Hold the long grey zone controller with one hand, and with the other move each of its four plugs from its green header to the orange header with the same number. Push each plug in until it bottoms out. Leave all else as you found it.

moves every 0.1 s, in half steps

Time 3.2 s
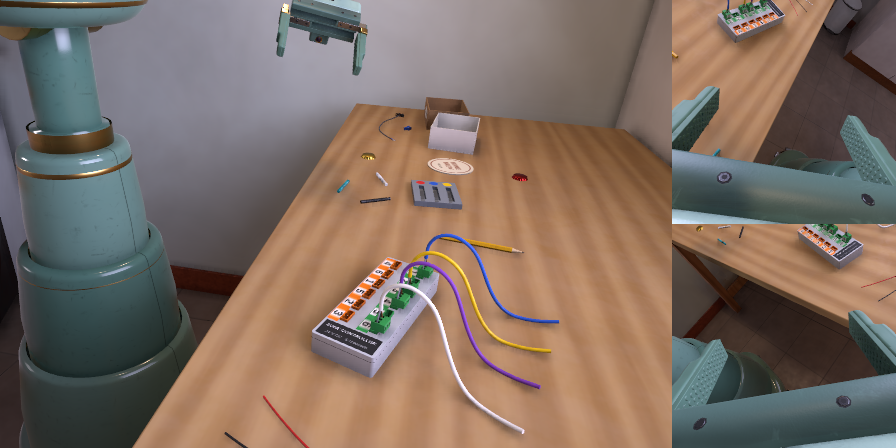C526 R429537334565554553558510419110e345457326 L494532447496556417402480491110e450485547

R500500500500500500460 L500500500500500500482
R515498506498498501460 L502500495500502500500
R535498515495494503460 L506500485499504498500
R560498522489490506460 L513500474498508496500
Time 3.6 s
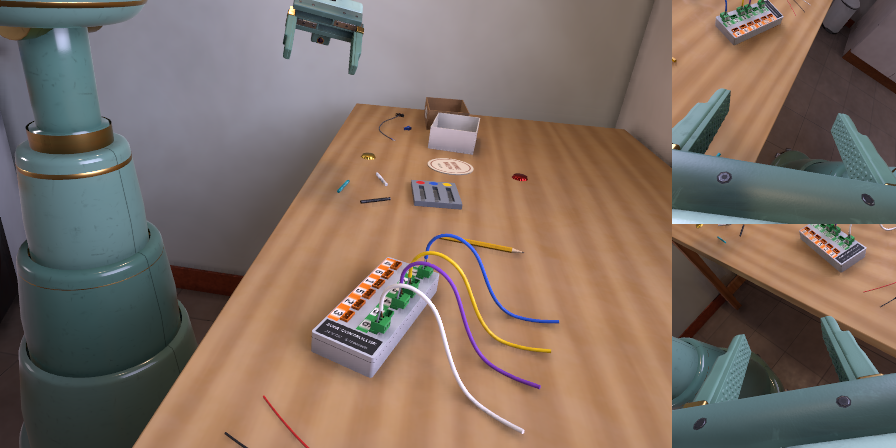C526 R434537336563557553560508420050e347457326 L495532445495555417402481494092e451485545

R582498528486488508460 L518502467496510497500
R594500535485488510500 L519504464496510497500
R594502535485486510500 L519504464498510496500
R594504533482486510500 L519506464498512496500
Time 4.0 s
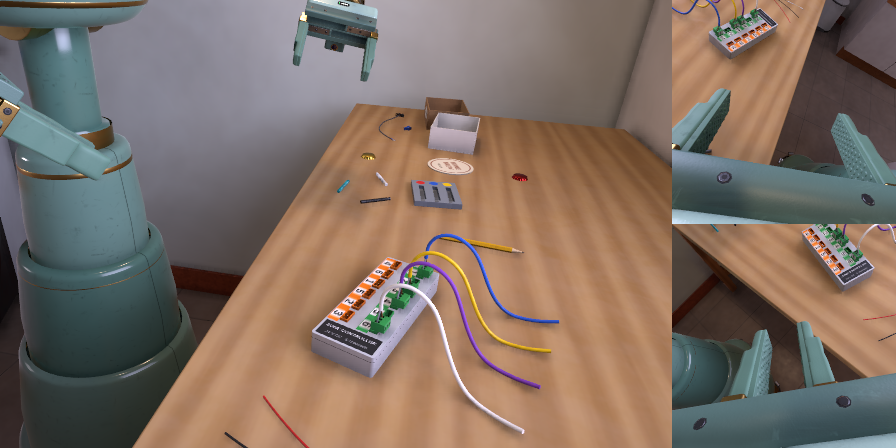C526 R453537343553567552567505426025e361463324 L499533437489554416401483502092e455488537

R592506534482486510500 L516508464498512496500
R594510535484486509500 L516508464498512496500
R594514533484486509500 L519510464496510497500
R592516534482486510500 L520512466496510497500
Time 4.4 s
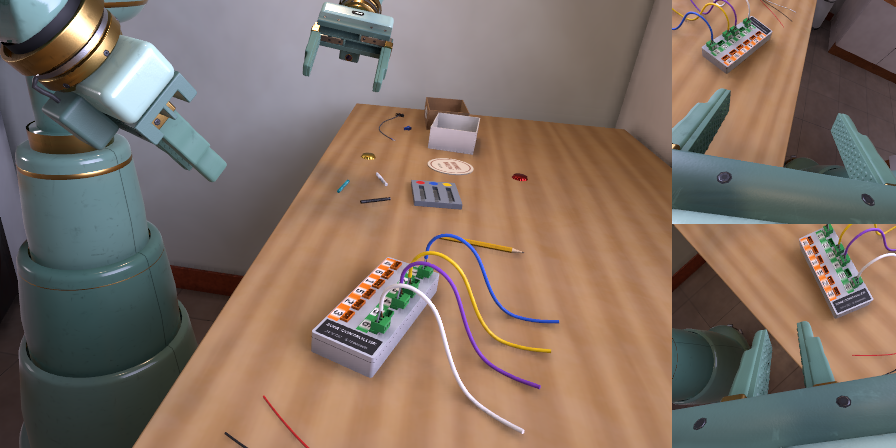C526 R474541350542576549575502433025e381469326 L503535429483552416402485511092e460489526

R592518534482486510500 L517512465498512496500
R585520531484488509500 L517512468498510496500
R574520526486490508500 L514512472498508496500
R554514518488492507500 L509508479499506498500
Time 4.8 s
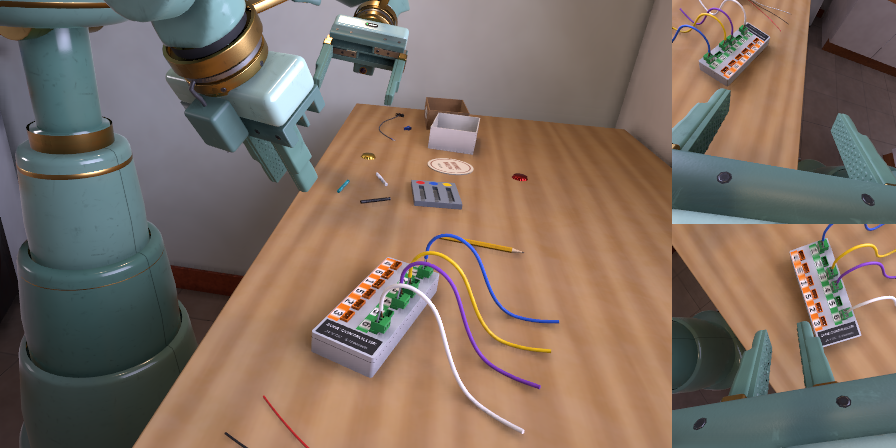C526 R491545356532584544580500440025e404472334 L506538422477551417403488519092e465489514

R532508512491494505500 L505504488499504498500
R515504506 L502500495
R504502503 L500500500
hold
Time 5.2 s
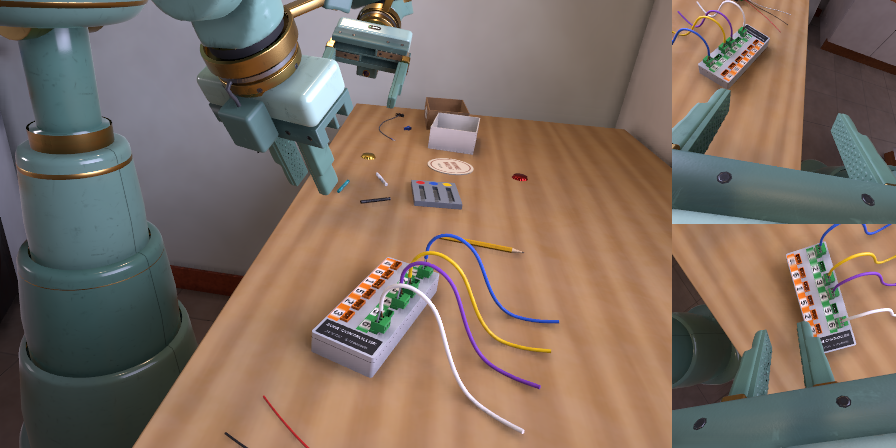C526 R494546357530585542581500442025e411472338 L506538421477550417403489520092e466489511

hold
hold
hold
hold
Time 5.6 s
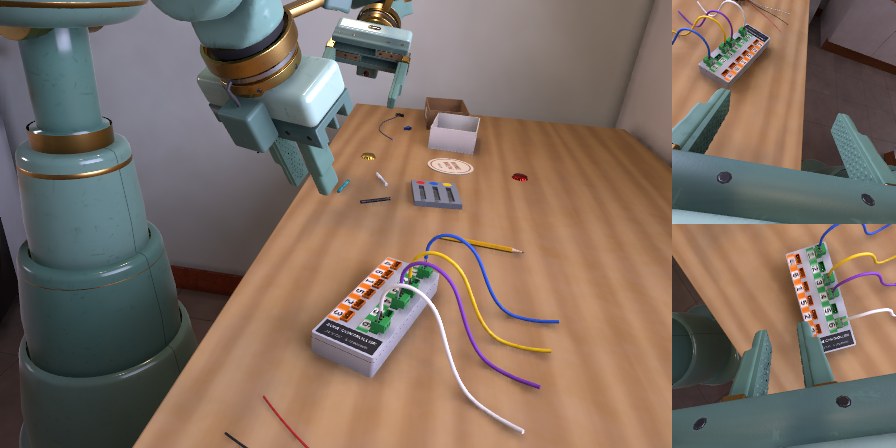C526 R494546357530585542581500442025e411472338 L507538421477550417403489520092e466489511

Re496508497 Le502506504
L500498500
R498498501e495510491 Le502514508
Re494510489 Le502516508
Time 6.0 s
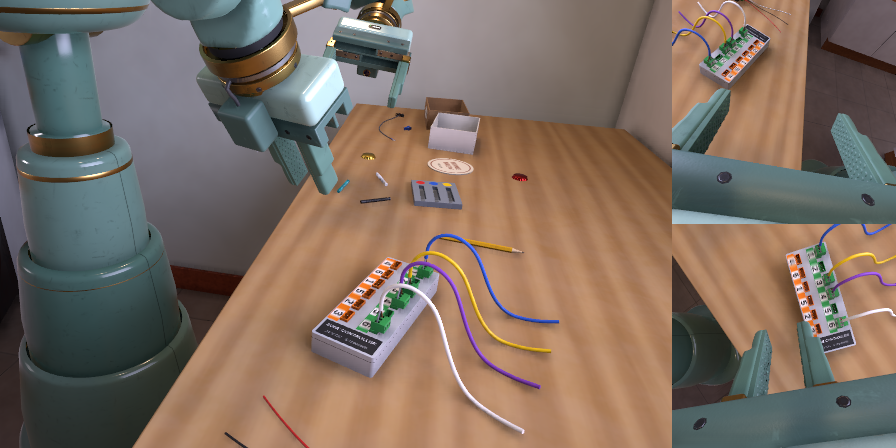C526 R494546357530585542581500442025e410473337 L507538421477551417403489520092e466490512

Re494512489 Le503518510
Re497510490 Le503516510
R500498500e496512489 Le504518511
Re496514489 Le507520512
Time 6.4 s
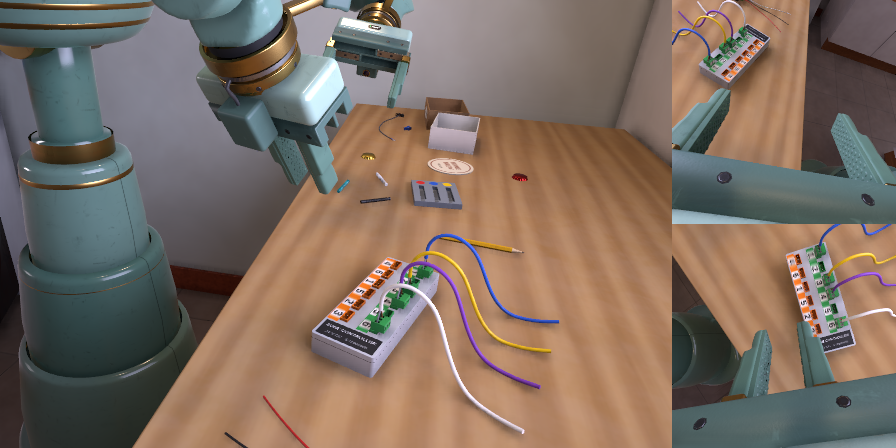C526 R494546357530585542581500442025e409476335 L507538421477551417403489520092e467494515

Re495516487 L500498500e507522512
Re495518487 Le507522512
Re495518487 Le508524514
Re495520487 Le509526513
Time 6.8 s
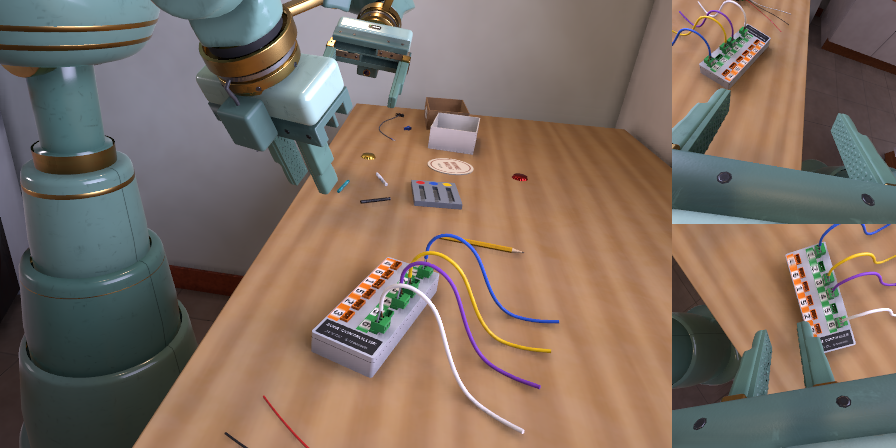C526 R494546357530586542581500442025e408480332 L507538421477551417403489520092e468499518

Re495520487 Le509526513
R500498500e497522486 Le509528513
Re496522484 Le511530512
Re496524484 Le511530512
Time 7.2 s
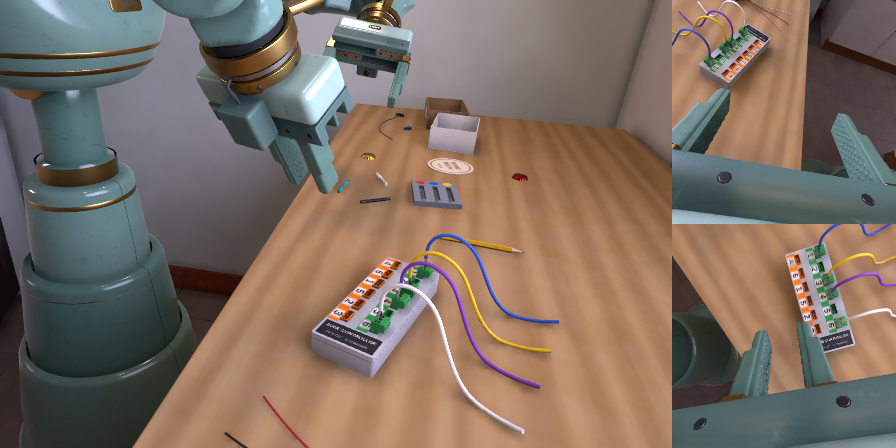C526 R494546357531586542581500442025e407484329 L507538421477551417403489520092e470505521

Re497524486 Le513530511
Re497524486 Le513528511
Re497524486 Le515528510
Re499524487 L499498498e515528510
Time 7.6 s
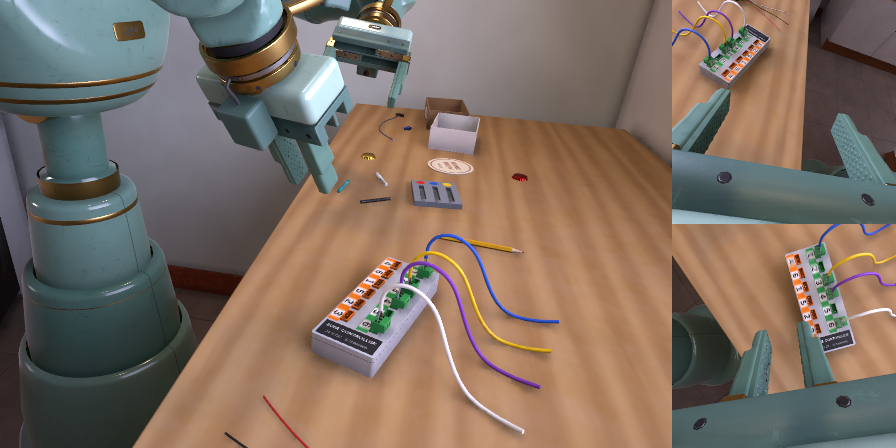C526 R494546357531585542581500442025e406490326 L507538421477551417403489520092e473511523

Re499524487 Le516528509
Re499524487 Le516528507
Re500526488 Le516528507
Re500526488 Le516528507
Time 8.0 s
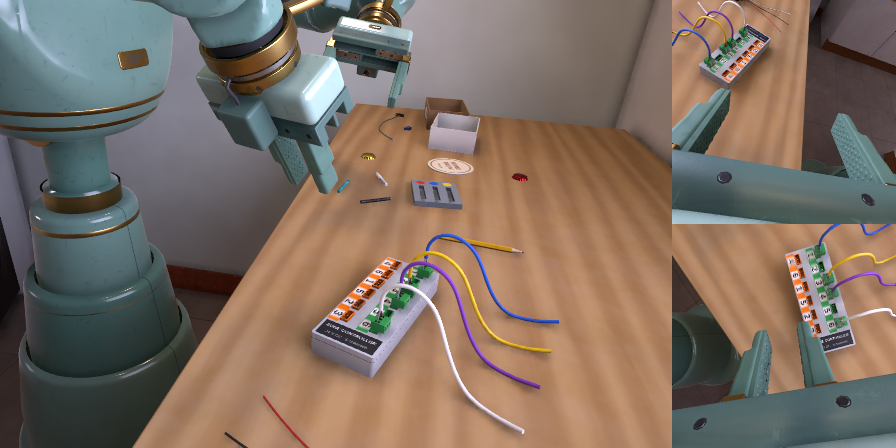C526 R494546357531586542581500441025e406495323 L507538421477551417403489520092e476517525

Re500524488 Le517528506
R500498500e502524487 Le517528506
Re502526487 L500498500e519528506
Re503528489 Le519528506
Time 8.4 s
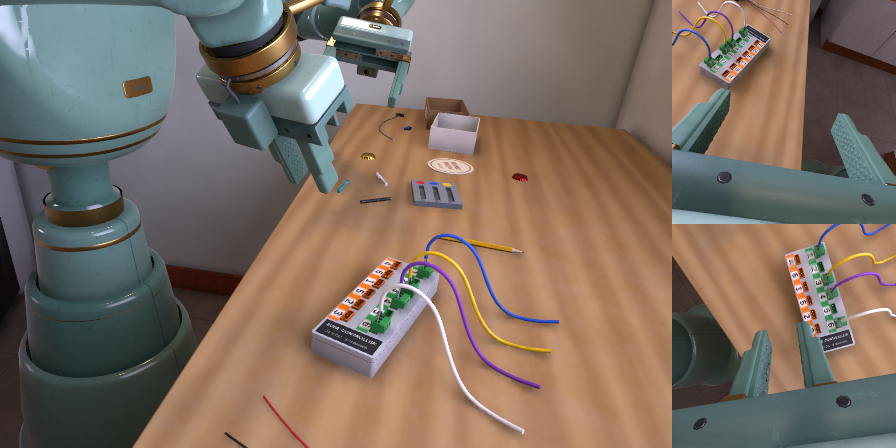C526 R494546357531586542581500441025e407501320 L507538421477551417403489520092e480524527

Re503528489 Le518526504
Re503526489 Le518526504
Re503526489 Le520526503
Re506526490 Le520526503
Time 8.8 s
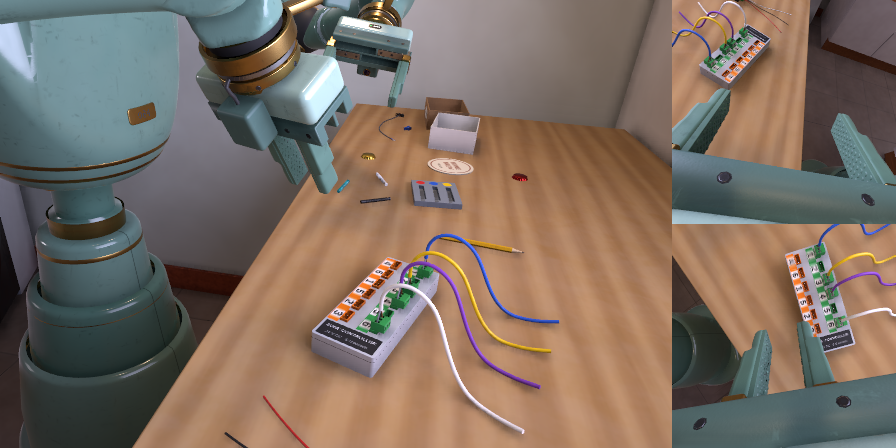C526 R494546357530585542581500441025e408506318 L507538421477551417403489520092e484529528

Re506526490 Le520524503
Re506526490 Le522524502
Re506526490 Le526516506
Re507528492 Le529504511
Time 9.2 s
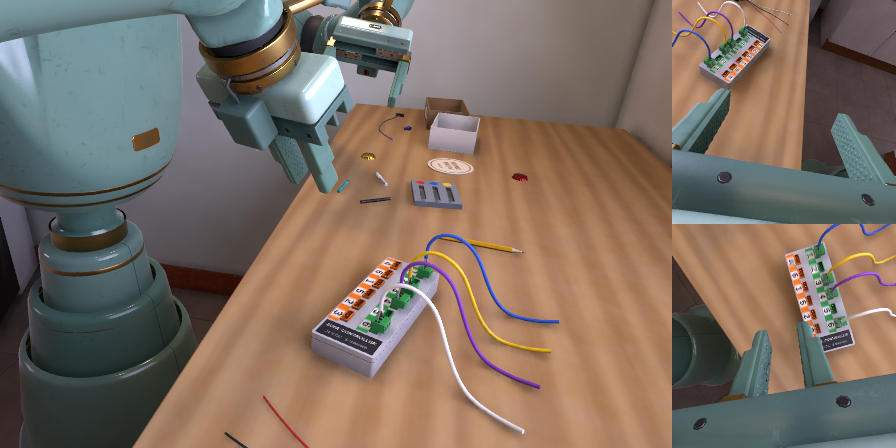C526 R494546357531585542581500441025e409512316 L506538421477551417403489520092e489534529

R498500501e507528492 Le532490517
Re509526491 Le531484519
Re509526491 Le530484518
R500500500e511526491 L500500500e528486514
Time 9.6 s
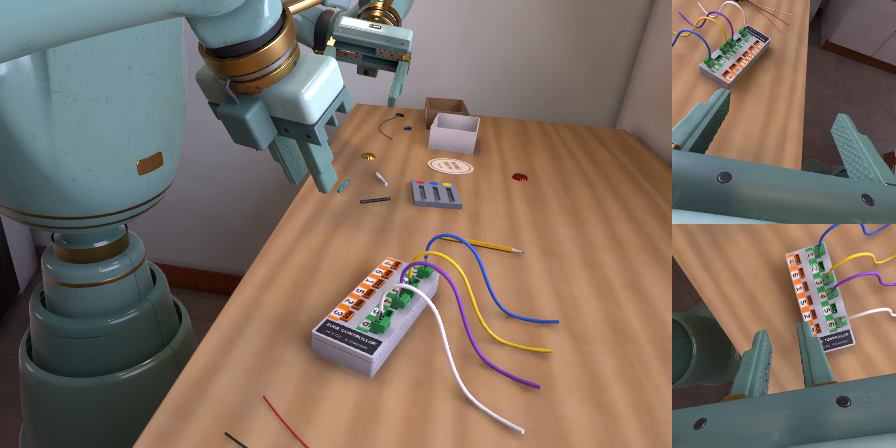C526 R494546357531585542581500441025e411518314 L506538421477551417403489520092e496531532

Re510524492 Le523486513
R500500500e508520493 Le517488511
Re508518493 Le514488508
Re507518496 Le513490507
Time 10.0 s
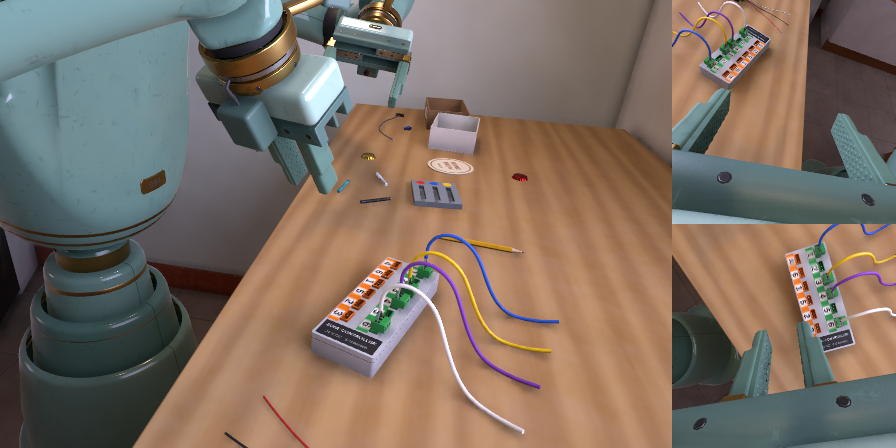C526 R494546357530585542581500442025e413522312 L506538421477551417403489520092e500528535

Re507516496 Le510492506
Re507514496 Le509494504
Re505512497 Le509496504
R498500501e505510497 L501502502e506496503
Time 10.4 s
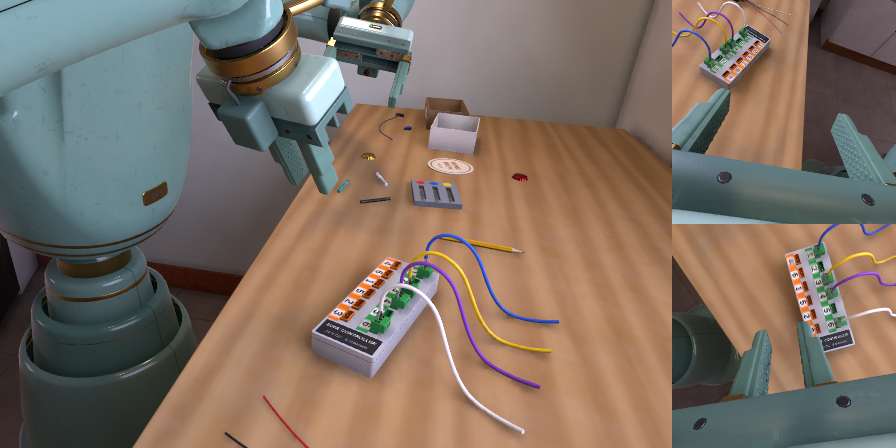C526 R494546357531585542581500442025e414525312 L506538421477551417403489520092e502527536

R498502501e504510498 Le505496502
Re504506498
hold
hold
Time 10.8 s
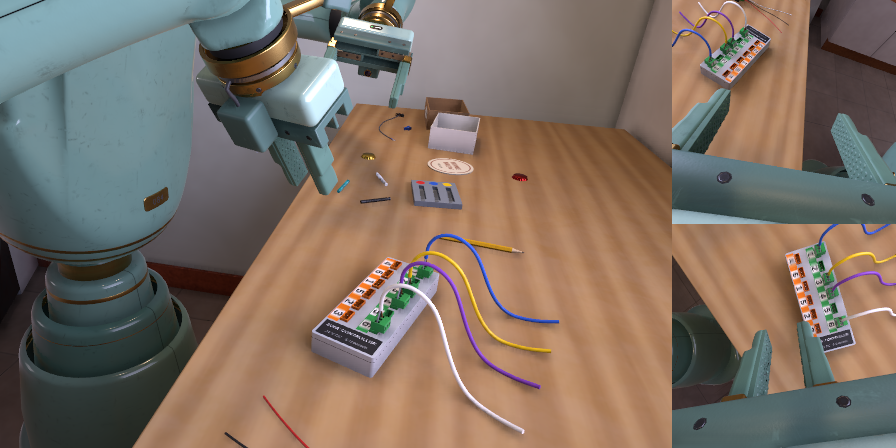C526 R494546357530585542581500442025e415527311 L507538421477551417403489520092e503527536

hold
hold
R514502504498498501500 L509512479499504498500
R529504511 L520524457497510499500
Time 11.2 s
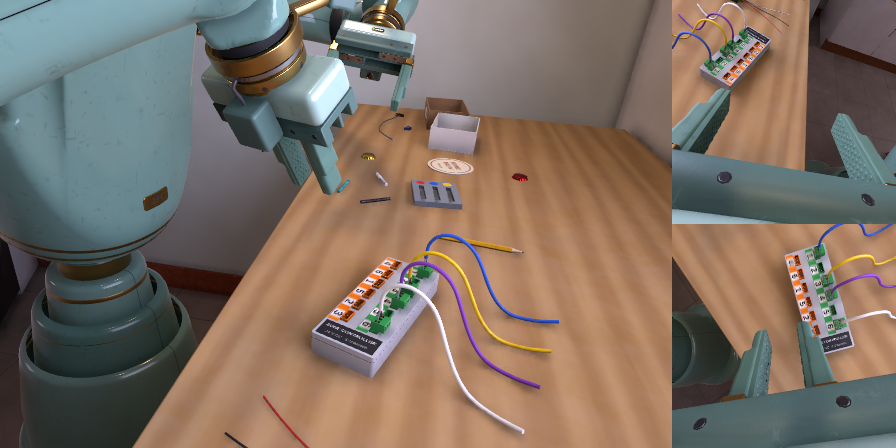C526 R496546358530586542582500442025e416526312 L508540418475550417403490523092e504527534

R545506516496496502500 L533538436496514497500
R554508518495496503500 L538548424495516496500
R557510521493496504500 L541556421494518494500
R558514523495496503500 L539558421494518494500
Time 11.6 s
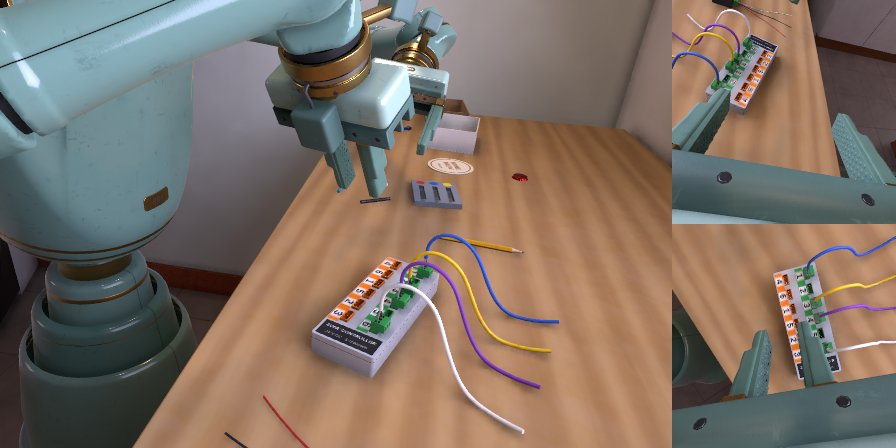C526 R508548362526588540583500445025e428525316 L516550402465548420407493536092e509535516

R557518521495496503500 L539562421494518494500
R555520520495496503500 L538562424496518493500
R551518518494496501500 L534558433496516493500
R541516516494496501500 L529550445496512493500
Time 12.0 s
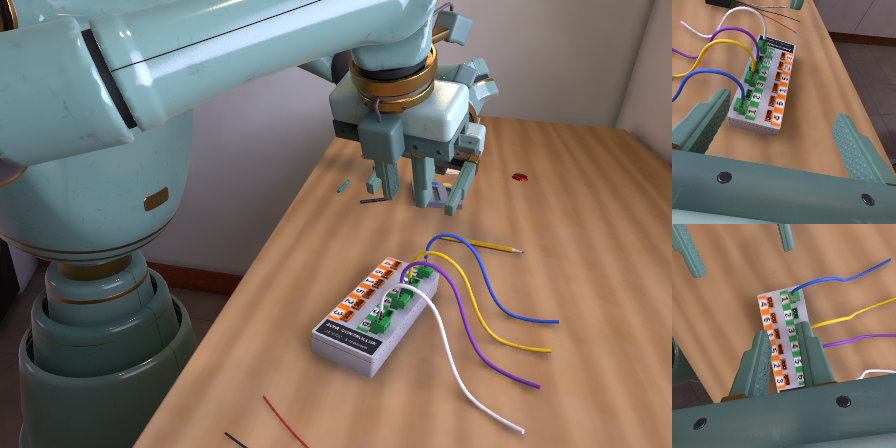C526 R519552365522590537585501448025e440524324 L524563387456547423413498549092e509541493

R526512511 L519534464497508495500
R515506506 L509520479499504498500
R506502503 L504508491
hold
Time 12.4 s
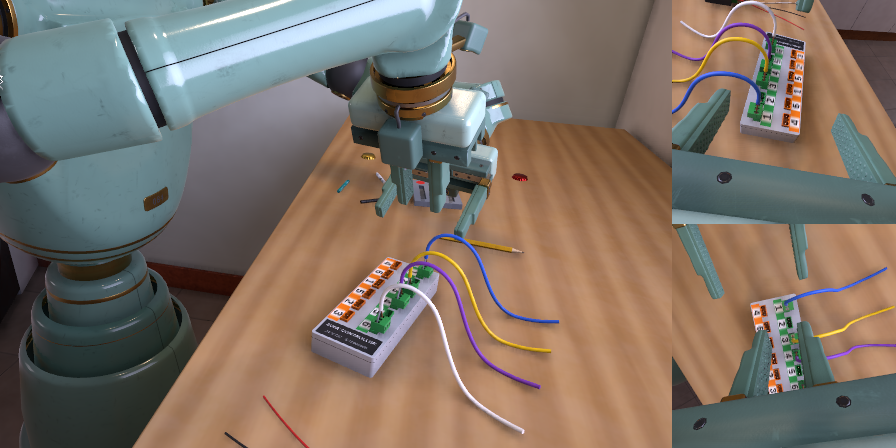C526 R523554367522590536586500448025e444524327 L526567383454547424414499551092e507542483

hold
hold
hold
hold
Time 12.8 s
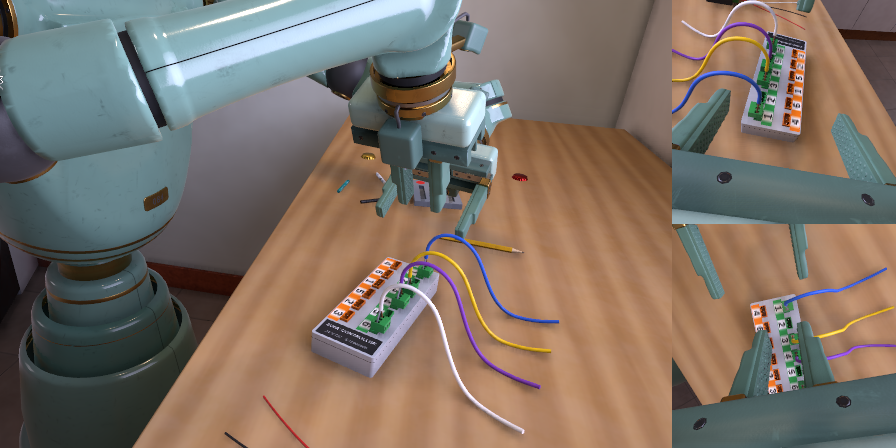C526 R523554367522590536585500448025e444524327 L526567383455547424414499551092e507542483

hold
R498498501
hold
hold
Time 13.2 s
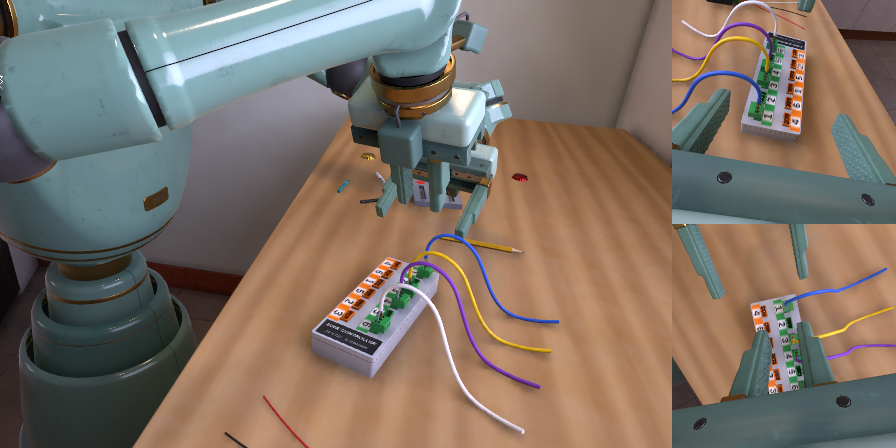C526 R523554367522590536585500448025e444524327 L526567383455547424414499551092e507542483

L499518498499502498500
L500540496
L497564486
R498500501 L495574478499500498500
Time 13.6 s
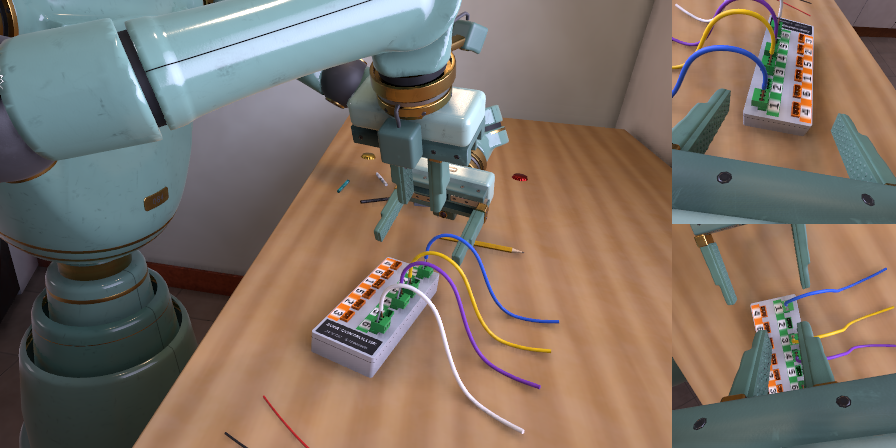C526 R523554367522590536585500448025e444524327 L526577381454547424415500552092e505545479

R500510500 L484560467
R502524504498500501500 L479530461
R508546510 L482510471
R511566517501500502500 L491502487500500500460
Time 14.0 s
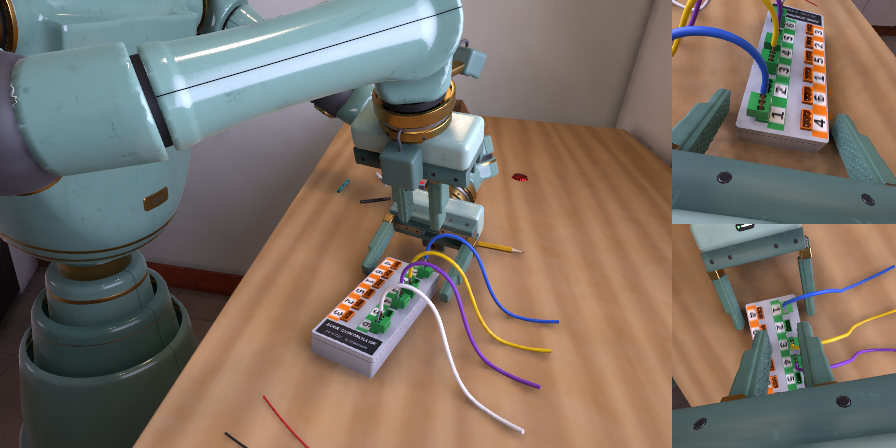C526 R524561368521591536586500448025e445526328 L522584374454547424415501552092e501548471

R514576522501500502500 L498500496500500500460
R516576525e514546522 L500498500500498500460
R512562525 L500498500502498499490
R508546518 L501498502502500499490
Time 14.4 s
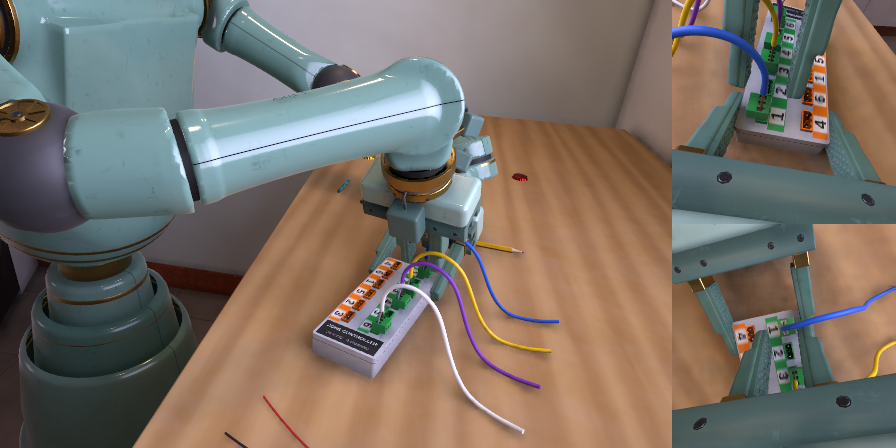C526 R527576373520591536586501448025e447535332 L522584374455547424414501552070e502549471

R505524509 L498502501502500499490
R500512504 L498506501
R499502503 L498510501504500498500
L499514503
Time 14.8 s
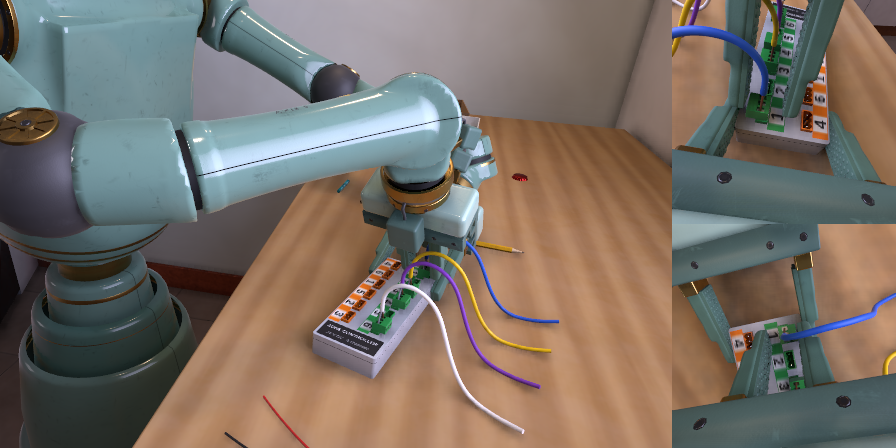C526 R527579374521591536586501448025e447537333 L522584374455547424414501551070e501549471

hold
hold
hold
hold
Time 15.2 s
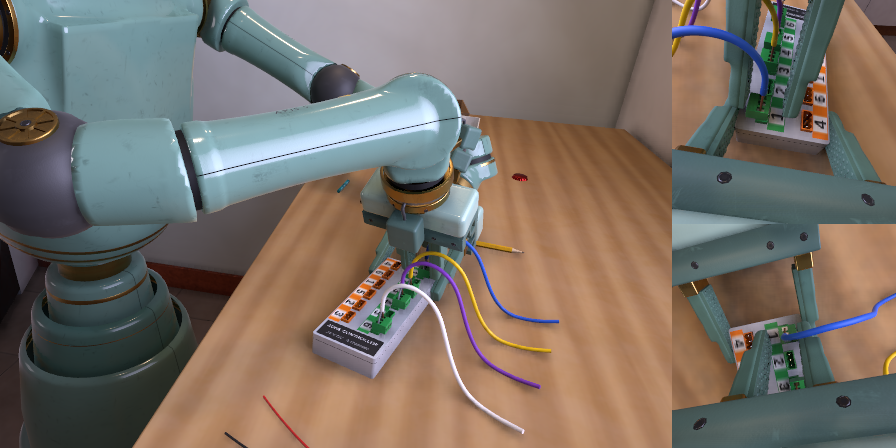C526 R527579374521591536585501448025e447537333 L522584374455547424414501551070e501549471

R502500499
hold
hold
hold
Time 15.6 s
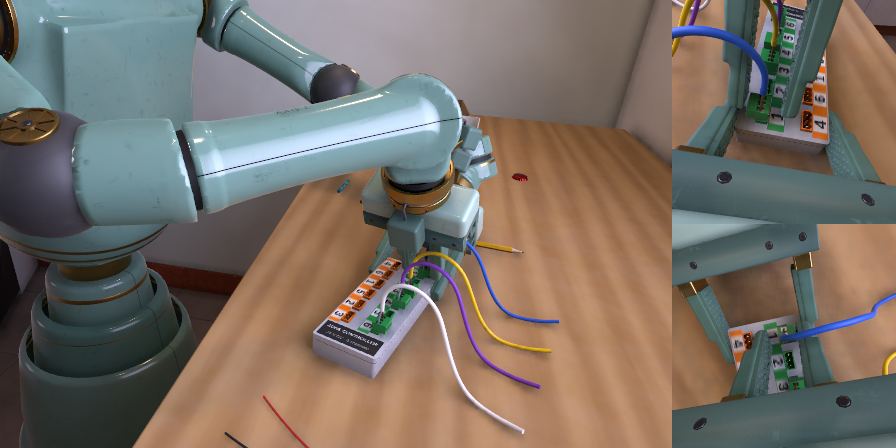C526 R528579374521591536586501448025e448537333 L522584374455547424414501551070e501549471

R504500500
R506500499
R504500500
R504500498
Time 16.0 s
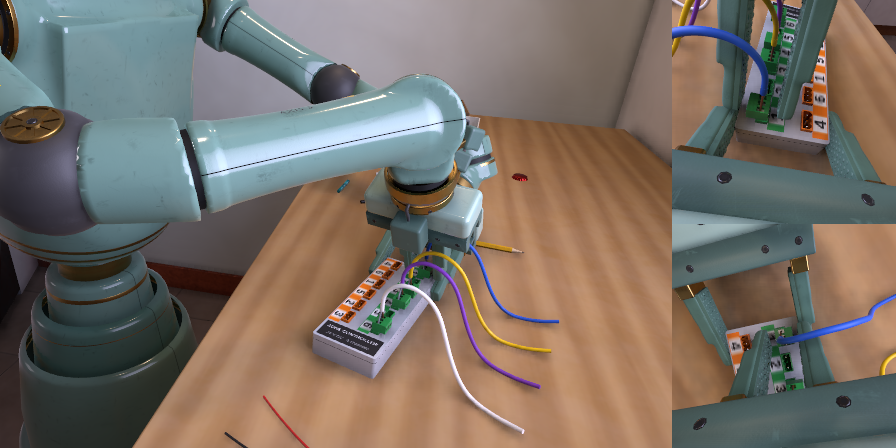C526 R528579374521591536586501448025e448537334 L522584374455547424414501551070e501549471

hold
hold
R500500500
hold
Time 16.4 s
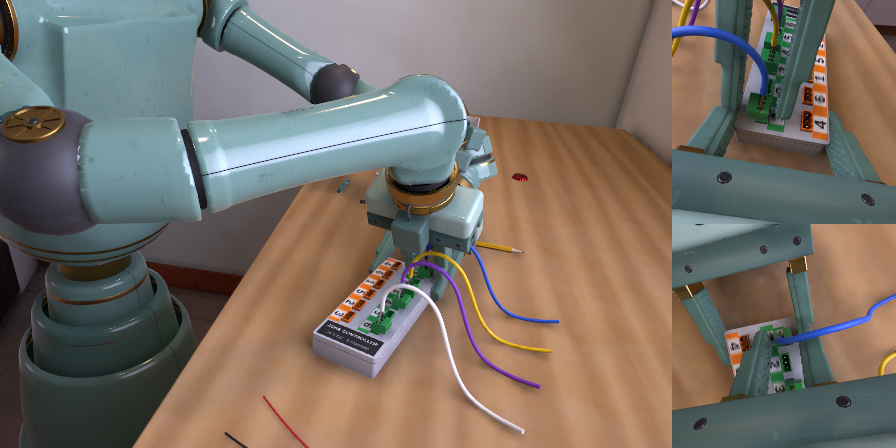C526 R529579374521591536586501448025e448537334 L522584374455547424414501551070e501549471

R500500500498500501483
hold
R500500500500500500500
hold
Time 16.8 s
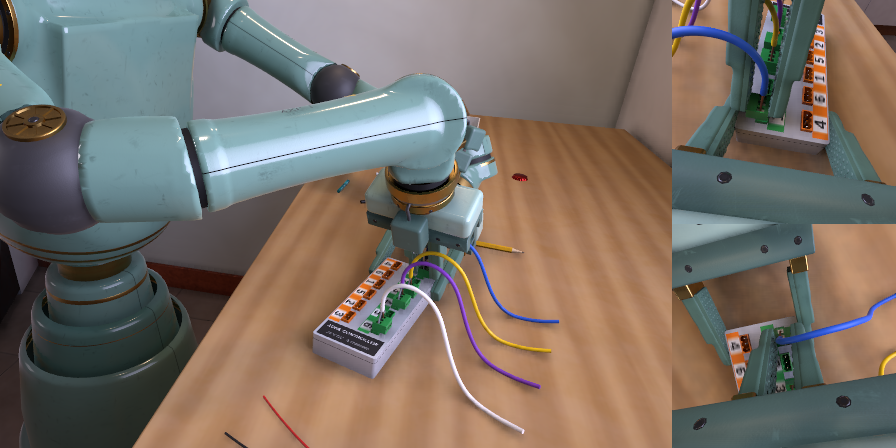C526 R528579374521591535586501448014e448537334 L522584374455547424414501551070e501549471

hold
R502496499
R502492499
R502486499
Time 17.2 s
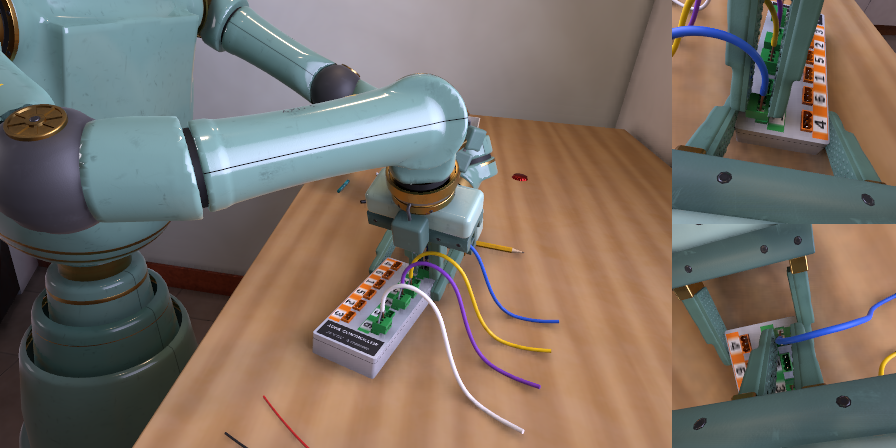C526 R528579374520591535586501448014e449536334 L522584374455547424414501551070e501549471

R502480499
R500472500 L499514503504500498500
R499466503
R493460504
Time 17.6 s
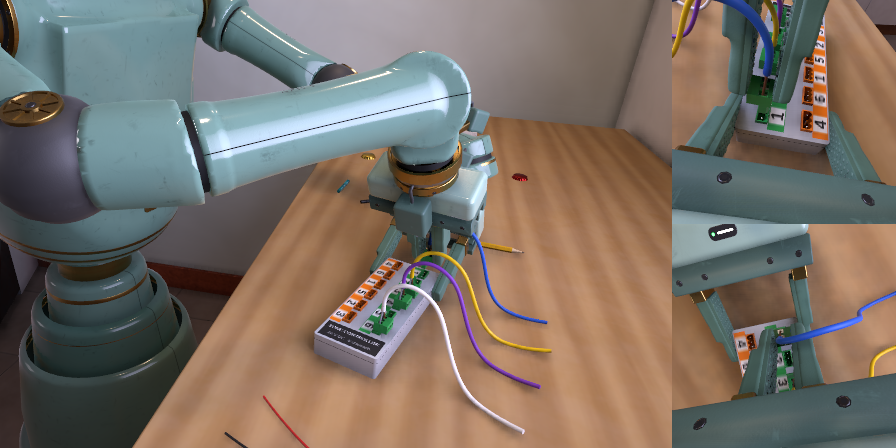C526 R529574374521591535585500448014e449534334 L522584374455547424414501551070e501548471

R484472504
R463482504
R445494500 L496514502
R446504477
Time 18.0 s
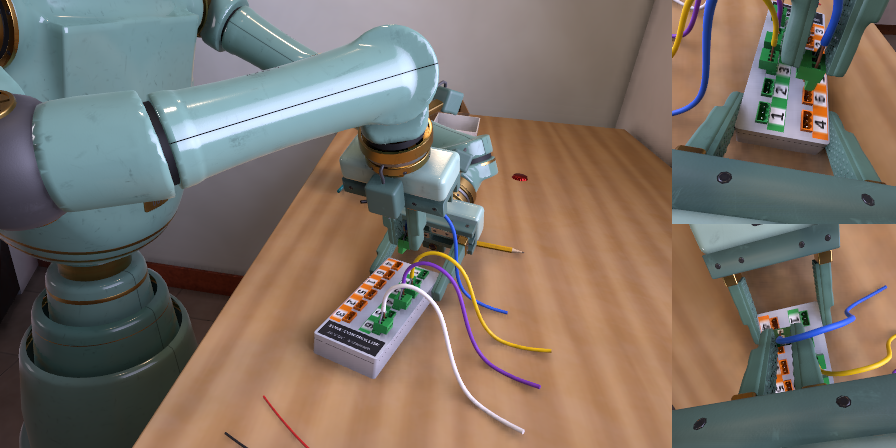C526 R520570374521591535585500448014e444533329 L522584374455547424414501551070e501548471

R456512458
R473522463
R485530481
R497524495
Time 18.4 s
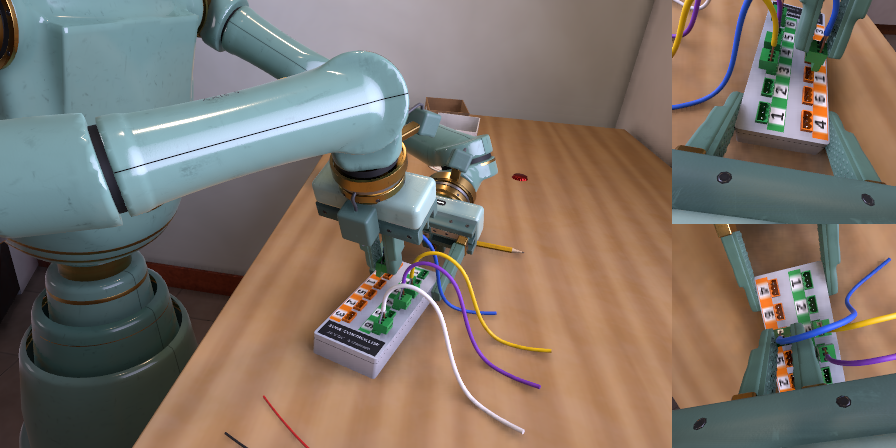C526 R515575368521591536586501448014e437535324 L522584374455548424414501551070e501549471

R499512498
R500504500
hold
hold
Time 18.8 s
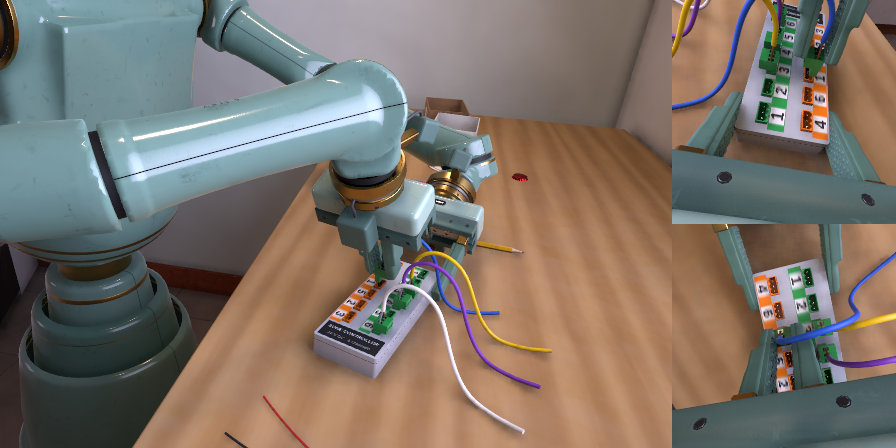C526 R515576368521591535586501448014e437536324 L522584374455548424414501551070e501548471

hold
R502502499
R504506498
R502508499
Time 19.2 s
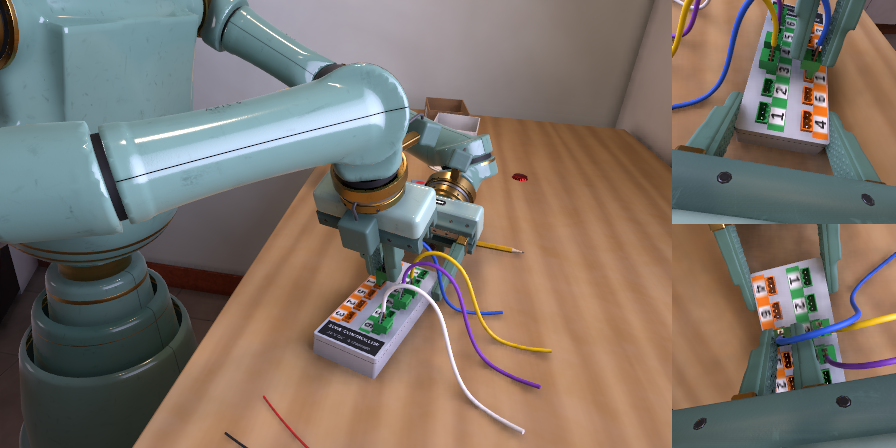C526 R515577367521591535586501448014e437536324 L522584374455548424414501551070e501548471

R500510500
R500516500
R500524500
R500532500
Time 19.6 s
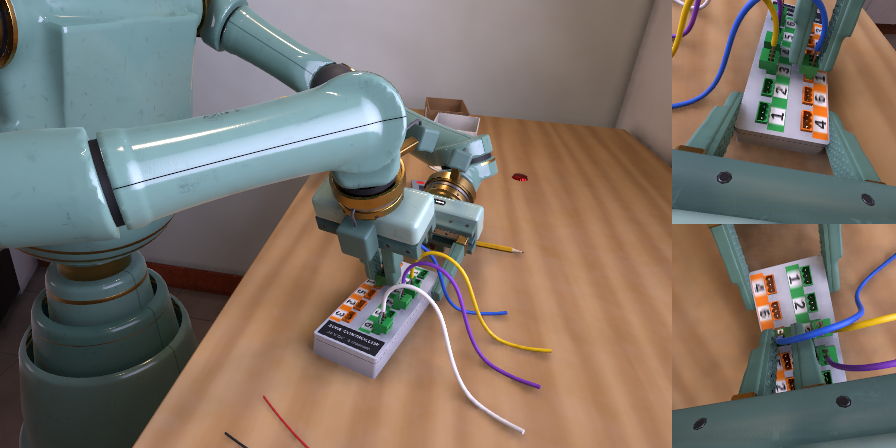C526 R515578367521591536586501448014e436537324 L522584374455548424414501551070e501548471

R500534500
R500532500
R500524500
R500512500
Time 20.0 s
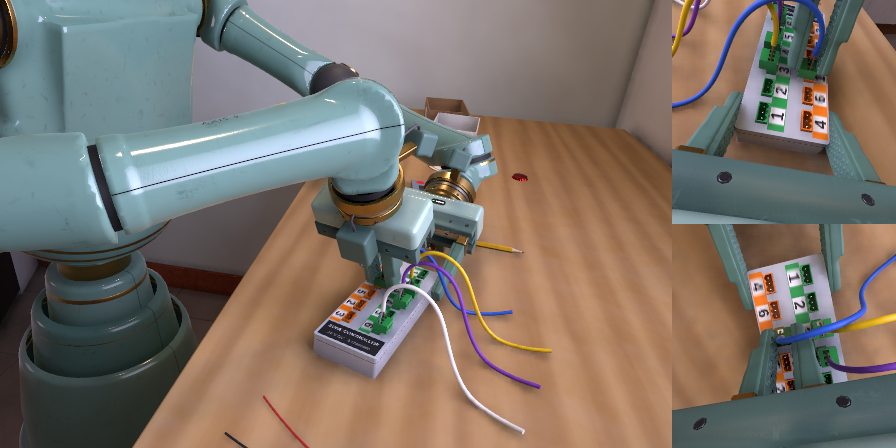C526 R515579367522591536586500448014e436538324 L522584374455548424414501551070e501548471

R500498500
R500496500
hold
hold
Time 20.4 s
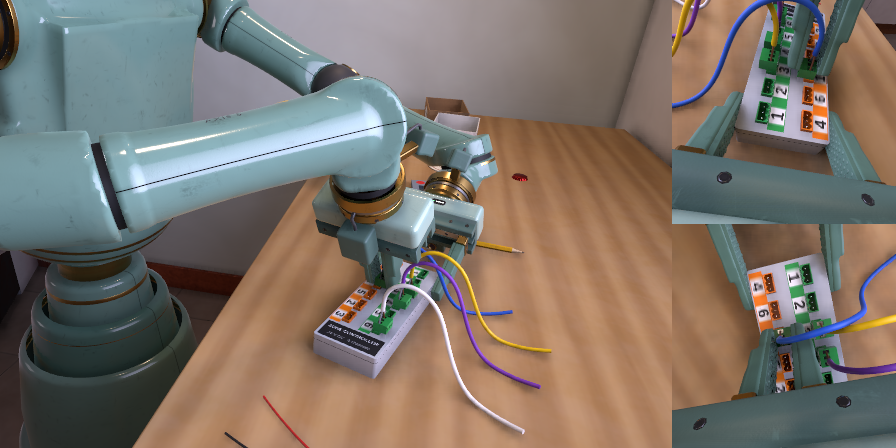C526 R515579367521591535585501448014e436538324 L522584374455548424414501551070e502549471

R500496500500500500510 L496508502500502500500
R500492500502500499507 L496502502498502501500
R496482493
R491464484504500500500 L498500501498500501510
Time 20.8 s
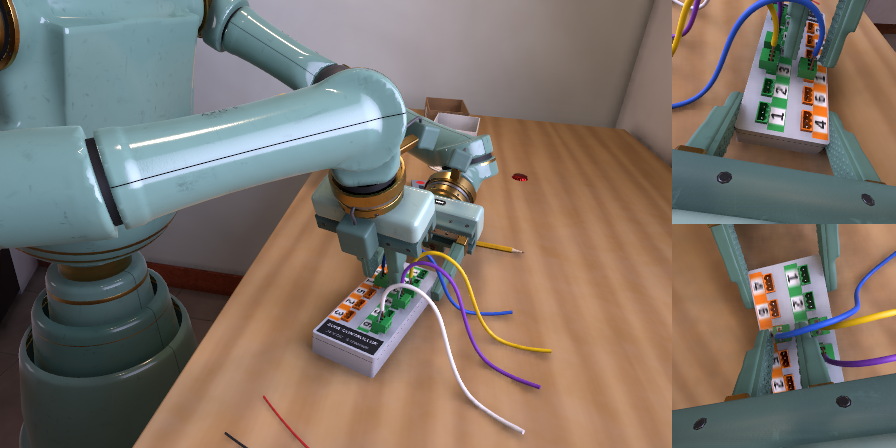C526 R515576367521591536586501448021e436537323 L522584374455548425414501552073e502549471

R486438471506500499500e484480484
R487424459505500497500 L497496499
R500446450505500497500
R516480446504500498503 L497498499
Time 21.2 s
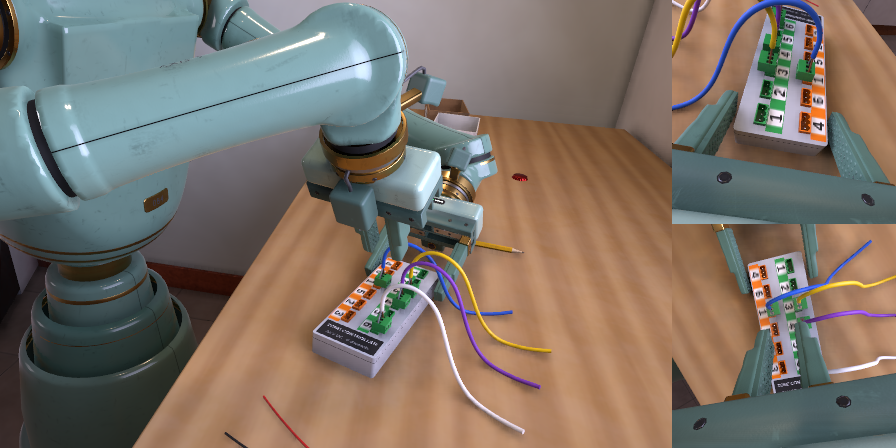C526 R514564357523589540585501448022e433532320 L522584374455547424414501552080e502549472

R524528469504500498500 L494500489
R525560495505500497500 L488500482
R519570514 L485500476
R513560520 L485500476
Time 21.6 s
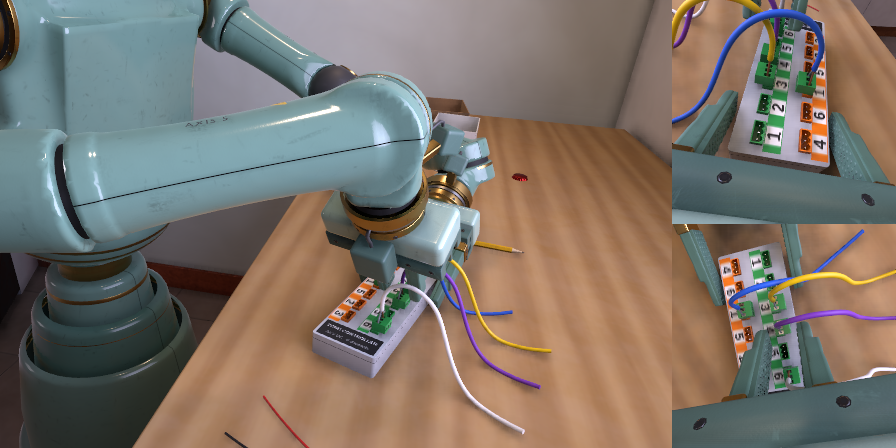C526 R519575356524587543586502448024e434536322 L520584370455547424414501552080e500549469

R507538517 L489498483
R502518508 L493500492
hold
hold
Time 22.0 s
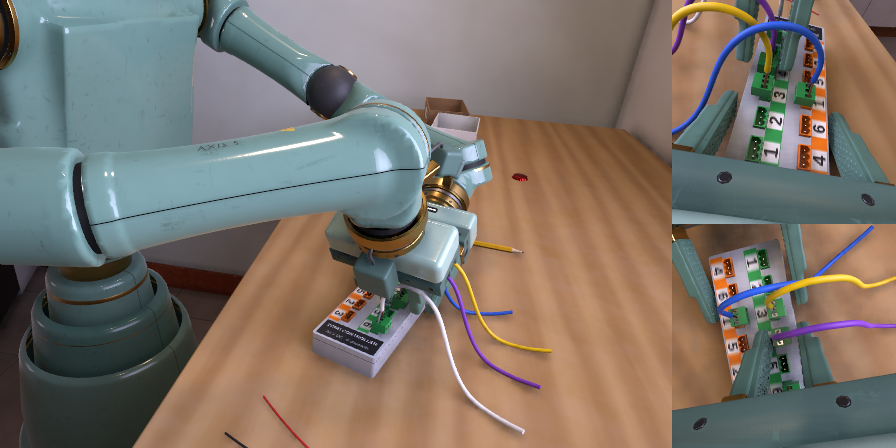C526 R519579358524587542586501448024e435539323 L518584368455547424414501552080e500548467

L498498501500500500460
L498498501500500500460
L498500501500500500460
L500500500500500500490
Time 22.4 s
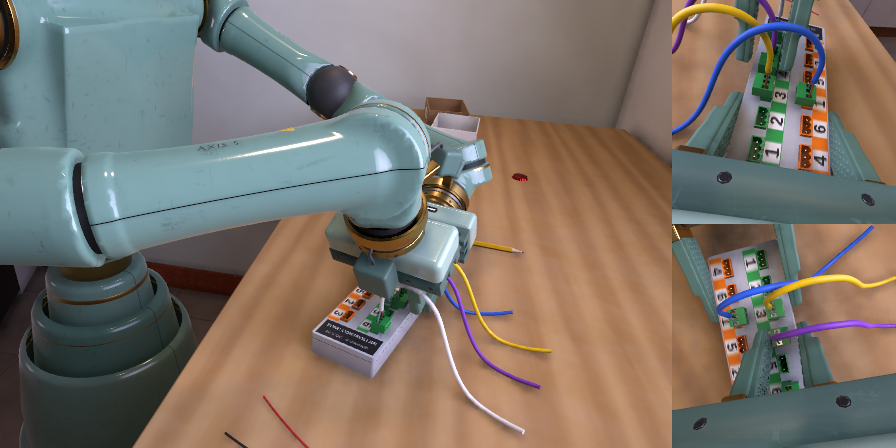C526 R519579358524587542586501448024e435539323 L518584368455547424414501552070e500548467

L500498500500500500490
L500498500500500500490
L498500501
L498504501
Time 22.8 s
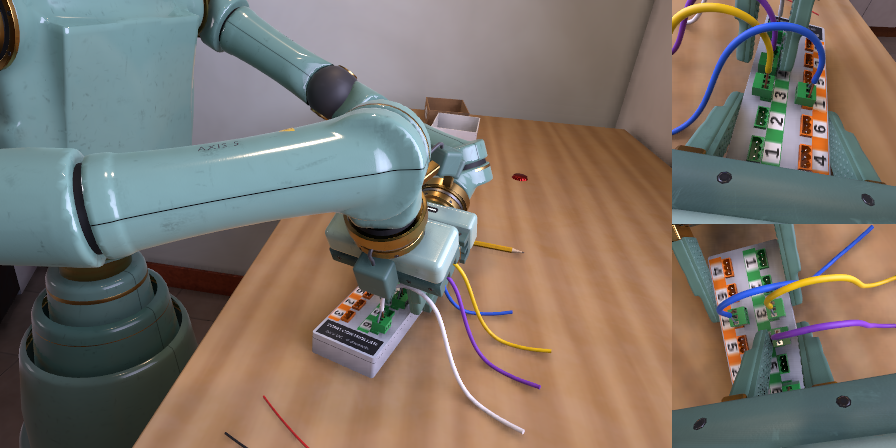C526 R519579358524587542586501448024e435539323 L518584368455547424414501552070e500548467

L499510503502500499500
L499518503505500497500
L499524503
L499526503507500496500
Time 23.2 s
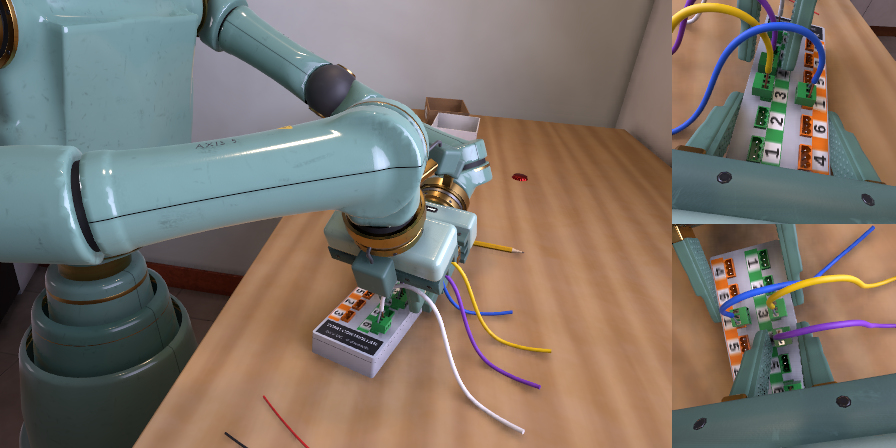C526 R519579358524587542586501448024e435539323 L518584368455547424414501552070e499548466

hold
hold
hold
hold
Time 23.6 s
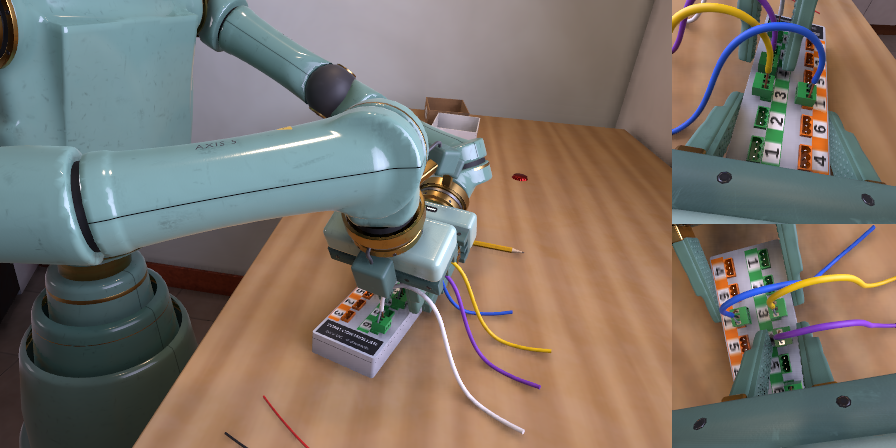C526 R519579358524587542586501448024e435539323 L518584368455548425414501551070e499548466

hold
hold
hold
R501502497500500500484
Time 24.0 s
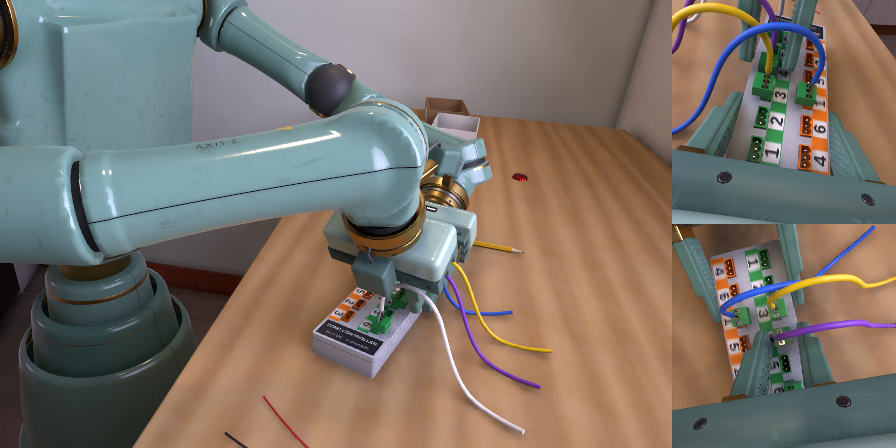C526 R519579358524587542586501448023e435539323 L518584368455548425414501551070e499548466

hold
hold
hold
R504498498
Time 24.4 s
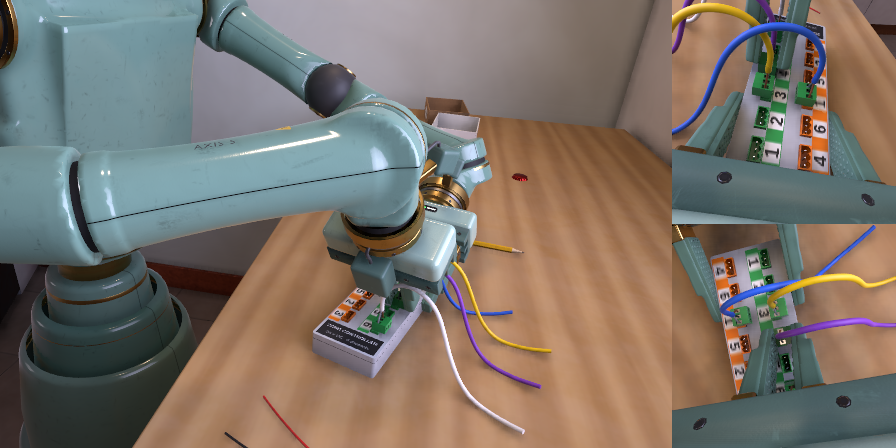C526 R519579358525587542586501448014e435539323 L518584368455548425414501551070e499548466

R504494498
R504490498
R504484498
R504476498
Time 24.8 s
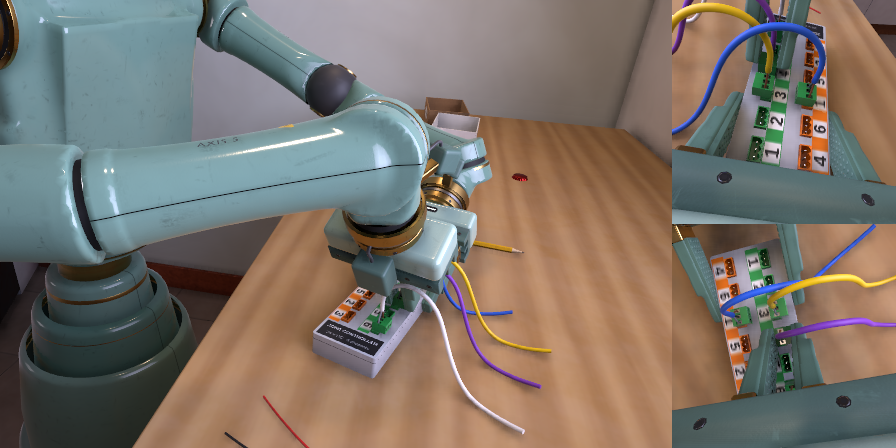C526 R519579358524588542585501448014e435538323 L519584368456548424414501551070e500548466

R504468498
R502454499
R500446496 L497524504504502498500
R500438500
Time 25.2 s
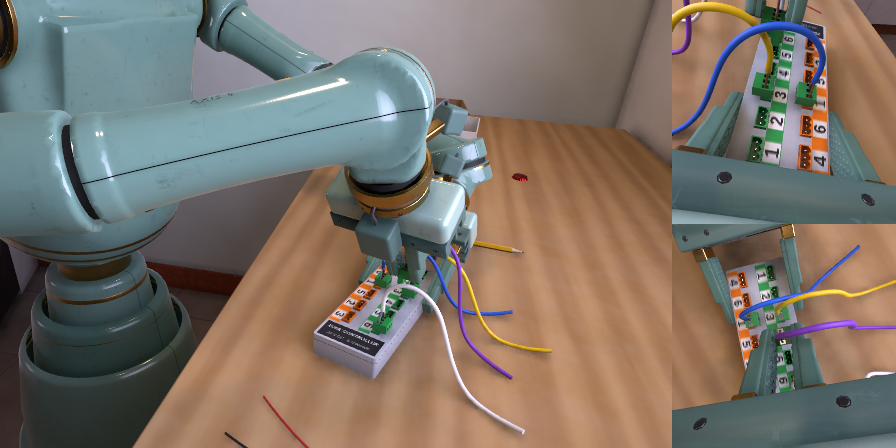C526 R519568358525587542585501448014e436534322 L519584368456548425414501551070e499548466

R502438508
R503454530
R506480561
R508500578
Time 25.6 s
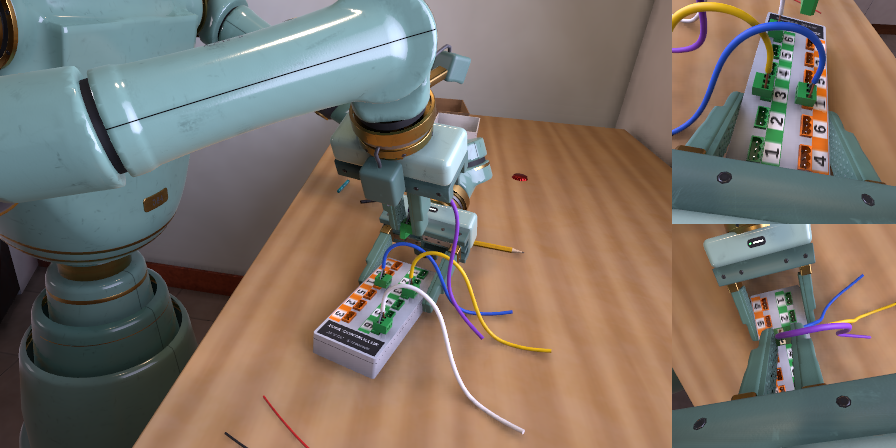C526 R520560364525587542585501448014e439530324 L519584368456548425414501551070e499548466

R509510582
R507528562e520528523
R504554537
R502566512
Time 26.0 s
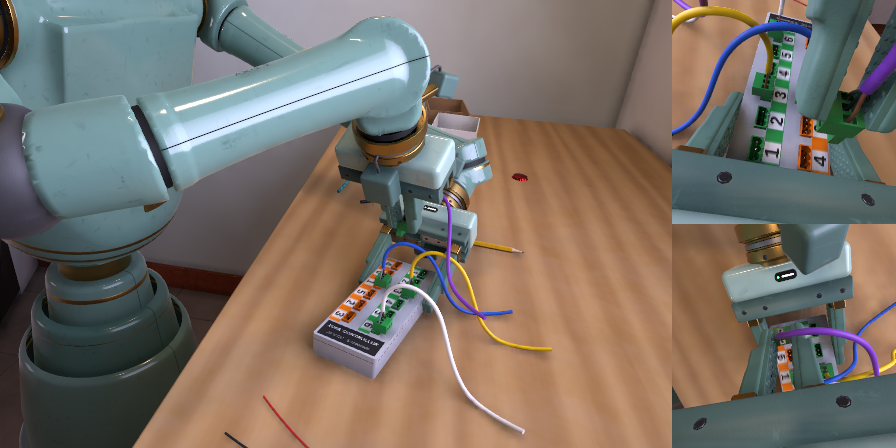C526 R521568378524587542586501448014e443535328 L519584368456548425414501551070e499548466

R501562502
R502548499
R502526499
hold
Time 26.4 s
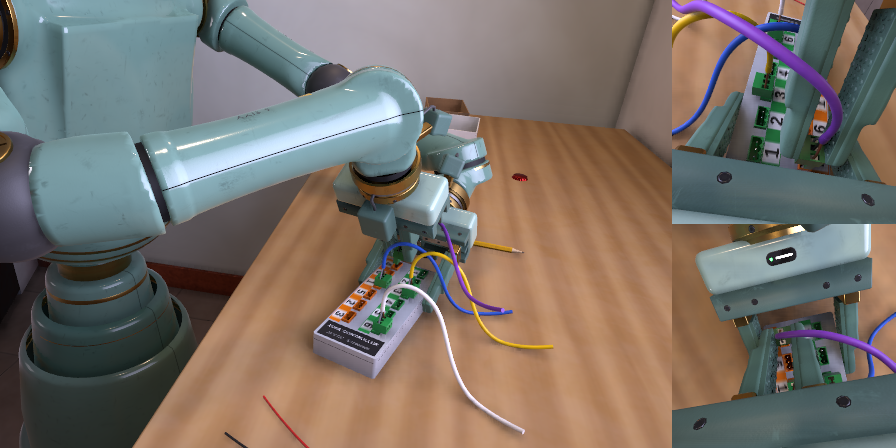C526 R521576378524587542586501448014e442540329 L519584368456548425414501551070e499548466

R501502497
hold
hold
hold
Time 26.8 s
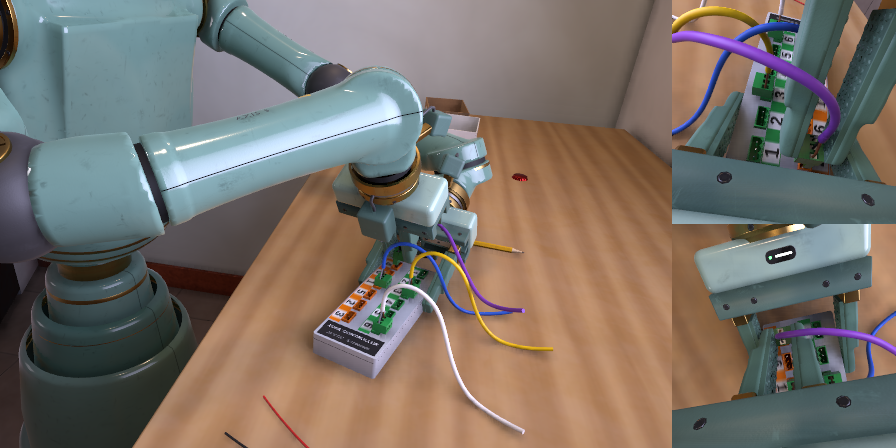C526 R521576378524587542586501448014e442540329 L519584368456548425414501551070e499548466

hold
hold
R502502499
R501504497
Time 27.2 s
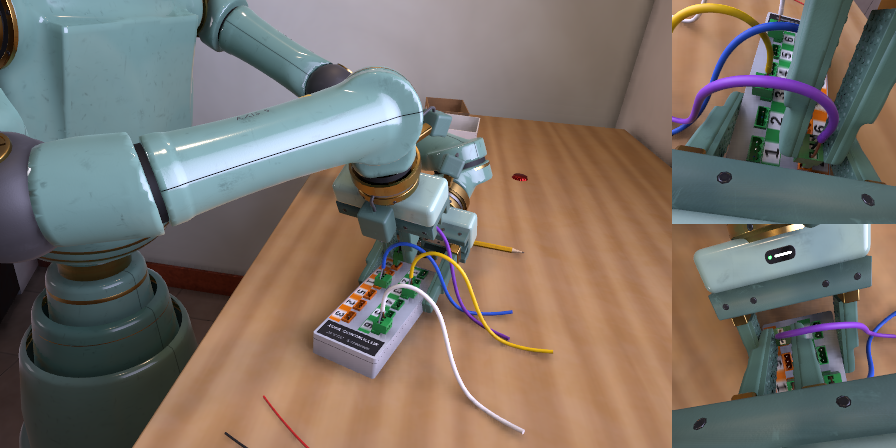C526 R521576378524587542586501448014e442540329 L519584368456548425414501551070e499548466

R501508497
R502512499
R502518499
R502524499
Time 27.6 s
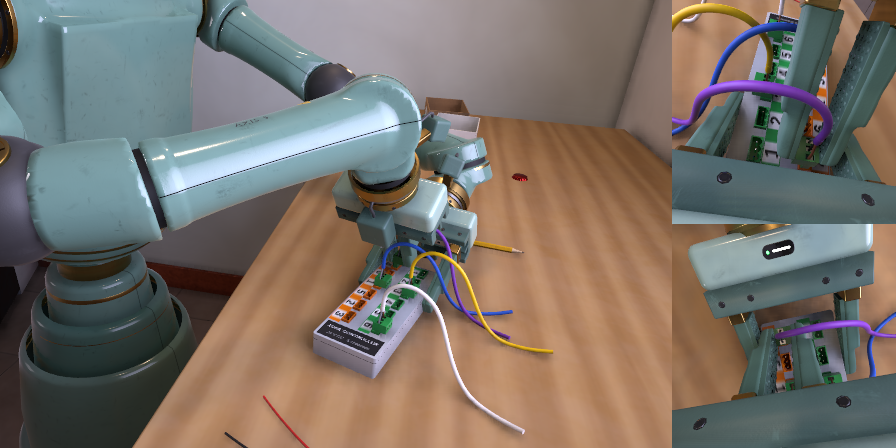C526 R521578378525587543586501448014e441541329 L519584368456548425414501551070e499548466

R501530497
R501536497
R502534499
R502526499
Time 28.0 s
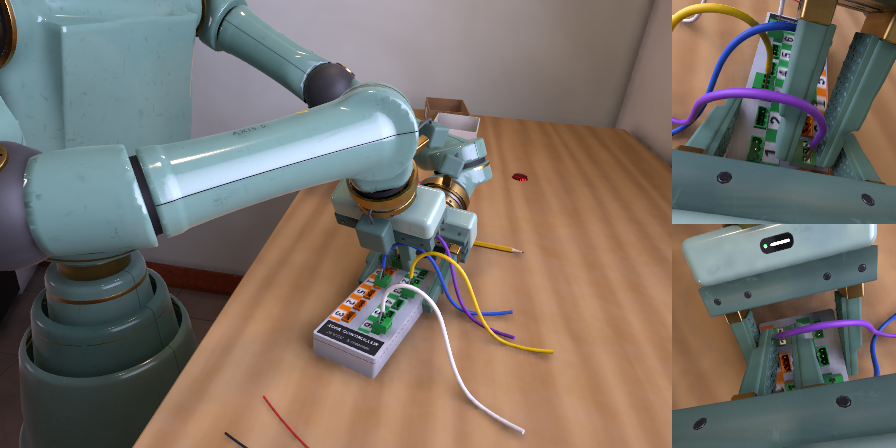C526 R521579378525586543586501448014e441542329 L519584368456548425414501551070e499548465

R502514499
R502500499
R502498499
hold
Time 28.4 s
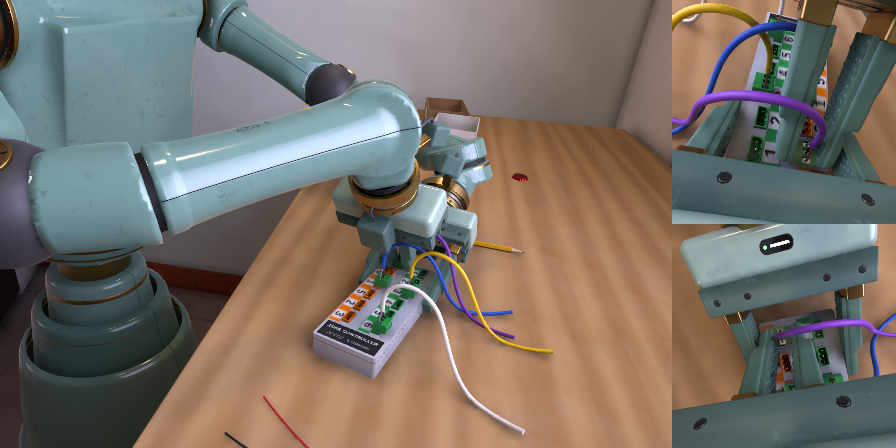C526 R521579378525587542586501448014e441541329 L519584368456548425414501551070e500548466

hold
R502498499500500500510
R502498499500500500507
hold
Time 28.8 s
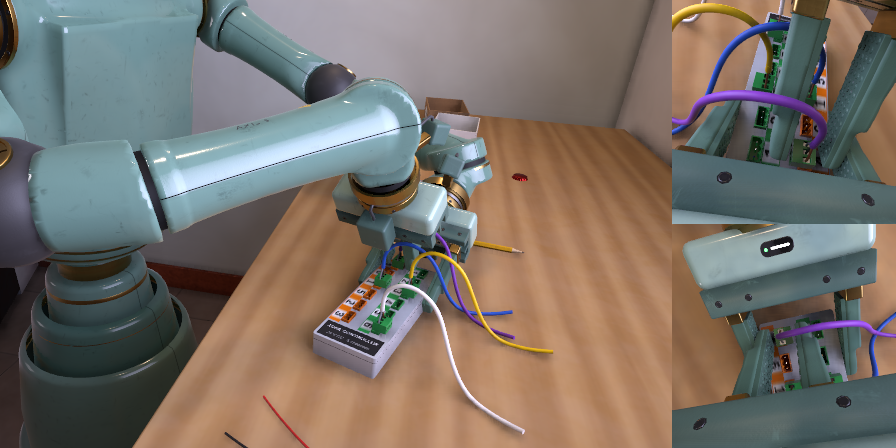C526 R521579378525587542586501448021e441541329 L519584368456548425414501551070e499548466

hold
R497494495
R494480489499500503500
R489458476497500504500
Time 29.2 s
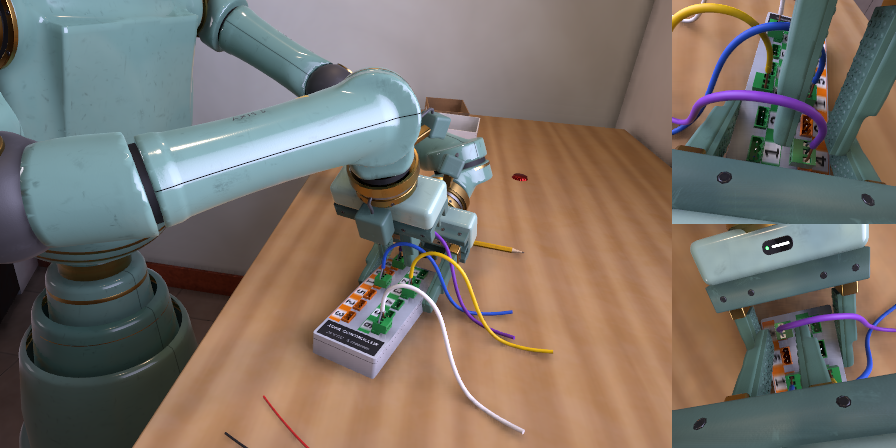C526 R521577377524588542585501448021e441540328 L519584368456548425414501551070e499548466

R484436463496498502500
R484434445496500502500
R489452426495500503500
R497480420495500503503
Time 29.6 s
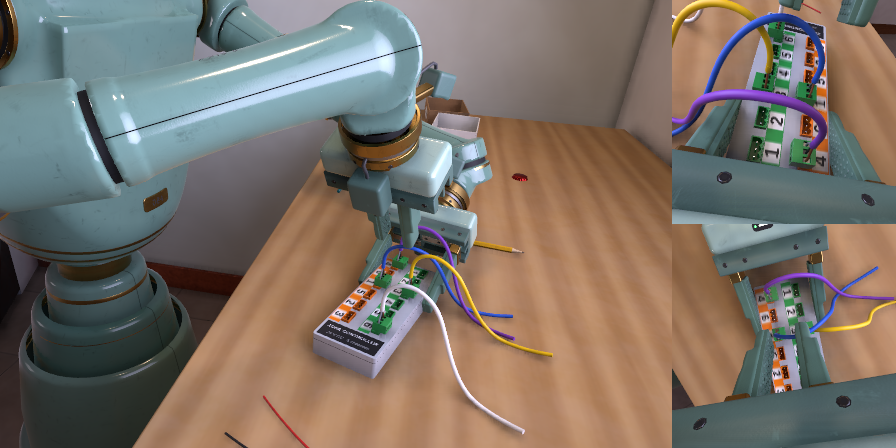C526 R517563363523589539586500448021e438531323 L519584368456548425414501551070e499548466

R504508429496500505500
R510536460
R518560499496500502500
R521566525
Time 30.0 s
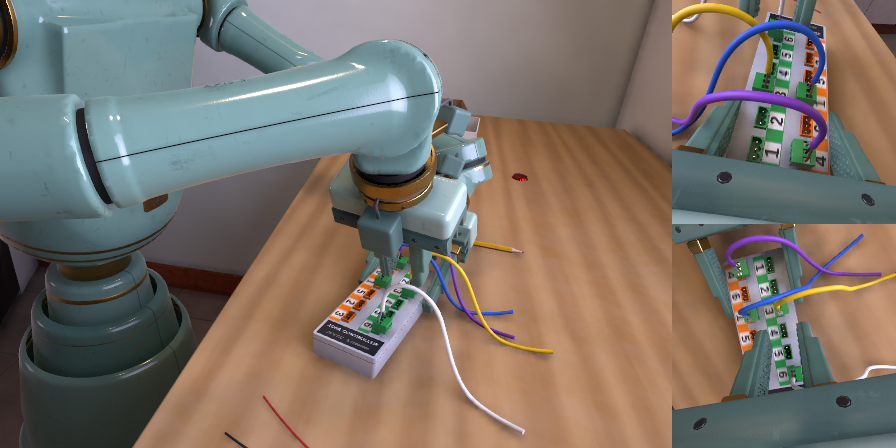C526 R519572358521591537586501448024e438532323 L519584368456548425414501551070e499548466

R522556536498500501500
R518538529498500501500
R510522515
R505510504
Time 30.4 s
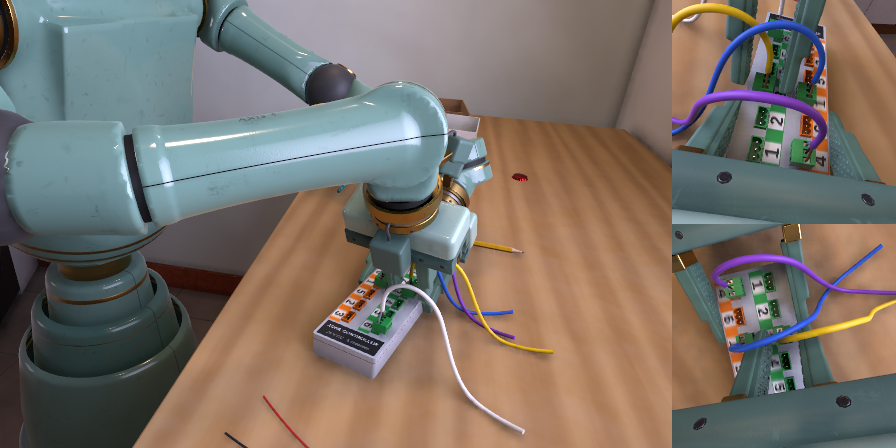C526 R522579363520591536586501449024e441536327 L519584368456548425414501551070e499548466

hold
hold
hold
R502500499500500500484
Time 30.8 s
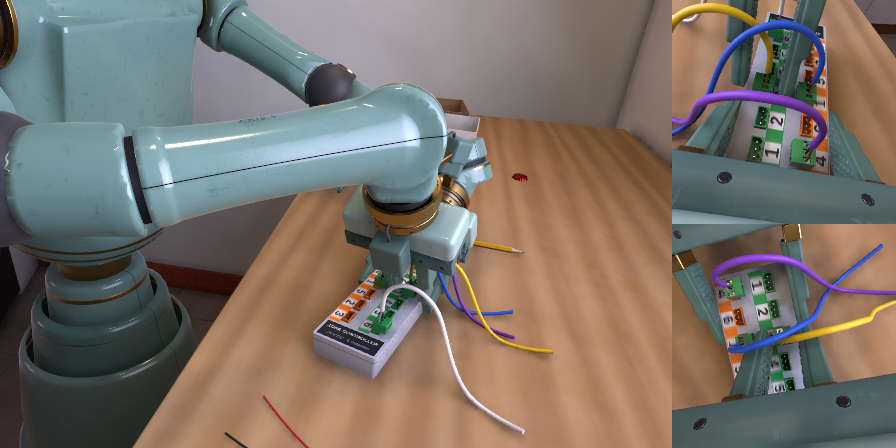C526 R522579363520591536586501448024e441536327 L519584368456548425414501551070e499548466

hold
hold
R502502499
hold
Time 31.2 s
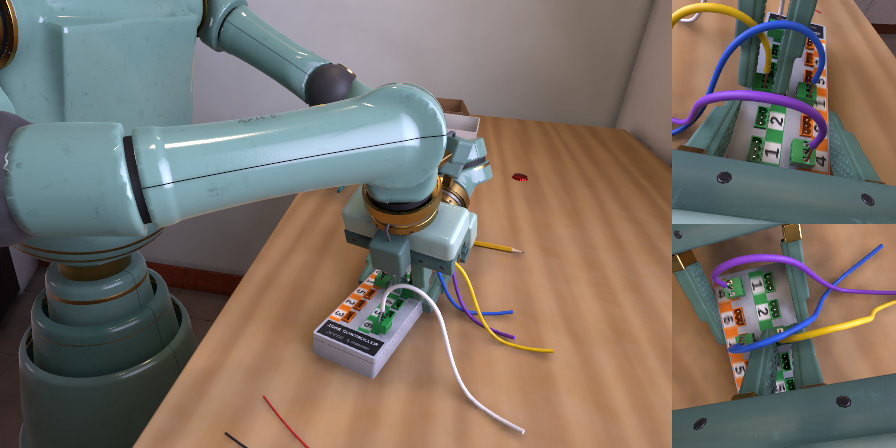C526 R522579363520591536586501448014e441536327 L519584368456548425414501551070e499548466

R502498499
R502492499
R502486499
R502480499e501498502
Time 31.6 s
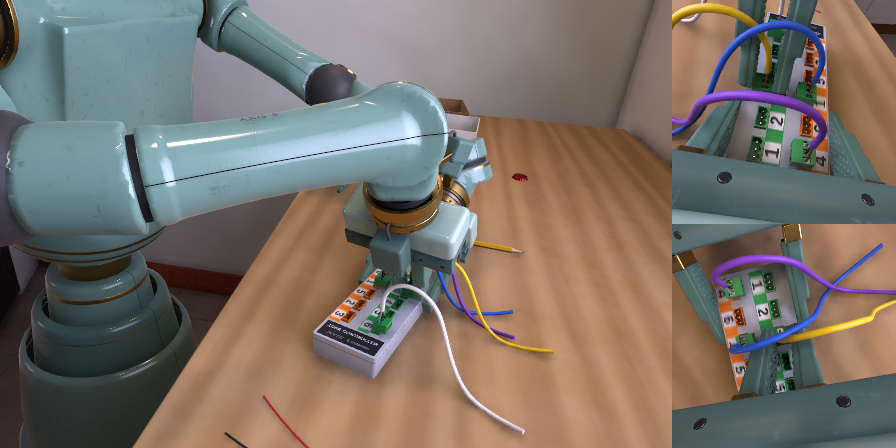C526 R522579363520591535586501448014e441536327 L519584368456548425414501551070e500548466

R502474499
R502466499
R501454497
R500446496
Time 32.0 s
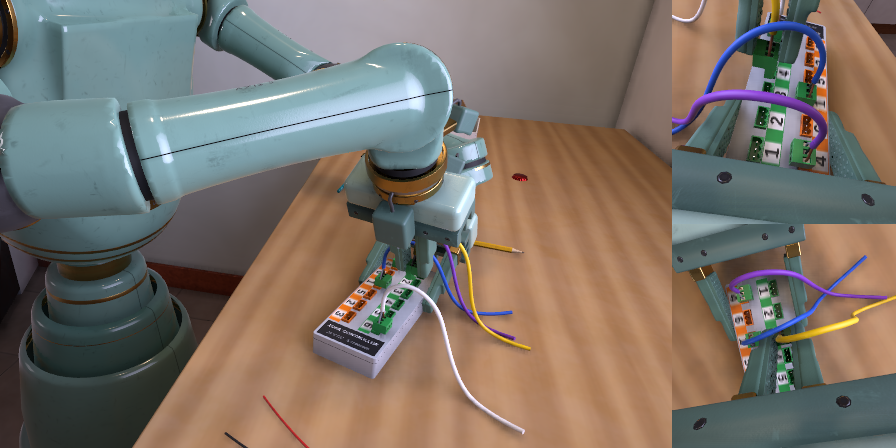C526 R522572363521591536586501448014e442533327 L519584368455548425414501551070e499547466

R493438492
R483442486
R463464475
R442488461
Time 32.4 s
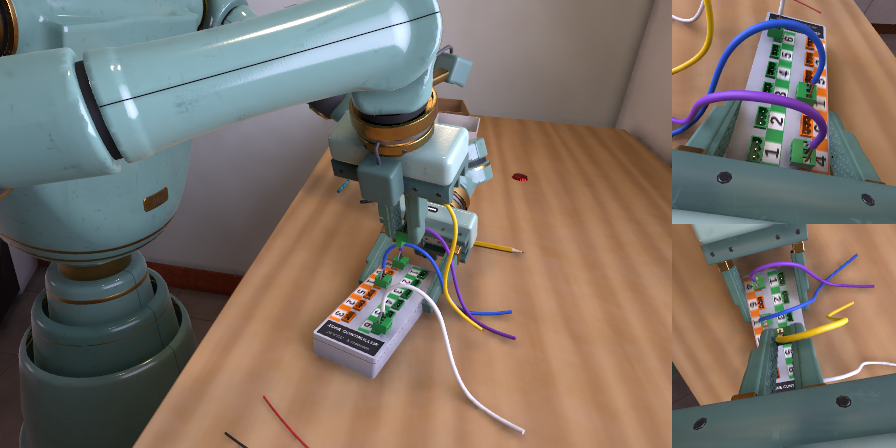C526 R516560359521591536586500448014e439527323 L519584368455548425414501551070e499547466

R435506456
R439518460
R461544476
R484566488
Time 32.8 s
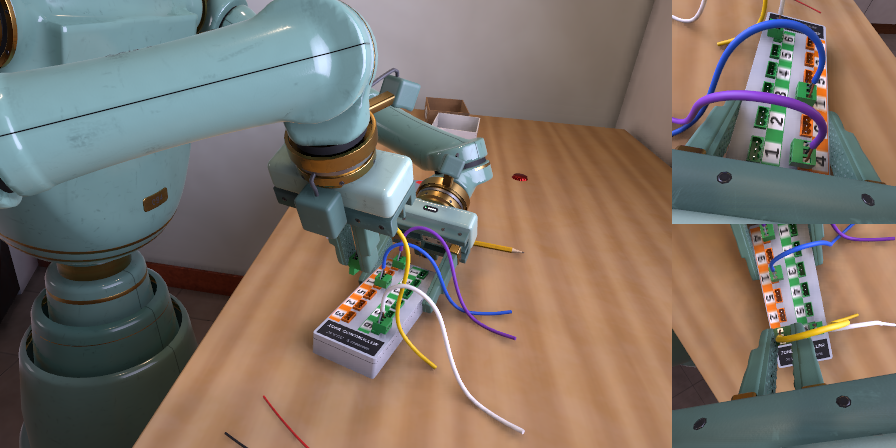C526 R506566352521591536586501449014e426529316 L519584368455548425414501551070e499547466

R497568495
R500556496
R501534497
R502514499
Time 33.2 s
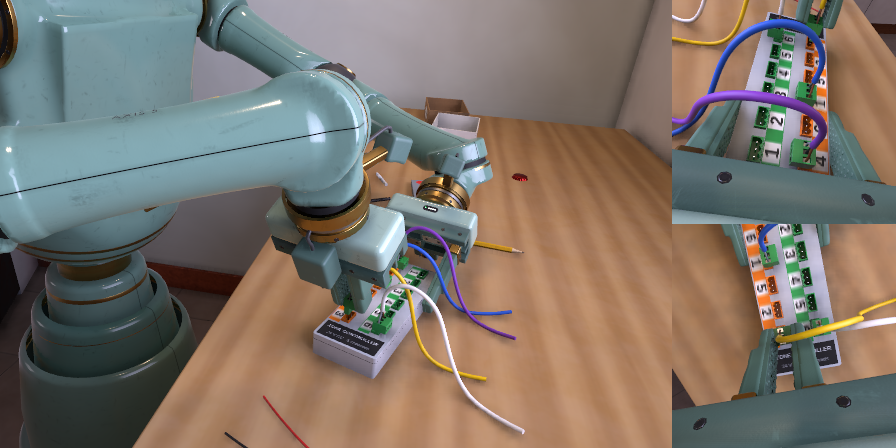C526 R505576352520591536586501448014e425534316 L519584368455548425414501551070e499548466

hold
hold
hold
R502504499
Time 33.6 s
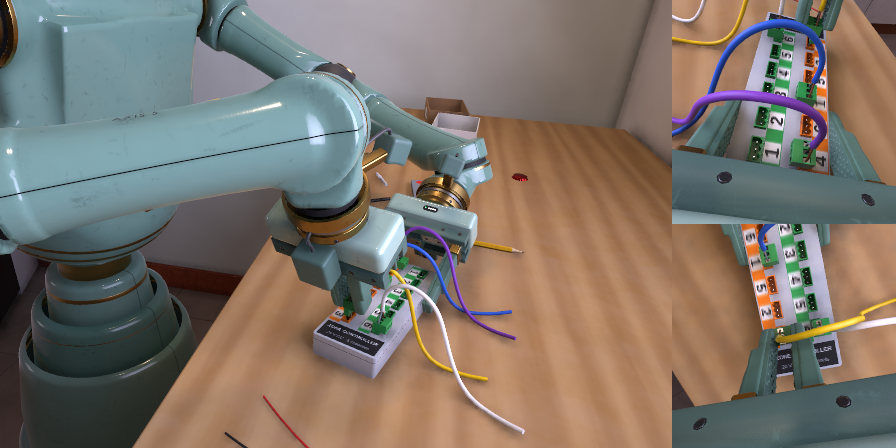C526 R505576352520591536586501448014e425535316 L519584368455548425414501551070e499548466

R502508499
R500512500
R500512500
R500518500
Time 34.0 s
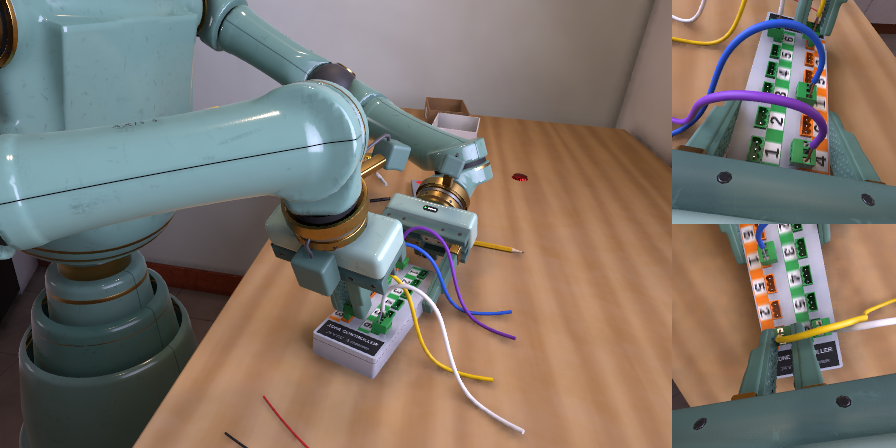C526 R505578352521591536586501448014e424535316 L519584368455548425414501551070e499547466

R500526500
R500532500
R500538500
hold
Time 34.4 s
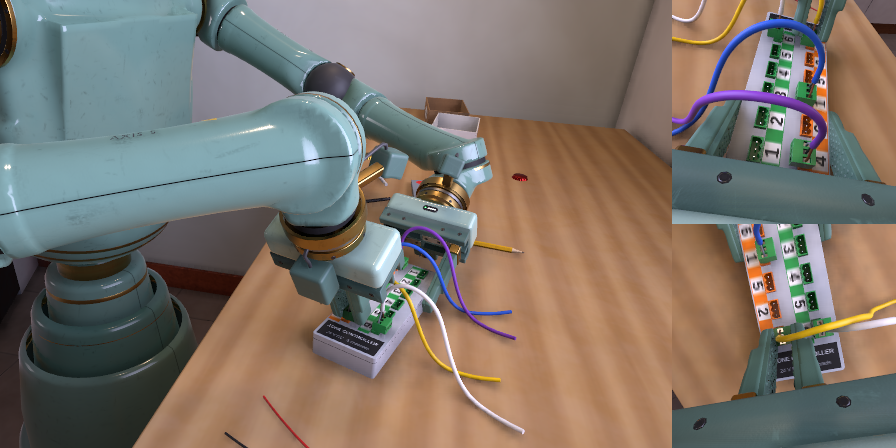C526 R505579352522590537586500448014e424537316 L519584368456548425414501551070e499547465

R500528500
R500516500
R500502500
R500500500
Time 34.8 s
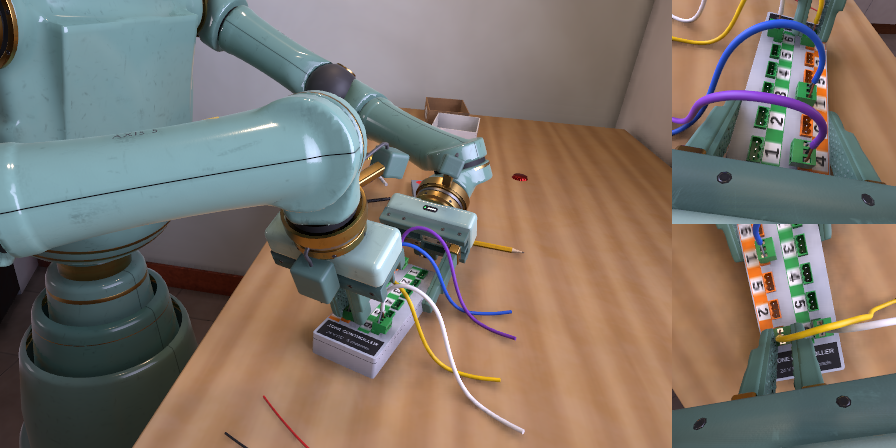C526 R505579352521591536586501448014e424536316 L519584368456548425414501551070e499548466

hold
hold
R500500500501500502510 L497514504500502500500
R499496498501500502507 L497504504496502502500
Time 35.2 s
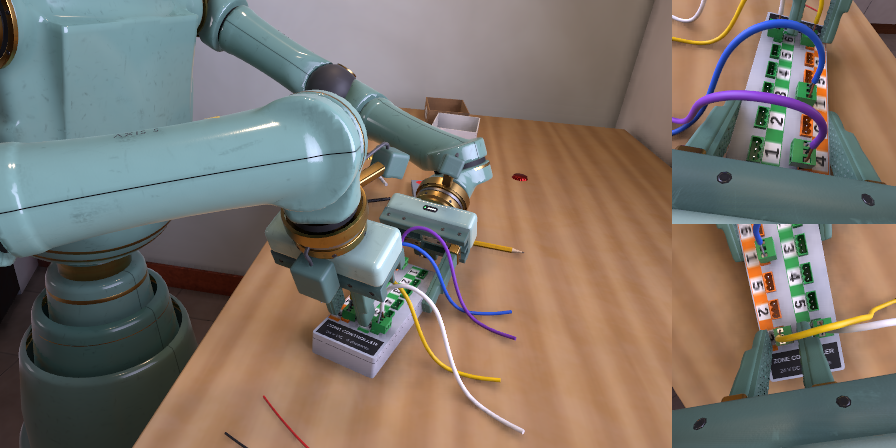C526 R505579352521591536586501448024e424536316 L519584368455548425414501551070e499548466

R498482492502500499500 L499502503
R492464486 L498502501496500502510
R488440475502500499500 L498500501
R491424466504500498500 L498498501
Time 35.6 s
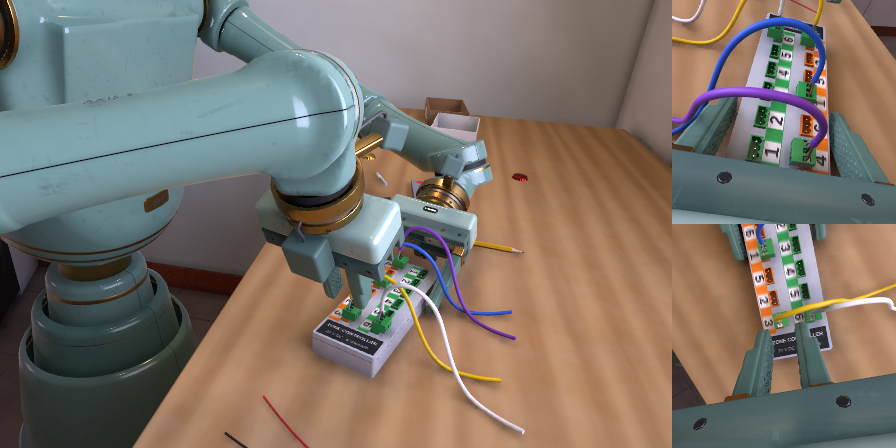C526 R504569347522590537585501448021e422533315 L519584368455547424414501552080e499548467

R508444466504500498500 Le504494503
R528480473504500500503
R539526492 L496500493
R536560512502500499500 L491500487
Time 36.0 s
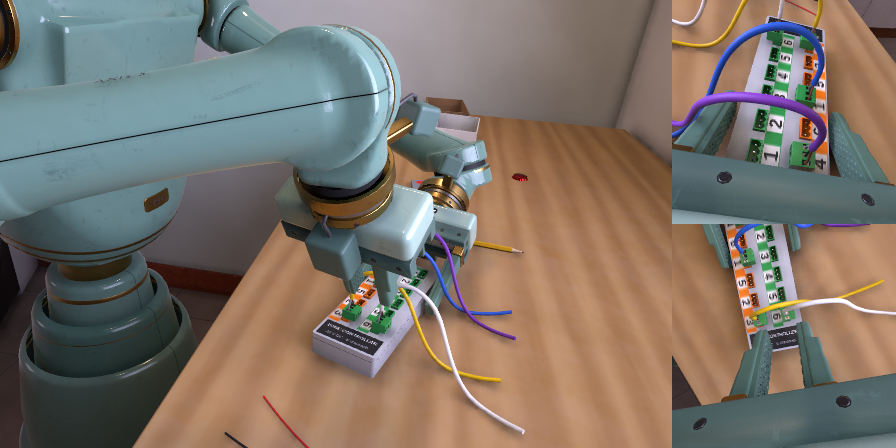C526 R510568344522589540586502448024e426530316 L518584367455547424414501552080e500547466

R525570520501500497500 L488500482
R514562522 L489500483
R507542517 L491498489
R503520510 L495500496
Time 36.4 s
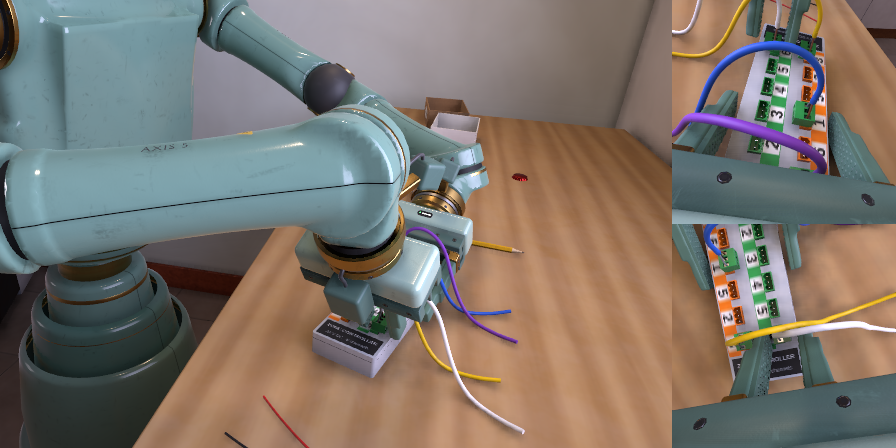C526 R513579347523589540586501448024e429536319 L516584364455547424414501552080e498547464

hold
hold
hold
L500498500500500500460
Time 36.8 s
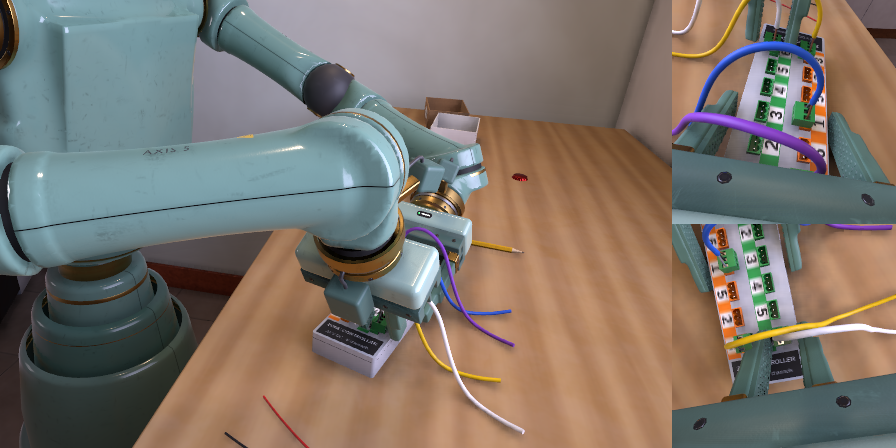C526 R513579347523589540586501448024e429536319 L516584364455547424414501552080e498547463

L500498500500500500460
L498500501500500500460
L498500501500500500490
L498500501500500500490
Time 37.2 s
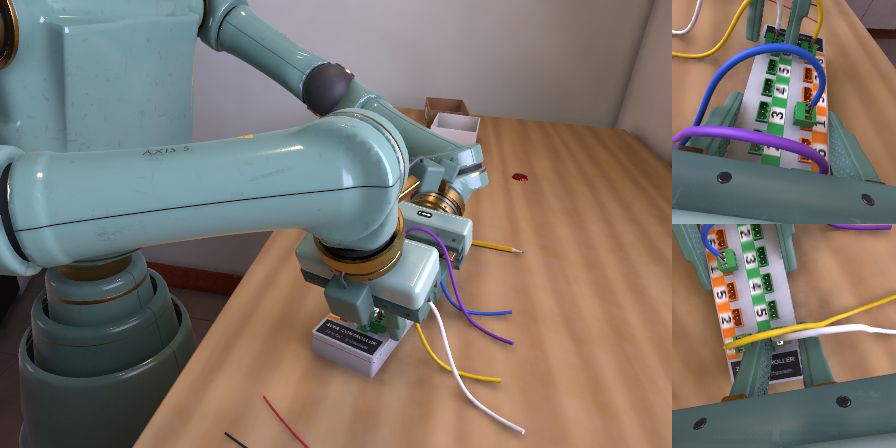C526 R513579347523589540586501448024e429536319 L516584364455547424414501552070e498547463

L498500501500500500490
L498502501502500499500
L498508501
L500516500505500497500
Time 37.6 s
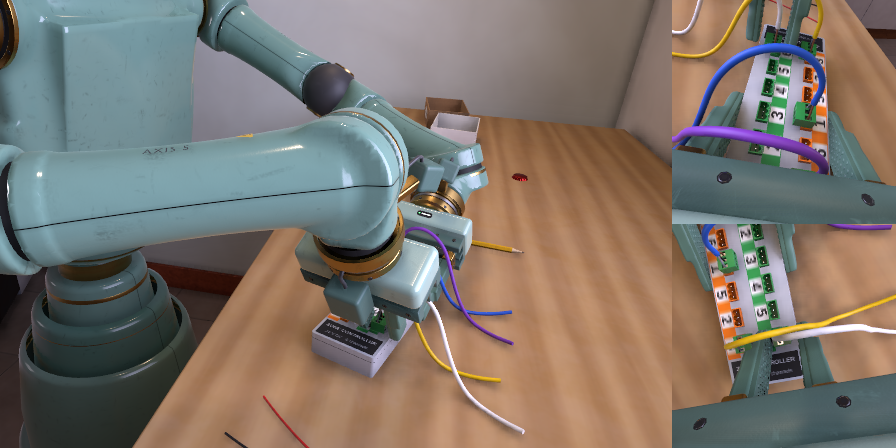C526 R513579347523589540586501448024e429536319 L516584364455547424414501552070e498547463

L501524502507500496500
L501528502
L501528502507500496500
hold
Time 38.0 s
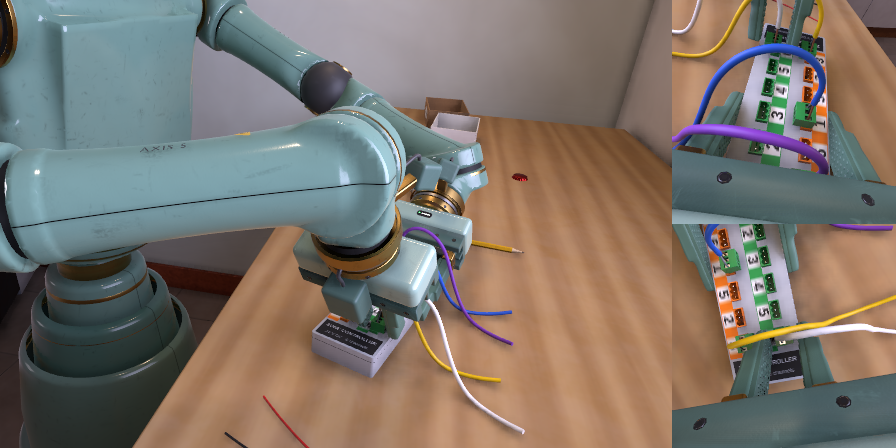C526 R512579348523589540586501448024e429536319 L516584364455547424414501552070e498546462

hold
hold
hold
R502498499500500500484
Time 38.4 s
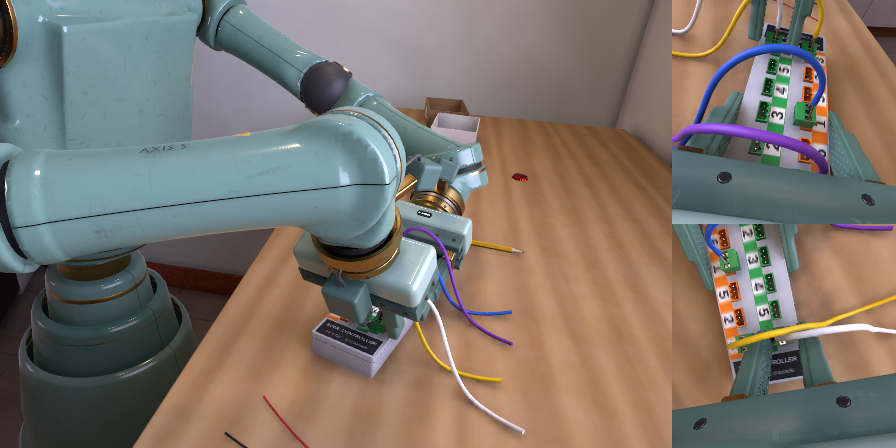C526 R512579348523589540586501448024e429536319 L516584364455547424414501552070e498546462

hold
hold
L501528502
R504500498
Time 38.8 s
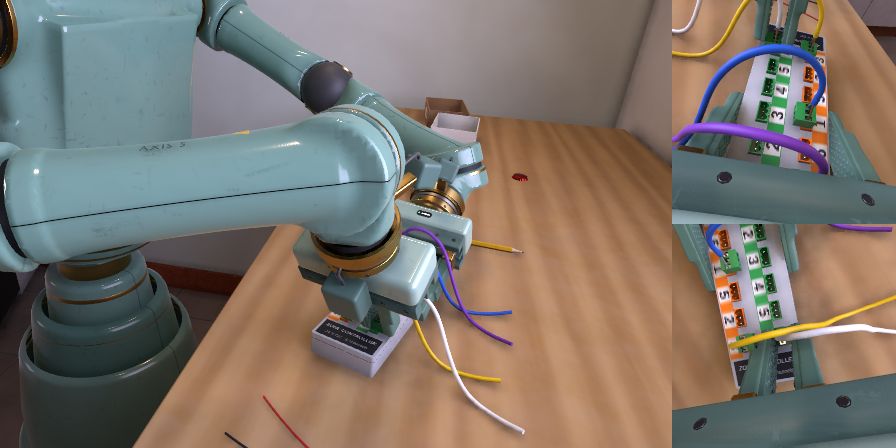C526 R512579348523589540586501448014e428536319 L516584364455548425414501552070e498546462

R504496498
R504492498
R504486498
R504480498
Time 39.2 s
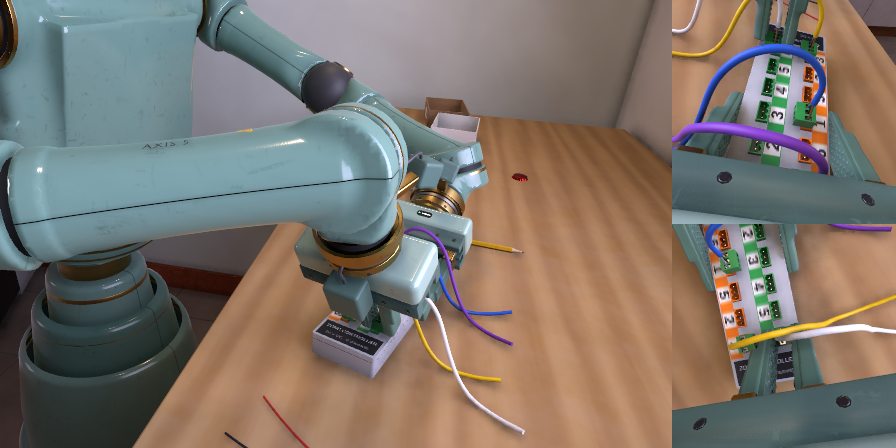C526 R513579347523589539586501448014e429536319 L516584364455548424414501551070e498547463

R502472499 L499528503
R501464497
R500450496
R501438497
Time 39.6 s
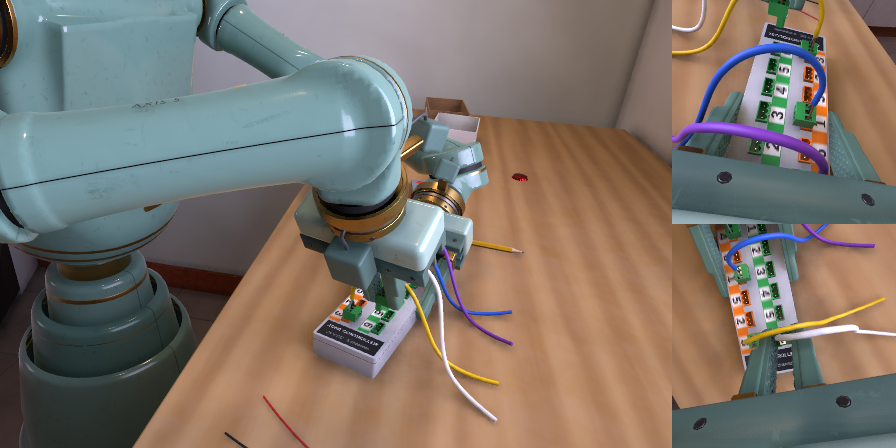C526 R513569347524589540586501448014e429532318 L516584363455548424414501551070e498546462

R502436508501500502500e512476500
R506446524
R513472557
R519492585
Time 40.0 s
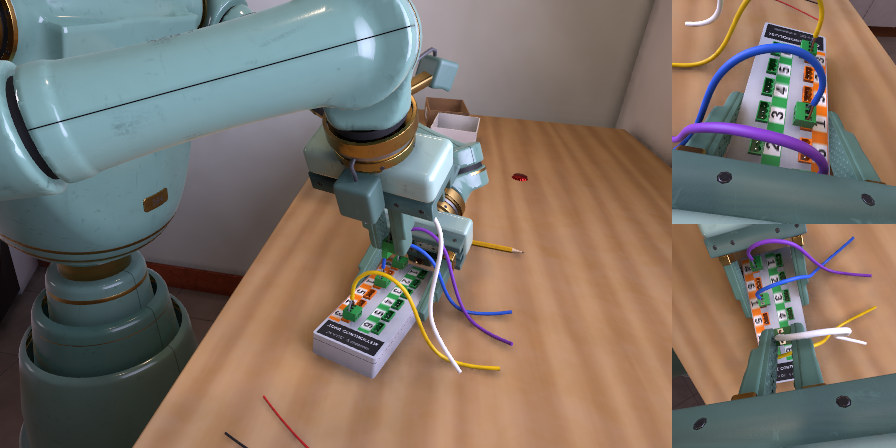C526 R514559353523589540585501448014e433528319 L516584363455548424414501551070e498547462

R522506598
R518514591
R513538561
R508560532502500499500
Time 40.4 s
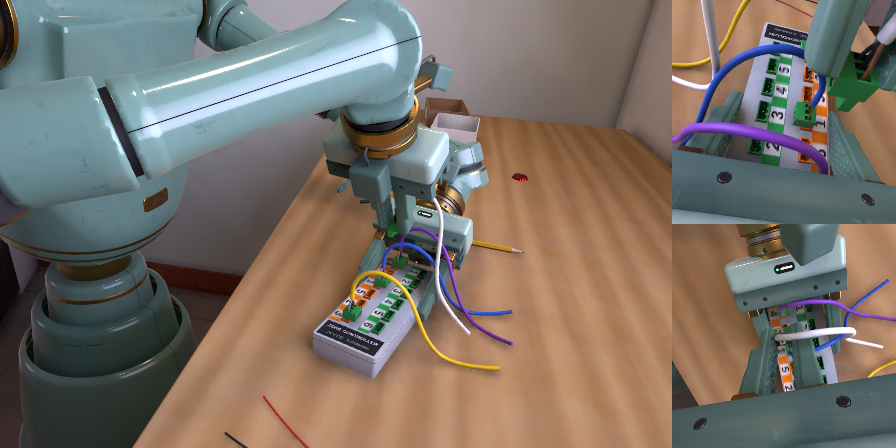C526 R517563372523589540586501448014e440532325 L516584363455548424414501551070e498547462

R505568509
R503560501
R504540498
R504518498
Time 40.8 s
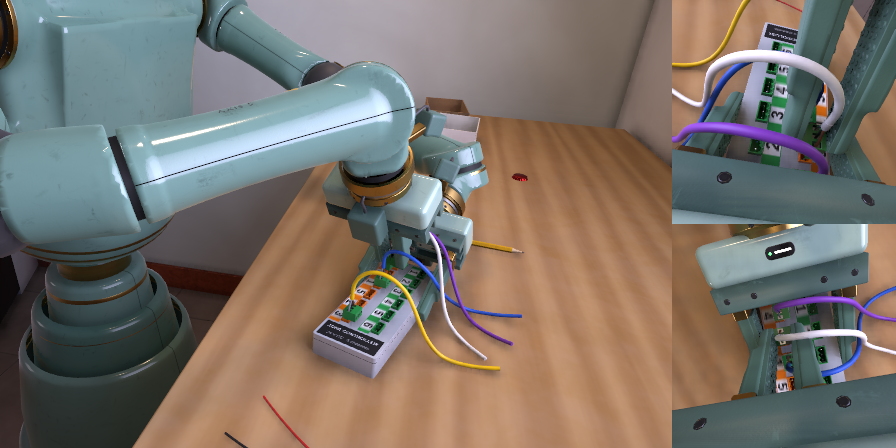C526 R518576373523589540586501448014e439538326 L516584363455548424414501551070e498547462

R501506497
hold
hold
R502502499
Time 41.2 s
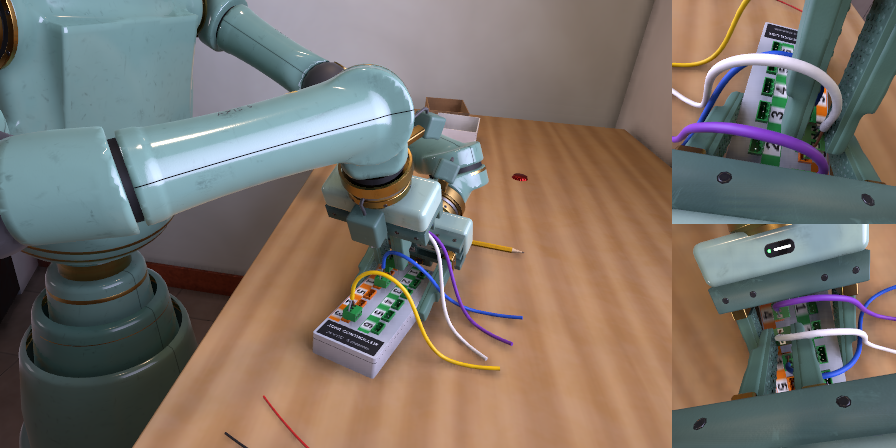C526 R518576373523589540586501448014e439538326 L516584363455548424414501551070e498547462

hold
hold
hold
R502504499
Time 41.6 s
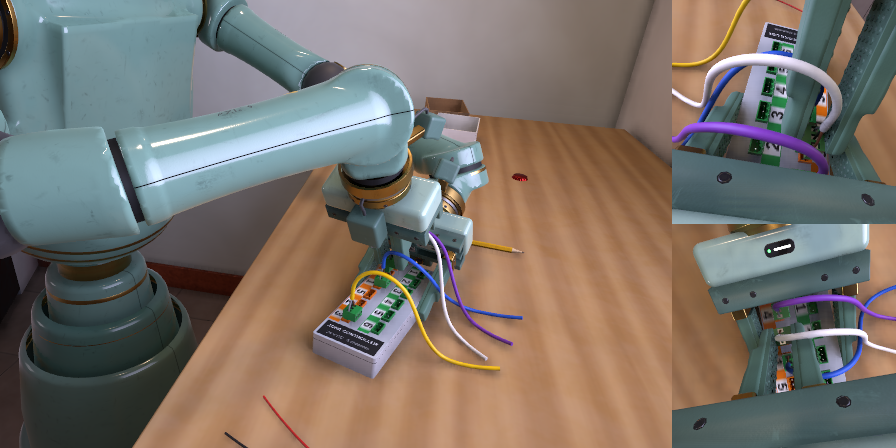C526 R518576373523589540586501448014e439538326 L516584364455548424414501551070e498547462

hold
hold
hold
R504504498
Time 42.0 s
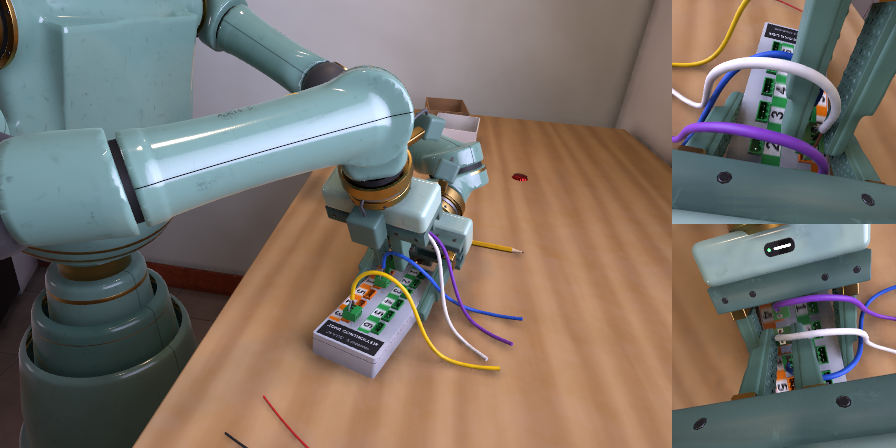C526 R518576373523589540586501448014e439538326 L516584364455548424414501551070e498547462

R503506496
R501510497
R502512499
R502518499
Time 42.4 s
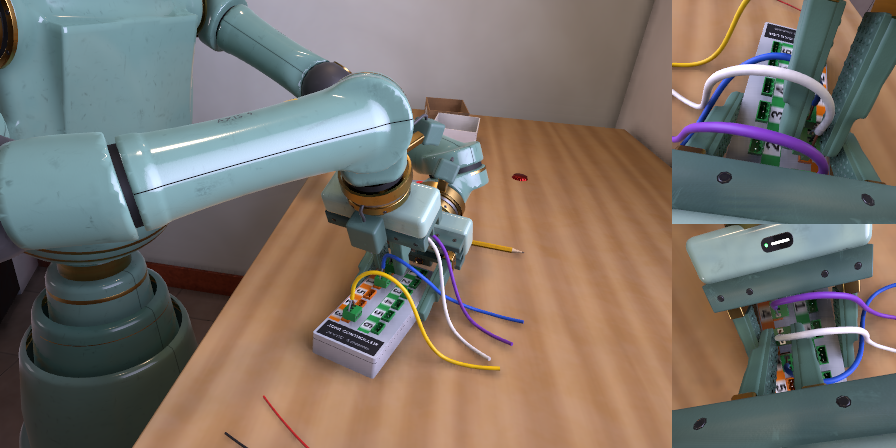C526 R518578373523588540586501448014e439539326 L516584364455548424414501551070e498547462

R502526499
R502532499 L497528504505502497500
R502536499
R502536499
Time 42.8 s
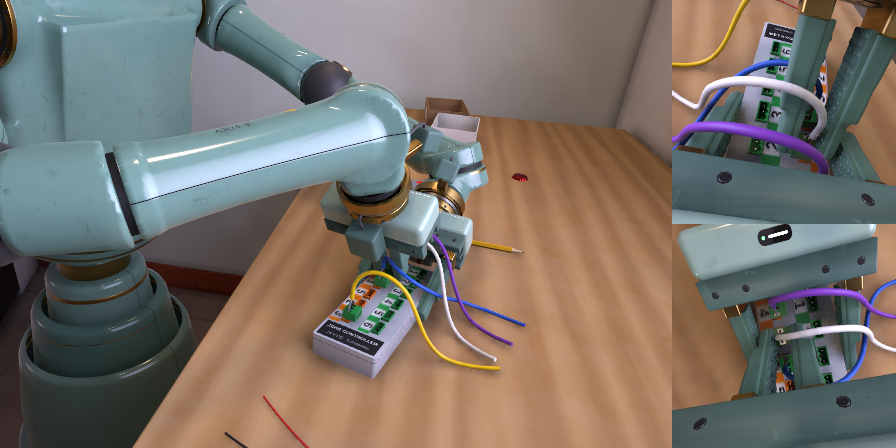C526 R518579373524588541586501448014e438540326 L516584364455548425414501551070e498546462

R502526499
R502514499
R502502499
R502498499
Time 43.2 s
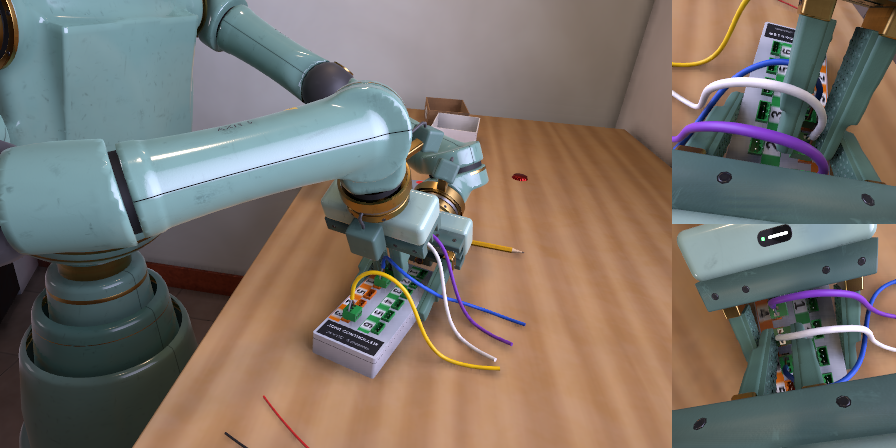C526 R518579373523588540585501448014e438540326 L516584364455548425414501551070e498547462

hold
hold
R502498499500500500510
R502498499500500500507
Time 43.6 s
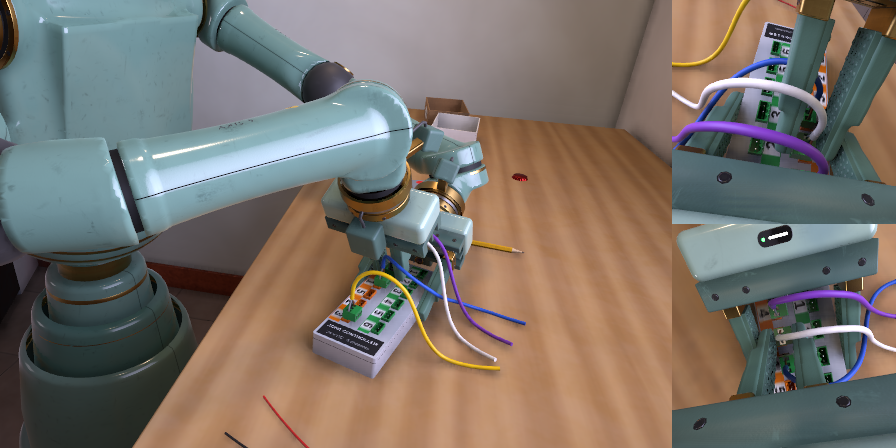C526 R518579373523589540586501448023e438540326 L516584364455548425414501551070e498547463

hold
hold
R500496496 L497522504502502499500
R497484490499500503500 L497510504498502501500
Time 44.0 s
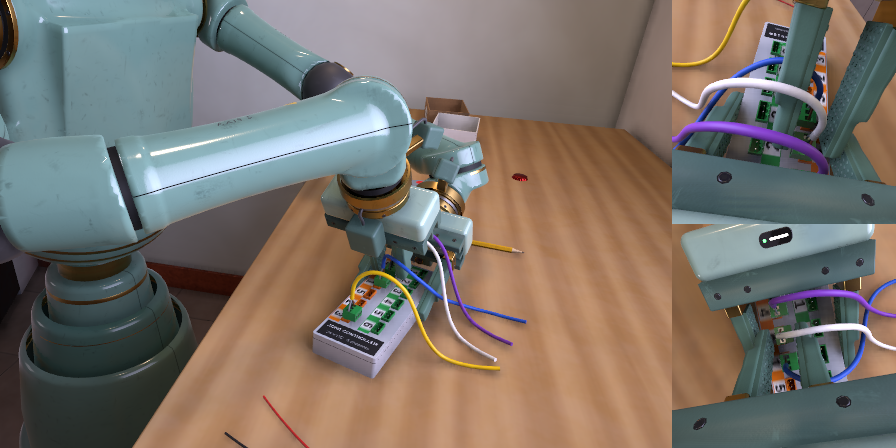C526 R518578372523589540585501448021e438539326 L516584364455548425414501551070e498547463

R492462482496500502500 L496504502
R485440472495500503500 L496502502496502502500
R476424465495500503500e488460482 L496502502498502501522
R468422463495500503500 L498500501498500501500
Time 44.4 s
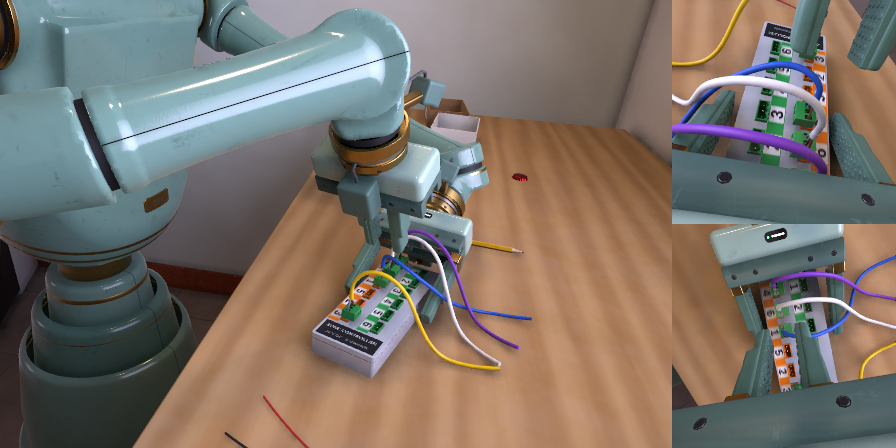C526 R514564366522590537585501448021e437532322 L516584364455548425415501552092e498547463

R459426463496500502540
R449430466499498503540 L498498501
R452444471501498502540 L502498508
R467462482501500502520 L512498521
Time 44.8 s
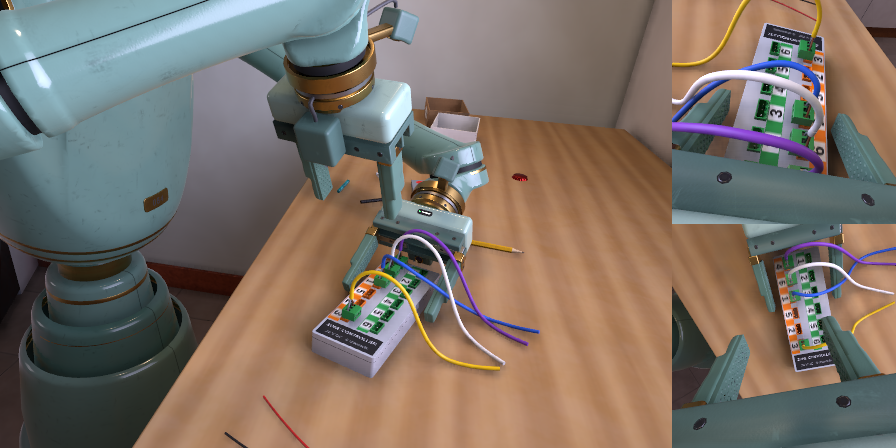C526 R504551359521591536586501448077e429524317 L516583365455547424414501552092e498547464

R481480490 L525498541
R492492498 L537496564
L542488577
L539480575
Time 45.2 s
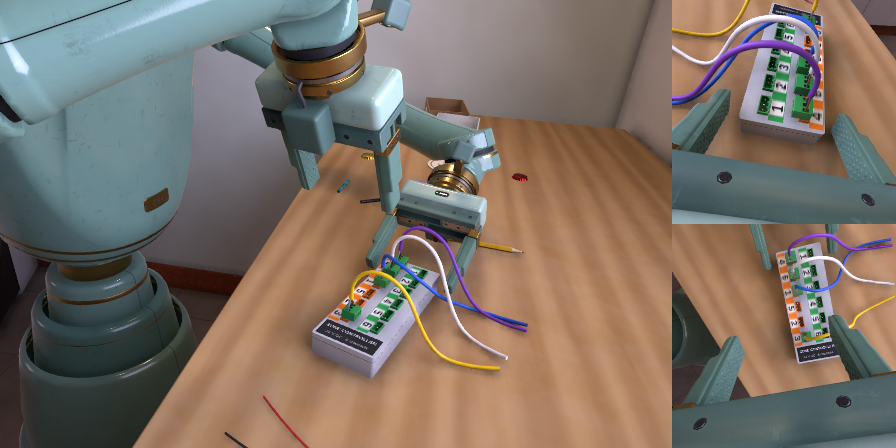C526 R503549358521591536585501448077e427523316 L525582378455547424414501551092e503548474

L527464561
L510436543e524476555
L497414531e524466553
L493408529e521462546
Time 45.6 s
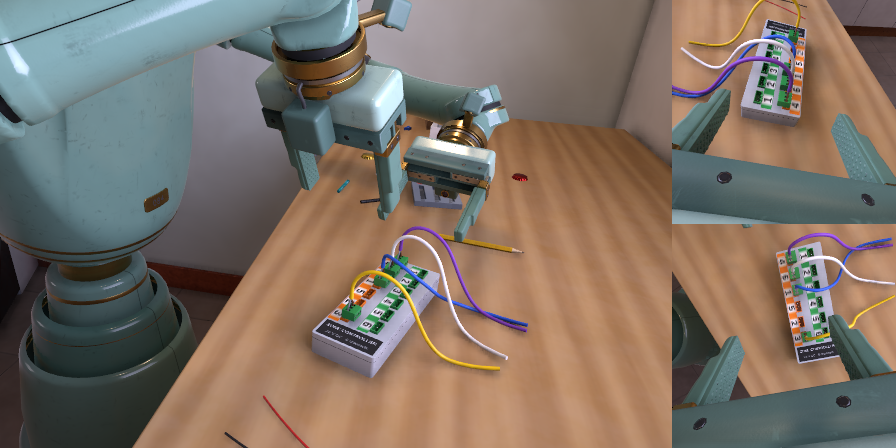C526 R503549358521591536585501448077e427523316 L527567387455547424414501551092e508544486

L493420524e517466534
L495442516
L495468507
L497486504
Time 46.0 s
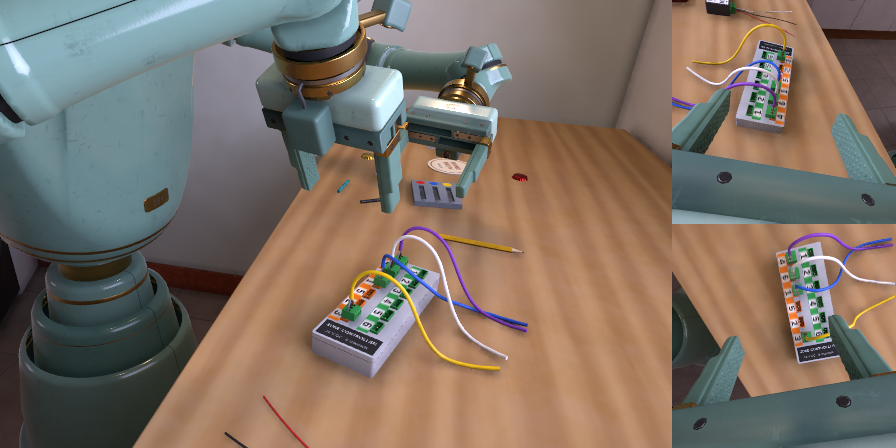C526 R503549358520591536585501448077e428523316 L526557391455547424414501552092e510538492

L498496501
hold
hold
hold
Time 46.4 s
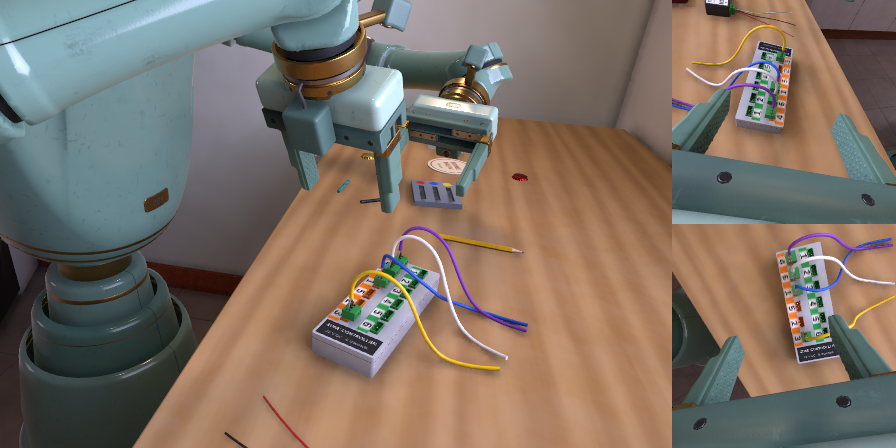C526 R503549358521591536585501448077e428523316 L526557391455547424414501552092e510538492

hold
R496498502
hold
hold
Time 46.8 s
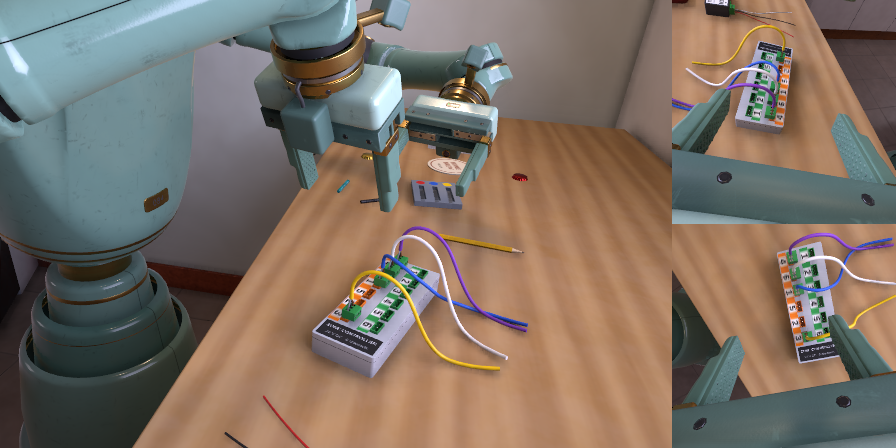C526 R503549358521591536585501448077e427523316 L526557391455547424414501552092e510538492

hold
hold
hold
R498498501
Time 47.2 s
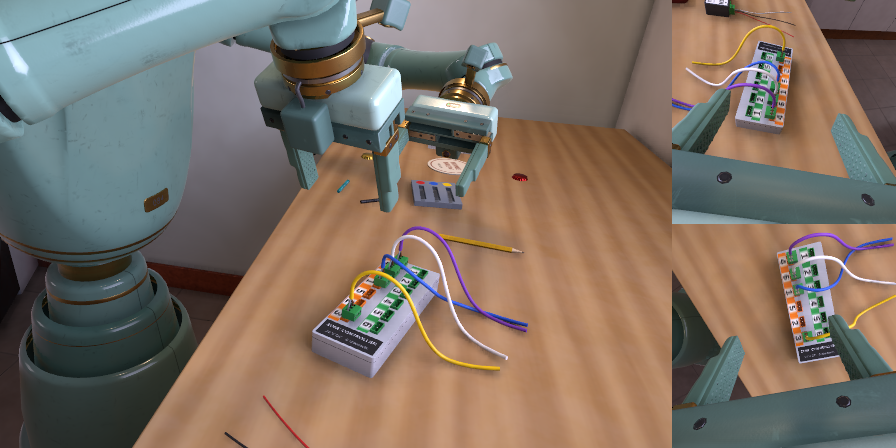C526 R503549358521591536585501448077e427523316 L526557391455547424414501552092e510538492

hold
hold
hold
hold
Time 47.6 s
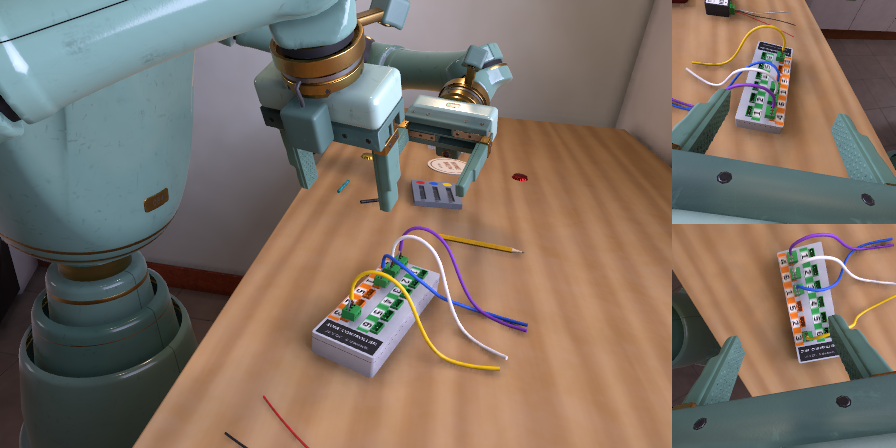C526 R502549358521591536585501448077e427523316 L526557391455547424414501552092e510538492

hold
hold
hold
hold
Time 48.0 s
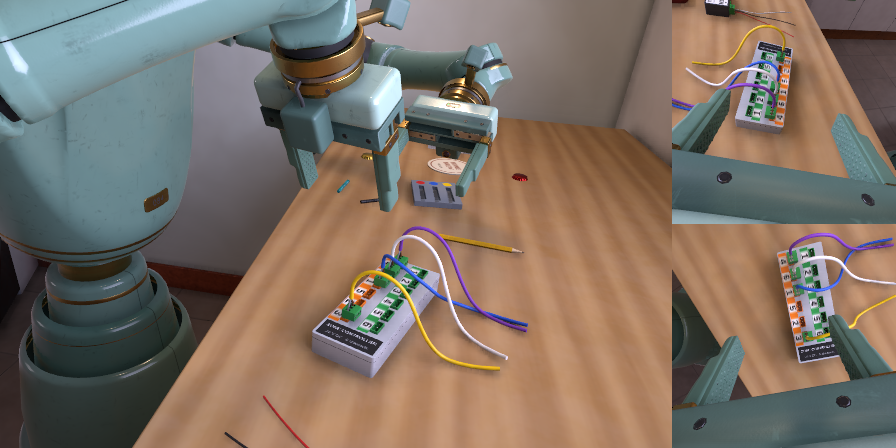C526 R502549358521591536585501448077e427523316 L526557391455547424414501552092e510538492

done
